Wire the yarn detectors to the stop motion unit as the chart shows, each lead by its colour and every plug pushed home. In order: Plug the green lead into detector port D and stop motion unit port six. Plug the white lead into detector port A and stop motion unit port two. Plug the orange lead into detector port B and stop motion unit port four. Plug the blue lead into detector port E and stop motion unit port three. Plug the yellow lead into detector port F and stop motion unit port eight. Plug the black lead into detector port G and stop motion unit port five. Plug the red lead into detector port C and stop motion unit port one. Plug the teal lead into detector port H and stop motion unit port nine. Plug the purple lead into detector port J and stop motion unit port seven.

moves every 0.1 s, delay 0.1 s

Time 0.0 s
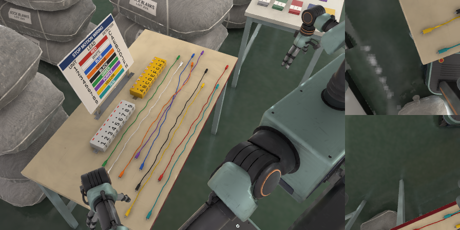C552 R648745529500600500423500436126t500425646i512574647m488574647e684684458 L449757345500600500577500564126t500575645i512426647m488426647e489678279

R501499499 L501499499
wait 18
B502498502
B508493507
B515486513
B524479520
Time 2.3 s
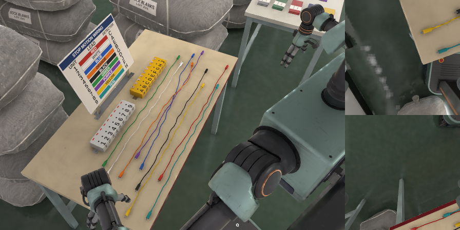C552 R646744531500600500424500435126t500425646i512574647m488574647e683684460 L450757344500600500576500565126t500575645i512426647m488426647e490678279

B532473527
B538467533
B544462538
B548459541
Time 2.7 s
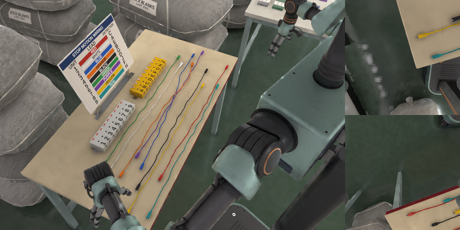C552 R631745553500600500430500429126t500425646i512574647m488574647e675684482 L451757350500600500570500571126t500575645i512426647m488426647e495678288

B552457544
B554455547
B556453548
B554455546
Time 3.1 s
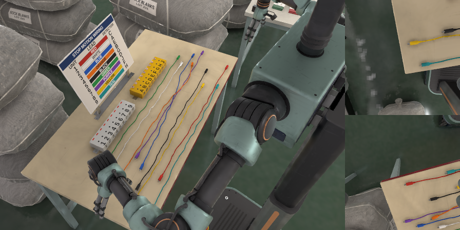C552 R605745583500600500439500421126t500425646i512574647m488574647e658684518 L452757359500600500561500579126t500575645i512426647m488426647e504678302

B553455546
B551458544
B545461539
B541465535
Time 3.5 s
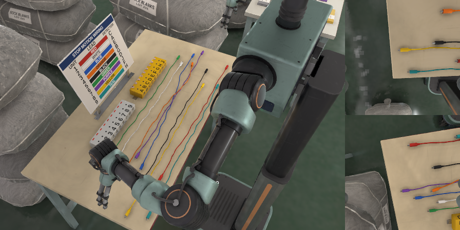C552 R575746610500600500450500414126t500425646i512574647m488574647e636684552 L452757369500600500550500586126t500575645i512426647m488426647e511678318

B533471529
B526478523
B518484516
B511491510
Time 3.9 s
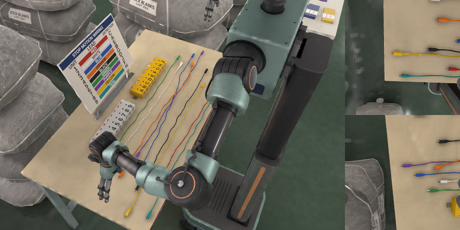C552 R555746625501600500457500410126t500425646i512574647m488574647e619683573 L451757374500600500543500590126t500575645i512426647m488426647e514677329

hold
hold
hold
hold
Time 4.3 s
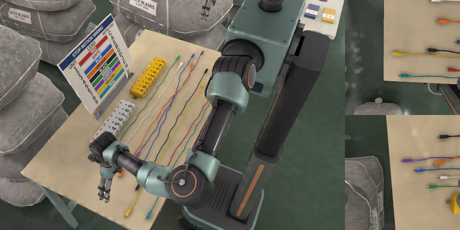C552 R552745625500600500458500409126t500425646i512574647m488574647e615683577 L451757374500600500542500591126t500575645i512426647m488426647e515677331

hold
hold
hold
hold
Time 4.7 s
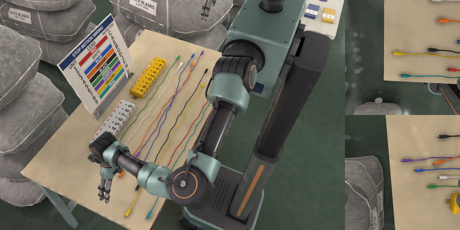C552 R552745626500600500458500409126t500425646i512574647m488574647e615684577 L451757374500600500542500591126t500575645i512426647m488426647e515678331

hold
hold
R501502499e499505500 L501502499e500505501
R500509500e499511500 L501508500e500511501
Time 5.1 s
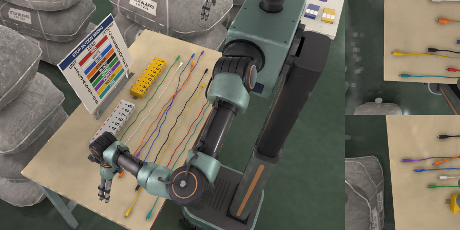C552 R552745625500600500458500409126t500425646i512574647m488574647e615684577 L451757374500600500542500591126t500575645i512426647m488426647e515678331

R500516500e499518500 L501516500e500518501
R501522500e499523499 L501522500e501525501
R501526499e499526499 L500527499e503532503
R501527499e499527499 L501527499e502532503
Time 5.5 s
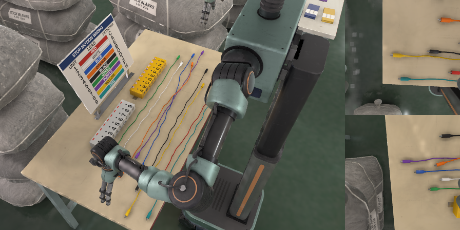C552 R552753626500600500458500409126t500425646i512574647m488574647e615690577 L451765374500600500542500591126t500575645i512426647m488426647e515684332

R501524499e499525499 L501524499e501527502
R501522499e499523500 L502522499e500524501
R501521499e499522500 L501521499e500523501
R501520499e500521500 L501520499e500522500
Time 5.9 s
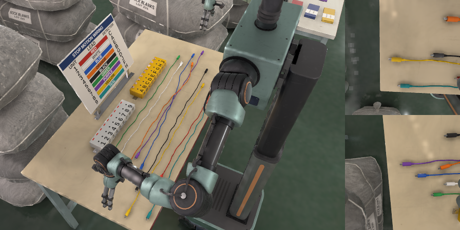C552 R552763625500600500458500409126t500425646i512574647m488574647e614701576 L451775374500600500542500591126t500575645i512426647m488426647e516696332

R501519499e500521500 L501519500e500521500
R501520500e499522500 L501520499e500522500
R501519500e499521500 L501520499e500521500
R501521499e499522500 L501521499e500523501
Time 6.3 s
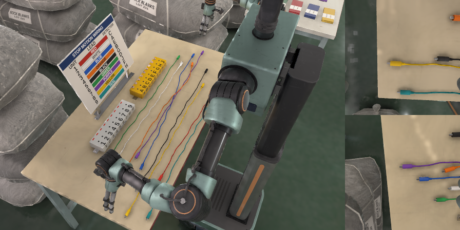C552 R552772626500600500458500409126t500425646i512574647m488574647e614709576 L451784374500600500542500591126t500575645i512426647m488426647e516704332

R501519499e500521500 L501519500e499521500
R501515499e501519502 L501515500e497514498
R501507500e501511502 L501507499e497505497
L501502499e498502499
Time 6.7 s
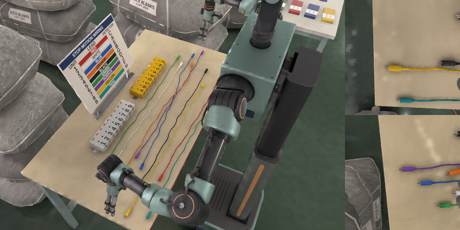C552 R552779625500600500458500409126t500425646i512574647m488574647e615717576 L451791374500600500542500591126t500575645i512426647m488426647e515712332

hold
hold
hold
R495503497500507500500t500505500i500495500m500495500 L497497508501507501500t500495500i500505500m500505500
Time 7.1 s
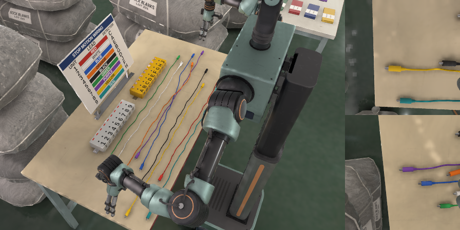C552 R552779626500600500458500409126t500425646i512574647m488574647e615718577 L451791374500600500542500591126t500575645i512426647m488426647e515712331

R488506494500515501500t500512500i500488500m500488500 L493494517501515501500t500488500i500512500m500512500
R481510491499522501500 L489493525501522502500t500488500i500512500m500512500
R477511491499526501500t500510499i500490499m500490499 L486493530501526502500t500490500i500511500m500511500
R476513490499528500500t500507500i500489500m500489500 L485495532501528502500t500493500i500511500m500511500
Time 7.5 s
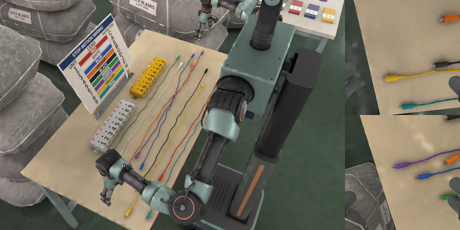C552 R546782623499600499438499421109t500436646i512562647m488562647e611723575 L447789382498600502562500579109t500564646i512438647m488438647e515722336

R475514490500528500500t500506500i500489500m500489500 L485496533501529501500t500495500i500511500m500511500
R476515490500528500500t500506500i500488500m500488500 L485498533501528501500t500495500i500511500m500511500
R475516489500528500500t500506499i500489498m500489498 L484499535501528502500t500494500i500511499m500511499
R474516489500529499500t500507500i500488494m500488494 L484502535500528502500t500493499i500511494m500511494
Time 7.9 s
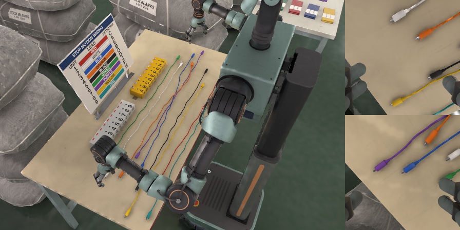C552 R536789619499600499412499452088t500444646i512549647m488549647e600732571 L441788396498600504588500548089t500557646i512450647m488450647e511738353

R473515489500529499500t500508500i500488488m500488488 L483506536500529501500t500492500i500512490m500512490
R472515489500528500500t500509499i500487486m500487486 L483512538499529501500t500491499i500513485m500513485
R471516489500528500500t500509495i500489489m500489489 L482518539499529501500t500491496i500511489m500511489
R472519489500528500500t500509492i500490495m500490495 L483525537499528501500t500491492i500510493m500510493
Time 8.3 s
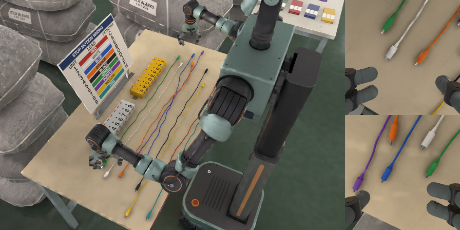C552 R524795615499600499400499491062t500454645i512533634m488533634e587738565 L433792411499600505600501509063t500547645i512467635m488467635e506748374

R475521490500528500500t500510488i500490498m500490498 L485529534498527501500t500491489i500510498m500510498
R480524491501525500500t500512488i500489500m500489500 L488532529498525501500t500488487i500511499m500511499
R483525492501523500500t500510492i500495500m500495500 L491532524498523500500t500489491i500505500m500505500
R489524493501517500500t500508496i500496500m500496500 L494528515498518500500t500491495i500505500m500505500
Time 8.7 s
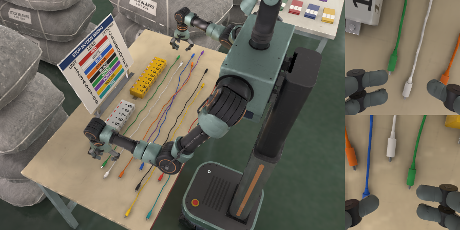C552 R514805612500600499404500528036t500468632i512521631m488521631e575740560 L427804425500600503596501473037t500533632i512479631m488479631e502751394

R493520494501513500500t500506499i500498500m500498500 L496522510498514501500t500494499
R498511497501507500500t500505500 L499511504t500495500
Rt500505500i500499500m500499500 L501503501t500494500i500500499m500500499
Rt500505499i500498499m500498499 L501500498500500500500t500495499i500502499m500502499
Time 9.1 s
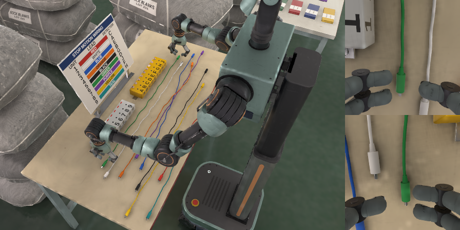C552 R511812610500600500410500543026t500475630i512518631m488518631e570741557 L425812429500600500591500457026t500525630i512482631m488482631e501750402

Rt500503500i500499500m500499500 L501499498t500497500i500501500m500501500
R501499499t500502499i500498499m500498499 Lt500498499i500502500m500502500
Rt500505498i500496498m500496498 Lt500495498i500504499m500504499
Rt500501500i500499500m500499500 Lt500499500i500501500m500501500
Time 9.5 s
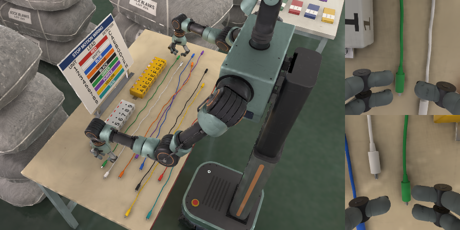C552 R511812610500600500410500543021t500479629i512517630m488517630e570741557 L425812428500600500590500457021t500521629i512483630m488483630e500750402

Rt500501501i500502501m500502501 Lt500499501i500498501m500498501
R502498498 L501498499
hold
R501498499 L501499499i500499500m500499500
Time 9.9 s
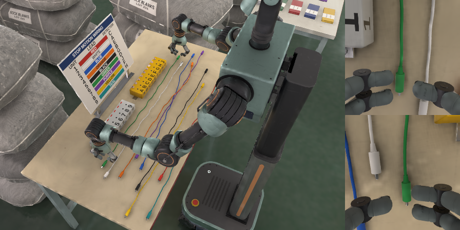C552 R512812610500600500410500543020t500481629i512518631m488518631e570741557 L425812428500600500590500457020t500519629i512482631m488482631e501750402

hold
hold
R498508499 L499503497
R496516499 L497506495
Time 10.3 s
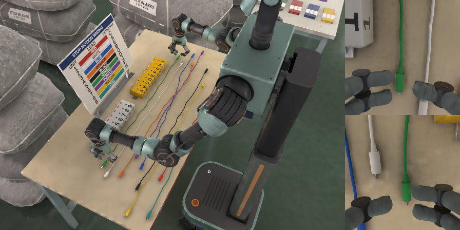C552 R511812610500600500410500543020t500481629i512518631m488518631e570741557 L425812428500600500591500457020t500519629i512482631m488482631e501750402

R496519499 L497509496500500501500
R498515500 L498511498
R500512500 L501511499
R501509499 L501508499
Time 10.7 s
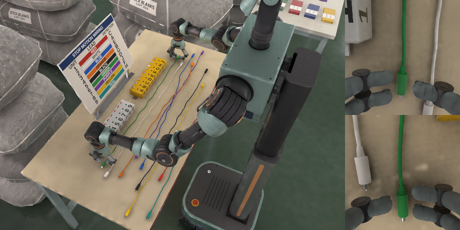C552 R510820610500600500410500543020t500481630i512518631m488518631e565739557 L424817427500600500590500457020t500519629i512482631m488482631e500749402

R501506498 L501506499
R501504499 L500504499
L500503500
hold
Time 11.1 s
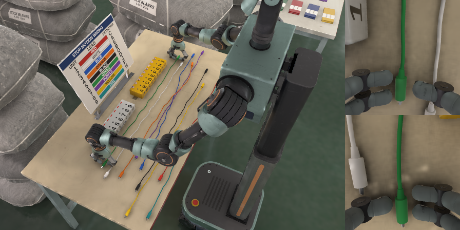C552 R510822610500600500410500543020t500481629i512518630m488518630e563738557 L424819427500600500591500457020t500519629i512482631m488482631e499749402

L500499501
hold
Rt500500501
R502501498 L501500501
R502499497500501499500 L501501501
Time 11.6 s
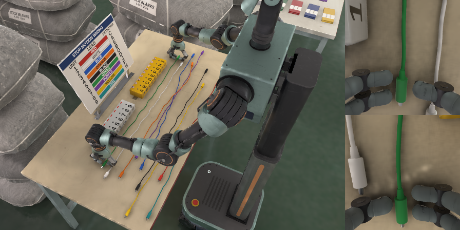C552 R510822610500600500410500543019t500481629i512517630m488517630e563738557 L424820427500600500590500457020t500519629i512482631m488482631e499749403

R502497497i500501501m500501501 L501502502
R502496497t500500501i500501501m500501501 L501501501
R502496498
hold
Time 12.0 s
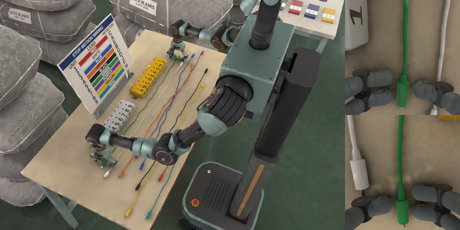C552 R510821610501600500410500543020t500481630i512518631m488518631e564739556 L424821428500600500591500457020t500519629i512482631m488482631e499749403

hold
Rt500504500i500495500m500495500 Lt500495500i500504500m500504500
Rt500505500 Li500505500m500505500
Ri500494499m500494499 Lt500495500i500505500m500505500
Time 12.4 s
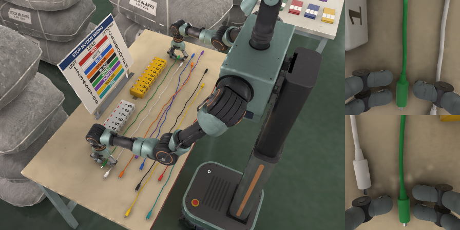C552 R510821610501600500410501544019t500482630i512518631m488518631e565739556 L424820428500600500591500457019t500518629i512482631m488482631e499749403

Rt500504499i500494499m500494499 Lt500497500i500505500m500505500
Ri500495500m500495500 Lt500497500i500505500m500505500
Rt500503500i500495500m500495500 Lt500497500i500505500m500505500
Rt500498500i500498500m500501500 Lt500501500i500505500m500501500
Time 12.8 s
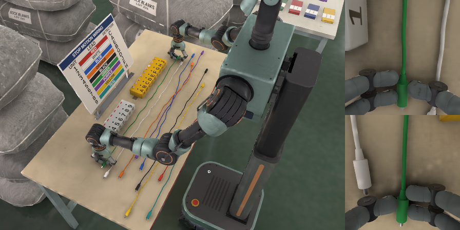C552 R510821610501600500410501544008t500487630i512511631m488512631e565739556 L424820428500600500591500457008t500513630i512488631m488488631e499749403

Rt500505497i500496498m500495497 Li500505500
Rt500511493i500492495m500491495 Lt500498498i500502499m500503498
Rt500515491i500489493m500487493 Lt500491495i500504497m500507497
Lt500487492i500507494m500510494
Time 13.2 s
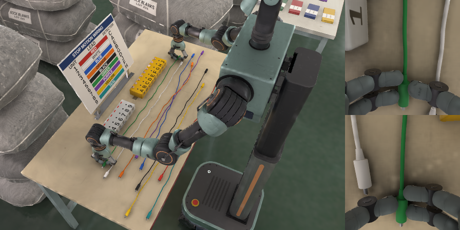C552 R510821610501600500410501544005t500487629i512509630m488510630e565739556 L424820428500600500591500457006t500514630i512493631m488489631e499749403

Lt500486491i500509494m500512494
Ri500489494 Lt500485491i500510493
Lm500513493
hold
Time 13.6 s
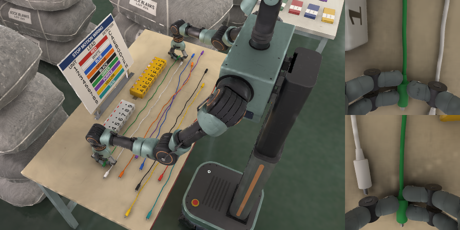C552 R510821610501600500410501544004t500488629i512508630m488510631e565739556 L424820428500600500591500457005t500513630i512492631m488489631e499749403

Li500511493
L501500500
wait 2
R501490498502504506500 L503492501503495506500
R501482495503508511500 L505483502507491511500
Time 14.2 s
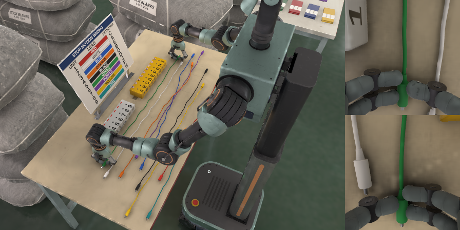C552 R510821610501600500410500544004t500488630i512508630m488510631e565739556 L424820428500600500591500458005t500513630i512492631m488489631e499749403

R504475491504511514500 L510475502510489515500
R505471488505512515500 L512471503512488517500
R505469484505513516500 L515471505513486518500
R504468480505513518500 L516470507514485519500
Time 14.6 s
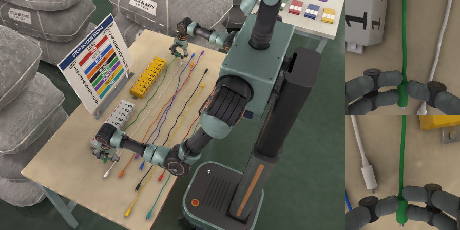C552 R510812607484598507418482555004t500488630i512508630m488510631e583747554 L427812429479597511593523473005t500513630i512492631m488489631e513756393

R503467477504513519500 L518469508515485520500
R504467474504513520500 L520468508516485520500
R504468473504513520500 L521469507517486519500
R504470472503513521500 L522471506518486518500
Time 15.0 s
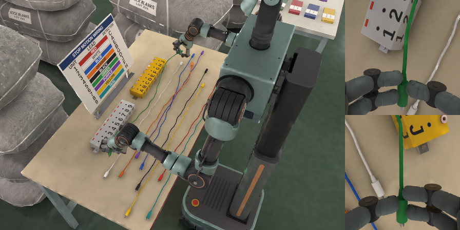C552 R511799598461590519438459567004t500488630i512508630m488510631e606747554 L433799433451584522586551500005t500513630i512492631m488489631e532760383

R503472472502512522500 L522473506519486518500
R503476473501511523500 L520476505519486518500
R502480474500510525500 L519480505520486518500
R501484475499509526500 L518484505521486517500
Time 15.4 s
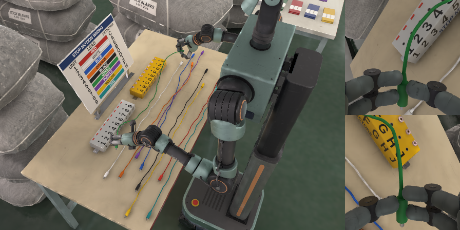C552 R512787587441574531465442573004t500488630i512508630m488510631e624743552 L441787436427562529568566531005t500513630i512492631m488489631e553760380

R499489475497509527500 L517489507521488515500
R498494476496508527500 L514495511522490514500
R495500478494507526500 L511502515522494511500
R491505480493506523500 L508508519522498508500
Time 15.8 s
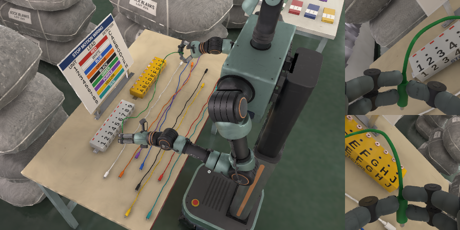C552 R511782578422550538498437578004t500488630i512508630m488510631e634744540 L447782439411536529546565561005t500513630i512492631m488489631e571757388

R487508482493504520500 L503509520520501506500
R481512480491502520500 L500513526521505504500
R473518477487501522500 L497518533524508503500
R466522476485500523500 L492522538526511501500
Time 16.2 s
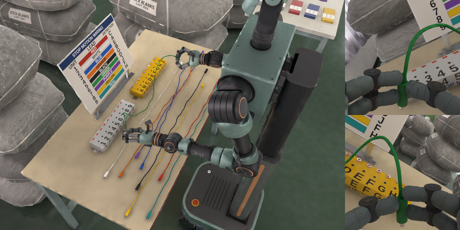C552 R506785570412528539521450584004t500488630i512508630m488510631e630753521 L449785448409517537541547578005t500513630i512492631m488489631e573757396

R459524475484499523500 L487525544526514498500
R453522477483497520500 L481523548522517495500
R448520481483495517500 L476519550519519493500
R449515489487494512500 L473514546514517493500
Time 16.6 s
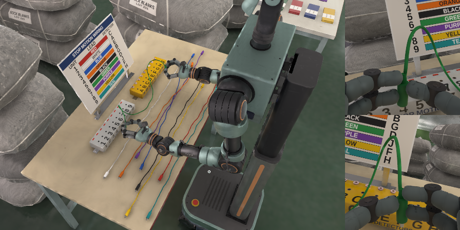C552 R489794560406507535532478592004t500488630i512508630m488510631e611761508 L445794467417502556556518581005t500513630i512492631m488489631e559761402

R455510499492494507500 L473510538507512494500
R464506505496496503500 L477506529502507496500
R473503507 L483503522
R483501505500499500500 L489500514500502499500
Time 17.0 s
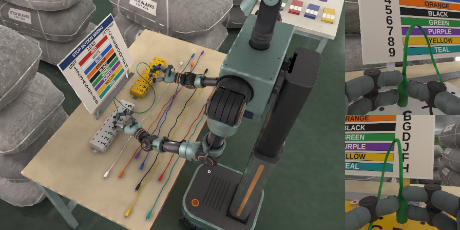C552 R469799558404499527527495596004t500488630i512508630m488510631e590762511 L434799484429500570570502571005t500513630i512492631m488489631e539762410

L496499505
L500499500
L501499499
R501499500
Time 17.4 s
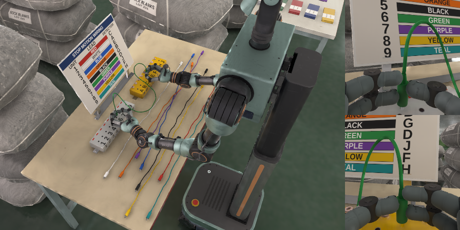C552 R465799559404499527527495596004t500488630i512508630m488510631e585762513 L432800487430500571571502570005t500513630i512492631m488489631e534761413

hold
hold
hold
R500499500
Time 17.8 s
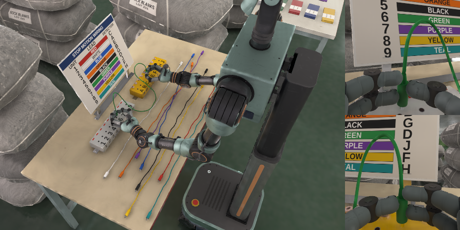C552 R465799559404499527527495596004t500488630i512508630m488510631e584762514 L431800487430500571571502570005t500513630i512492631m488489631e534761413

hold
hold
R501500500
R498504500 L499503500500499500500
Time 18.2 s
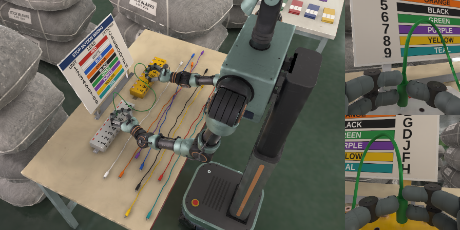C552 R465799560404499527527495596004t500488630i512508630m488510631e584762514 L431800487430500571571502570005t500513630i512492631m488489631e534761413

R496508499501499500500 L497507500
R496507499 L498507501
R499505500 L499505500
R501503500 L501503499
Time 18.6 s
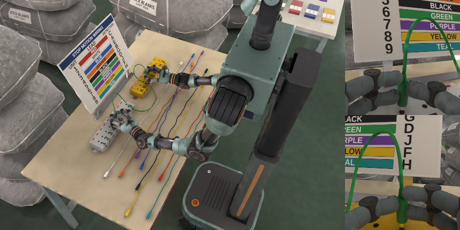C552 R463802560403499526526494596004t500488630i512508630m488510631e581761515 L430802488429501571571502571005t500513630i512492631m488489631e532761414

R502503499 L501503499
R502504499 L502504499
R502505499 L501505499
L501505499
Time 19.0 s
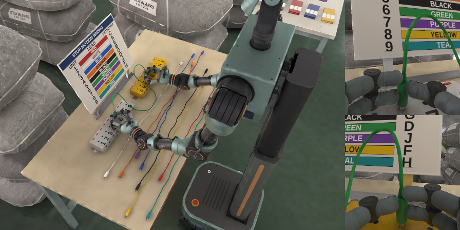C552 R463804559403498526526494596004t500488630i512508630m488510631e580761516 L431803488429500571571502571005t500512630i512492631m488489631e531760414

R501504500
hold
hold
hold
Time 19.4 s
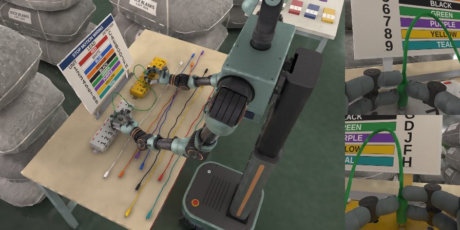C552 R463804560403498526526494596004t500488630i512508631m488510631e579761516 L431804488429500571571502571005t500512630i512492631m488489631e530760414

R502508499 L501508499
R503513499 L502513499
R503515499 L502515498
R504517499 L502517497
hold
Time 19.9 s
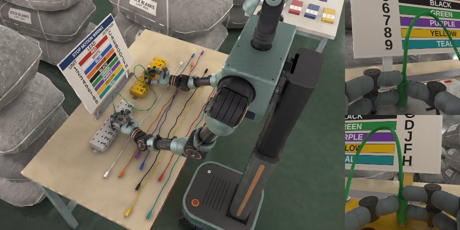C552 R464805559403497526526494596004t500488630i512508630m488510631e577760517 L431805488429499571571502571005t500512630i512492631m488489631e528759415

hold
hold
hold
R502506500 L502505499
R501500500 L501500499
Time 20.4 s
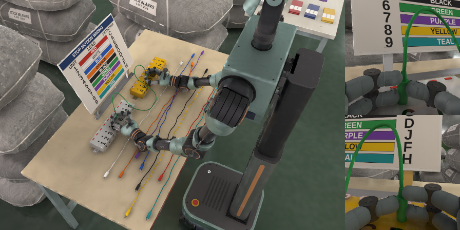C552 R464806559403497525526494596004t500488630i512508631m488510631e577760517 L431806488429498571571502571005t500512630i512492631m488489631e526759415

R500498500 L501498499
R500497500t500514490m500487493 L501497499t500490494i500509494m500510494
Rt500510493i500493495m500491495 Lt500496498i500503498m500504498
Rt500502497i500501498m500499498 Lt500501500i500499500m500499500
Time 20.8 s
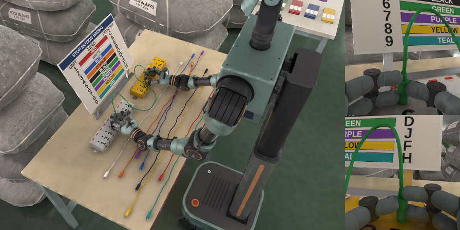C552 R463806559403499526526495597004t500488630i512508630m488510631e579761516 L430806488429501571571502571005t500512630i512492631m488489632e529760414

Rt500497500i500507500m500505500 L501497499t500502500i500498500m500498500
Rt500496500i500507501m500506500 Lt500504500i500496500m500496500
Rt500496500i500507501m500505500 Lt500505500i500495500m500495500
Rt500497500i500503500 L501499500t500503500i500494500
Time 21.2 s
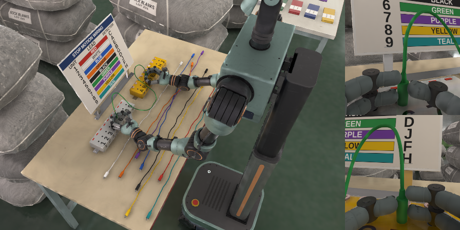C552 R463805559403499526526494596010t500486629i512513630m488513631e579761516 L431805487429500571571502571008t500514630i512490631m488488632e530760414

Rt500499500i500501500m500501500 Lt500501499m500498499
Lt500499499m500500499
Rm500499500
hold
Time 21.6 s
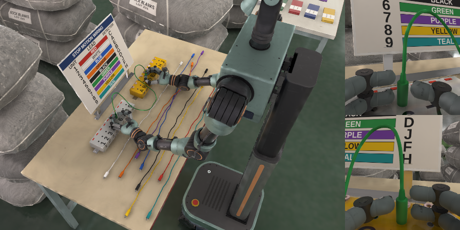C552 R463805560403499526526494596015t500483629i512516630m488515631e579761516 L431805488429501571571502571015t500517629i512484631m488484631e530760414

Li500500499
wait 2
R511496497 L508497493
R522493494 L517495486
R534489490 L527493480500499501500
R540484489502502500500t500498500i500503500m500503500 L532489476499497502500t500503500i500497500m500497500
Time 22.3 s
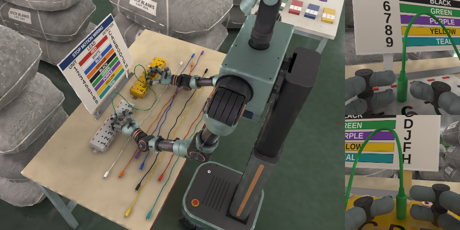C552 R467804559403499526526494596015t500483629i512516630m488515630e585762514 L433805485429501571571502571015t500516629i512484630m488484631e534761412

R547479491505505497500 L535485469495492505500
R550475494510507492500i500502500 L535480463491487507500i500498500m500498500
R549475499513507487500 L531478458485484508500
R545476505515506484500 L525477455480483507500
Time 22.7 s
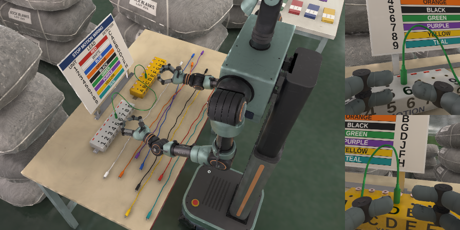C552 R485797555405503531531486594019t500481629i512518630m488518631e606762506 L447799473422501563563511577020t500519629i512482630m488482631e555762404

R539479508516504480500 L517478455477484504500
R535481510516502477500 L511480457474487501500
R529485512514499476500 L505483460473491499500
R523487513512497476500 L501485461472494497500
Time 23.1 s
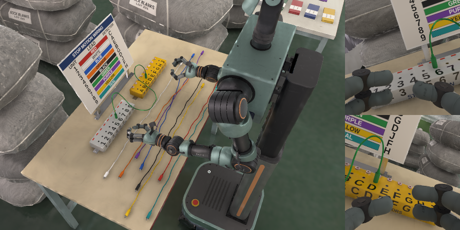C552 R503789559410521539528458586020t500481629i512518630m488518631e626756505 L454791454411513543545539580020t500519629i512482630m488482631e575757398

R518492515511494475500 L495488464472497494500
R513496516508492474500 L491492470473501491500
R507501517506490473500 L487497474474505489500
R503504518504489473500 L484501479476509487500
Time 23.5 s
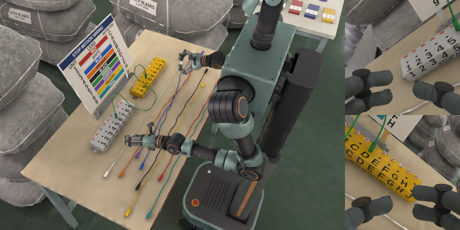C552 R511786564419546537502440580020t500481629i512518630m488518631e634751521 L453787439411535530546564561020t500519629i512482630m488482631e577755389

R501507520503488474500 L482506482478512485500
R500509522502488475500 L481509484479513483500
R500512523502489476500 L480511485480513483500
R500513525501488476500 L479512484481514482500
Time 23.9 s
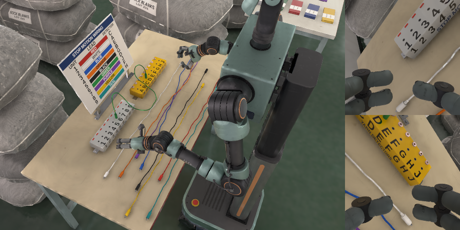C552 R512789572435571528467441574020t500481629i512518630m488518631e628748539 L447790431425560528567568530020t500519629i512482630m488482631e559757375

R500515526499488478500 L479515483482514482500
R500516527498487478500 L479516482482514481500
R500518526498487479500 L480518482483514480500
R500519525497487479500 L480519482483515479500
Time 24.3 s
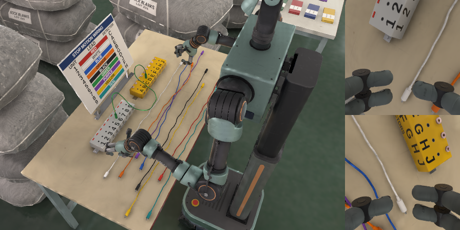C552 R513796583457589518438457566020t500481629i512518630m488518631e613749548 L438797425449583522585553498020t500519629i512482630m488482631e536757371

R500521523496487480500 L482520482485515479500
R500521520496486480500 L484520483486515479500
R501522516495486480500 L487521485487515479500
R500520512495487481500 L491519489489513480500
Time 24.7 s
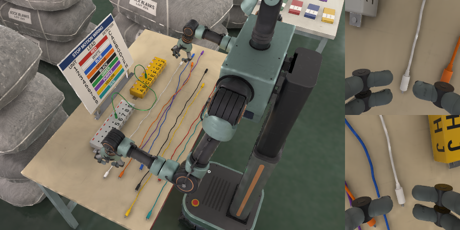C552 R513805593482598506418482553020t500481629i512518630m488518631e593750550 L431806417480597509593522471020t500519629i512482630m488482631e516755380

R500513507496491487500 L496513493493509486500
hold
hold
hold
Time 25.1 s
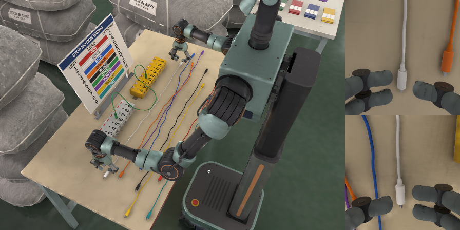C552 R513811596500600499410501543020t500481629i512518630m488518631e579748551 L428812414500600500590500457020t500519629i512482630m488482631e505751388

hold
hold
L499500501
R500500500 L499500501
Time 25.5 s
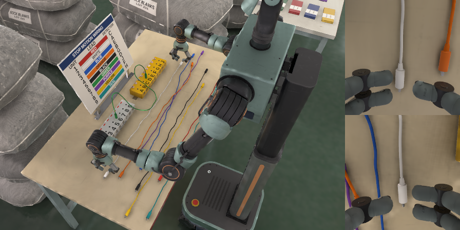C552 R513811596500600500410500543020t500481629i512518630m488518631e579748551 L429811414500600500590500457020t500519629i512482630m488482631e505751388

hold
hold
R502508499 L500508499
R503517499 L500517498
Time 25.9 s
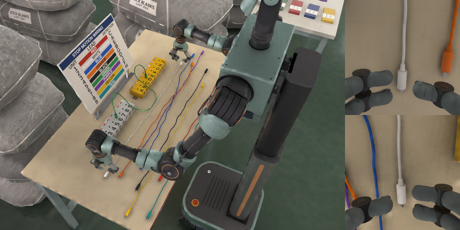C552 R513811596500600500410500543020t500481629i512518630m488518631e579749551 L429811414500600500590500457020t500519629i512482630m488482631e505751389

R503519499 L500519499
R502515499 L500514499499500500500
R501511499501500500500 L500510499
R501508499 L501508499
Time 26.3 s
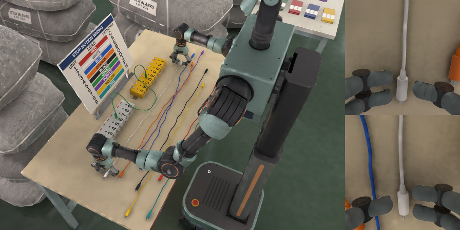C552 R514818596500600499410500543020t500481629i512518630m488518631e578749549 L428818414500600500590500457020t500519629i512482630m488482631e504751391

L501504500
R501500500
hold
Rt500505500i500496500m500496500 Lt500495500i500504500m500504500
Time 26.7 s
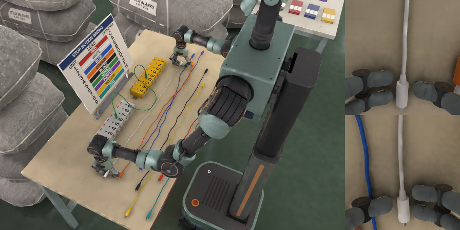C552 R514821596500600500410500543020t500481629i512518630m488518631e577749549 L428821414500600499590500457020t500519629i512482630m488482631e504751392

Rt500506500i500495500m500495500 Lt500494500i500505500m500505500
Ri500495500m500495500 Lm500505500
Rt500504500i500495500m500495500 Lt500496500i500505500m500505500
Ri500495500m500495500 Lt500497500i500505500m500505500
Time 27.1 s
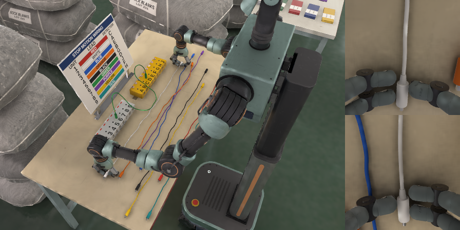C552 R514821596500600500410500543011t500486629i512514631m488514631e577749549 L428821414500600499590500457011t500514629i512486630m488486631e504751392

Rt500499500i500495500m500499500 Lt500497500i500505500m500505500
Rt500497500i500495500m500501500 Lt500502500i500505500m500500499
Rt500502499i500499499m500498499 Li500505500
Rt500508495i500496497m500493496 Lt500497498i500502499m500504498
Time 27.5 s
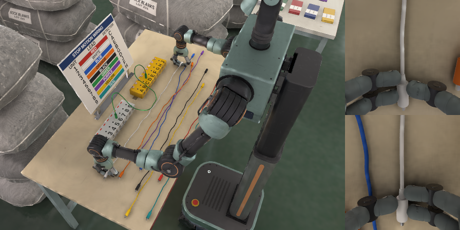C552 R514821596500600500410500543007t500486630i512509631m488512631e577749549 L428821414500600499590500457006t500513630i512491631m488489631e504751392

Rt500514492i500493495m500489494 Li500500499
Rt500513492i500491495m500489494 Lt500494497
Rt500513491m500488494 Li500501498m500504498
Rt500514491i500490494 Lt500495497i500502498m500505498
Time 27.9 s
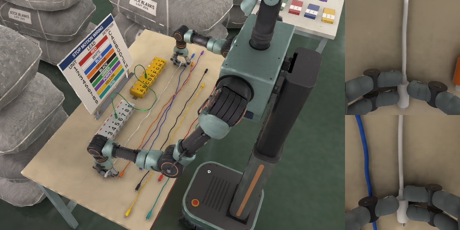C552 R514821596500600500410500543005t500488629i512509630m488511630e577749549 L428821414500600499590500457005t500513630i512492630m488490631e504751392

Lt500494497i500503498
Lm500506497
hold
Lt500493496i500504498m500507496
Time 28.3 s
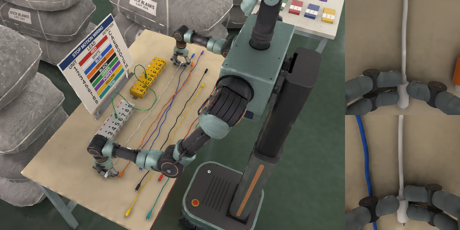C552 R514821596500600500410500543005t500488630i512509630m488511631e577749549 L428821414500600499590500457005t500513630i512491630m488489631e504751392

R501499499
L501499499t500492495i500505498m500508496
hold
Lt500491494i500506497m500509495
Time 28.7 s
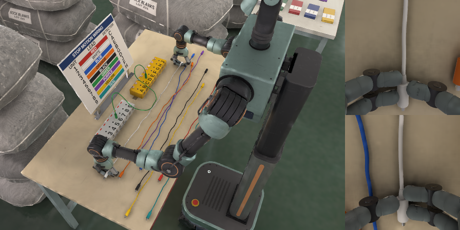C552 R514821596500600500410500543005t500488630i512509630m488511631e578749549 L428821414500600499590500457005t500513630i512492630m488489631e504751391

hold
Lt500490494i500507497m500510495
R502494497502503504500 L503494500502497503500
R503485494505507512500 L506484500506493509500t500489493i500507496m500511494
R506475489508511519500 L511475500509489514500
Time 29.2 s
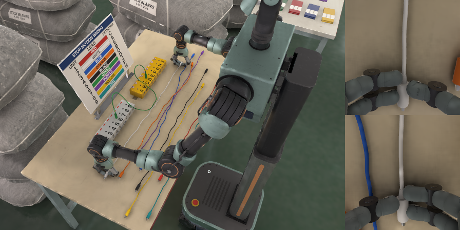C552 R514820595498600501410498544005t500488630i512509630m488511631e579750548 L428820414499600500591501459005t500513630i512492630m488490631e505752390

R508468482508513522500 L516468500511487516500t500488492i500508495m500511493
R509464476508513523500 L520465501512486517500
R508462471507514525500 L523462503513486517500t500487492m500512493
R509461467506513526500 L526461505513486516500
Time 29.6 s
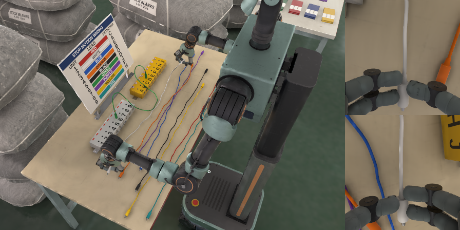C552 R516808589472595515424468556005t500488630i512509630m488511631e605752547 L433808414476596512594526477005t500513630i512492630m488490631e520754374

R510460463504513527500 L529459506514486516500t500486491i500509495m500513492
R511459461503512528500 L531458507515486516500
R512460460501510529500 L532460508517487516500
R511464463500508529500 L529464508518488515500
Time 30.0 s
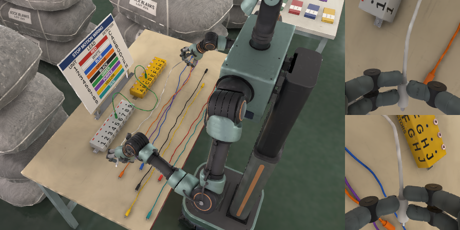C552 R519792575444577529452441565005t500488630i512509630m488511631e630744544 L444791417452585522587549502005t500513630i512492630m488490631e535748355

R509469466498507529500 L524470508519489514500
R506475469496506529500 L519476507521490513500
R502482474494505529500 L514484506523491513500
R495490478491504529500 L508492506524492512500
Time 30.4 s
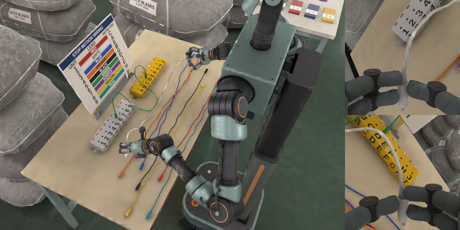C552 R522778561421550535486430570005t500488630i512509630m488511631e647737534 L454778421432565533573561530005t500513630i512492630m488490631e547738342

R486500482489502526500 L500501506524493510500
R477510486487501524500 L492508507524494509500
R464520487484499523500 L483517511526494508500
R456526487483498522500 L477523515526495506500
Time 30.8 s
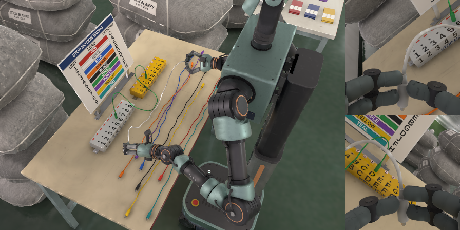C552 R517776553409523533514441580005t500488630i512509630m488511631e645745512 L455777423420541543560556558005t500513630i512492630m488490631e559739346

R458523488486497516500 L477521517522497504500
R465519490489497511500 L481517517517499502500
R470516491491497508500 L484514515513500502500
R468516490490496507500 L483514515513500502500
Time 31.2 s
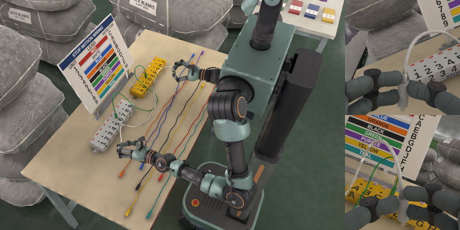C552 R500785547404506528524463590005t500488630i512509630m488511631e625756500 L446785430415521549553538576005t500513630i512492630m488490631e562751363

R457519486488494507500 L476518522516500501500
R444521483486492506500 L469522531519500500500
R437520482485491505500 L465523538519502499500
R439517485486491504500 L465520539517503498500
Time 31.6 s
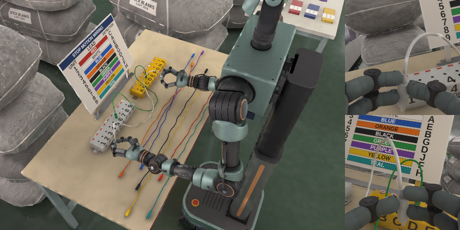C552 R483793541402500520520481596005t500488630i512509630m488511631e606761499 L436792439415509552553522582005t500513630i512492631m488490631e553759378

R448513491489492502500 L467513535513503498500
R459508496493494500500 L472508529508503499500
R468504499496496499500 L477504522
R477502501 L484503515
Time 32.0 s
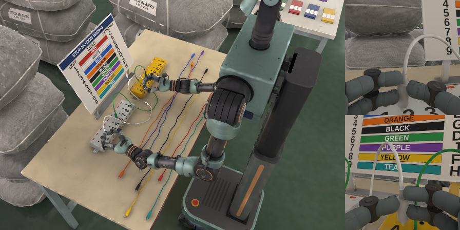C552 R460799537401498510510497599005t500488630i512509630m488511631e584762505 L422798454417499556556504583005t500513630i512492631m488490631e536762395

R489500501 L492501508
hold
hold
R501499500
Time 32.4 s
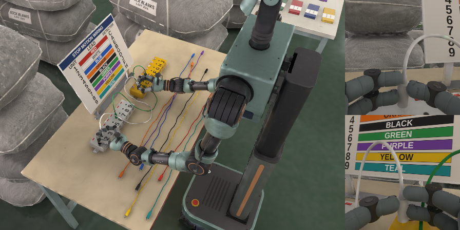C552 R454799537400499509509498600005t500488630i512509630m488511631e577761507 L417800458418499557557504582005t500513630i512492631m488490631e531761399

hold
hold
R501499500
hold
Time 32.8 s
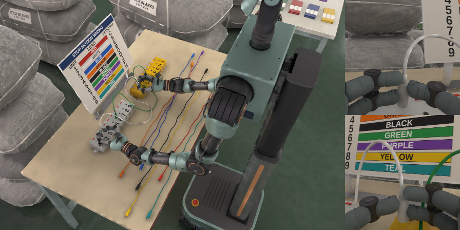C552 R454799537400499509509498600005t500488630i512509630m488511631e577761507 L418799458418499557557504582005t500513630i512492631m488490631e531761399

R500503500 L499502500501501500500m500514491
R498508500 L497507501502501499500
R498508501 L496508502502501499500
R499505501 L499506501
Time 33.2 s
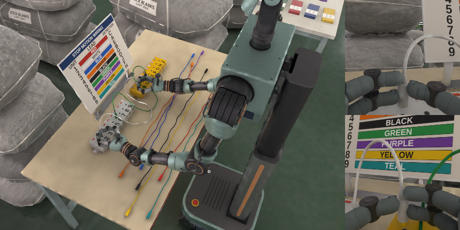C552 R454801537400499509509498600005t500488630i512509630m488511631e576760508 L417801458418499557557503582005t500513630i512492631m488490631e529761399

R501504500 L501503500
R502503499 L502503499
R502503500 L502504499
R502505500 L501505500
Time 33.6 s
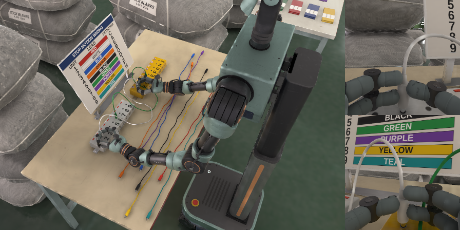C552 R453803537400499509509498600004t500488630i512509630m488511631e574760509 L416803459418499558558502582004t500513630i512492631m488490631e527761401

R501505500 L501505500
hold
hold
R502509499i500489493m500487493 L502508499
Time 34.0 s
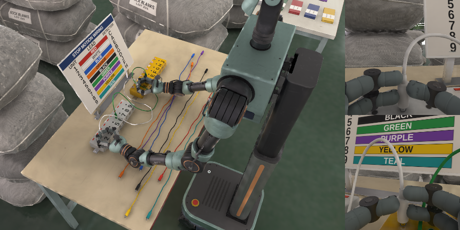C552 R453804537400498509509498600004t500488630i512509630m488511631e573760510 L416804459418498558558501582004t500513630i512492631m488490631e525760401

R503513499 L502513499
R503515500 L503516498
R503517500 L503517498
R503514500
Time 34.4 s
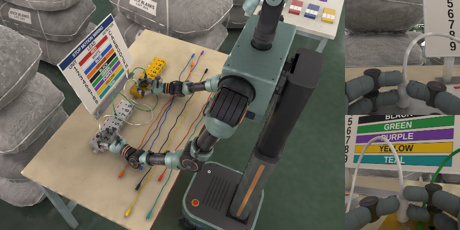C552 R454805537400498508509498600004t500488630i512509630m488511631e571759511 L417805459419497558558502582004t500513630i512492631m488490631e523760402

R504513500500500498500
Lt500486490i500510493m500513493
hold
R503511500
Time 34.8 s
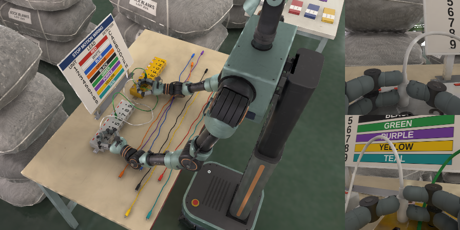C552 R453806537400497508508498600004t500488630i512509630m488511631e569758512 L417806459419497558558502582004t500513630i512492631m488490631e523760403

R502506500 L501506499
R502500500 L500500499
R501498500 L500498500
R501497499i500489494 L500497500t500489493i500508495m500510495
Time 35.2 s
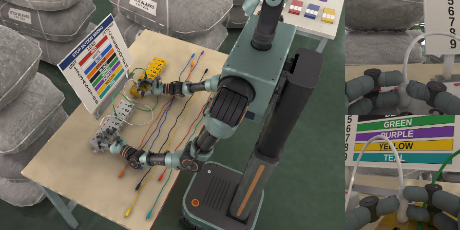C552 R453806537400499508508498600004t500488630i512509630m488511631e571759510 L417806459418499558558501582004t500513630i512492631m488490631e524760402

Rt500510493i500493496m500491495 Lt500496498i500503499m500503499
Rt500502498i500501499m500499498 Lt500501500i500499500m500499500
Rt500496500i500506500m500504500 Lt500502500i500498500m500498500
Rt500495500i500507500m500505500 L500497500t500504500i500496500m500496500
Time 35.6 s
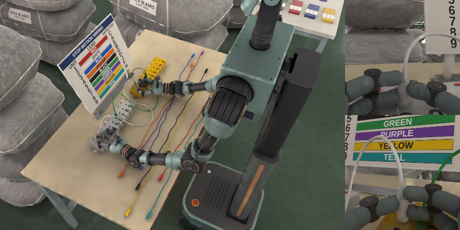C552 R453805537400499508508498600005t500488630i512509630m488511631e573760510 L416806459418499558558501582005t500513630i512492631m488489631e526761401

R501498500t500495500 Lt500505500i500495500m500495500
hold
Rt500499500 Lt500501500i500496500m500498500
Li500497500
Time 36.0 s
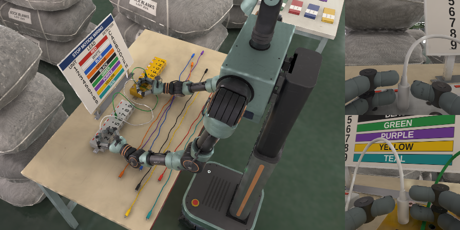C552 R453805537400499508508498600015t500483629i512515630m488516631e573760510 L416805459418499558558501582014t500518630i512488631m488485631e525760401

Rt500501500 Lt500499500
Rm500499500 Lt500499500
hold
hold
R510498499 L510497494
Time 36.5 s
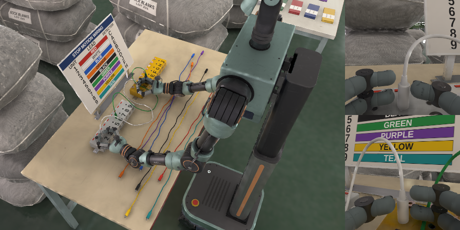C552 R453805537400499508508498600014t500484629i512516630m488515631e573760510 L416805459418499558558501582015t500517630i512485631m488484631e525760401

R520496497 L519494487
R530493493 L529488481
R536489492502502501500t500497500i500502500m500503500 L535483477499499501500t500502500i500497500m500498500
R542485495507507500500 L539479472495496502500
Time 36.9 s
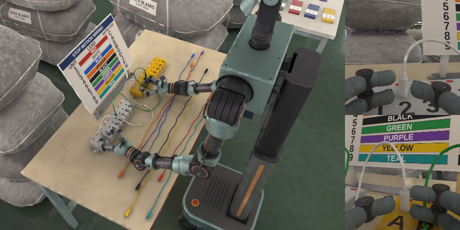C552 R462803536400499509509498600014t500484629i512516630m488515631e581761506 L424802453418499558558502582015t500517630i512485631m488484631e534762396

R546481500512512498500i500502500 L538476469489494502500
R548478507517515495500 L536475469483494502500
R547477515520516492500 L531476472479495501500
R544479522521514488500 L525480476476497500500
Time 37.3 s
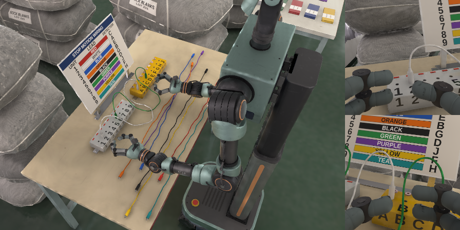C552 R481796537403501525524478595020t500481629i512518631m488518631e601761495 L439793440414508551551518584019t500519630i512482631m488482631e554760382

R542481525521512484500 L520482480475499499500
R540483527520508480500 L516485482475501497500
R537485527519505478500 L513488484476502496500
R535488529518503477500 L509491486476504494500
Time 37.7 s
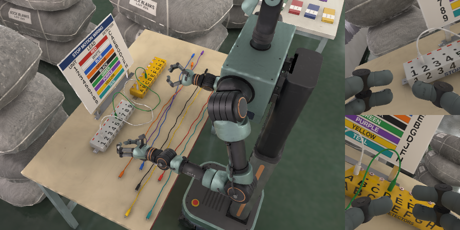C552 R498789548410515540527446580020t500481629i512518631m488518631e617757491 L447787431415528544552545573019t500519630i512482631m488482631e564754369

R531491529515500476500 L506493489477506492500
R526494529512496474500 L503496491477508490500
R521499527510493473500 L501501493478510489500
R516504525507491473500 L499504495480511489500
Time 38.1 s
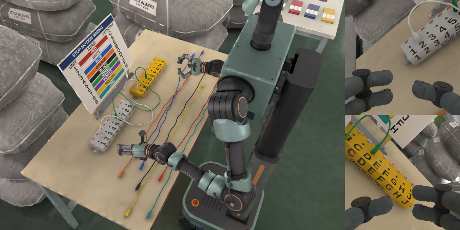C552 R511787559417536543502426567020t500481629i512518631m488518631e631754504 L450786427423551539564558550020t500519630i512482631m488482631e560749359

R512506523505489474500 L498506495481511489500
R510508523503488474500 L498508494482511488500
R510510523502488473500 L497510493483511488500
R510512524501488473500 L496512492484511488500
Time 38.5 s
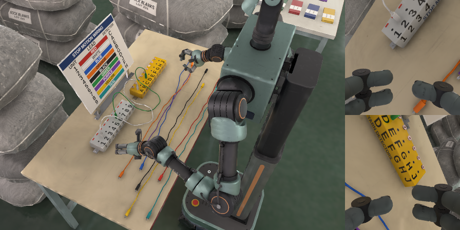C552 R516790569430563533464428559020t500481629i512518631m488518631e635748529 L449789424439572534579556523020t500519630i512482631m488482631e548749355

R510513524501487473500 L496514491484512487500
R511514525500487474500 L496515490485512487500
R513515526498486474500 L495517489485512486500
R515516527497486474500 L495518489486513486500
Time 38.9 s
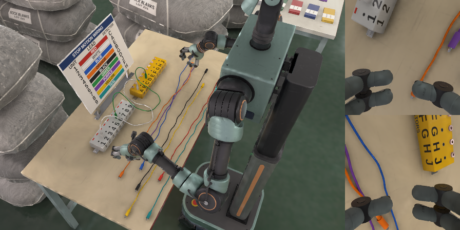C552 R521797579453585523429448548020t500481629i512518631m488518631e627745546 L448796420459588525590543497020t500519630i512482631m488482631e537751359

R515517527496485475500 L496519490486513486500
R515518525495485476500 L497520490486514485500
R514519522494484477500 L497521491487514485500
R512520518493484477500 L497521492488513485500
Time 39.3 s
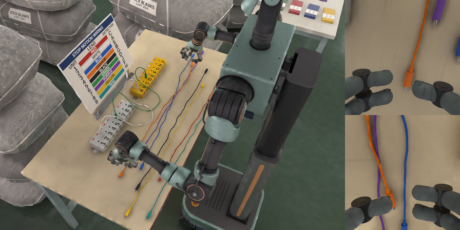C552 R527805590482598510408480533020t500481629i512518631m488518631e614746553 L447804416482598512594521472020t500519630i512482631m488482631e528755369

R509518514492486480500 L498519494489512485500
R506511507494491487500 L499512497492508490500
R503504503498496494500
L502500498
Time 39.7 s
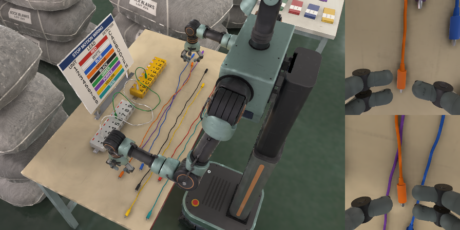C552 R531811594504600498402505517020t500481629i512518631m488518631e597749553 L446811414500600501591500458020t500519630i512482631m488482631e519756381

L502499498500500500500
R502499499500500500500 L501499499
hold
hold
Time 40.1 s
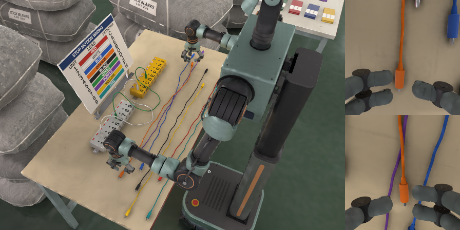C552 R531811594505600499402505517020t500481629i512518631m488518631e596749553 L446811414500600500590500457020t500519630i512482631m488482631e519756382

R500499499
R501502499 L501503499
R501511498 L500511499
R501517499 L499517500
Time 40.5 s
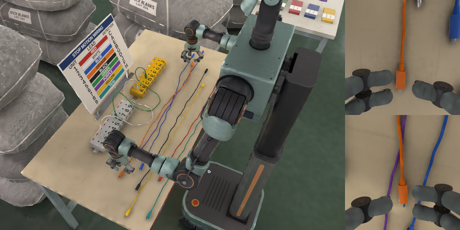C552 R531812594505600499402505517020t500481629i512518631m488518631e596749553 L446812414500600500590500457020t500519630i512482631m488482631e519756382

R500518499501500500500 L498518500
R500514499 L499514499
R501511499 L500511499
R501507499 L501507500500500501500
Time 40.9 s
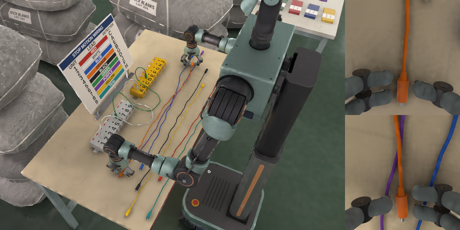C552 R531819594505600499402505517020t500481629i512518631m488518631e594750550 L445819414500600500591500457020t500519630i512482631m488482631e519757384

L501503500
hold
hold
Rt500506500i500495500m500495500 Lt500494500i500505500m500505500
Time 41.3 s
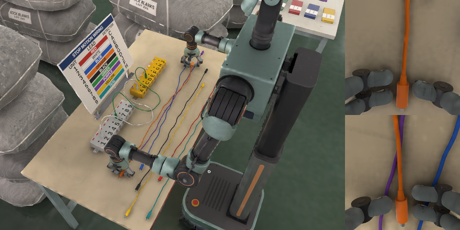C552 R531821594505600499402505517020t500481629i512518631m488518631e593751550 L445821414500600500591500457020t500519630i512482631m488482631e519757385

hold
Ri500495500m500495500 Li500505500m500505500
Rt500504500i500495500m500495500 Lt500496499i500506499m500506499
Ri500495500m500495500 Li500505500m500506500
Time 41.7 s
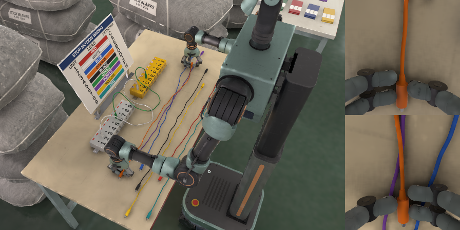C552 R531821594505600499402505517010t500486629i512513631m488513631e593751550 L445821414500600500591500457009t500513630i512487631m488487631e519757385

Rt500498500i500495500m500499500 Lt500502500i500505500m500501500
Ri500495500 Lt500500499i500501500m500501499
Rt500504498i500497498m500496498 Lt500493496i500505497m500506497
Rt500510495i500494496m500492496 Lt500487492i500508494m500510494
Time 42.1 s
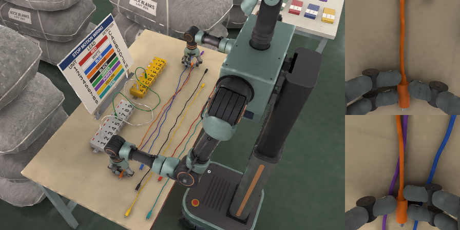C552 R531821594505600499402505517008t500485630i512508631m488512631e593751550 L445821414500600500591500457007t500514630i512490631m488489631e519757385

Rt500515491i500491493m500488493 Lt500486491i500510493m500512493
Rt500513492i500491494m500489494 Lt500486491i500510494m500512493
Rt500513491m500488494
Rt500514491i500490494
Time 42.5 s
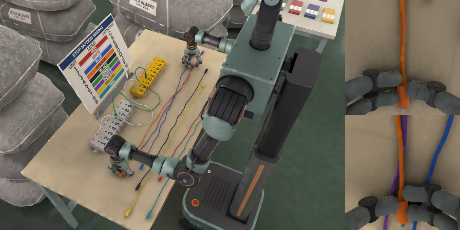C552 R531821594505600499402505517005t500488629i512508630m488511630e593751550 L445821414500600500591500457004t500512630i512491630m488490631e519757384

Lm500513493
hold
R501496499501503502500 L501496500501498502500
R501487496504508508500 L503487501505494507500
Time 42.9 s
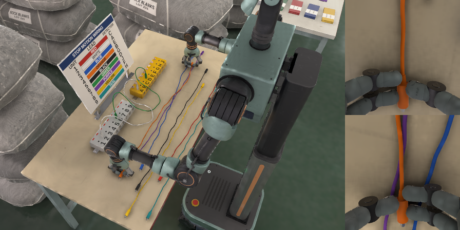C552 R531821594505600500402505517004t500488629i512508630m488511631e593751550 L445821414500600500591500458004t500512630i512491630m488490631e519757385

R501477492507512514500 L507477502509490513500
R501468485509515519500 L512469503512488517500
R500463479509516521500 L515464505514486518500
R498462475507516522500 L516461508515486517500
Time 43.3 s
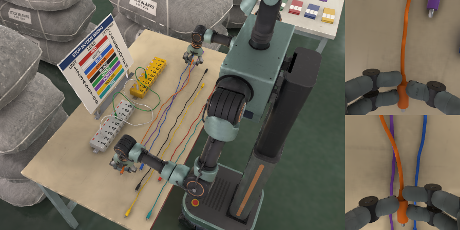C552 R530811590486598511408483534004t500488629i512508630m488511631e608749550 L448811416480597511593522472004t500512630i512491630m488490631e528757374

R495461472505516523500 L516460512516487516500
R493462470504516524500 L517460513516488516500
R493463469503515525500 L518461513517488515500
R494465468501513526500 L519462512518488515500
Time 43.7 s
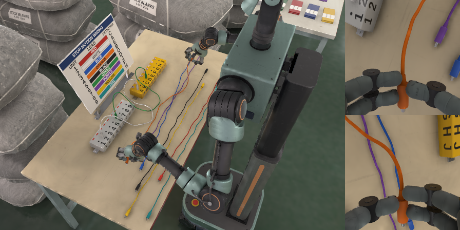C552 R528795579459588525428452550004t500488629i512508630m488511631e628740552 L454794421455586526588547497004t500512630i512491630m488490631e541751358

R495467468499512526500 L518465511519489514500
R495471471497511527500 L516469510520490513500
R495475475496510527500 L512474508520491512500
R495480479495509527500 L509480507520491511500
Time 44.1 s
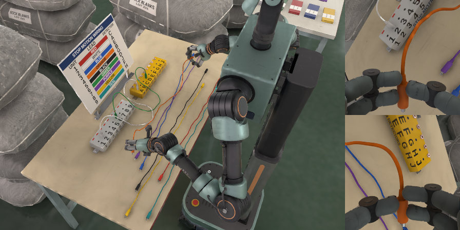C552 R525782567434568533460432561004t500488629i512508630m488511631e641734549 L460780426436566538576560525004t500512630i512491630m488490631e552743348

R494486482494508526500 L505487506520491511500
R492492484492508527500 L500493505520491510500
R488498487491508527500 L496500505521491510500
R483505489489507526500 L490507506522491509500
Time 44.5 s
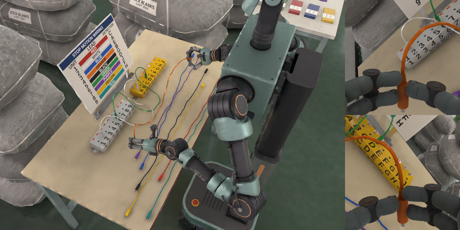C552 R521776560417543536494429571004t500488629i512508630m488511631e647738532 L461775428422544544563559551004t500512630i512491630m488490631e565741350

R479509490489506522500 L488512508520493508500
R480511491491504517500 L488512510515496505500
R483509493493502511500 L490510509509498503500
R485509495494500508500 L491508509508498502500
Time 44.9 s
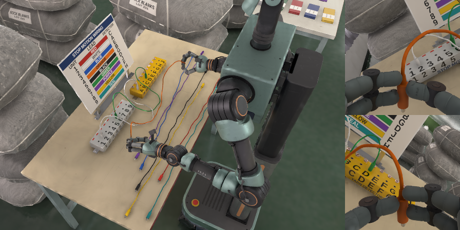C552 R513779556411524539519441579004t500488629i512508630m488511631e640748510 L457779432415525546552549570004t500512630i512491630m488490631e573748363

R486508496495501508500 L492508508508498502500
R488507496495501507500 L492508508508498502500
R487507495495500506500 L492509510507499501500
R485508494495500506500 L492509511506500501500
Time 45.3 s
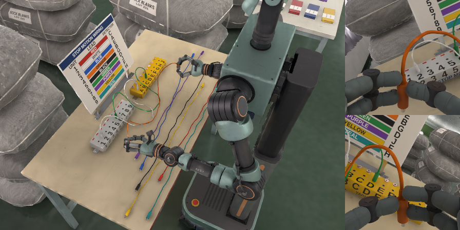C552 R508782554409517538525450583004t500488629i512508630m488511631e633753503 L453782435413518546549543576004t500512630i512491630m488490631e572752371

R485509494495500505500 L492508511506500501500
R485508494494500506500 L492508511506500500500
R485508494494500506500 L492508511506500500500
R484509494495500506500 L492508511506500501500
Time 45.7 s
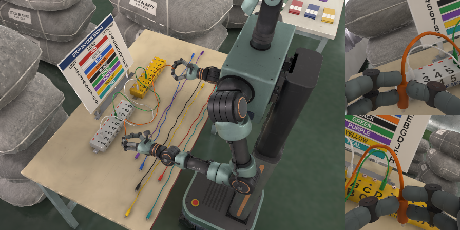C552 R501786551408512537529459586004t500488629i512508630m488511631e625756499 L449786441413514547549536580004t500512630i512491630m488490631e569755378

R484509494495500506500 L492508511506500501500
R474513491492499507500 L487512520508501500500
R458518485487497510500 L479518534513503498500
R445520483484495511500 L471521544516504497500
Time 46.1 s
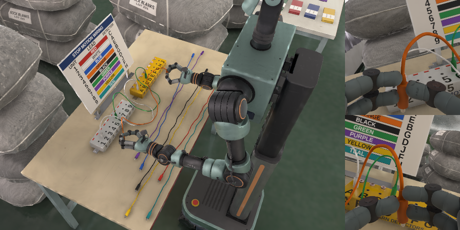C552 R491790548407507536532470590004t500488629i512508630m488511631e616759496 L445790448413508549549528582004t500512630i512491630m488490631e565759385

R441519485483494511500 L467520548516506496500
R446515492486494508500 L467515542513506497500
R453511498490495506500 L470511535509504498500
R464506503494497503500 L475507525504503498500
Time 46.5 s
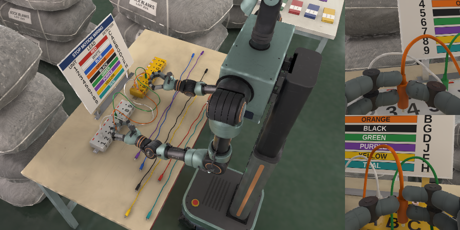C552 R468798543404500528528495596004t500488629i512508630m488511631e593762498 L431797466417500556556508583004t500512630i512491630m488490631e547763401

R474503505 L480503518501502499500
R484501504 L487501511
R493500501500499499500
hold
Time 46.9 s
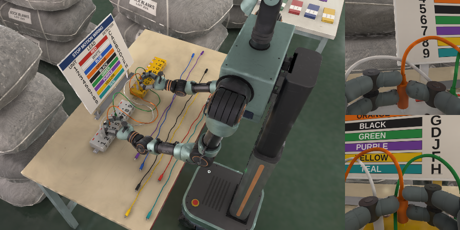C552 R458799545404499527527499596004t500488629i512508630m488511631e580761504 L424799473418500558557506582004t500512630i512491630m488490631e535762408

L501498499
hold
hold
R498504501501500500500 L499504501
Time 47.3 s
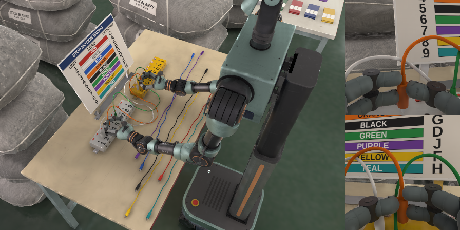C552 R458799544403500526526499597004t500488629i512508630m488511631e580761504 L424799473418500558557506582004t500512630i512491630m488490631e535762408

R497508501502501501500 L498508501
R498508501502501501500 L499508501
R499505500 L500505500
R501503500 L501503500
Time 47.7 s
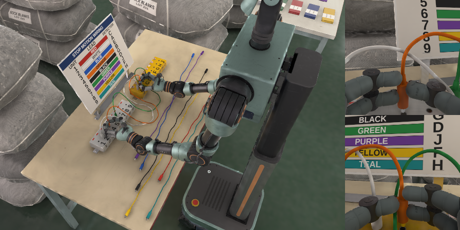C552 R456802545404499527527497596004t500488629i512508630m488511631e577761506 L423802473418500558557506582004t500512630i512491630m488490631e532761409

R502503500 L502503499
R502504500 L502504499
R501505500 L501505499
R501505500 L501505499
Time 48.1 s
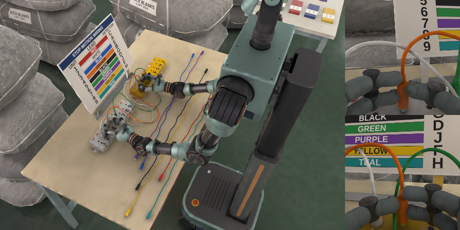C552 R457803545404498527527497596004t500488629i512508630m488511631e575760507 L423803473418499558557506582004t500512630i512491630m488490631e531761410

hold
hold
R502509500 L502508499
R503514500 L502513499
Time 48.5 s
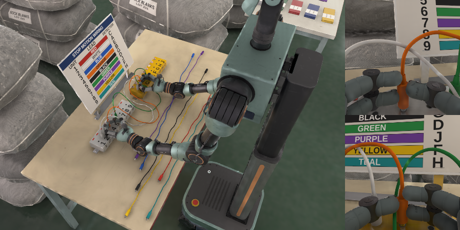C552 R457804545404498527527497596004t500488629i512508630m488511631e575760507 L423804473418499558557506582004t500512630i512491630m488490631e530761410

R503516499 L502516498500500499500
R503517499 L503517498
R502514500
L502512498
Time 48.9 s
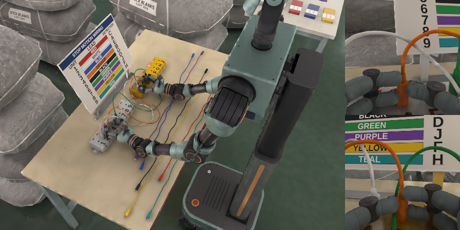C552 R457805545404496527527497596004t500488630i512508630m488510631e572759509 L423806473418497558557505582004t500512630i512491630m488490631e527760411

hold
hold
R502506500 L501506499
R501500500 L501501499
R501498500 L500498499
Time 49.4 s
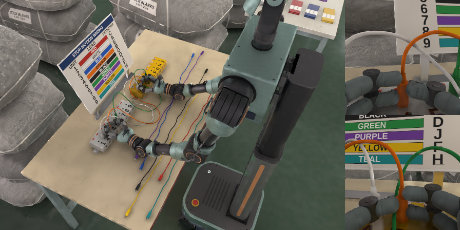C552 R457806545404497527527497596004t500488630i512508630m488510631e572760508 L423806473418498558557505582004t500512630i512491630m488490631e528760411

R501497500t500514491i500489494m500487493 L500497499t500489493i500508496m500510495
Rt500510493i500493496m500491495 Lt500496498i500503499m500504499
Rt500502498i500501499m500499498 L501497500t500501500i500499500m500499500
Rt500496500i500507500m500504500 Lt500502500i500498500m500498500
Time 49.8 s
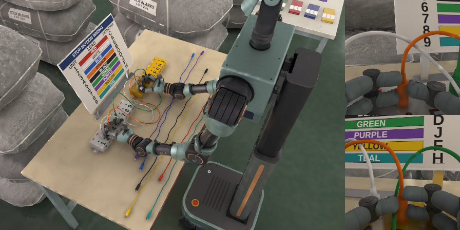C552 R457805545404499527527497596004t500488630i512508630m488510631e575760507 L423805473418500558557505582004t500512630i512491630m488490631e530761410

Rt500496500i500508500m500505500 Lt500504500i500496500m500496500
Rt500496500i500507501m500505500 L500498500t500504500i500495500m500496500
Ri500503501m500503500 Lt500504500
Rm500501500 Lt500501499i500497500
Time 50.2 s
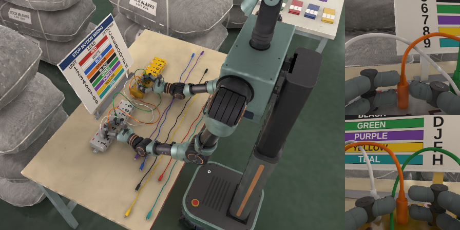C552 R457805545404499527527497596013t500484629i512515630m488514631e575760507 L423805473418500558557505582011t500516630i512488630m488486631e530761410

R501499499 Lm500499499
hold
Lt500499500
Rt500500501 Li500499500
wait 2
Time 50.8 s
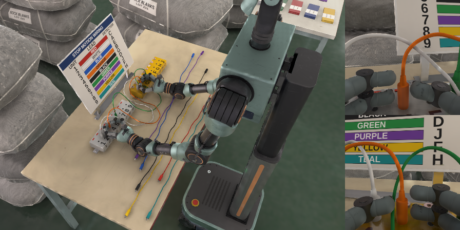C552 R457805545404499527527497596015t500483629i512516631m488516631e575760507 L423805473418500558557505582015t500517629i512485630m488485630e530761410

hold
R510497497 L509497494
R520494494 L519494488
R532489491 L530489482500499500500
R540484490502502499500t500498500i500502500m500502500 L535483479498497501500t500503500i500497500m500497500
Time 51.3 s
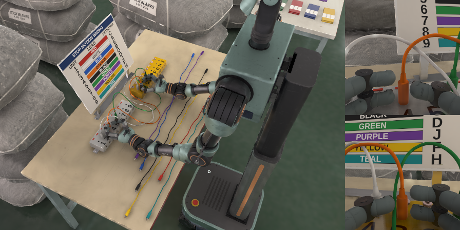C552 R460804544404499527527497596015t500483630i512516631m488516631e580761505 L426804471418500558558505582015t500516629i512485630m488485630e535762408

R547480496507506495500 L537479475492493502500
R551477503513509491500m500502500 L536477473486490502500m500498500
R545478510514508489500 L528479476483490500500
R539481515514506487500 L520482479482492499500
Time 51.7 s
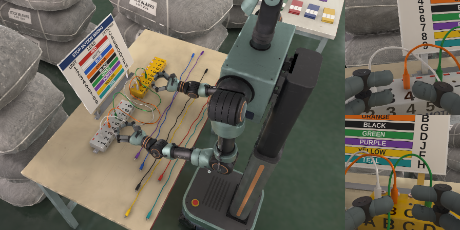C552 R478797542406503533532486593019t500482630i512517631m488517631e599761495 L440797461414504550550515585020t500519630i512482630m488482631e556762400

R533484519513505486500 L515485482482494498500
R535485523514503483500 L514486482480496497500
R538485526515501480500 L513484480477496495500
R539485529515498477500 L513484479476499492500
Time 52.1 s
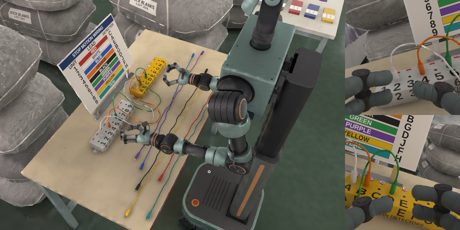C552 R494791550410515541533461586019t500481630i512518631m488518631e615759494 L447791453410519539543536582020t500519629i512482630m488482631e570758399

R534488530514495475500 L513487480476502491500
R528493532512493474500 L512491482477506490500
R522497532509491474500 L511494485479508489500
R516501531507489474500 L511497487481510488500
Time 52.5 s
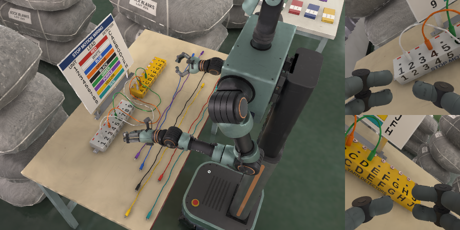C552 R508787563416537540510437577019t500481630i512518631m488518631e631754512 L453787444414541531551556566020t500519629i512482630m488482631e576756396

R513503531505489474500 L512501488482512488500
R512505531504489474500 L512504489482513488500
R512507532503489474500 L511506488483513488500
R512509535503488473500 L511509487483513487500
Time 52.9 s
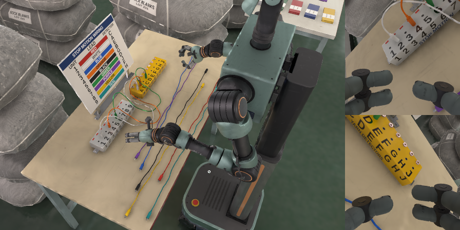C552 R515789575429563532474435571019t500481630i512518631m488518631e634744541 L458787440428563530569560540020t500519629i512482630m488482631e572757389

R514511538502488473500 L511513487482513486500
R516513540500487473500 L511517486482514485500
R518516542499486474500 L511520485482515485500
R517518540498485476500 L509521485482515484500
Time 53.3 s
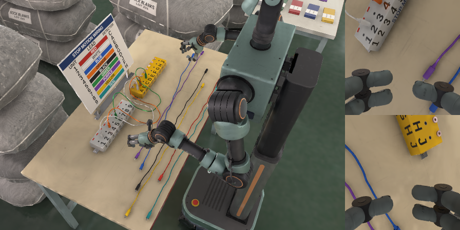C552 R521795591453585523439450561019t500481630i512518631m488518631e625738557 L463793434447581524585552511020t500519629i512482630m488482631e563759384

R518520539497484477500 L508523485482515483500
R517521535495484478500 L506524486483515482500
R516523532494483479500 L505525486484515482500
R512522524494484482500 L504523489486514483500
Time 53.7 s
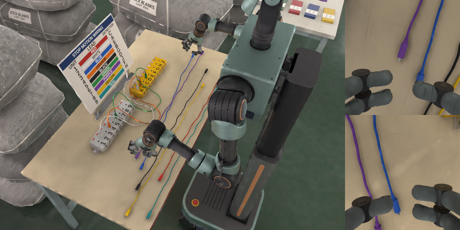C552 R529803607479597511415476547019t500481630i512518631m488518631e610740561 L467803428471595511593530481020t500519629i512482630m488482631e552761385

R508519516494487485500 L503520492488511485500
R505512508496491489500 L502512495492507490500
L501504497497503496500
R502499499
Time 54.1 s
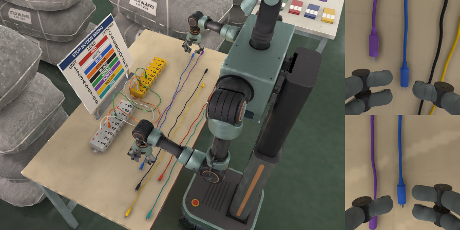C552 R532811614499600499405500531019t500481630i512518631m488518631e592742562 L468811425493600497593506463020t500519629i512482630m488482631e543762391

hold
L501499499
hold
hold
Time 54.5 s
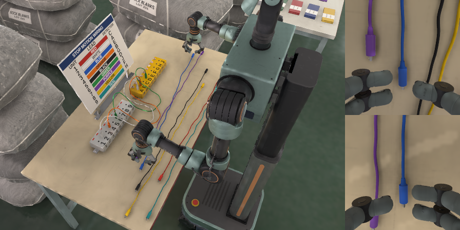C552 R533811614500600499405500530019t500481630i512518631m488518631e591742562 L468811424493600497592505462020t500519629i512482630m488482631e543762391

L499500499
L500500499
hold
hold
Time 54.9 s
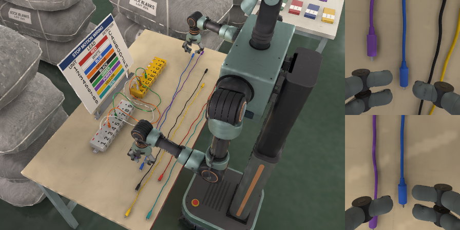C552 R533811614500600500405500530019t500481630i512518631m488518631e591742561 L468811425493600497592505462020t500519629i512482630m488482631e543762391

hold
R501508500501501500500 L500509499500498500500
R501516500501502500500 L500518498500497500500
R501519499500502500500 L501520498500497500500
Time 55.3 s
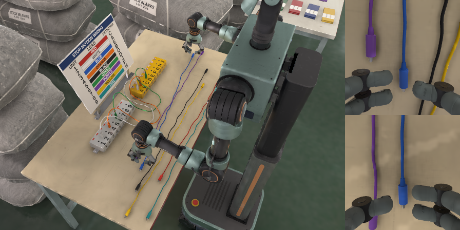C552 R533814615500600500405500531019t500481630i512518631m488518631e591742561 L468814425493600496593505463020t500519629i512482630m488482631e543762391

R500514500 L501516499500497500500
R501511499500501501500 L501512499
R500508499501502501500 L500508499500498501500
R501504499 L501504499
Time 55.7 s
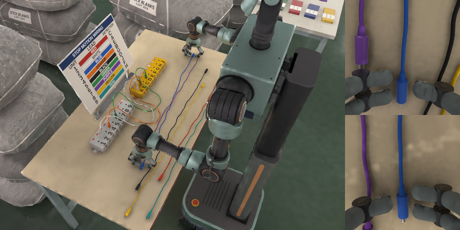C552 R533820615500600500406500533019t500481630i512518631m488518631e588743560 L468820424493600496594505466020t500519629i512482630m488482631e544762392

hold
hold
Rt500505500i500495500m500496500 Lt500495500i500504500m500504500
R501499499t500506500m500495500 Lt500494500i500505500m500505500
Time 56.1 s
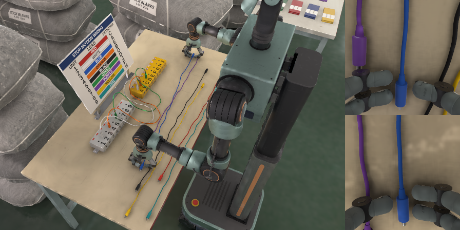C552 R533821615500600500406500534019t500481630i512518631m488518631e588743560 L468821424493600496594505467020t500519629i512482630m488482631e544762392

Ri500495500m500495500 Lm500505500
Rt500504500i500494500m500495500 Lt500496500i500505500m500505500
Ri500495500m500495500 Lt500497500i500505500m500505500
Rt500498500i500494500m500500499 Lt500497500i500505500m500505500
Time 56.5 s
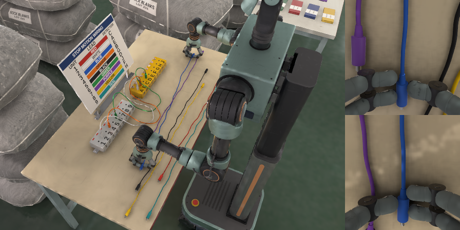C552 R533821615500600501406500534008t500487630i512511631m488513631e588743560 L468821424493600496594506467009t500513630i512487630m488488631e544762392

Rt500502498i500497499m500497499 L500500499t500502500i500505500m500499500
Rt500508494i500493496m500493496 Lt500501499i500501500m500501499
Rt500514491i500491493m500489494 Lt500495496i500503498m500505497
Rt500515491i500490493m500488494 Lt500495497m500505498
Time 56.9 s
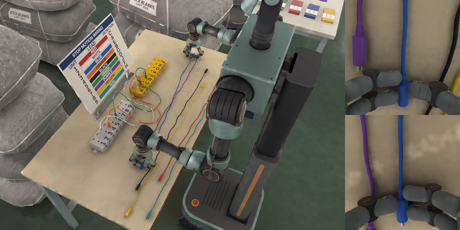C552 R533821615500600500406500534005t500487629i512508631m488511630e588743560 L468821424493600496594506467007t500514630i512491631m488489631e544762392

Rt500512493i500491495m500490495 Lt500496499i500502499m500503499
Ri500491495 Lt500496498m500504499
Rt500513492i500490494m500489494 Li500502499
Rt500513491m500488494 Lt500495497i500503498m500505498
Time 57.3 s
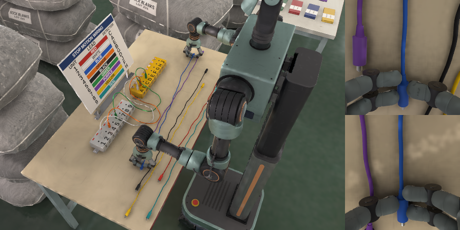C552 R533821615500600501406500534004t500488629i512508630m488511630e588743560 L468821424493600496594506467006t500513629i512491630m488489631e544762392

hold
hold
Lt500493496i500504498m500506497
hold
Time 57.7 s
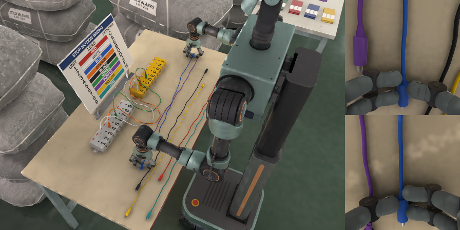C552 R533821615500600501406500534004t500488629i512508630m488511631e588743560 L468821424493600496594506467005t500513629i512491630m488489631e544762392

hold
R501489496503505504500 L501490500505496505500t500492495i500505497m500507496
R502479492506510509500 L502480501510493510500
R503468486509514513500 L504469502514490513500
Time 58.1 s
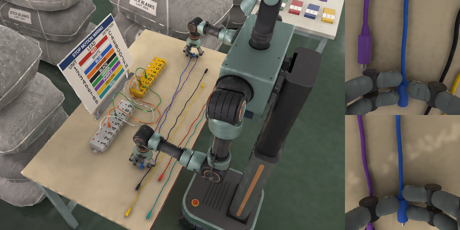C552 R533819614497600503408496538004t500488629i512508630m488511631e590744559 L468819425489599499595511471005t500513629i512491630m488489631e545762391

R503463481509516515500 L505464503515488514500t500490495i500506497m500509496
R500458474509517517500 L504459505517487516500
R497455469508518518500 L503456507519487516500t500489493i500507496m500509495
R494454464507517519500 L502455509520487516500t500489493i500508496m500511495
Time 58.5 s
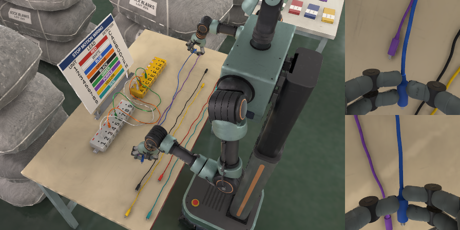C552 R533803606478596520422471555004t500488629i512508630m488511631e614740560 L469803427467593517593535492005t500512630i512491630m488489631e555759379

R492454461506517521500 L501454510521487516500
R491460460504515523500 L499457509522487515500t500488492i500509495m500511494
R489466461501513526500 L498461509522488515500
R488474465499511527500 L496470509521488513500t500486491i500510494m500512493
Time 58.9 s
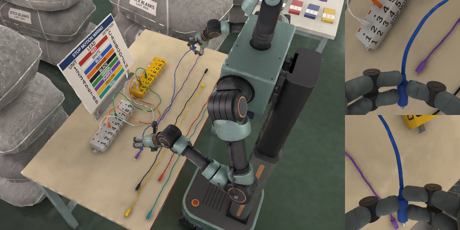C552 R529786592457584534448446567004t500488629i512508630m488511631e631725565 L468785432444576534583552522005t500512630i512491630m488489631e564753367

R487480468497509528500 L494476509521489512500
R488488474494507528500 L491484508520489510500t500485490m500513492
R489494478493506528500 L490492507520490509500
R489500482492506528500 L487501507519490508500
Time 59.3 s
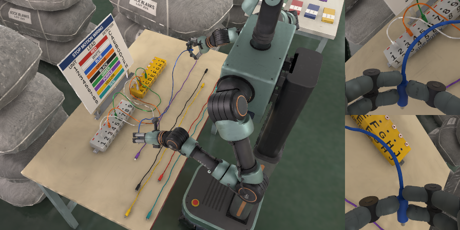C552 R524778580432564537481436574004t500488629i512508630m488511631e639720563 L465776436427554542569553550005t500512630i512491630m488489631e573750367

R488505484491505527500 L484508507519491507500
R483510485489504527500 L479515510520490507500
R479513487489504525500 L477519512519491507500
R480513490491503519500 L481517511514493505500
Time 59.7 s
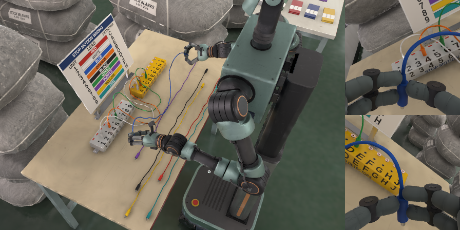C552 R517781573415539536510445583004t500488629i512508630m488511631e643735543 L458779439417534544555543572005t500512630i512491630m488489631e576752376

R484510493493501512500 L486512508509496503500
R488506496495500508500 L490508506506498501500
R489506496496500507500 L492508506505498501500
R489506496496500507500 L492508506505498502500
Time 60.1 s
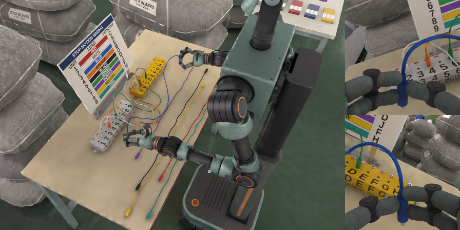C552 R511784571410527534520456587004t500488629i512508630m488511631e637747528 L452784443413525543549535580005t500512630i512491630m488489631e573755384

R489506496496501507500 L491508506505498502500
R489506496496501506500 L491508505505498501500
R489506495496500505500 L492506505505498501500
R490505496496500505500 L494506505504499501500
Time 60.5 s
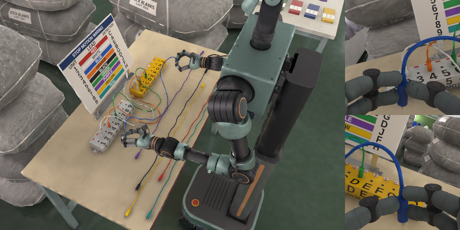C552 R506787569408521534525463590004t500488629i512508630m488511631e631752522 L448788446411520542546530583005t500512630i512491630m488489631e570757388

R491504497497500505500 L494505505504499501500
R491504498497500504500 L494505504504499501500
R491505497497500504500 L493504505504499501500
R490505497497500504500 L494504505504499501500
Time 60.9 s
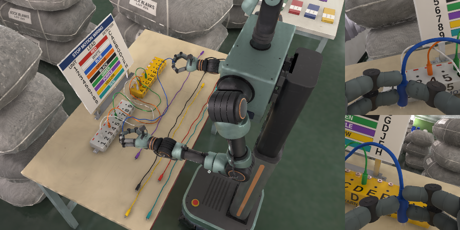C552 R501789568407517533527469591004t500488629i512508630m488511631e626755519 L445790448410517541544526586005t500512630i512491630m488489631e567759391

R490504496497500504500 L494504505504499500500
R491504497497500504500 L494504505504500501500
R491505497497500504500 L494505505503500501500
R490504497497499504500 L494504505503499501500
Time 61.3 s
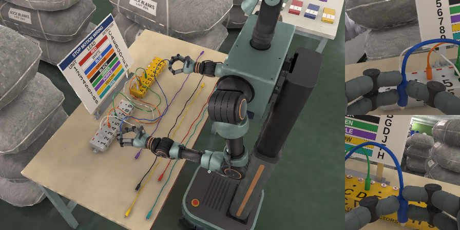C552 R497792567406513532529475593004t500488629i512508630m488511631e621758517 L442792450410513541543522588005t500512630i512491630m488489631e564760394

R488505496497499504500 L493505506504499501500
R473510494492499508500 L483509514509499502500
R455515492488497511500 L471514523513498503500
R448514495489496511500 L464514526513498503500
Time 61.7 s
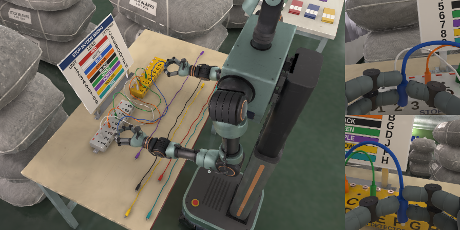C552 R488795565405506530529486595004t500488629i512508630m488511631e612760515 L437795455409507541541514590005t500512630i512491630m488489631e559761398

R454511500493497507500 L465511523509499502500
R466506504496498503500 L472506518505500501500
R476502505 L480502513
R489500503 L490500506
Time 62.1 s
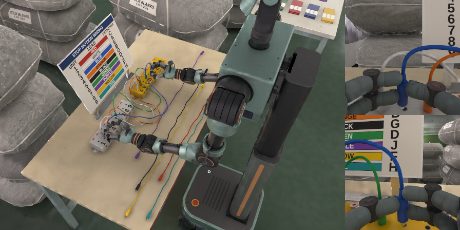C552 R470799565403500526526497596004t500488629i512508630m488511631e591762517 L423800464408500540540505592005t500512630i512491630m488489631e541762408

R497499501500500500500
hold
hold
hold
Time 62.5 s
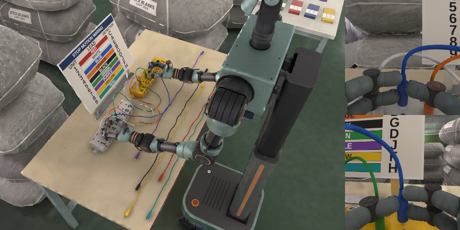C552 R468799566403500526526498597004t500488629i512508630m488511631e587762518 L421799465408500540540505592005t500512630i512491630m488489631e537762410

hold
R500499499
L502499499
hold
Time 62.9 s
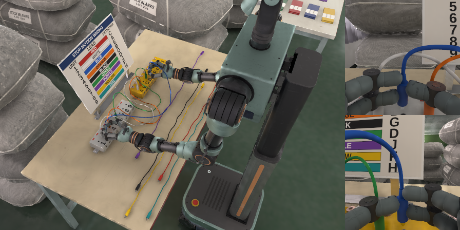C552 R468799566403500526526497597004t500488629i512508630m488511631e587762518 L421800465408500540540505592005t500512630i512491630m488489631e537762410

hold
L501498500500500501500
hold
hold
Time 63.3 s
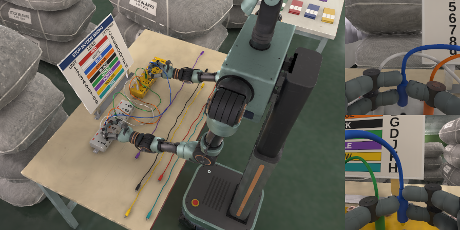C552 R468799566403500526526497597004t500488629i512508630m488511631e587762518 L422799465408500540540505592005t500512630i512491630m488489631e538762410

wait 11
R499502501 L501504500501500500500
R498505502501500500500 L500509500
R497506501 L499508500501500499500
R498505500 L497504501
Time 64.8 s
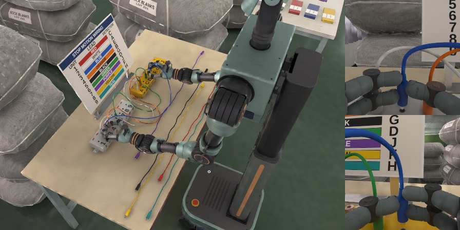C552 R467801567403500526526497596004t500488629i512508630m488511631e585761519 L421802465408499540540504592005t500512630i512491630m488489631e536762410

R500503499
R501502500 L500500500
R501503500 L500502500
R501504500 L500504500
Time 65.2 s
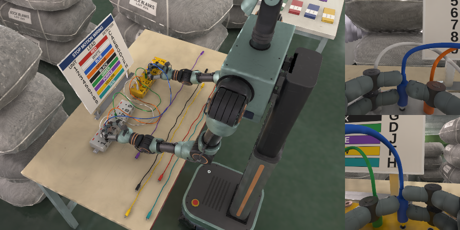C552 R467803567403500526526497596004t500488629i512508630m488511631e584761519 L421803466408500540540504592005t500512630i512491630m488489631e535761411

R501505499 L500506499
R501505499 L500508499500500500500
R501505499 Li500511494
L500506500
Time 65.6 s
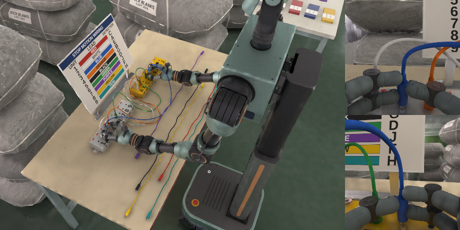C552 R467804566403500526526497596004t500488629i512508630m488511631e582761520 L421804466408498540540503592005t500512630i512492630m488489631e533761411

hold
hold
R501508500 L502510499499500498500
R502513500 L503515499498500496500
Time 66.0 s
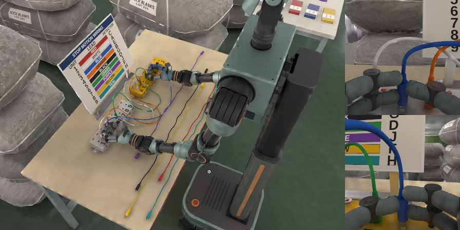C552 R467804566403499526526497597004t500488629i512508630m488511631e582761520 L421804466408498540540504592005t500512630i512492630m488489631e532761411

R503515499 L503518498
R503517499 L503519498498500495500
L503519498
Rt500514491i500489494m500487493
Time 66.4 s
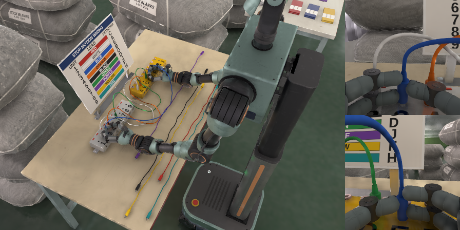C552 R467806566403498526526497597004t500488630i512508631m488511631e579760521 L421805466408500540540504592005t500512630i512492631m488489631e532761412

hold
hold
hold
L503519499497500494500
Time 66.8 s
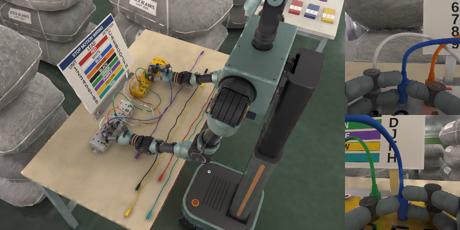C552 R467806566403498526526497597004t500488630i512508631m488511631e579760521 L421805465408500540540504592005t500512630i512492631m488489631e532761412

L502519499497500493500
L502519499497500494500
L503518498498500496500
Rt500515490i500488492 L504519497500500500500
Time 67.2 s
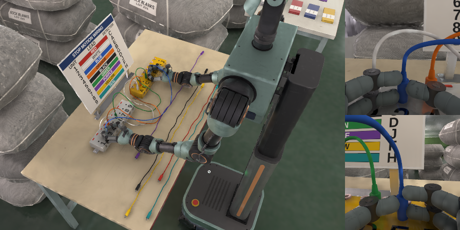C552 R467806566403498526526497597004t500488630i512508631m488511631e579760521 L421806466408504540540504592005t500512631i512492631m488489632e533761412

L506519497502500504500
L506519497501500503500
L506519498499500499500
L505518498497500495500
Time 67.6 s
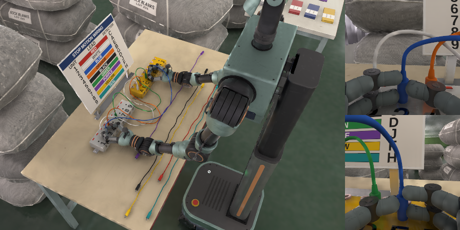C552 R467806566403498526526497597004t500488630i512508631m488511631e579760521 L421806465408496540539503592005t500512631i512491631m488489632e529760413

L504518498497500493500
L504518498497500493500
hold
hold
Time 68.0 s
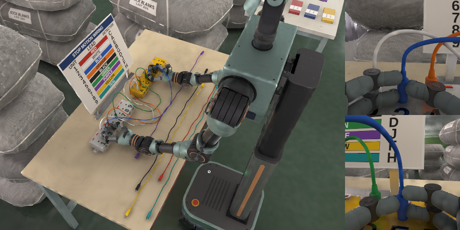C552 R467806566403498526526497597004t500488630i512508631m488511631e579760521 L421806465408500539539504592005t500512631i512491631m488489632e531761412

hold
R501506500 L503508499
R501501500 L502500499
R500498500 L502497499
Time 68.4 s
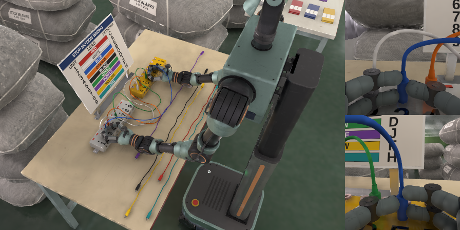C552 R467806566403499526526497597004t500488630i512508631m488511631e580760521 L421806466408503540540503592005t500512631i512492631m488489632e532761412

R501497500i500488493 L502496499t500488492i500509495m500511494
Rt500510493i500493495m500491495 Lt500496497i500503498m500504498
Rt500502498i500501498m500499498 L502496499t500501500i500499500m500499500
Rt500496500i500506499m500504499 Lt500502500i500498500m500498500
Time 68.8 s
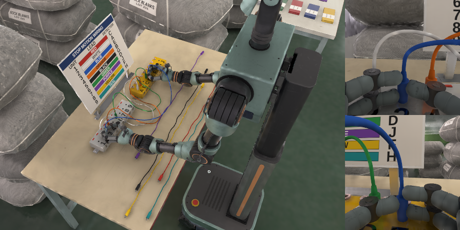C552 R467806567403501526526497596004t500488630i512508631m488511631e582761520 L421806465408504540540504592005t500513631i512492631m488489632e535762411

Rt500495500i500507500m500505500 Lt500504500i500496500m500496500
Rt500495500i500507501m500505500 Lt500505500i500495500m500495500
Rt500497500i500503501m500503500 Li500494499m500496499
R500500499t500499500i500501500m500501500 L500500500t500501499i500496500m500498499
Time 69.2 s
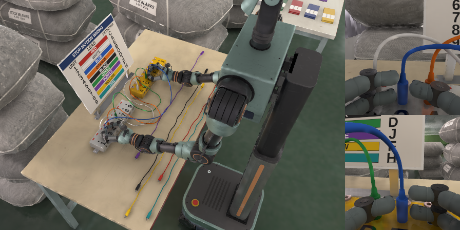C552 R467805567403500526526497596015t500483630i512515631m488515631e582761520 L421805465408504540540504592013t500517631i512488631m488485632e535761411

Rt500501500 Li500498500
Rm500499500 Lt500499499
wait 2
R510497497 L509496495
R521494494 L518492490
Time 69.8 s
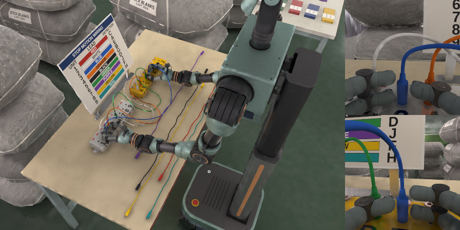C552 R467805567403500526526497596014t500484630i512515631m488515630e582761520 L421805466408504540540504592015t500516629i512485631m488484631e535761411

R533489490 L528485484
R540483488501501500500t500497500i500503500m500503500 L532478479499500500500t500503500i500497500m500498500
R545479488505503497500 L533475472493501498500
R548477488508505494500 L533475465487502497500m500498500
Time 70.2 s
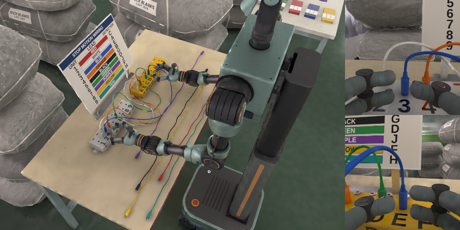C552 R478801563404501526526496596015t500483630i512516631m488515630e596762515 L430800460408505539540504592015t500517629i512484631m488484631e548762405

R546476489512505490500 L530477460482505496500
R545476490514505486500 L527479457478508494500
R539478492515503483500 L520483458476511493500
R534481494514502482500 L515487462476513493500
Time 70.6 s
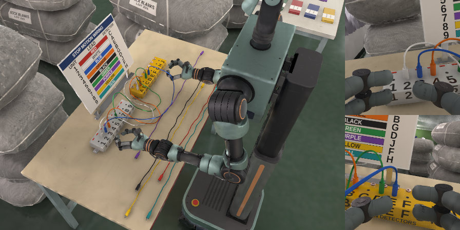C552 R498792559406510534531478592020t500481630i512518631m488518631e620759508 L443791444412521543547523585020t500519629i512482631m488482631e564759386

R529485496513500481500 L509491466477515492500
R527487496512499480500 L505493467478515491500
R524491495509497479500 L502496469478515490500
R522493495508495479500 L501498470478515490500
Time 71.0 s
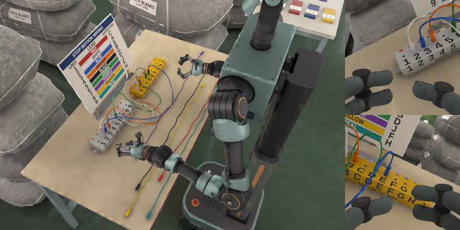C552 R511786557412529537521453586020t500481630i512518631m488518631e635752508 L448787429425546548566541563020t500519629i512482631m488482631e556749357

R520497495506492479500 L500500470478514489500
R519501494505491478500 L500501468478514488500
R517505494504490477500 L500504467478513488500
R518508493503488476500 L501507463477513488500
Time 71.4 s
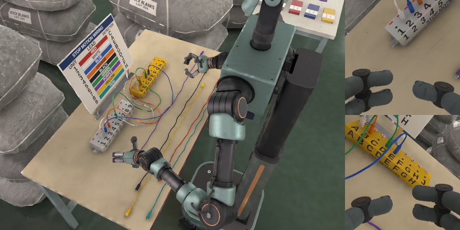C552 R520785555421551533497442582020t500481630i512518631m488518631e643746517 L449788417444571544583545533020t500519629i512482631m488482631e536730336

R519511493502487475500 L503510460478513488500
R520514494502487475500 L505512458479514487500
R521517495501486475500 L507515455481514487500
R521520496500486475500 L508517455483514488500
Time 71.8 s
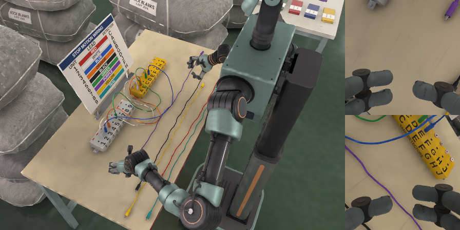C552 R528791551438575523463446576020t500481630i512518631m488518631e643744526 L450793400465590527594535503020t500519629i512482631m488482631e522715330

R522523498500486475500 L509519455484514488500
R522525500499486474500 L509521456485514488500
R520525501498486475500 L509522460488514489500
R518524501497486477500 L509522465490514490500
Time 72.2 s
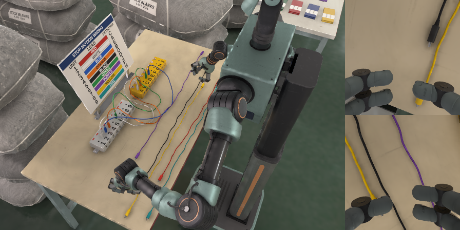C552 R537800550464592513433465565020t500481630i512518631m488518631e636748529 L453801381485598511596517478020t500519629i512482631m488482631e520714330

R515523501496487479500 L507521472492513492500
R511520501496489482500 L506519480495511494500
R506513501497493488500 L504513489497508496500
hold
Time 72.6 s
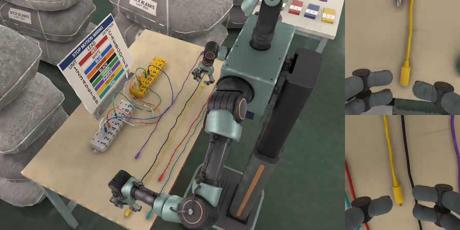C552 R543810550491600504415491552020t500481630i512518631m488518631e625754526 L457810369499600502592502460020t500519629i512482631m488482631e523723334

L501499499
R502499500500500500500
R502500500
R502506501500499500500 L501505502
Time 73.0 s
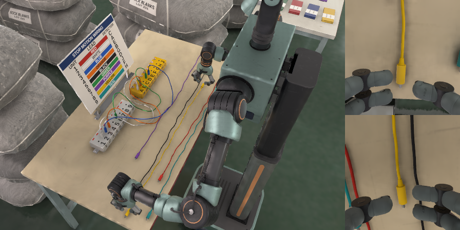C552 R544811550496600503413495550020t500481630i512518631m488518631e622756525 L457811368500600500590500457020t500519629i512482631m488482631e523724335

R502515502500497501500 L501514504
R502519502500496501500 L502518505
R503517501500497500500 L502516504
R502513501500497500500 L502512501
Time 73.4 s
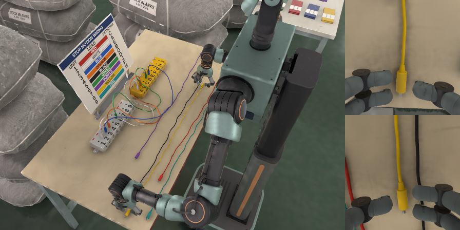C552 R544816551495600502412495547020t500481630i512518631m488518631e623756524 L457816369500600501590500457020t500519629i512482631m488482631e525730338

R501510500 L501509500
R501506500 L501505500
hold
L501500500
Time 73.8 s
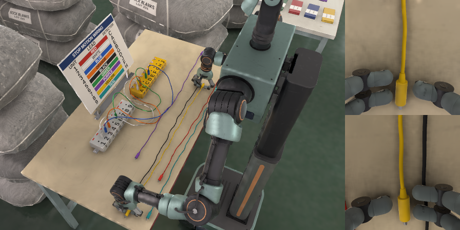C552 R545821551495600502411495544020t500481630i512518631m488518631e622756523 L457820369500600500590500457020t500519629i512482631m488482631e527734341

Rt500503500i500498500m500498500 Lt500497500i500502500m500502500
Rt500507500i500495500m500495500 Lt500494500i500505500m500505500
Rt500506500 Li500505500m500505500
Ri500495500m500495500 Lt500496500i500505500m500505500
Rt500503500i500495500m500495500 Lt500497500i500505500m500505500
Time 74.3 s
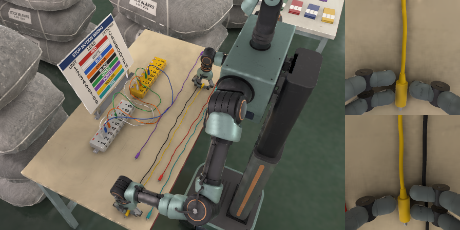C552 R545821551495600502411495545012t500486630i512515631m488515631e622756523 L457821369500600500590500457012t500515629i512485631m488486631e527735342

Ri500495500m500495500 Lt500497500i500505500m500505500
Rt500498500i500495500m500501500 Lt500502500i500505500m500500499
Ri500498500 Li500505499
Rt500504497i500498498m500496498 Lt500497498i500503498m500504498
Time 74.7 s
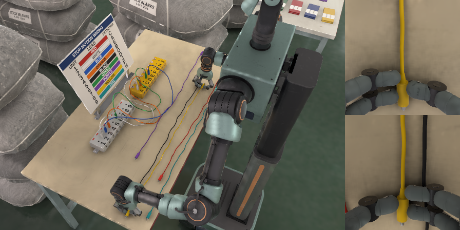C552 R545821551495600502411495545007t500487630i512510631m488512631e622756523 L457821369500600500590500457006t500513630i512490631m488489631e527735342

Rt500511494i500495496m500491496 Lt500490494i500505496m500509496
Rt500514491i500490494m500487494 Lt500489493
Ri500490494 Lt500490494
Rt500513492i500489494m500488494 Lt500490494i500506496m500509495
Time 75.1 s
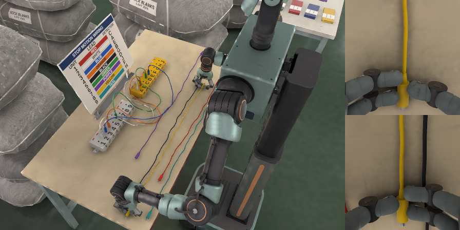C552 R545821551495600502411495545005t500488629i512509630m488511630e622756523 L457821369500600500590500457005t500513629i512492630m488489630e527735342

Lt500489494i500507496m500510495
Rt500513491
Ri500490494
R500493500502502505500 L501492503499498503500t500488493i500508495m500511494
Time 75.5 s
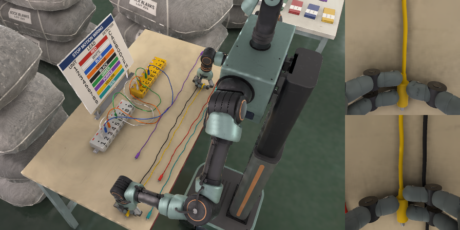C552 R545821551495600502411495545004t500488629i512508630m488511631e622756523 L457821369500600500590500457005t500513629i512492630m488489631e527735342

R499484500503506511500 L502483507500493508500
R497474498505511518500 L502473514502489513500t500488492i500509495m500512493
R494468496505514522500 L502468522504487516500
R490464495504514524500 L500466530507487517500t500487491i500510494m500513492
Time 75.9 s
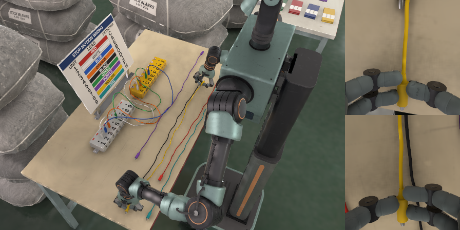C552 R543814551479597509418477553004t500488629i512508630m488511631e630752524 L457813373487599501594512467005t500512629i512492631m488489631e528728336

R487462494502514526500 L498467536510486518500
R485463494501514527500 L496468539513487519500
R484464495500514527500 L495469541516487519500
R483466497500513527500 L496472540519489518500
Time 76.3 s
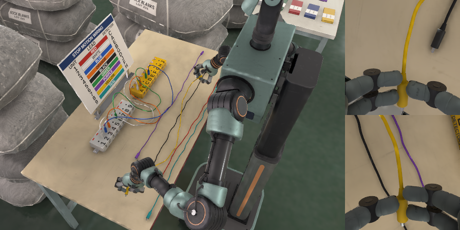C552 R537798548448584519444450566004t500488629i512508630m488511631e644743526 L455800388461592510591540488005t500512629i512492631m488489631e526715329

R483468498499512526500 L496474538522490518500
R484472500498512526500 L497476535524491518500
R484477502498512526500 L498478532524492517500
R484483504497511525500 L499482529524493515500
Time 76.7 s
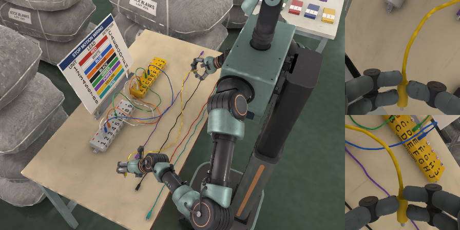C552 R529785548426561529477437574004t500488629i512508630m488510631e650739520 L453789404438573528578560516005t500512629i512492631m488489631e531714328

R483488505496510524500 L500485527525493514500
R487493504497506517500 L500491519518495510500
R493497502499503508500
hold
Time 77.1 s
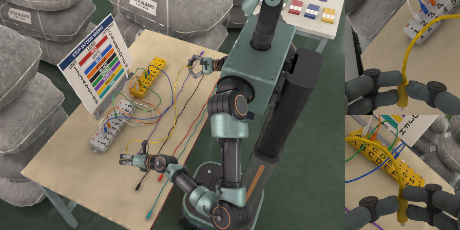C552 R523780550416540536504438578004t500488629i512508630m488510631e648743508 L453784413425552540566564540005t500512629i512492631m488489631e546727333

L500500500500500500500
hold
hold
hold
B500494500
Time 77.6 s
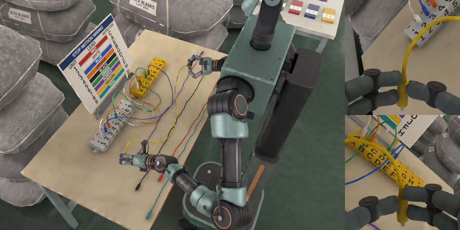C552 R523780550416539536504438578004t500488629i512508630m488510631e647743507 L453784413425552541565564541005t500512629i512492631m488489631e548728334

B500480500
B500464500
R503502505499500501500 B501453500
R504502507 B501450500
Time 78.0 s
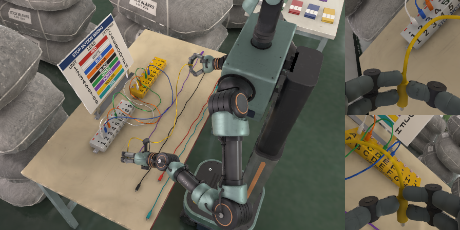C552 R525780555416540537504437578004t500488629i512508630m488510631e650743514 L455784418425552541566563541005t500512629i512492631m488489631e551728341

B501455500
B500469500
L498502495501500500500 B500487500
hold
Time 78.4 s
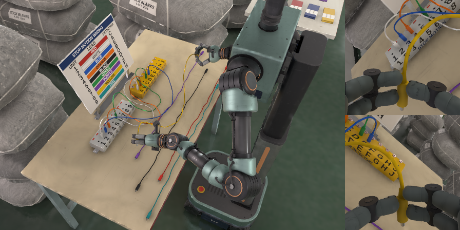C552 R534781575415539536505438579004t500488629i512508630m488511631e657743530 L464783438424552540565564540005t500512629i512492631m488489631e558728357

hold
hold
hold
hold
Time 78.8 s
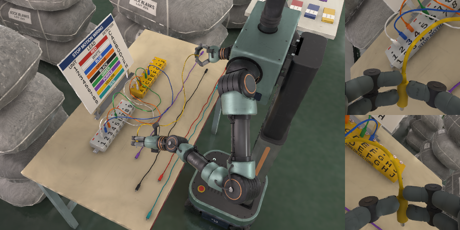C552 R533780572416539536505437578004t500488629i512508630m488510631e658743530 L463784435424551541565564541005t500512629i512492631m488489631e558728357

hold
hold
L499500498
hold
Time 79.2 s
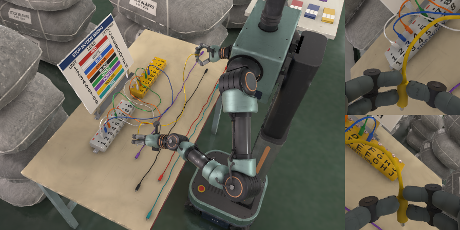C552 R533781574415539536505438578004t500488629i512508630m488510631e658743530 L463784437424551541565564541005t500512629i512492631m488489631e558728357

hold
R500501501500500501500 L501500503501500501500
R494504500498502505500 L501502512506498503500
R487507499497505509500 L501505521512496506500
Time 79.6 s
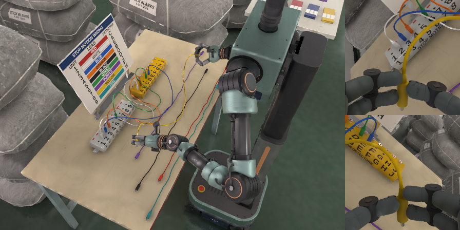C552 R533781573415539536505438578004t500488629i512508630m488510631e658743530 L463784437424551541565564541005t500512629i512492631m488489631e559729358

R481509498496506512500 L501507529517494508500
R476511497495505514500 L500508535519494508500
R472512497493504515500 L499509541520494508500
R466515497490503516500 L496511548523494507500
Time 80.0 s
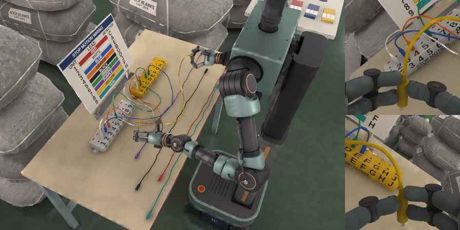C552 R526784572413527541520444580004t500488629i512508630m488511631e648749519 L463786447417534544555559559005t500512629i512492631m488489631e575746379

R458517497488501518500 L493514556526495505500
R452519499485499519500 L487514559528498502500
R447520500483496520500 L482516560530501499500
R444519502481493518500 L475517558528506495500
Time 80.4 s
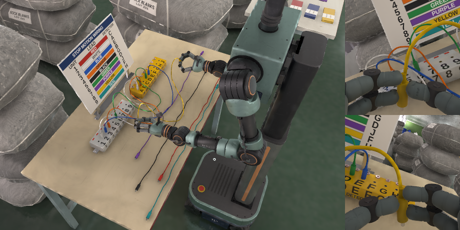C552 R509790571409511540534465587004t500488629i512508630m488511631e630757516 L460791470412512546546538580005t500512629i512492631m488489631e579758411

R442517502481490514500 L468516554525509493500
R445514503485491509500 L464513546519508493500
R451511504492494504500 L465511536510506495500
R462507504497497501500 L471508525503503498500
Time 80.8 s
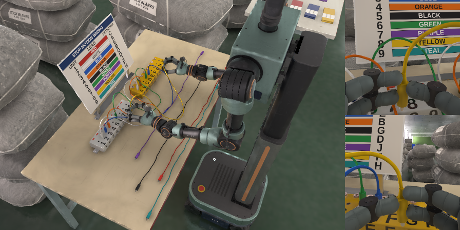C552 R485797572404499528528495596004t500488629i512508630m488511631e606762526 L448797493417500555555505583005t500512629i512492631m488489631e561762429

R471504504 L477505517
R483502502 L486502510
R493500501
L500499500500500499500
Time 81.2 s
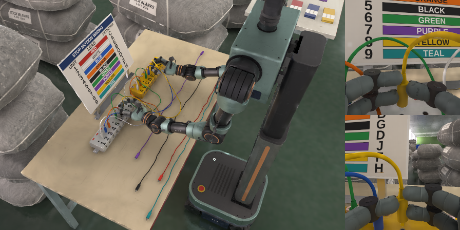C552 R471799574403499526526497597004t500488629i512508630m488511631e593762531 L438799502418499557557502582005t500512629i512492631m488489631e547761435

hold
hold
hold
hold
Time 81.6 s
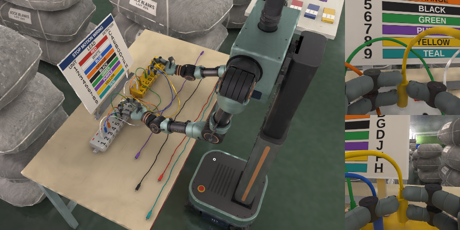C552 R471800574403499526526497597004t500488629i512508630m488511631e592762531 L438799502418500557557501582005t500512629i512492631m488489631e547761435

hold
hold
R499504499 L499504500
R497508500501500500500 L498509501499500500500
R497508500 L498509501
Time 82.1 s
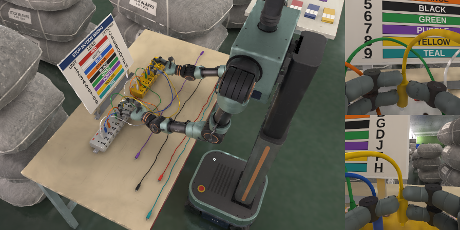C552 R471800574403499526526497597004t500488629i512508630m488511631e592762532 L437800502418500557557501582005t500512629i512492631m488489631e547761435

R499505500 L500506501
R501504499 L501503500
R502503499 L501503499
R502504499 L501504499
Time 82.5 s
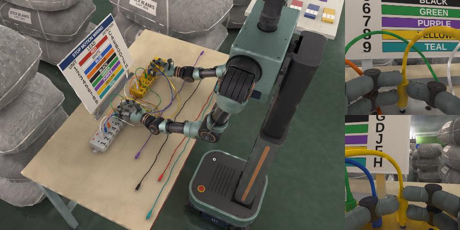C552 R470803574403499526526497597004t500488629i512508630m488511630e589761533 L437803502418501557557502582005t500512629i512492631m488489631e544761436

R501506499 L501506499
R501505500500500499500
hold
L501504499
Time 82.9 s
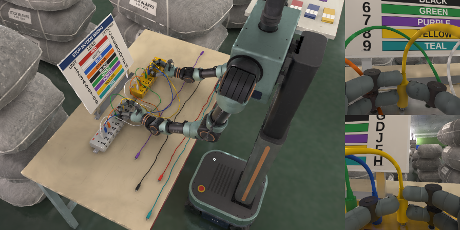C552 R470804574403499526526496597004t500488629i512508630m488511631e588761534 L437804502418500557557502582005t500512629i512492631m488489631e543761437

hold
R501504499 L501505499
R501509499 L501509499
R502513499 L502513498
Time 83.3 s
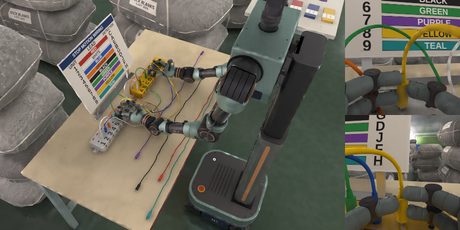C552 R470804574403499526526496597004t500488629i512508630m488510631e588761534 L437804502418500557557502582005t500512629i512492631m488489631e543761437

R503515499 L502516498t500486491i500511493m500513493
R503517499 L503517498
L502515498
hold
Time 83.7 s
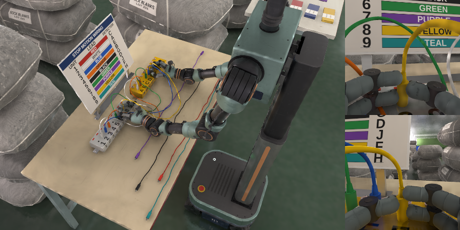C552 R470806574403497526526496597004t500488629i512509630m488511631e585760535 L437806502418499557557502582005t500512629i512492631m488489631e540760438

hold
hold
R501506499 L501507499
R501501499 L500501499
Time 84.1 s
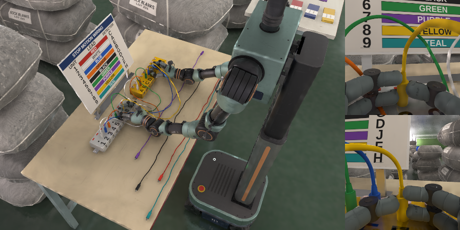C552 R470806574403498526526496597004t500488629i512509630m488511631e585760535 L437806502418499557557503582005t500512630i512492631m488489631e540760438

R500498500 L500499499
R500497499t500511493i500492495m500491495 L500498499
Rt500504498i500497499m500497499 Lt500490493i500507495m500509495
Rt500499500i500501500m500501500 Lt500498498i500499498m500501498
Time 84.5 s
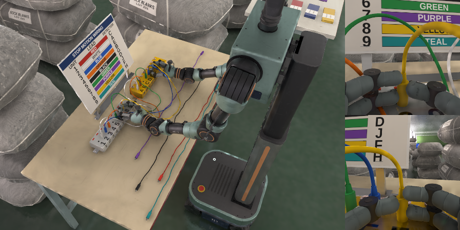C552 R470806574403500526526496597004t500488629i512509630m488511631e588761534 L437806502418501557557502582005t500512630i512492631m488489631e543761437

Rt500498500i500502500m500502500 Lt500503500i500494500m500496500
Rt500496500i500504500m500503500 L500498499t500504500i500493500m500495499
R500498500t500496500i500504500m500504500 Lt500504500i500493501m500495500
Lt500504500i500497500m500496500
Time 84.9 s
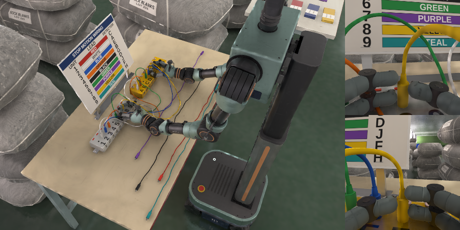C552 R470805574403500526526496597010t500485629i512511630m488513631e588761534 L437805502418501557557502582012t500515629i512487630m488486630e543761437

Ri500502500 L501499500t500501500i500499500
Rt500498500
hold
Lm500499501
hold
Rt500499501 Lm500500501
R502499499 L502499499
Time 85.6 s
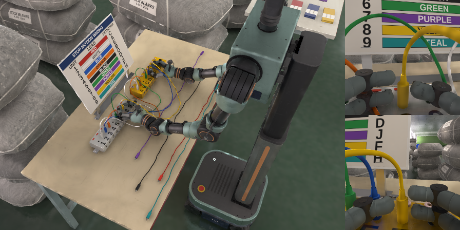C552 R470805574403500526526496597015t500483629i512514630m488516631e588761534 L437805502418501557557502582016t500517629i512485630m488483631e543761437

R510497496 L509497494
R520494493i500501500 L518494488m500501500
R532490489500501500500t500501500m500499499 L528490481
R539484488502503499500t500499500i500504500m500502499 L534485475499498501500t500502500i500497500m500498499
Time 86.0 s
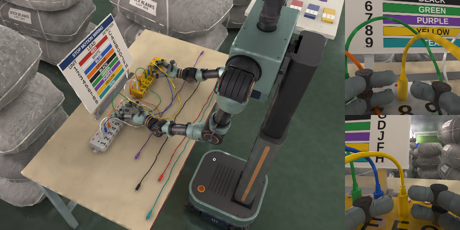C552 R475804572403500526526496597016t500482630i512514630m488516631e593762531 L441804499418501557557502582015t500517629i512485630m488484631e548762434

R545479489506507495500 L537479465493495503500
R548475493511510490500 L536475456486492505500i500498500m500498500
R548475498514511484500 L530473448479492505500
R545476503515510480500 L523474444476493504500
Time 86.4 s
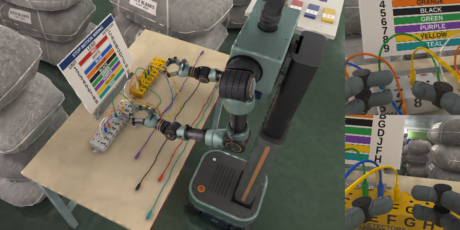C552 R494796569407507536535483592019t500481630i512517630m488518630e612761519 L456796484414505550550516585019t500519629i512482630m488482630e569761424

R539479507515506477500 L516477445474497503500
R536481509514503475500 L512481446472500500500
R534484510512499474500 L508485450471502498500
R532487509510496475500 L505488456472504495500
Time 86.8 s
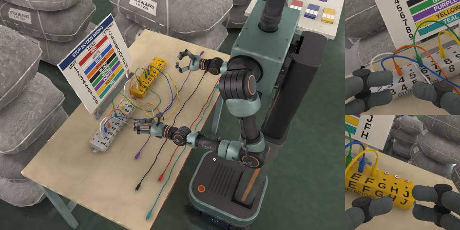C552 R510789572416528546530455584019t500481630i512518631m488518630e628757511 L462788461412521543548547574020t500519629i512482630m488482631e582756404

R529492508507492476500 L502493461473507493500
R526496506505489476500 L499499465474509491500
R523500504504487476500 L497504469475510488500
R521503502503486477500 L496507472476510487500
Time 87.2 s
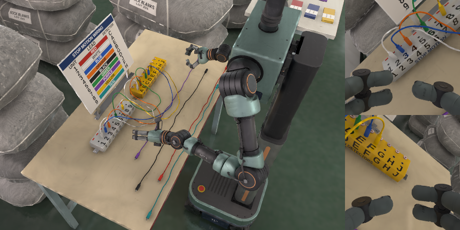C552 R522786574424552539501440580019t500481630i512518631m488518630e639754519 L463787445421546540561565546020t500519629i512482630m488482631e573745377

R521506502502486477500 L496508472476510486500
R521509502501486478500 L497511471477510485500
R521512503500486477500 L499513470477510484500
R521515504500486477500 L500514468478509483500
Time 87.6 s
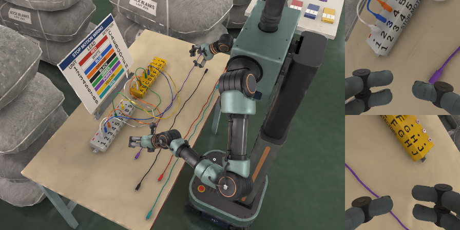C552 R531790575437573527466444575019t500481630i512518631m488518630e644752536 L462792433438573531578560515020t500519629i512482630m488482631e554732360

R522517506500486476500 L500515465478510482500
R522519506499485476500 L501516463479511482500
R522521508498485476500 L503517460481512481500
R522522509497484476500 L504518460483512481500
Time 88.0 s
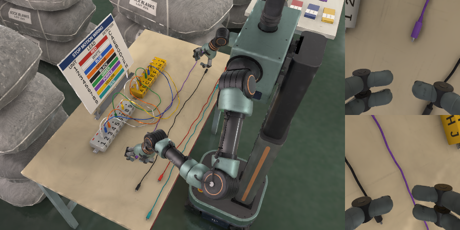C552 R540798577461591515435461565019t500481630i512518631m488518630e641751550 L463799418462592513591539486020t500519629i512482630m488482631e541725357

R521523509496484477500 L505520462485513481500
R519523508495485478500 L505521465487513482500
R514521507495487481500 L504519474491512485500
R510517505495489485500 L503516482494510487500
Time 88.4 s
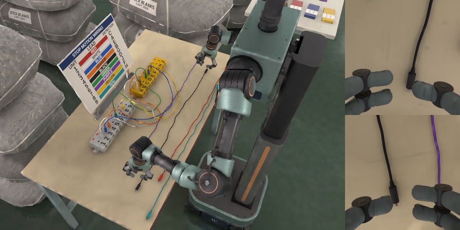C552 R549807580489599504414488550019t500481630i512518631m488518630e633753556 L465808402489599498593510464020t500519629i512482630m488482631e537729360

R506510502497494491500 L502510491496506492500
L502503496498502497500
hold
R501499500500500500500
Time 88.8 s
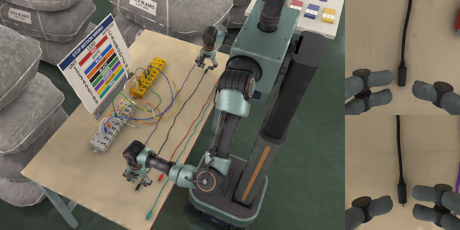C552 R551811581500600500410500543019t500481630i512518631m488518630e626756555 L466811399498600495591499458020t500519629i512482630m488482631e535735366

hold
hold
hold
hold
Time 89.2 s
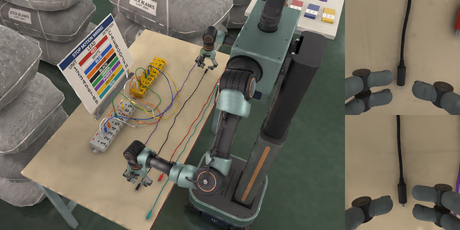C552 R551811581500600500410500543019t500481630i512518631m488518630e626756555 L466811398498600494591499458020t500519629i512482630m488482631e535735365

R502499501 L501499501
hold
hold
hold
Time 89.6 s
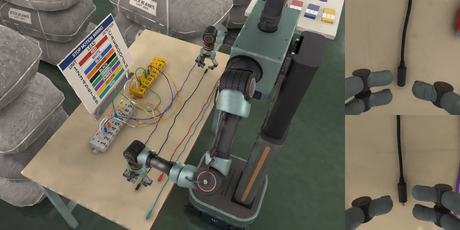C552 R551811581500600500410500543019t500481630i512518631m488518630e626756556 L466811399498600494591500458020t500519629i512482630m488482631e536735366

R502509500 L501508500
R502517500500500501500 L501516500
R503520500 L501518500
R502516500 L500515500500500501500
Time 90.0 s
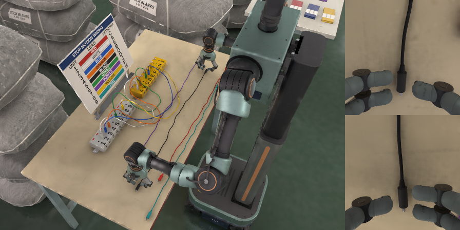C552 R551816581500600500410500543019t500481630i512518631m488518630e626756554 L466816399498600495591499458020t500519629i512482630m488482631e536738368

R501512500 L501512500
R501508500 L501508500
R500504500 L501504500
R501501500 L501501500
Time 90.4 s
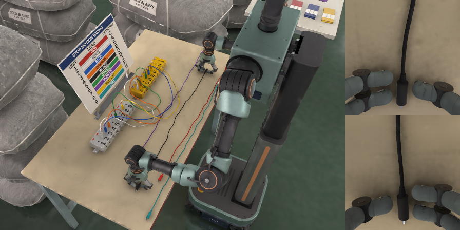C552 R551821581500600500410500543019t500481630i512518631m488518630e626757552 L466820399498600495591500458020t500519629i512482630m488482631e538741371

hold
Rt500505500i500496500m500496500 Lt500495500i500504500m500504500
Rt500506500i500495500m500495500 Lt500494500i500505500m500505500
Ri500495500 Li500505500m500505500
Rt500504500i500495500m500495500 Lt500496500i500505500m500505500
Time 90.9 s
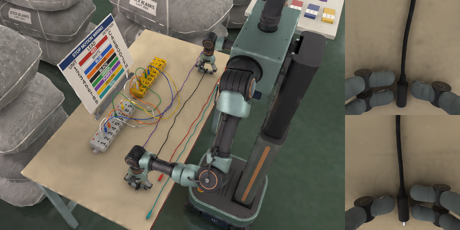C552 R551821581500600500410500543014t500485630i512515631m488515630e626757552 L466821399497600494591500458014t500515629i512485631m488484631e538742372

Rt500503500i500495500m500495500 Li500505500m500505500
Rt500498500i500495500m500500501 Lt500502500i500505500m500501500
Ri500495500m500501500 Li500505500
Rt500504497i500497498m500496498 Lt500498498i500501499m500503498
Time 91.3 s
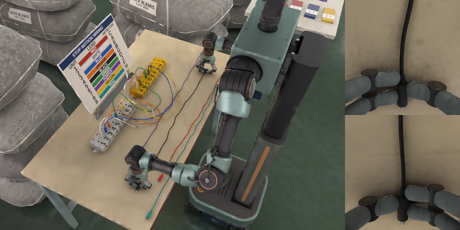C552 R551821581500600500410500543007t500487630i512510631m488512631e626757552 L466821399497600494591500458007t500513630i512490631m488488631e538742372

Rt500511493i500495496m500491495 Lt500492496i500503498m500506497
Rt500513492i500494495m500490495 Lt500495498i500500499m500504498
Rt500511493 Li500502499
Rt500512493i500492495m500490495 Lm500504499
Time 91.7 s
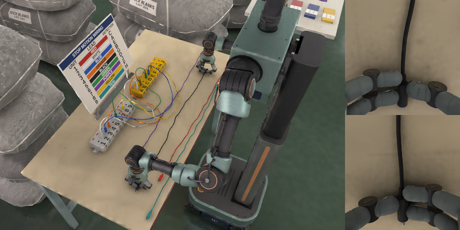C552 R551821581500600500410500543005t500488629i512509630m488511630e626757552 L466821399497600494591500458005t500513629i512491630m488489631e538742372

Lt500496498i500503498m500505498
Ri500491495 Lt500495498
Rm500489495
R501498499500500501500t500513492m500489494 L501497500t500494497i500504498m500506497
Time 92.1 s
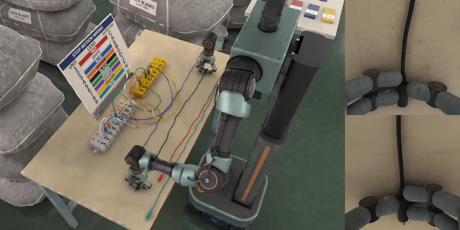C552 R551821581500600500410500543005t500488629i512509630m488511630e626757552 L466821399497600494591500458005t500513629i512491630m488489631e538742372

R500490498502504507500i500490494 L501489502502496504500
R499480498504509513500m500488494 L501479505503492507500t500493496i500505498m500507497
R497471496505512519500 L502470510505489510500
R495465493505514523500 L501465515507487512500t500492495i500506497m500508496
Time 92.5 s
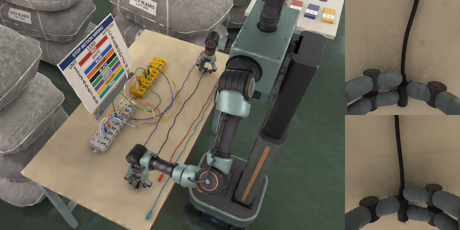C552 R551817581491600503413491548005t500488629i512509630m488511631e631755553 L465817400493600496593505463005t500513629i512492630m488489631e538738367

R492463491504515525500 L499463520508485512500
R489463491503515525500 L497464525510485512500t500490494i500507496m500509495
R487463492502515526500 L495465529512486512500
R487465493500514526500t500514491i500489494m500487493 L494468530513487512500
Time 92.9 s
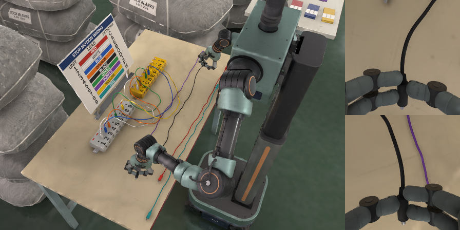C552 R547802578461591514433461563004t500488629i512509630m488511631e648745556 L464802408476597504596524483005t500513630i512492630m488489631e537723356

R487467494499513527500 L493470532514487513500t500489493i500508495m500510494
R487470496499512527500 L493473532516488512500
R487474498498512527500 L493477533519489512500
R487478500497511527500 L492481531521489513500t500487492i500509495m500512494
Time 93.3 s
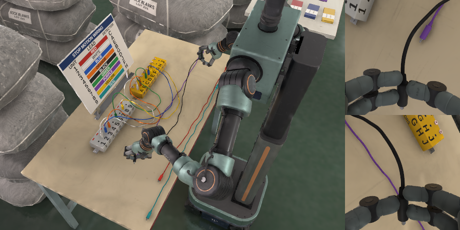C552 R540788576434571524464442573004t500488630i512509631m488511631e658738555 L461790421458589516591542507005t500512630i512492630m488489631e533714352

R486485502495511526500 L493487530523489513500
R484490503494510526500 L493491529525489513500t500486491i500510494m500512493
R481498505493509525500 L494497527525490512500
R478504505492507523500 L494502526525490512500t500485490i500511493m500514492
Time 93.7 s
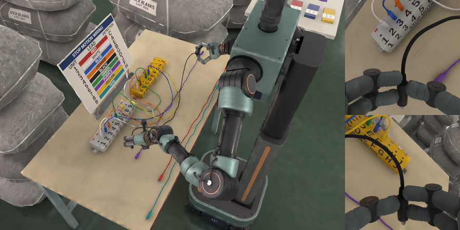C552 R534781576417546532498440580004t500488630i512509631m488511631e659740543 L458784434440572534579550535005t500512630i512492631m488489631e541721354

R473510505491505521500 L493506527525490511500
R468514505490504520500 L493510528525489511500
R462519504488503519500 L491514531526488511500
R459521503487502517500 L489516535525488510500
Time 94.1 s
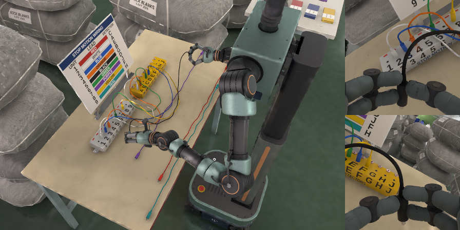C552 R523784578409523535522453586004t500488630i512509631m488511631e648750531 L454785445424547545565544562005t500512630i512492631m488489631e560743370

R454522502486501516500 L485518541525489509500
R449522501485499515500 L481520546526490508500
R444521500484497514500 L475519548526491508500
R442519500485495512500 L470517547524492507500
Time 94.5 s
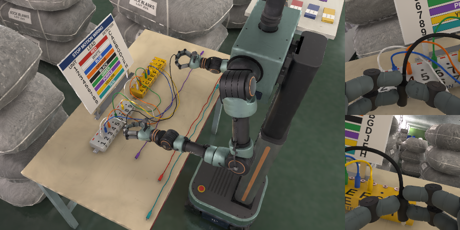C552 R504792579406507534532477592004t500488630i512509631m488511631e626760528 L448792461412520544548525584005t500512630i512492631m488489631e568759402

R447514502489495508500 L467513538518495505500
R455510503493496504500 L467510527511498504500
R468506503497497501500 L473506515505500502500
R477503502499498500500 L480503509502500501500
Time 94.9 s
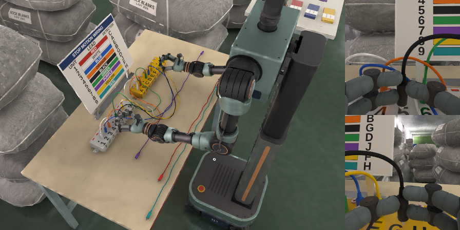C552 R481799580404500528528497596004t500488630i512509631m488511631e602763533 L434798477408502540540505592005t500512630i512492631m488489631e553763424

R488501502 L489501505
hold
R501500500 L500499500
hold
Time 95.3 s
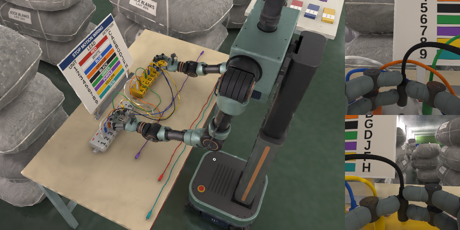C552 R475800581403500526526497597004t500488630i512509631m488511631e595762536 L428799480408500540540504592005t500512630i512492631m488489631e546762427

hold
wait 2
L500499499
hold
hold
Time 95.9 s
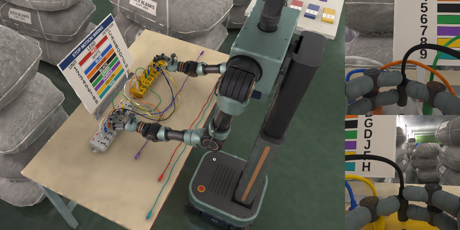C552 R475800581403500526526497597004t500488630i512509631m488511631e595762536 L428799480408500540540504592005t500512630i512492631m488489631e546762427

hold
hold
R499502500499500499500 L502505500501500500500
R498504500 L502510500502500499500
R498504500 L500509501502500499500
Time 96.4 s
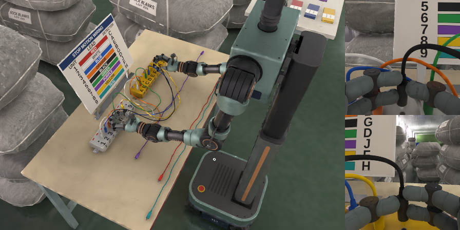C552 R474801581403501526526498597004t500488630i512509631m488511631e594762536 L428801480408500540540503592005t500512630i512492631m488489631e546762427

R499504500 L498504501
R500504500 L498501501
R501503500
R501503500 L500503500
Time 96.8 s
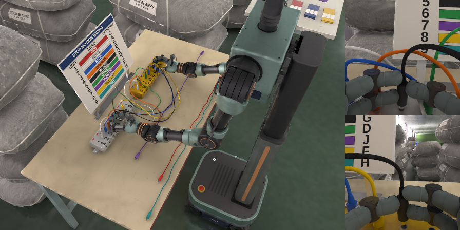C552 R474803581403501526526498597004t500488630i512509631m488511631e593761537 L428803480408500540540501592005t500512630i512492631m488489631e543762428

R500504500 L500506500
R500504500 L501508500
R501506500 L501509499
hold
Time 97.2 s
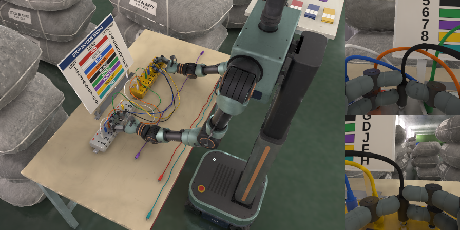C552 R474804581403501526526498597004t500489630i512509631m488511631e591761537 L428804480408499540540501592005t500512630i512492631m488489632e542761429

L501507500
hold
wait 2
R502508499 L502511499498500498500
R502513499 L503516499498500496500
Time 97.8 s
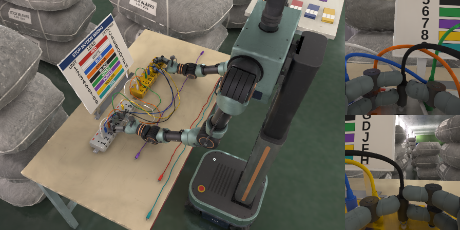C552 R474804581403500526526498597004t500489630i512509631m488511631e591761538 L428804480408499540540501592005t500512630i512492631m488489632e541761429

R503516499 L504519498
R503517499 L504520498498499495500
L503519498
L503519499498500496500
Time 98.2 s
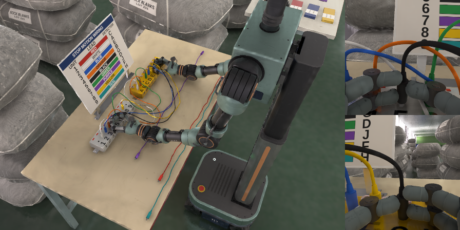C552 R474806581403499526526498597004t500488630i512509631m488511631e588760539 L428805480408500540540501592005t500512630i512492631m488489632e541761429

hold
hold
L503519499497500494500
L502520499497500492500
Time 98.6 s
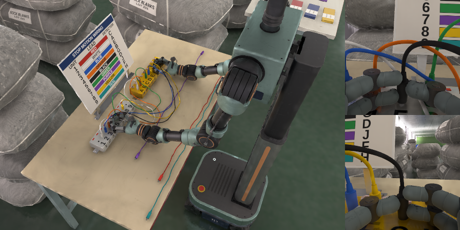C552 R474806581403499526526498597004t500489630i512509631m488511631e588760539 L428805480408501540540502592005t500512630i512492631m488489632e541761430

L502521498
L503520498
L505519497500500501500
L506520497501500504500
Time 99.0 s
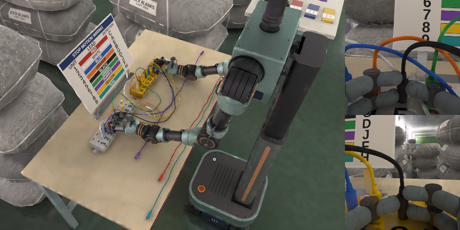C552 R474806581403499526526498597004t500489630i512509631m488511631e588760539 L428806480408505540540501592005t500512630i512491631m488489632e541761429

L507520498501500503500
hold
L505519498498500495500
L504519498496500492500i500513492
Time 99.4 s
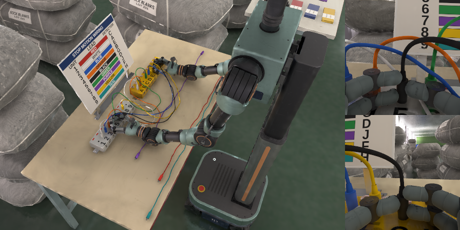C552 R474806581403499526526498597004t500489630i512509631m488511631e588760539 L428806480408496540540501592005t500512630i512491632m488489632e538761431

hold
L505519498
hold
hold
R501506499 L504509499
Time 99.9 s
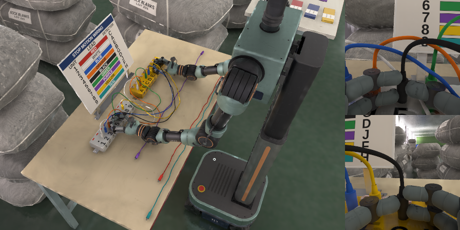C552 R474806581403499526526498597004t500489630i512509631m488511631e588760539 L428806480408501540540502592005t500512630i512491631m488489632e540761430

R500500500 L503501499
R500498500 L502498499
R501497500i500488493 L502497499m500515491
Rt500510493i500493495m500491495 Lt500489492i500508494m500510493
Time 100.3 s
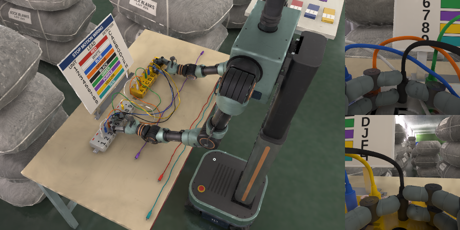C552 R474806581403501526526498597004t500489630i512509631m488511631e591761538 L428806480408504540540502592004t500512631i512492631m488489632e543762428

Rt500502497i500501498m500498498 Lt500498497i500500498m500502497
R501497499t500496500i500506500m500503500 Lt500504499i500494499m500496498
Rt500495500i500507500m500504500 Lt500505500i500493500m500495499
Rt500495501m500504500 Lt500505499i500493500m500495499
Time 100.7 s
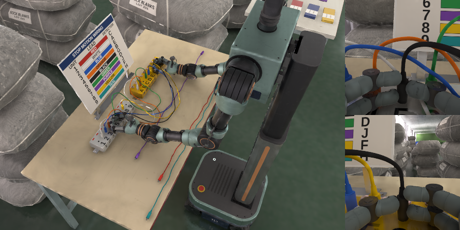C552 R474806581403501526526498597006t500487629i512510630m488512631e591761537 L428806480408504540540502592006t500513630i512490630m488489631e543762428

Rt500497500m500503500 L501499500t500502500i500497500m500498500
Rt500499500i500501500m500501500
hold
hold
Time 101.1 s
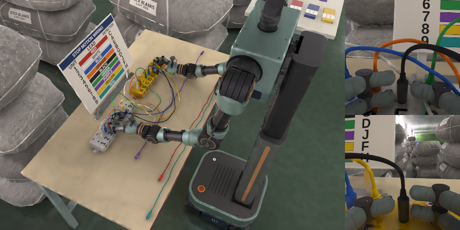C552 R474805581403501526526498597015t500483629i512516631m488516631e591761537 L428805480408504540540502592015t500517629i512485630m488485630e544762428

hold
R511497497t500501500 L510496495
R521494494 L519492491
R533489491 L529485485
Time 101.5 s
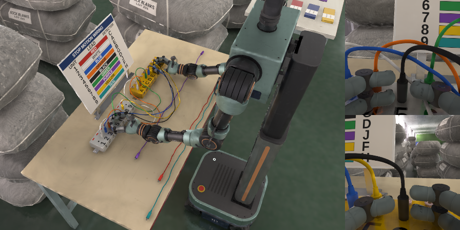C552 R476805580403501526526498597015t500484629i512516631m488516631e592761537 L430805479408504540540502592015t500516630i512485630m488485630e545762427

R541484490502501500500t500497500i500503500m500502500 L534478480499500499500t500503500i500497500m500497500
R551479492506502498500 L538474473493502498500
R557476495510502495500i500502500m500502500 L539473468487504497500
R553477498513502492500 L534478469483506497500t500501500i500499500
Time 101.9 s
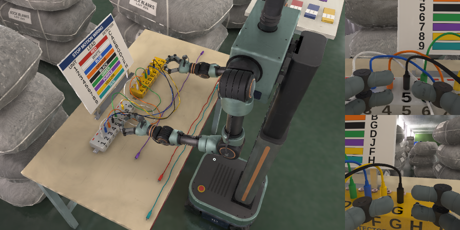C552 R494798577404502528527492596019t500481629i512518631m488517631e612762530 L444796470409509541542507591019t500519629i512482630m488483630e562762417

R547479501514501491500 L528482473482507496500
R543481504513501490500 L523486475481509495500
R545483506514499486500 L522487475479511494500
R547484506515497482500 L523488475477513493500
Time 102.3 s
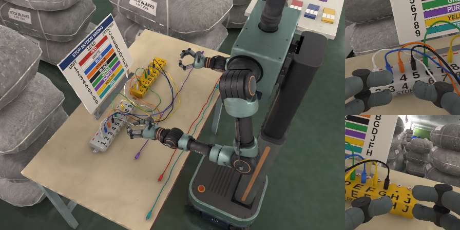C552 R514790578405511530526471592020t500481629i512518631m488518631e635757529 L456790459416527546553527581020t500519629i512482630m488482630e573756398

R544486504515494480500 L522489476476514492500
R539489503514494479500 L520492479476514491500
R534494503513493477500 L517496481477514490500
R531499502512492476500 L516500481477515490500
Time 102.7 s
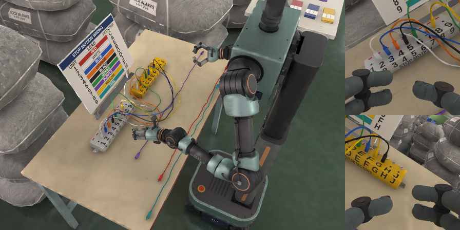C552 R532785579410533527506447585020t500481629i512518631m488518631e656743544 L465786449430553548571543556020t500519629i512482630m488482630e567744373

R529504502510491475500 L516502481478515490500
R528507502509491474500 L516505480478514490500
R527510502508491473500 L517507478478513489500
R528514503506491473500 L517510476479513489500
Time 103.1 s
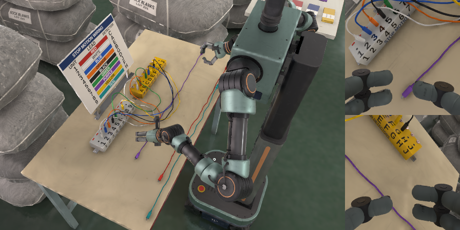C552 R545788580423560522474439575020t500481629i512518631m488518631e663725567 L472788441448576540586545525020t500519629i512482630m488482630e552729358

R529516505505491472500 L518512475481513489500
R530517506504491472500 L517514474482513489500
R532517507504490472500 L518516471482513489500
R535518509503490472500 L517518470483513488500
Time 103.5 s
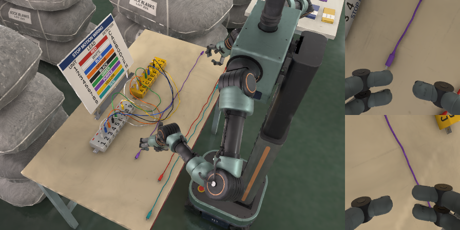C552 R557795582449584519443451566020t500481629i512518631m488518631e658712584 L480794430467591525594534498020t500519629i512482630m488482630e543719353

R537519511501489472500 L518521469484514488500
R538519512499489474500 L516521470486514488500
R536520513497488475500 L515523471488514489500
R533520512496488478500 L512523475490514489500
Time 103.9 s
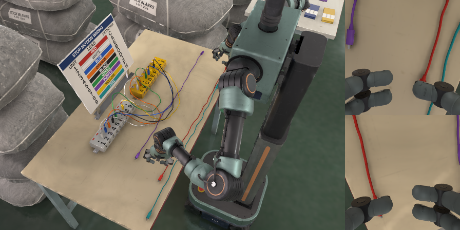C552 R573804586481597514419477554020t500481629i512518631m488518631e653710589 L487803417487599509595515473020t500519629i512482630m488482630e543720353

R525518508494489483500 L510521481492512490500
R517514505495492488500 L507516488495509493500
R509508502497496494500 L504509494
L501502498499502499500
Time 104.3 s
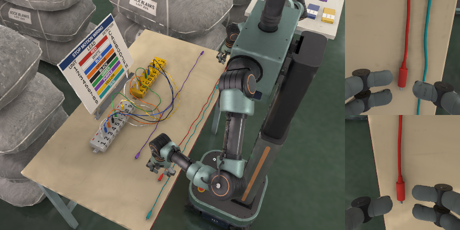C552 R582811589502600506410499543020t500481629i512518631m488518631e653718584 L491811410499600501591501458020t500519629i512482630m488482630e547729358

R501500500
R500500500500500500500
hold
hold
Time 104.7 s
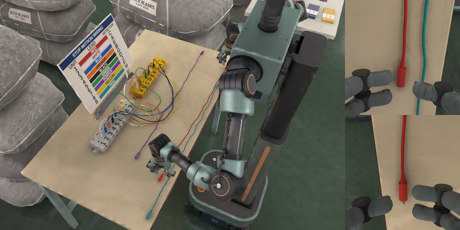C552 R583811589502600505409500542020t500481629i512518631m488518631e653720583 L491811410500600500590500457020t500519629i512482630m488482630e547730359

R500508500500501500500 L500509500
R500517500500502500500 L500518500500501500500
R500519500500503500500 L501520500500502500500
R500515500 L501515500
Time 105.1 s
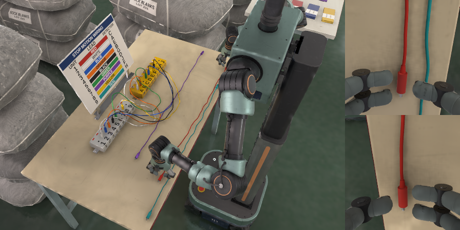C552 R583816589503600505410500544020t500481629i512518631m488518631e654725579 L491816410500600500590500457020t500519629i512482630m488482630e550734362

R500511500501501500500 L500512500
R500509499500501500500 L500509501500501500500
R501505499500501500500
L501501500
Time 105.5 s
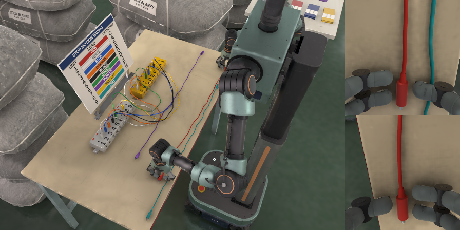C552 R582821589503600505411500546020t500481629i512518631m488518631e653732572 L491821410500600500589500455020t500519629i512482630m488482630e553739366

hold
Rt500505500i500496500m500495500 Lt500495500i500504500m500504500
Rt500506500i500495500 Lt500494500i500505500m500505500
Ri500495500m500495500 Li500505500
Rt500504500i500495500m500495500 Lt500497500i500505500m500505500
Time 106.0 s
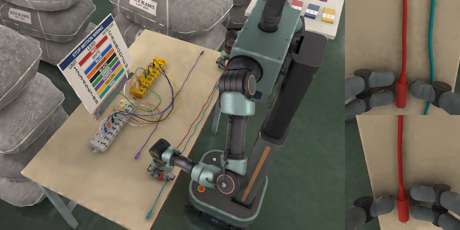C552 R583821589503600505411500546014t500484630i512515631m488515631e653732572 L491821410500600500589500455014t500516629i512484631m488484630e553739367

Rt500503500i500495500m500495500 Lt500497500i500505500m500505500
Rt500501500i500495500m500497500 Li500505500m500505500
Rt500498500i500495500m500500499 Lt500502500i500505500m500499500
Rt500502498i500498499m500497498 Lt500500499i500500499m500501499
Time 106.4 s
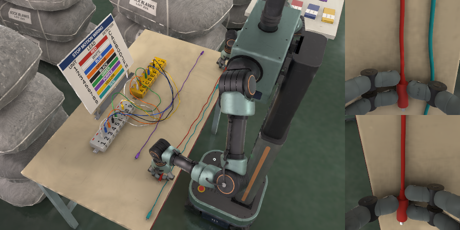C552 R582821589503600505411500546006t500487630i512510631m488511631e653732572 L491821410500600500589500455007t500513630i512490631m488489631e553739367

Rt500504498i500498498m500496498 Lt500495496i500503497m500505497
Lt500489493i500506495m500509495
Rt500504498 Lt500486492i500509495m500511494
Rt500504498i500498499m500496498 Lt500487492
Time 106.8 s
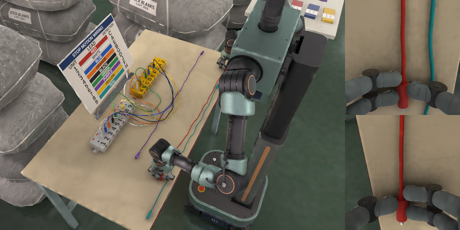C552 R583821589503600505411500546006t500487630i512509630m488511631e653732572 L491821410500600500589500455005t500513629i512491629m488489630e553739367

Ri500497499m500495498 Lt500487492i500510495m500511494
Rt500505497 Lm500512494
hold
R500498500t500506496i500496498m500494497 L500498500500500501500
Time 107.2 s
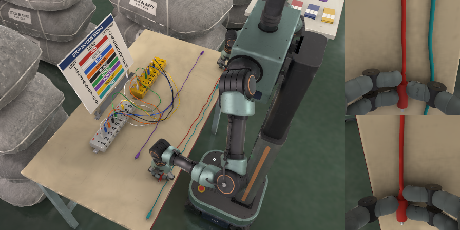C552 R583821589503600505411500546005t500487630i512509630m488511631e653732572 L491821410500600500589500455005t500512629i512491630m488489630e553739367

R497491499502503503500 L499491501501496505500
R492481496504507506500t500507496i500495497m500493496 L497481503503492510500
R485472493505510509500 L495472507505489514500
R479467492506512512500t500508495i500494497m500492496 L493468513508487516500
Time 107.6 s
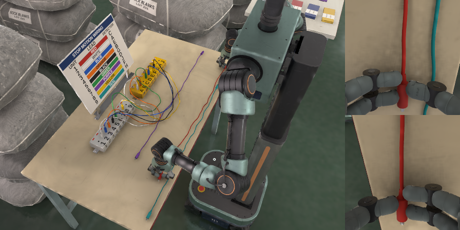C552 R581817589499600508414495550005t500487629i512509630m488511631e654729574 L490817411493600501591507460005t500512629i512491630m488489631e553735362

R471465491505513516500 L490466521512486517500
R465464491504514519500t500509494i500493496m500491495 L487465527515486518500
R460464493502514521500 L484465531518487518500
R459467495501513522500t500511494m500490495 L483468530520488517500
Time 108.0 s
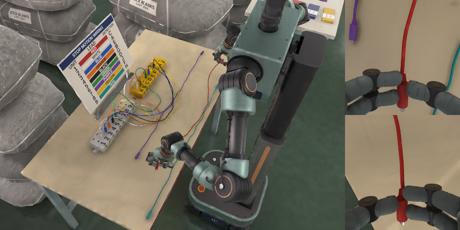C552 R569803585481597517427474564005t500487630i512508630m488510631e655720581 L485803419468594512592534481005t500512629i512491630m488489631e549720353

R459469497500512522500 L482470528521489516500
R459471498499511523500t500511493i500492495 L482472527522490516500
R460475499498511524500t500512493i500491495m500489494 L481475524524490515500
R462479500497511525500 L481479521524491514500
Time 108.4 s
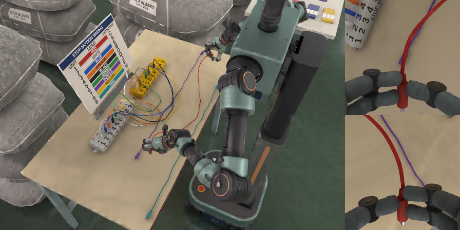C552 R551790584456587523451455575005t500488630i512508631m488511631e654721582 L477791431445578531583556508005t500512629i512491630m488489631e548716351

R464484501496510524500t500513491i500490494m500488493 L482483517523492512500
R467488502496509522500 L483487514522493511500
R480494501497505514500t500514491m500487493 L490493508513496507500
Rt500514490i500489493m500486492 L496498503506498503500
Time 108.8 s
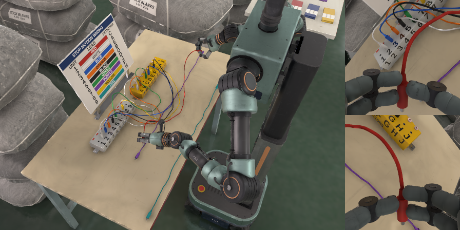C552 R536783585433570527478448582005t500488630i512508631m488511631e654733570 L469783439429554545570562536005t500512629i512492630m488489631e557724355

R500500500500500501500
L500500500
hold
hold
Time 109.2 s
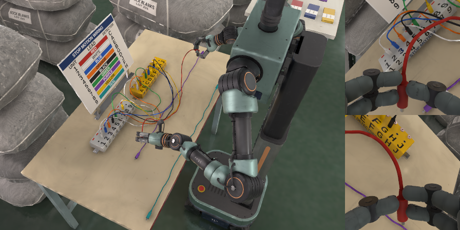C552 R534782585430566527482448583005t500488630i512508631m488511631e654735567 L468782440427550546568561540005t500512629i512492630m488489631e559726356

hold
B500501500
B499509500
B496523500
B493539500
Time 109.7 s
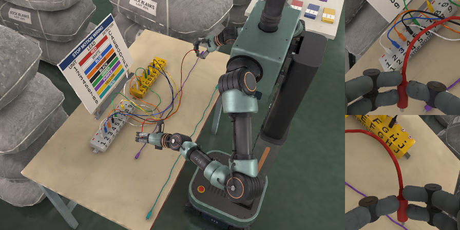C552 R533783584430566527482448584005t500488630i512508631m488511631e653735566 L467782439427550546568562540005t500512629i512492630m488489631e559727355

B491550500
B490555500
B491554500
B493544500
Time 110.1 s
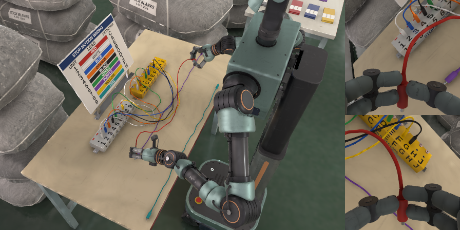C552 R528782562430566527482447583005t500488630i512508631m488511631e648735547 L462783417427550546568561540005t500512629i512492630m488489631e554726337

Li500509495m500512492 B495529500
B497513500
hold
hold
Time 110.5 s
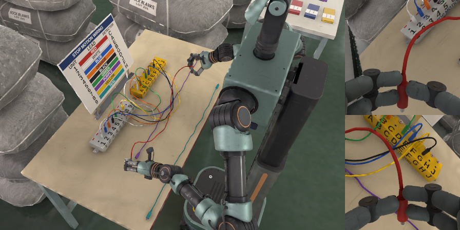C552 R525782552430566527482447583005t500488630i512508631m488511631e645735535 L459782407427550547568561540005t500512629i512492630m488489631e551727324

hold
hold
hold
hold
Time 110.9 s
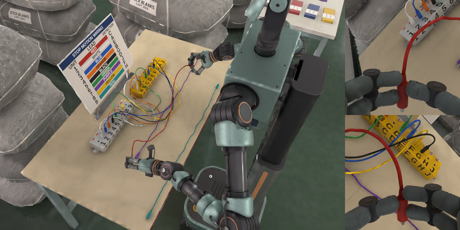C552 R525782553430566527482448583005t500488630i512508631m488511631e645735535 L459782409427550546568561540005t500512629i512492630m488489631e551727325

hold
hold
R488505496497503508500 L493504508508497504500
R475509491494506515500 L484509514517494507500
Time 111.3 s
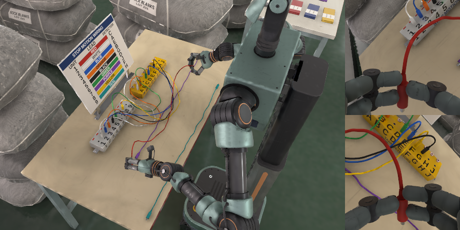C552 R525782553430566527483447583005t500488630i512508631m488511631e645735535 L459782408427550547568561541005t500512629i512492630m488489631e551727324

R471510488494507517500 L482510517519493507500
R474508490496507515500 L484508516516495506500
R477508493496507513500 L484508516514496504500
R477508494496506513500 L484508516514497504500
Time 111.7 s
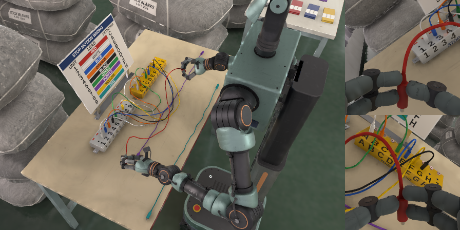C552 R513786549420551530503452588005t500488630i512508631m488511631e638750512 L452786415419530550558555561005t500512629i512492630m488489631e562743341

R477508495496506513500 L485507517513497503500
R476508495496506513500 L485507516513498502500
R476508495496507513500 L484507515513498501500
R474508495495507514500 L483508516514498501500
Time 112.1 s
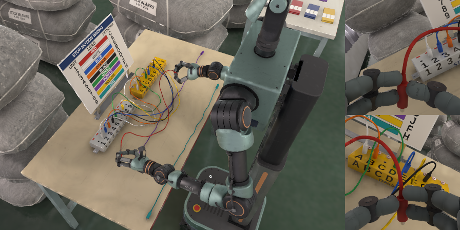C552 R503789547414538535519460590005t500488630i512508631m488511631e628756497 L445789422416518551553544572005t500512629i512492630m488489631e561753355

R467510496494507518500 L477510522517499500500
R458513498492508523500 L470513529521500498500
R451515501490508525500 L464513535522502496500
R450514504490506524500 L463513536520503494500
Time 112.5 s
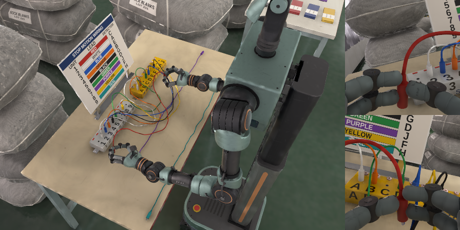C552 R488794546411517542538476589005t500488630i512508631m488511631e612760489 L434793432415505553553523582005t500512629i512492630m488489631e553759370

R452512506492503519500 L464511535516504495500
R457510510496501511500 L467509532509503497500
R463507512498500505500 L471507528504502498500
R472505512 L478505522
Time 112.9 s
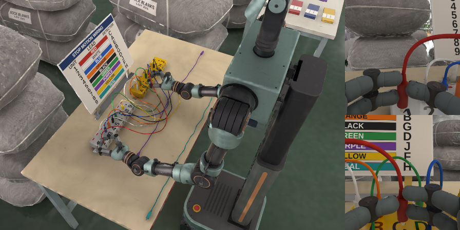C552 R468798549411500545545494589005t500488630i512508631m488511631e589762494 L419798446418499557557504582005t500512629i512492630m488489631e535762386

R482503508 L485503515
R493500504
hold
hold
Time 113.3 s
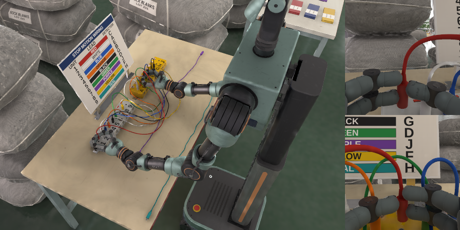C552 R462800552411500545545495589005t500488630i512508631m488511631e579761499 L414799452418499558558503582005t500512629i512492630m488489631e526760393

hold
R500500500
R500501500
R499505499499500501500 L499502500
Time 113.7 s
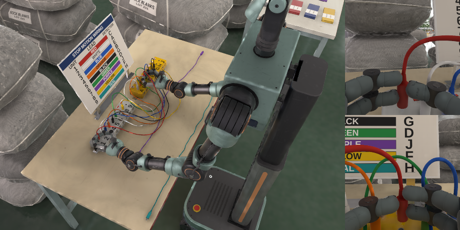C552 R462800552411500545545495589005t500488630i512508631m488511631e579761499 L414799451418500558558503582005t500512629i512492630m488489631e527760393

R499509499 L498504500
R498507500499500501500 L498505500
R498505501 L498504501
R497501502 L500504501
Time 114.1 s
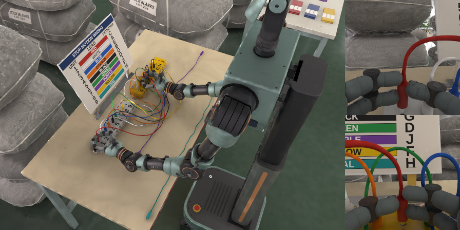C552 R461802552411500545545496589004t500488630i512508631m488511631e576760501 L413801451418500558558503582005t500512629i512492630m488489631e524760393

R499502502 L501503501
R499503502 L501503500
R499506502 L500504500
R500508501 L500505500
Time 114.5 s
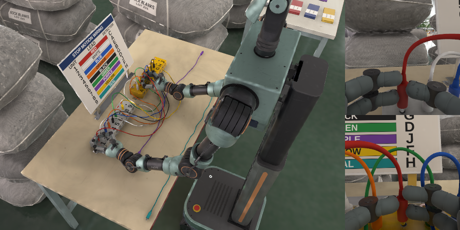C552 R461803552411500545545497589004t500488630i512508631m488511631e575760501 L413803451418499558558503582005t500512629i512492630m488489631e523759394

R500510501 L500505501
R500510501 L500505500
L501504500
hold
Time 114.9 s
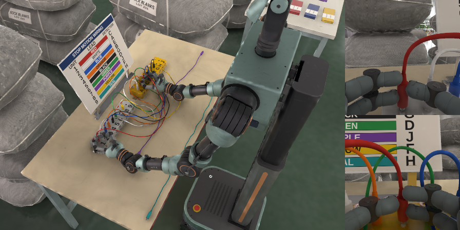C552 R461804552411499545545496589004t500488630i512508631m488511632e574759502 L413804452418499558558503582005t500512630i512492630m488489630e521758395

hold
hold
R501512500498499498500 L501508500
R502517500498499497500 L501513499
R503520500497500496500 L502516499
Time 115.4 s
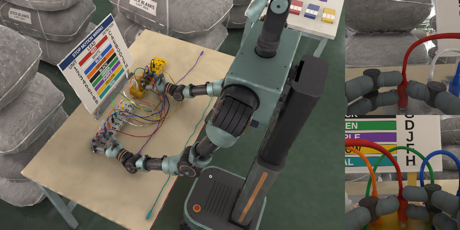C552 R461804552411499545545496589004t500488630i512508631m488511632e573759502 L413804452418499558558503582005t500512630i512492630m488489630e521758396

R503521499497500495500 L502517498
R502521499
hold
L501511499
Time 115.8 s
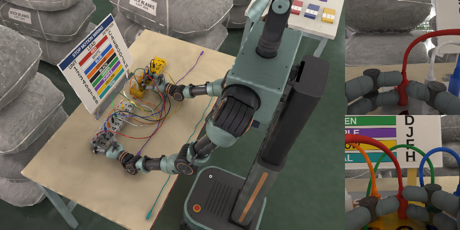C552 R461806552411501545545496589005t500488630i512508631m488511632e572759503 L413806451418497558558503582005t500512630i512492630m488489631e518757397

hold
hold
R502508500 L500506500
R501501500 L500501500
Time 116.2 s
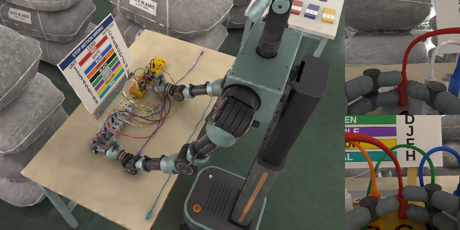C552 R461806552411502545545496589005t500488630i512508631m488511632e572759503 L413806451418498558558503582005t500512630i512492630m488489631e518757397

R500498500 L500498500
R500497500 L500497499t500490494i500506497m500510494
Rt500510493i500493496m500490494 Lt500497498i500502499m500504498
Rt500502498i500501499m500498497 Lt500501500i500499500m500499500
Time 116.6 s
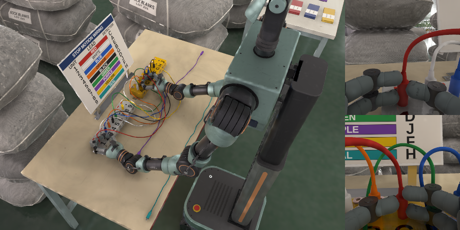C552 R461806552411505545545496589004t500488630i512508630m488511632e576760501 L413806452418500558558503582005t500512630i512492630m488489630e521759396

Rt500496500i500507500m500504498 L501497500t500502500i500498500m500498500
Ri500508500m500505498 Lt500503500i500496500m500496500
Rt500495500 Lt500504500i500495500m500496500
Rm500505501
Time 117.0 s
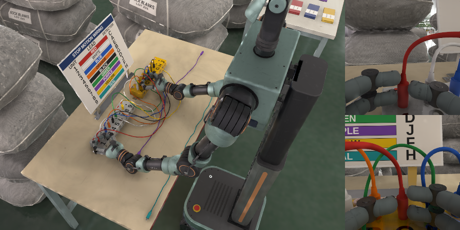C552 R461805552411504545545497589010t500485629i512514630m488512629e576760501 L413805452418500558558503582010t500515630i512489630m488487630e521759395

Rt500497500m500505501 Lt500501500i500496500
R500499501t500497501m500505502
hold
hold
R508496497i500501501m500503502 L509497494
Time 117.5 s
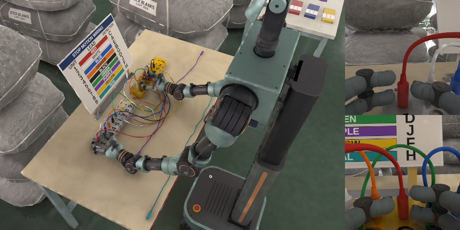C552 R461805551411504545545497589016t500483629i512516630m488516630e576760501 L413805452418500558558503582015t500517630i512485630m488485630e521759395

R518492493 L518494488
R528485489t500501500m500501501 L528490481
R535478487501500499500t500499500i500502500m500501500 L534484476499499500500t500502500i500497500m500497500
R539475488503499495500 L538479470496498502500
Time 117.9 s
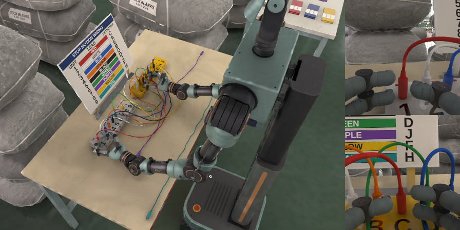C552 R467802549411505545545497589019t500481630i512516631m488518631e585762496 L419803447418500558558504582015t500517630i512485630m488485630e530761390

R543476490504498490500t500499500m500500499 L540477465491498504500t500502500
R548478494507496484500 L540475459485499504500i500499500
R550480497509493480500 L538474456481500504500
R550482499510490477500 L536475456477502503500
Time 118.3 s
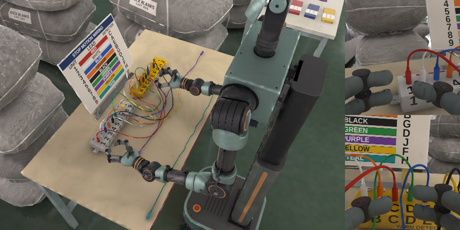C552 R484793545411515543541486590020t500481630i512518631m488518631e605761488 L435795433417505555555515582020t500519629i512482631m488482631e550760373

R548483499509487476500 L532479461475504501500
R543487501509486477500 L527484468474506499500
R541490501508485476500 L524489471473507497500
R537494500507485477500 L521494476474507496500
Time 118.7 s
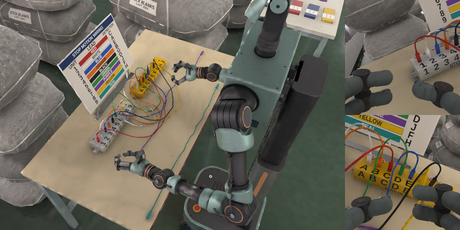C552 R504787544414539531516463592020t500481630i512518631m488518630e628756496 L448787416420523555559543568020t500519629i512482631m488482631e559747345

R536496500507485477500 L519498478474508494500
R534500501506485477500 L518502479475509492500
R534503501506485477500 L517506480474509491500
R533506502505486477500 L516510480475509489500
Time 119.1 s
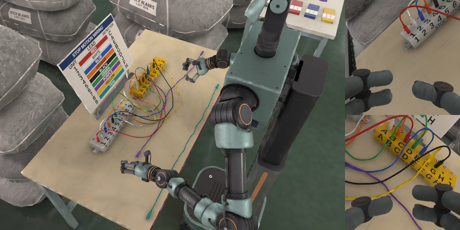C552 R520786544425564519483454587020t500481630i512518631m488518630e641746519 L457786406430550551571558541020t500519630i512482631m488482631e549726324

R534509502505486477500 L515513479475509488500
R534512503505486478500 L515515477476510487500
R535514503504486479500 L516516475477509486500
R536516504503486479500 L517516471477510484500
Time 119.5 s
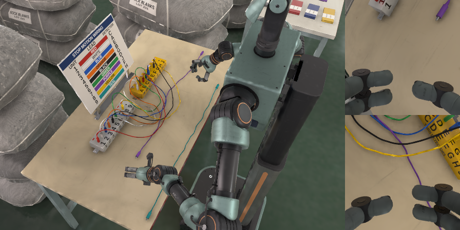C552 R534790544446583511452459577020t500481630i512518631m488518630e644734538 L464792397446575537583555511020t500519630i512482631m488482631e533710317

R537519506503486478500 L518517468477510483500
R537521507502486479500 L519518465479512483500
R537522508501486479500 L520519462481512482500
R536524507499485480500 L518520461483513482500
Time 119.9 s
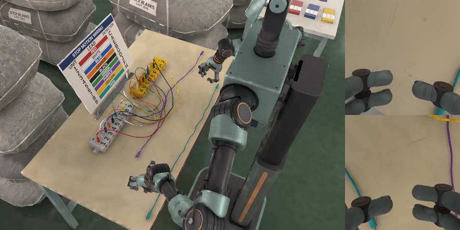C552 R549798546471595507427474564020t500481630i512518631m488518630e644728545 L471800385469594516593534483020t500519630i512482631m488482631e524704317

R531524506498486483500 L516519466487513483500
R525522506498487486500 L514518473492512485500
R517518505498490490500 L511516480496510488500
R510512503498494494500 L506511489498506493500
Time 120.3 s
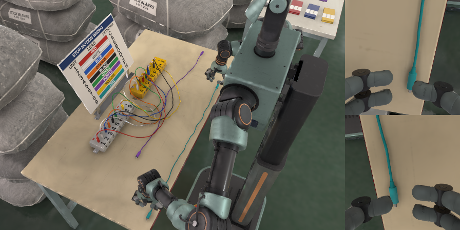C552 R562808549494600501412494548020t500481630i512518631m488518630e643732542 L478808370493600501592507462020t500519630i512482631m488482631e528710318

hold
hold
R501499500500500500500
L501499500
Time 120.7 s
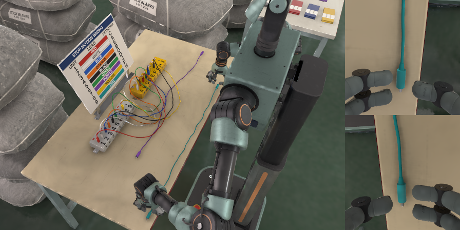C552 R565811550500600499410500543020t500481630i512518631m488518630e642735540 L480811367500600500591500457020t500519630i512482631m488482631e530715319

hold
R500500499
R501507499 L500506499
R502516499 L499515499
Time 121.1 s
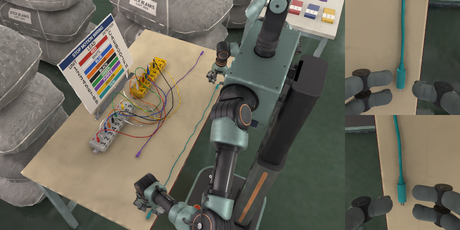C552 R565811550500600499410500543020t500481630i512518631m488518630e642735540 L480811367500600500591500458020t500519630i512482631m488482631e530714319

R502519499501500500500 L499519500500500500500
R501517499501501500500 L500517500
R500512500 L501512500
R500510501 L501510500
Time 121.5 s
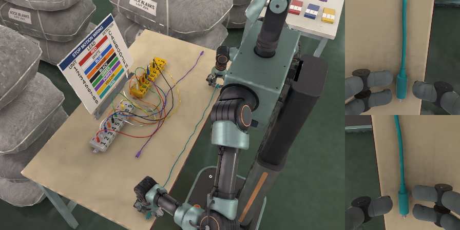C552 R565818549500600500410500543020t500481630i512518631m488518630e641740533 L480818367500600500590500457020t500519630i512482631m488482631e537725324

R500506500
R501502500 L500501500
hold
Rt500503500i500497500m500498500 Lt500497500i500502500m500502500
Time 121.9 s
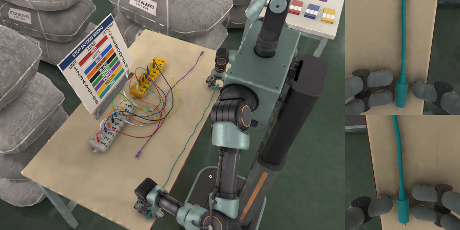C552 R565821549500600500410500544020t500481630i512518631m488518630e640742531 L480821367500600500590500457020t500519630i512482631m488482631e539729326

Rt500505500i500494500m500495500 Lt500495500i500505500m500505500
Rt500505500 Lt500495500
Rt500504500i500494500m500495500 Lt500496500i500505500m500505500
Rt500503500i500494499m500495500 Lt500497500i500505500m500505500
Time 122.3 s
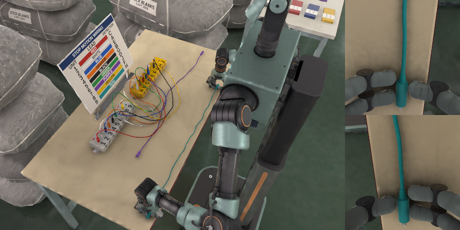C552 R565821549500600500410500544011t500485629i512513631m488514630e640742531 L480821367500600500590500457011t500514629i512486631m488486631e539729326

Rt500503500i500494500m500495500 Lt500497500i500505500m500505500
Rt500498500i500495500m500501500 Lt500502500i500505500m500501500
Rt500501498i500499499m500499499 L501500500i500505500m500499500
Rt500508495i500494496m500494497 Lt500499499i500501499m500502499
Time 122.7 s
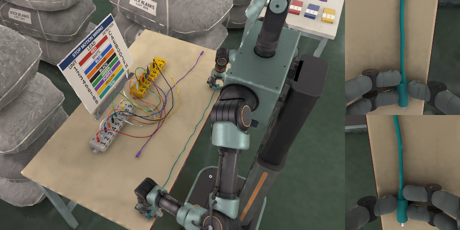C552 R565821549500600500410500543007t500486630i512508631m488512631e640742531 L480821367500600500590500457007t500514630i512491631m488489631e539729326

Rt500513492i500491494m500489495 Lt500493496i500502498m500506497
Rt500512494 Lt500495497i500500499m500504498
Rt500512493m500490495 Lt500496498m500503499
Ri500491495m500489495 Li500502499
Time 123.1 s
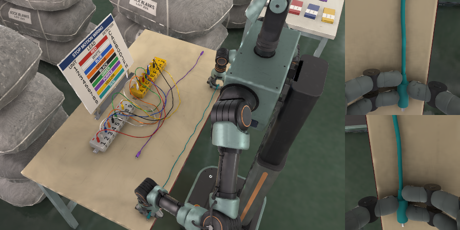C552 R565821549500600500410500544004t500487629i512508630m488510630e640742531 L480821367500600500590500457005t500513629i512491630m488489631e539729326

Rt500513492i500490494m500489494 Lt500496498m500504498
Ri500489494m500488494 Lt500495498i500503499
L500499500
R499493501502503503500t500514491i500489493 L500493503501498501500t500494497i500504498m500505497
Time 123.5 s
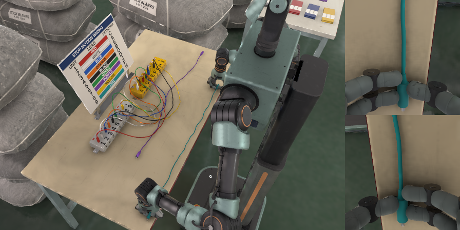C552 R565821549500600500410500544004t500488629i512508631m488510631e640742531 L480821367500600500590500457005t500513629i512491630m488489631e539729326

R497485501505506508500 L499484508502495503500
R493477500508509514500 L498476514503492506500t500493496i500505497m500507497
R488473498508510519500 L496472519504490507500
R482470496507511522500 L492470524506488508500t500492495i500506497
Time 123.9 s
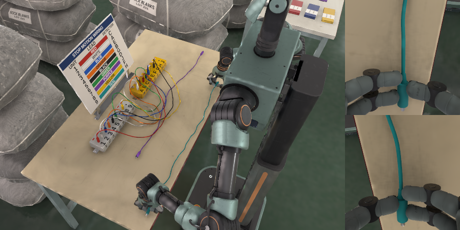C552 R563814550487599509416484551004t500488630i512507631m488510631e645736534 L479814371494600502593507465005t500513630i512491630m488489631e536723323

R477470495505511524500 L487470528508488509500t500491495m500508496
R474471494503510525500 L483471529510488509500
R472472494501509525500 L480472530511489509500t500490494i500507496m500509495
R471472495500509526500 L478473529512489510500
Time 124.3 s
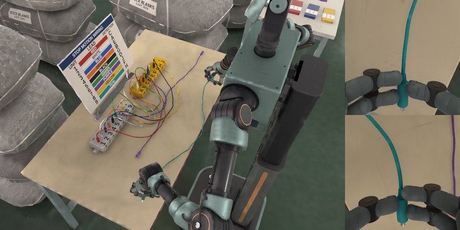C552 R552802548457588519435455560004t500488630i512507631m488510631e652724540 L472802383480597512596521483005t500512630i512491631m488489631e529713319

R472473496499508526500 L477474529513489511500
R473474497498507526500 L477475528514490511500t500489493i500508495m500510494
R472474498497507527500 L477476529515489511500
R473477500497507527500 L478479528517489511500
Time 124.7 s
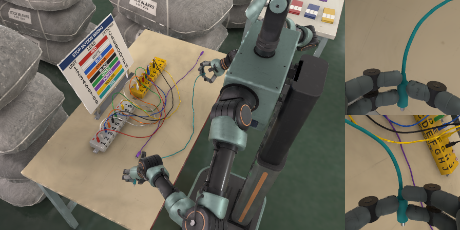C552 R540790546431568524462437567004t500488630i512507631m488510631e654723537 L463791395464590525593537503005t500512630i512492631m488489631e525710319

R472479500496507527500 L477481528519489511500t500488492i500509494m500512493
R472484500494506525500 L478485526520490511500
R472489500493505523500 L480490524519490511500t500486491i500510494
R480494501495504516500 L487494517514493508500
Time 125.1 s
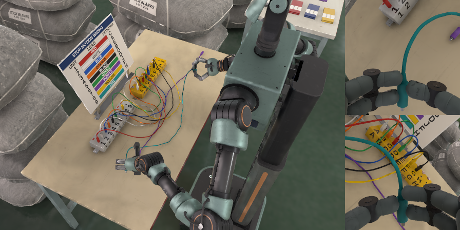C552 R527782547413541527492434574004t500488630i512507631m488510631e654733523 L453784406447575540585546528005t500512630i512492630m488489631e531720322

hold
R499499500
Li500511494m500513493
hold
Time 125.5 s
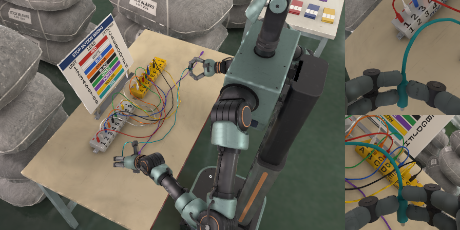C552 R524781547410533529501436577004t500488630i512507631m488510631e651739515 L450783410441568544581547535005t500512630i512491631m488489631e536728326

hold
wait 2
B500494500
B500483500
B500468500
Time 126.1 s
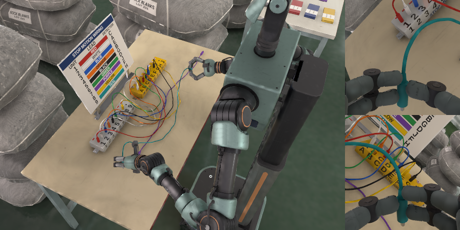C552 R524781547410533529501435576004t500488630i512507631m488510631e651739516 L450783410441568544581547535005t500512630i512492631m488489631e536727326

B500455500
B500445500
B500437500
B501434500
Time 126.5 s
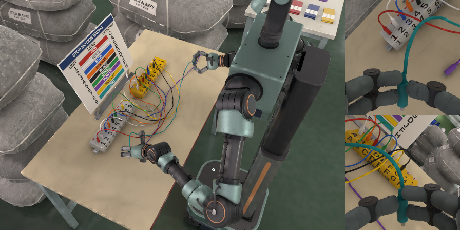C552 R530781562410533529501435576004t500488630i512507631m488510631e658739531 L457783425441568544581547535005t500512630i512492631m488489631e544728341

B501437500
B500443499
L499500498 B500451499
B500462500
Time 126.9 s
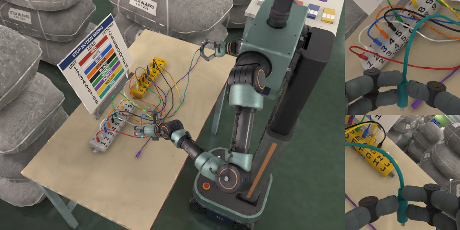C552 R542781587410533529501436577004t500488630i512507631m488510631e669739554 L469783449441568543581547535005t500512630i512492631m488489631e554727365

B500476500
hold
hold
hold
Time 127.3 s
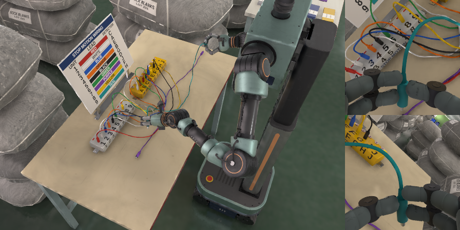C552 R547781597410533529501436577004t500488630i512507631m488510631e674739564 L474782460441568543581547535005t500512630i512492631m488489631e559727375

hold
Li500511493m500513492
hold
hold
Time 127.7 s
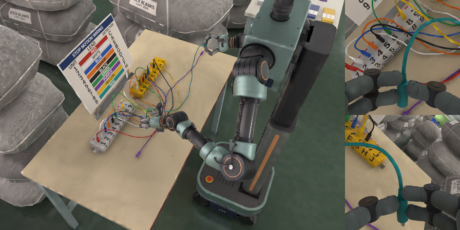C552 R546781595410533529501435576004t500488630i512507631m488510631e674739564 L473783458441568544581547535005t500512630i512492631m488489631e558727374

hold
hold
R489504496497502507500 L500504511507497503500
R477508494494505515500 L499508524514493505500
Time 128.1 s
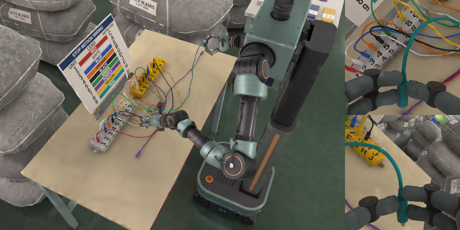C552 R546781596410533529501436576004t500488630i512507631m488510631e674739564 L473783459441568544581547535005t500512630i512492631m488489631e559728375

R469512492492505518500 L498510532518490507500
R464513490491503517500 L496511534518489508500
R461514490489502517500 L494512536519488509500
R457515490487501516500 L490513538520486509500
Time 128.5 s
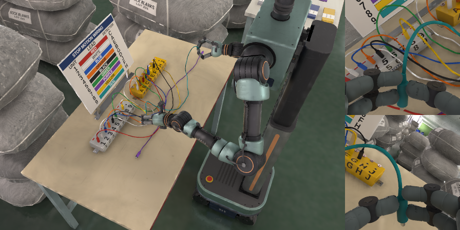C552 R535785592407516532519446582004t500488630i512507631m488510631e660752546 L472786470430552549571544554005t500512630i512492631m488489631e575748394

R456515491485499513500 L487513538521485508500
R454514492485496511500 L485513538522485509500
R453514493484495510500 L483513537522486509500
R453513494483493508500 L480513536522487509500
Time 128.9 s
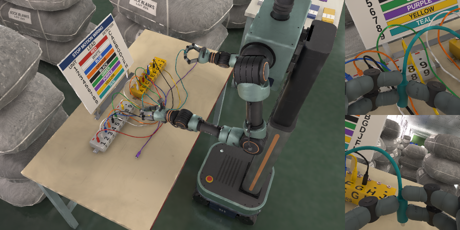C552 R516790589405503530527467591004t500488630i512507631m488510631e639760540 L466791485416529545553532579005t500512630i512492631m488489631e585759425

R451513495482493506500 L475512535522488508500
R449512497483493504500 L471511534521490508500
R450511498487494502500 L469510530516493506500
R457508500493496500500 L468509522508497503500
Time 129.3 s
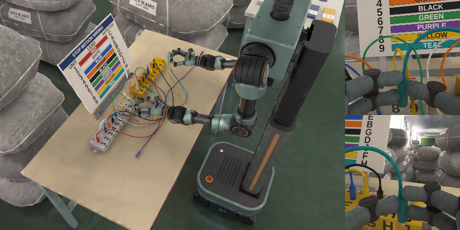C552 R495796586402499521521493598004t500488630i512507631m488510631e618763545 L456796500406505535535511593004t500512630i512492631m488489631e576762447

R467505501 L471506513
R474503501 L475503508
R484502501 L484502504500500500500
hold
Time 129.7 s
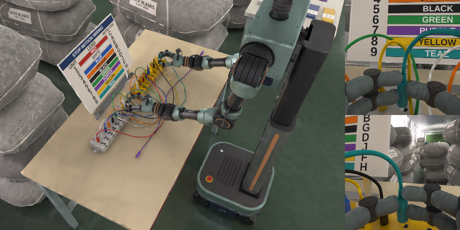C552 R480799587402500517517499598004t500488630i512507631m488510631e602761550 L443799507406500533533505594004t500512630i512492631m488489631e560761454

L499500500
hold
hold
hold
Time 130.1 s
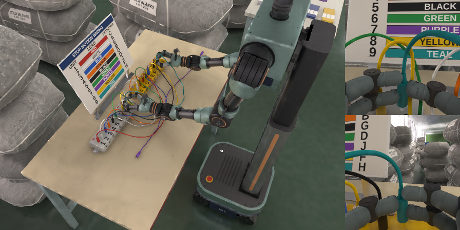C552 R478799587402500517517499598004t500488630i512507631m488510631e600760550 L441800508405500533533505594004t500512630i512492631m488489631e557760455

R500500500 L498502499501500499500
R499501501 L497504498502500498500
L497505498
R500500501 L500506500
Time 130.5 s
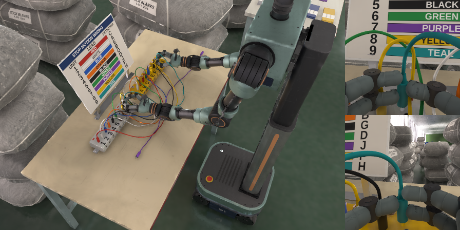C552 R478800587402500517517499598004t500488630i512507631m488510631e600760551 L440801508405501533533503594004t500512630i512492631m488489631e556760455

R500501501 L502506505
R499501501 L502502510
R499501501 L503499511
R500501501 L503499507
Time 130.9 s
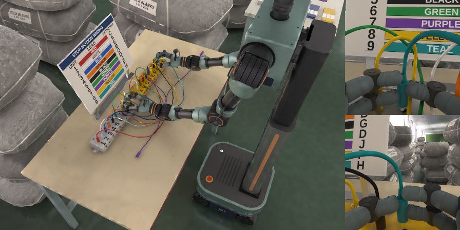C552 R477801588402500517517499598004t500488630i512507631m488510631e599760552 L440803509405501533533503595004t500512630i512492631m488489631e554760457

R500502500 L501499500
R500503500 L499499493
R500503499
R500502499 L499499496
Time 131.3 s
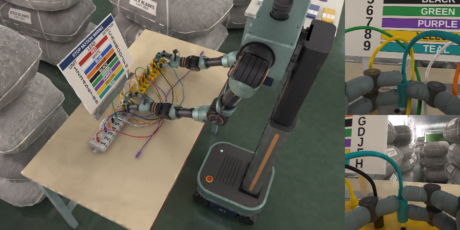C552 R477802588402500517517499598004t500488630i512507631m488510631e597760552 L441803510405501533533502595004t500512630i512492631m488490631e554759457

R501503499 L500501499
R501503500 L500503499
R502505500 L501505500
R501505499 L501505500
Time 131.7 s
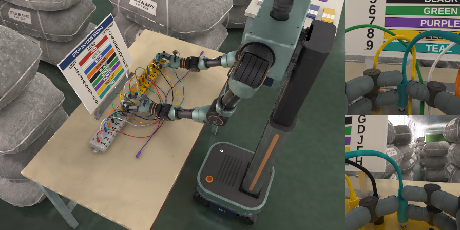C552 R477803588402500517517499598004t500488630i512508631m488510631e596759553 L440803509405501533533503595004t500512630i512492631m488489631e553759457

R501505499 L501505499
hold
hold
hold
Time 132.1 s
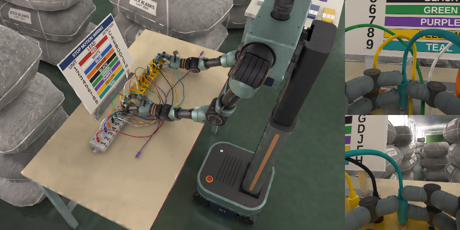C552 R477804588402500517517499598004t500488630i512508631m488510631e595759554 L440804509405500532532503595004t500512630i512492631m488489631e552759457

R501508499 L501509500
R502513499 L502513499
R503516499 L502516499
R503517499 L503517499
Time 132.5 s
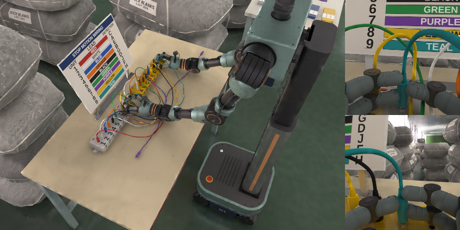C552 R477804588402499517517499598004t500488630i512508631m488510631e594758554 L440804509405499532532502595004t500512630i512492631m488489631e551759458

R502513500i500488493m500487492 L502516499
hold
hold
hold
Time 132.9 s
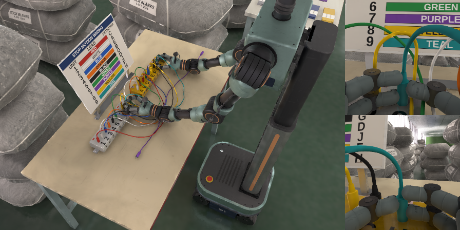C552 R477806588402498517517499598004t500488630i512508631m488510631e592757556 L441806509405498532532502595005t500512630i512492631m488490631e549758459

R502506499 L502506500
R501501499 L501500500
R501498499 L501498500
R501497499m500487493 L501497500t500485490
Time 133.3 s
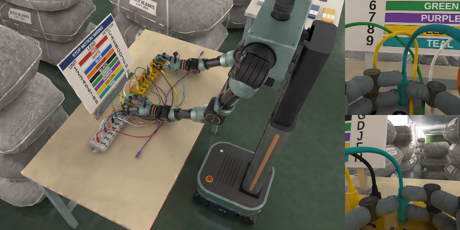C552 R477806588402500517517499598004t500488630i512508631m488510631e594758554 L440806509405500532532502595005t500512630i512492631m488490631e551759458

Rt500510493i500493495m500491495 Lt500489493i500507495m500509495
Rt500502497i500501498m500499498 Lt500498497i500499498m500501497
Rt500496500i500507500m500504500 Lt500504500i500494500m500496499
Ri500508500m500505500 Lt500505500i500493500m500495499
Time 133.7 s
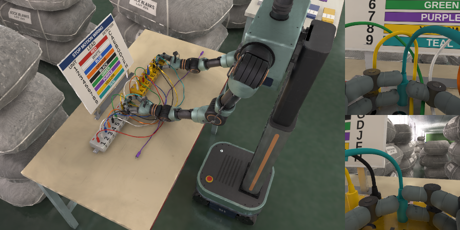C552 R477805588402501517517499598004t500488630i512508631m488511631e595759554 L440806509405501533533502595005t500512630i512491630m488489631e552759457

Rt500496501i500507501m500505500
Ri500503500m500503500 Lt500503500
Rt500499500m500501500 Lt500502500
hold
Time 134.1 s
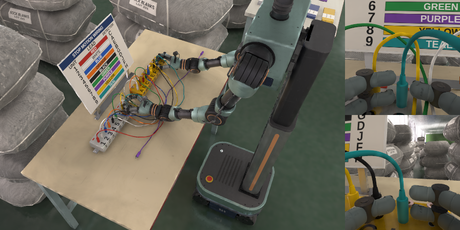C552 R477805588402500517517499598015t500483630i512515631m488516631e595759554 L441805509405501533533502594015t500517629i512485630m488484630e552759457

Rm500499500 Lt500499500
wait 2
R510497497 L509496496
R519495495 L519491492
R530492491501501500500 L530484486
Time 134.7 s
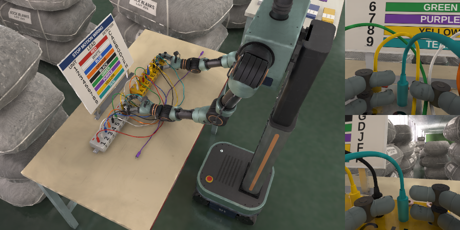C552 R479805588402501517517499598015t500483630i512515630m488515631e597759553 L442805509405501533533503594015t500516629i512484631m488484630e554760457

R535488489502503500500t500498500i500503500m500503500 L534478481498501499500t500503500i500498500m500498500
R539484490506507498500 L534476476493503498500
R540480493510511495500t500498500 L531476472488505497500i500498500
R541478498513513491500 L528478470483508495500
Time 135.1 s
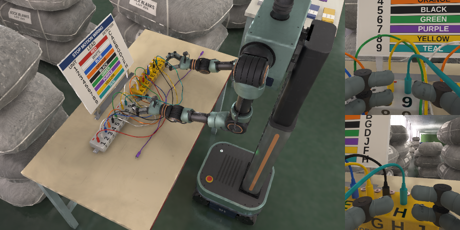C552 R494800584403502524524493597019t500482630i512517630m488517631e613762544 L456796500406506535535508593019t500519629i512483631m488483630e573762448

R541477504515513487500 L524480468479512494500
R538478509516512483500 L519483469477514493500
R534481513515509480500 L513485470477515493500
R533483516514507478500 L509487472476515492500
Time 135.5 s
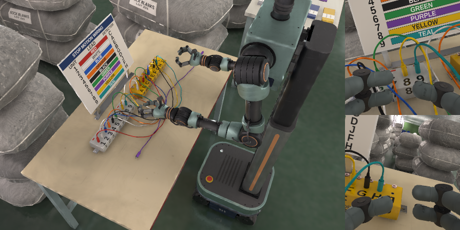C552 R510792587410514542535467588020t500481630i512518631m488518631e630760531 L465790488415526545552530580020t500519629i512482631m488482630e585760431

R531484519513504477500 L507490474476516491500
R529487520511500476500 L504492474476515491500
R526492520508495475500 L501494474477515491500
R524496519506491475500 L499496475477514491500
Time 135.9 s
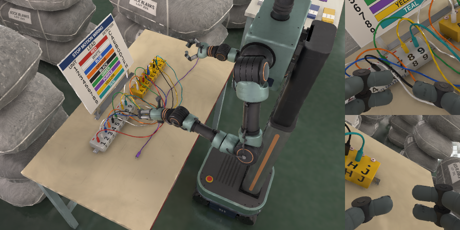C552 R522787594419535548523443579020t500481630i512518631m488518631e639758530 L468787477430552549571545553020t500519629i512482631m488482630e577755408

R521499518505488475500 L497499475476514490500
R518504517503487475500 L497503475478512490500
R515507516502486475500 L496506475479512490500
R515509517501485474500 L496509474480512490500
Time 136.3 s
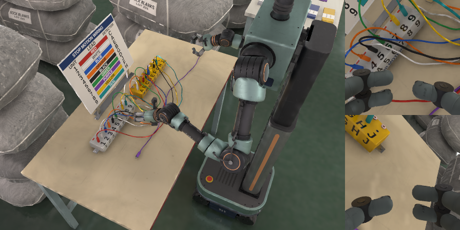C552 R531788601429559538487436576020t500481630i512518631m488518631e647758549 L467788466448575541585547524020t500519629i512482631m488482630e561748394

R514512517500485474500 L495512473480512490500
R514515518499486475500 L495514474482512490500
R514516519498485475500 L495516475483512490500
R515518520498485475500 L495519475483512490500
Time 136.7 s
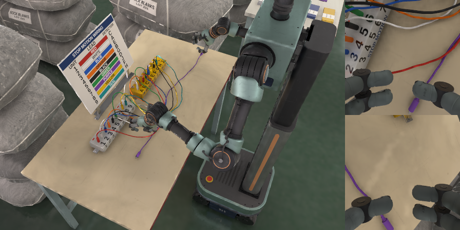C552 R537794608448582524450448569020t500481630i512518631m488518631e644755570 L465793455466590526593537496020t500519629i512482631m488482630e551746394

R514519519497485475500 L496521476484512490500
R514522519496484475500 L496522477484513489500
R513522519494484476500 L497524479484513488500
R512523516493485478500 L497524483485513488500
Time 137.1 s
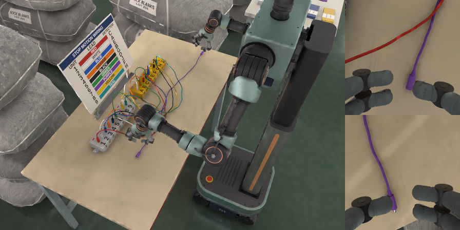C552 R543803616476596511422474556020t500481630i512518631m488518631e633754581 L463803445483598509594519472020t500519629i512482631m488482630e545748401

R509521512493486480500 L498522488487512489500
R507516507495489485500 L499516493491509492500
R503507502 L501507497495504496500
R502501500500499498500
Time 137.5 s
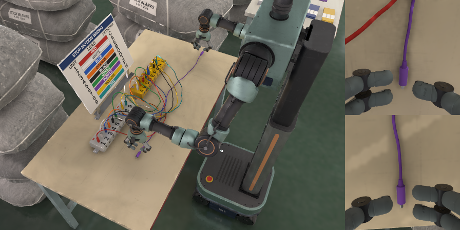C552 R546811620499600500410499543020t500481630i512518631m488518631e619754583 L462811441498600495590500457020t500519629i512482631m488482630e539752414

hold
R501498499500500500500
hold
R501505500 L500504500
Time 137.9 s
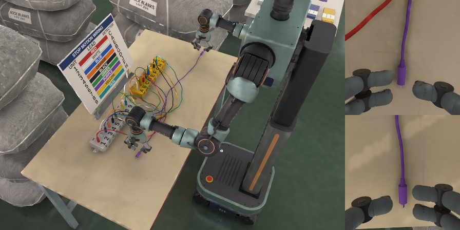C552 R547811620500600500409500542020t500481630i512518631m488518631e618754583 L463811440498600494590500457020t500519629i512482631m488482630e538752415

R502514501500502500500 L501513500
R503519501 L502518499
R502517501500502500500 L502518499501501500500
R502513501500502500500 L501514500
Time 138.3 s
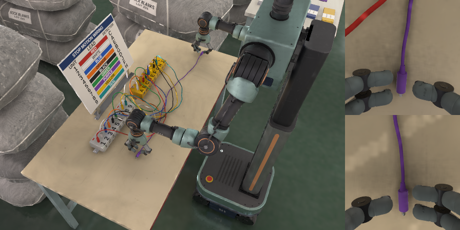C552 R547817620500600500410500544020t500481630i512518631m488518631e617755582 L463817440498600494590500457020t500519629i512482631m488482630e539753416

R501509500 L501510500
R501507500 L500506500500500501500
R501503499500501501500 L501502499
hold
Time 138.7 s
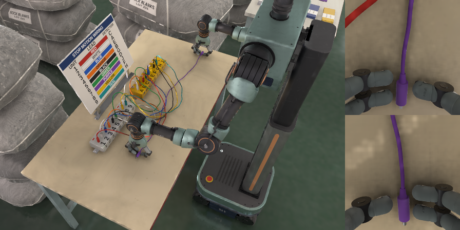C552 R547821621500600499411500545020t500481630i512518631m488518631e616755581 L463821440497600495590500456020t500519629i512482631m488482630e539753417

hold
R500498500t500506500i500495500m500495500 Lt500494500i500505500m500505500
hold
Ri500495500m500495500 L500499500i500505500
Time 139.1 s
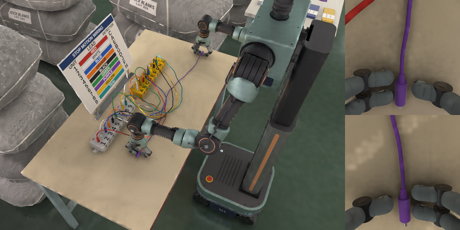C552 R547821620500600499411500546016t500483630i512516631m488516631e617755581 L463821440497600495590500456016t500517629i512484631m488484630e540754417

Rt500504500i500495500m500495500 Lt500496500i500505500m500505500
Ri500495500m500495500 Li500505500m500505500
Rt500498500i500495500m500499500 Lt500499500i500505500m500502500
Ri500495500m500501499 Lt500502500i500505500m500499500
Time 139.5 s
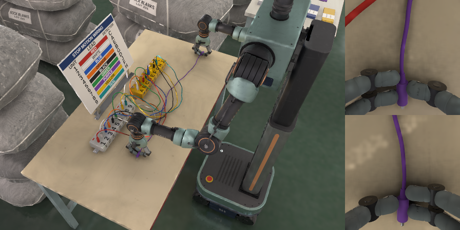C552 R547821620500600499411500546007t500487630i512511631m488512631e616755581 L463821440497600495590500456007t500513630i512490631m488489631e539754417

Rt500502498i500499499m500497498 Lt500498498i500502499m500502499
Rt500509495i500496497m500493497 Lt500496497m500503498
Rt500514492i500493495m500489495 Lm500504499
Rt500513492i500492495 Li500501499
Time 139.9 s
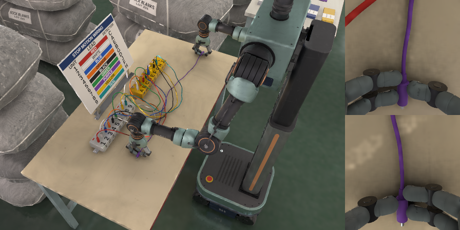C552 R547821620500600499411500546005t500487629i512509630m488511630e616755581 L463821440497600495590500456006t500513629i512491631m488489630e539754417

Rt500513492i500490494m500488494 Li500502499
Lt500496498i500503498m500504498
Rt500513491 Lt500495498
Rm500487493
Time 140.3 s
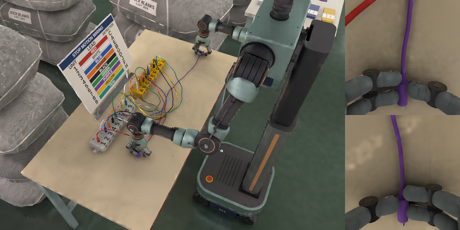C552 R547821620500600499411500546004t500488629i512509630m488511631e616755581 L463821440497600495590500456006t500513629i512491630m488489631e539754417

Lt500494497i500504498m500505497
R501495499502502503500 L502494500502497502500
R501485496504507510500 L503485501505493507500t500493497i500505498m500507497
R502474492506511516500 L506474503508489511500
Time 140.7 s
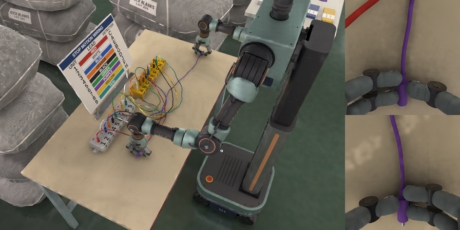C552 R547820620497600501412497548005t500488629i512509630m488511631e617755581 L463819440495600496591503459005t500513629i512491630m488489631e540754417

R503466488507514521500 L510465504510487513500t500492496i500506497
R502461484507515523500 L511460507512486514500t500491495i500507496m500508496
R501459480506514524500 L511458510512486514500
R499458479504514524500 L511458513513486513500t500490494i500508496m500509495
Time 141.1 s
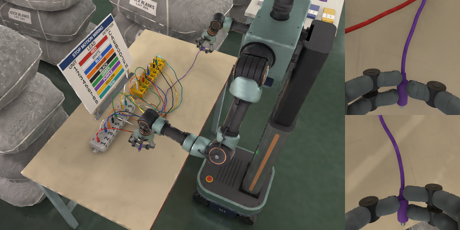C552 R547805615470594514429468562005t500488629i512509630m488511631e637753581 L466805443476597508594525478005t500512630i512491631m488489631e548750401

R498457477503514526500 L512456515514486513500
R499459477502513526500 L512458517515486513500
R500462477501512526500 L511461518515487513500t500489493i500509495m500511495
R499465480500511527500 L508467518517488512500
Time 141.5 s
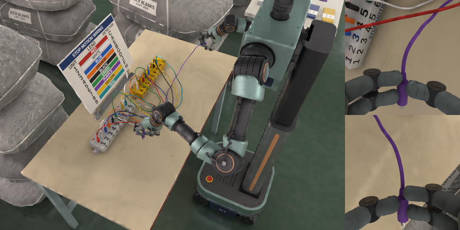C552 R545788606442577527458444571005t500488629i512509630m488511631e656746581 L470788450456588519589545504005t500512630i512492631m488489631e553739385

R498470483498510527500 L505473518518488511500t500487492i500510494m500512494
R496478486497509527500 L503480518520489511500
R495485490495509528500 L500488518523489511500t500486491i500511493m500513493
R491494493494509527500 L497497516525490510500
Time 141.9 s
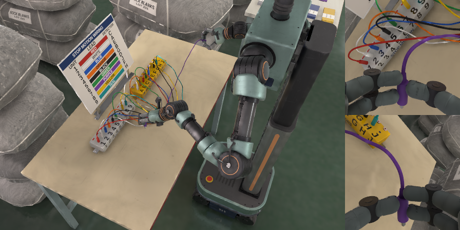C552 R543776600422552534492437577005t500488629i512509630m488511631e667742572 L471777458439572531579554530005t500512630i512492631m488489632e556731378

R486503496493508526500 L493504514525490510500t500485490i500512493m500514492
R478512497491507525500 L490511514525490510500
R470519497490505523500 L486517516526490509500
R461525497488503521500 L483522519526489509500
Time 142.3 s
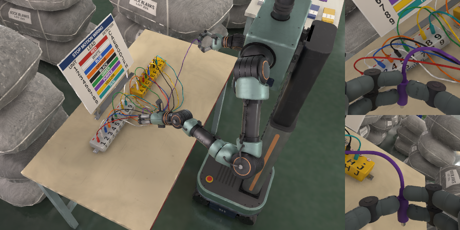C552 R536778598412526539521448583005t500488629i512509630m488511631e664749552 L468779464425550543565547559004t500512630i512492631m488489632e569740384

R453529495487501519500 L479526523526489509500
R449529494486499517500 L477527529525490508500
R446528493486497515500 L474527534525491507500
R442527494485495513500 L470526537524491507500
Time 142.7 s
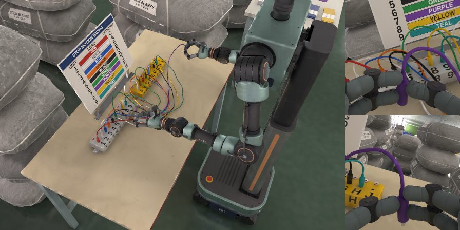C552 R517789595408509537534471590005t500488629i512509630m488511631e642759541 L459789474414524545550528582004t500512630i512492631m488489632e578756409

R440524495486493512500 L467523539523493506500
R444518498488493509500 L466517536519495505500
R452512501492494505500 L467512529513497504500
R463507503495496502500 L470507519507498503500
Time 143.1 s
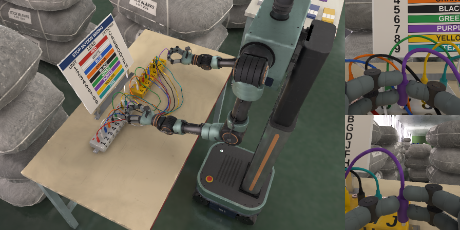C552 R492798594404500529529493596005t500488629i512509630m488511631e617763546 L444798489409504540541505591004t500512630i512492631m488489632e567762434

R473504504 L476504512503500501500
R483502503 L484501507501500500500
L493500502
hold
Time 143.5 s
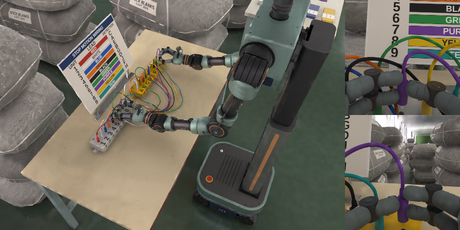C552 R482800595404500526526496596005t500488629i512509630m488511631e603761552 L435800494408500540540502592004t500512630i512492631m488489632e554761443

hold
hold
hold
L500499500
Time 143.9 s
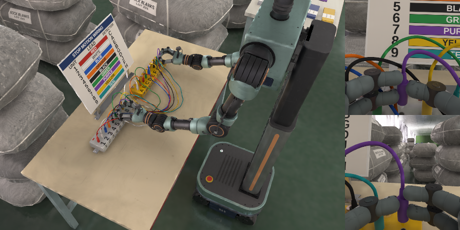C552 R482800595404500526526496596005t500488629i512509630m488511631e602761552 L435800494408500540540502592004t500512630i512492631m488489632e553761443

hold
hold
hold
hold
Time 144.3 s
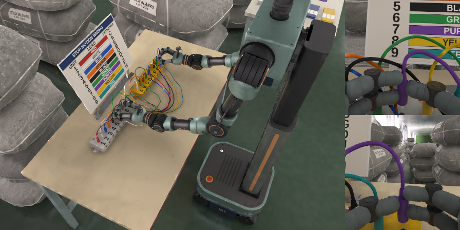C552 R482800595404500526526496596005t500488629i512509630m488511631e602761552 L435800494408500540540502592004t500512630i512492631m488489632e553761443

hold
R500499500
hold
L500500501
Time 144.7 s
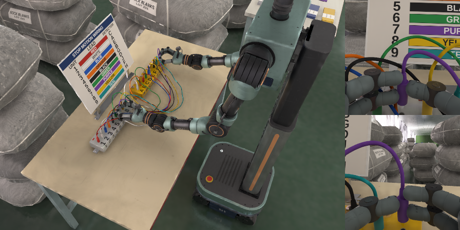C552 R482800595404500526526496596005t500488629i512509630m488511631e602761552 L435800494408500540540502592004t500512630i512492631m488489632e553761443

L499503505
R500500500 L499505507501500500500
R499501500 L499506505
R499501500 L500506501
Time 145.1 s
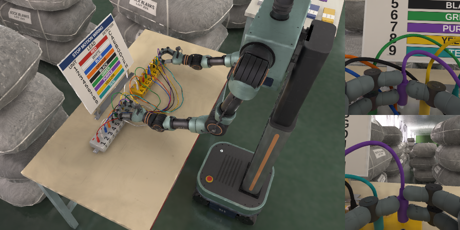C552 R481800595404500526526496596005t500488629i512509630m488511631e602761552 L435801496408500540540501592004t500512630i512492631m488489632e551761445

R499502500 L499505495
L498502491
R499501500 L498501490
R499501500 L499501493
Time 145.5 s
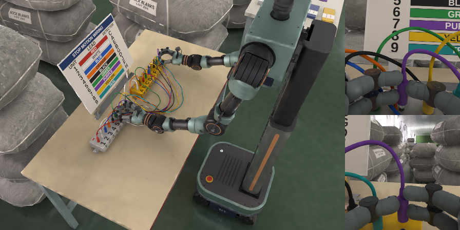C552 R481801595404500526526496596005t500488629i512509630m488511631e601760553 L434803494408500540540501592004t500512630i512492631m488489632e550760445

R499502500 L500500500
R499502500 L501500505
R500503500 L501500505
R501504500 L500500503
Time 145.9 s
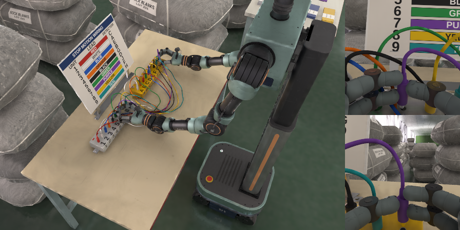C552 R480802595404500526526496596005t500488629i512509630m488511631e599760553 L434803494408500540540501592004t500512630i512492631m488489632e550760445

R501504500 L500503501
R501504500 L500505501
R501504500 L500507501
R501505500 L500509501
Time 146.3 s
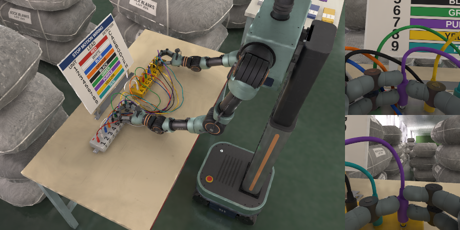C552 R481803595404500526526496596005t500488629i512509630m488511631e598760554 L434804494408499540540501592004t500512630i512492631m488489632e549760445

R500505500499500500500
hold
hold
hold
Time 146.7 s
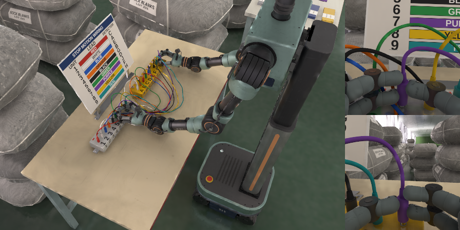C552 R481804595404499526526497596005t500488629i512509631m488511631e597759555 L434804495408499540540501592004t500512630i512492631m488489632e547759446

R501509500 L502511500499500498500
R502513499 L503516499498500497500
R502516499 L503519499498500496500
R503517499 L503521499498500495500
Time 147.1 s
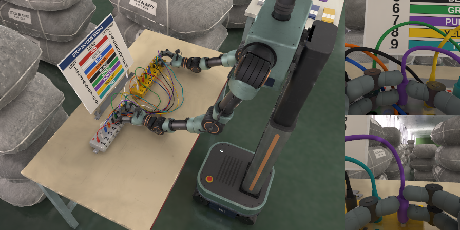C552 R481805595404498526526497596005t500488629i512509630m488511631e596759555 L434805495408499540540502592004t500512630i512492631m488489632e547759446

R502516500 L503521499
hold
hold
hold
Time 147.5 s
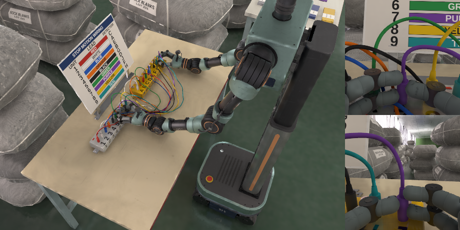C552 R481806595404498526526497596005t500488629i512509631m488511631e594758556 L434806495409501540540502591004t500512631i512492631m488489632e546759447

R501506500 L502508499
R500500500 L501500500
R500498500 L501498500
R500497500t500511494i500491496m500490495 L501496500t500485489
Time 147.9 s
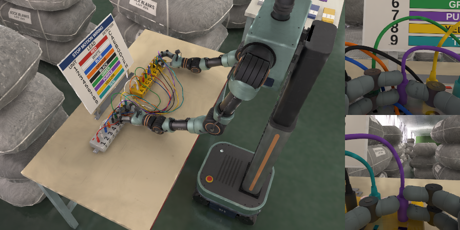C552 R481806595404500526526497596005t500488629i512509631m488511631e596759555 L434806495409504540540502591004t500512631i512492631m488489632e549760445

Rt500504498i500497498m500496498 Lt500489492i500508494m500510493
Rt500499500i500501500m500501500 Lt500498497i500499498m500502497
Rt500498500i500502500m500502500 Lt500504498i500493499m500496498
Rt500496500i500504500m500504500 Lt500505499i500493500m500495499
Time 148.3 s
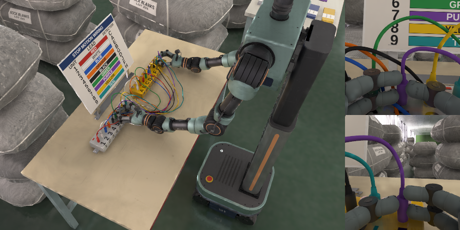C552 R481805595404500526526497596006t500487629i512509631m488512631e597759555 L434805495409504540540502591005t500512630i512491631m488489632e550760445

Rt500496500i500505500m500504500 Lt500505500i500493500m500495499
Lt500504501i500497500
R501499499i500503500 Lt500504501m500496500
Rt500498500 Lm500497501
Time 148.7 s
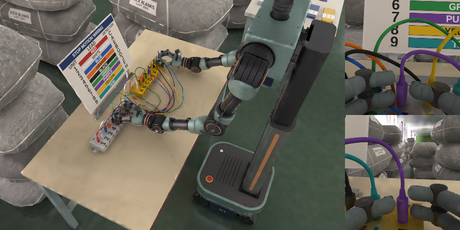C552 R481805595404500526526497596014t500484629i512514631m488516631e597759555 L434805495408504540540502592014t500516628i512484630m488485630e550760445

Lt500503502
hold
hold
R510497498 L509498496m500499501
R520494495 L519494492
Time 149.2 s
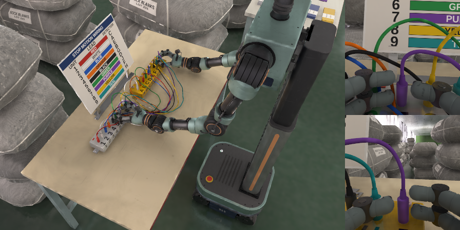C552 R481805595404500526526497596016t500482629i512515631m488516631e597759554 L435805495408504540540502592016t500517629i512484630m488484630e550760445

R531491491501501500500t500501501 L530487487500500500500t500500501m500500501
R536486488501503500500t500497501i500505500m500504500 L536480484t500504499i500495500m500496500
R537482491500507497500t500490501i500511500m500510500 L535478482500501498500t500509499i500490500m500491500
R536479495499511495500 L531478482499502496500t500510499
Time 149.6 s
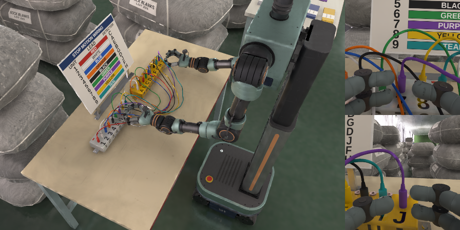C552 R493801592404501529529496596019t500481630i512517631m488518631e611762548 L447799489409505540540502592021t500520630i512482630m488482631e564762438

R535477498498514493500t500493500 L528479482498503494500t500509500
R535477499498510488500m500503499 L524479478497503492500t500506500i500497500
R534475498498504482500 L520478474496503490500t500501500
R532476494498500481500 L516479473496503489500t500498500
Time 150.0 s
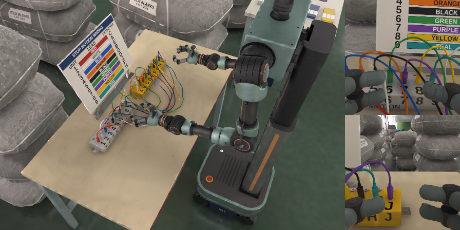C552 R507793591411515543542493591036t500473630i512526631m488526631e627761535 L457791481411516543544500590039t500530629i512475630m488474631e577761425

R521482483496494486500 L509485478496502490500t500497500
R512489476494489490500 L504491483496500491500
R506492472493486492500 L501494486495499491500
R505493469493484494500 L501495486495499491500
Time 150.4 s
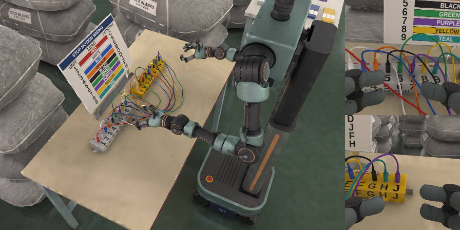C552 R515786584412535532531492595036t500472630i512526631m488526630e637758529 L461786472416531544546499589036t500528629i512474630m488474631e579756409

R506494465494482496500 L502495485495498491500
R507494468495480498500 L503494484495498491500
R508494475496480499500 L503493485495497491500
R506495487498486499500 L502495491
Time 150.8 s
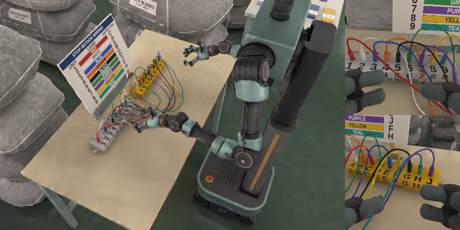C552 R518784570409542506506498600036t500472630i512526631m488526630e641757529 L461785466420545539544500590036t500527629i512474630m488474631e575751400

R503498496499494500500
hold
L501499500
hold
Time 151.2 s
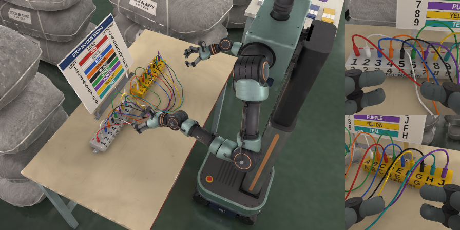C552 R518784567409542498497500600036t500472630i512526631m488526630e643758534 L462784464421548537542500591036t500527629i512474630m488474631e573750397

hold
hold
hold
hold
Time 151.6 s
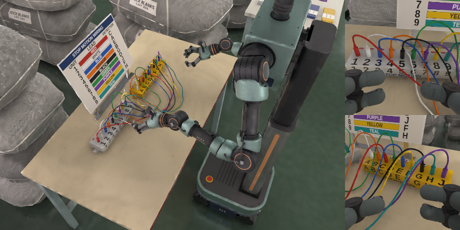C552 R518784567409542498497500600036t500472630i512526631m488526630e643758534 L462784464421548537542500591036t500527629i512474630m488474631e573750396

hold
hold
hold
hold
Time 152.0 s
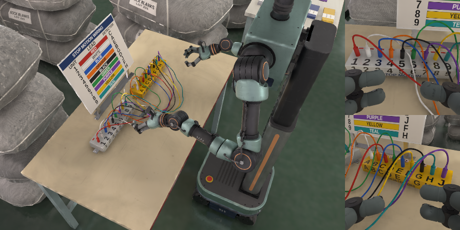C552 R518784567409542498497500600036t500472630i512526631m488526630e643758534 L462784464421548537542500591036t500527629i512474630m488474631e573750396

done
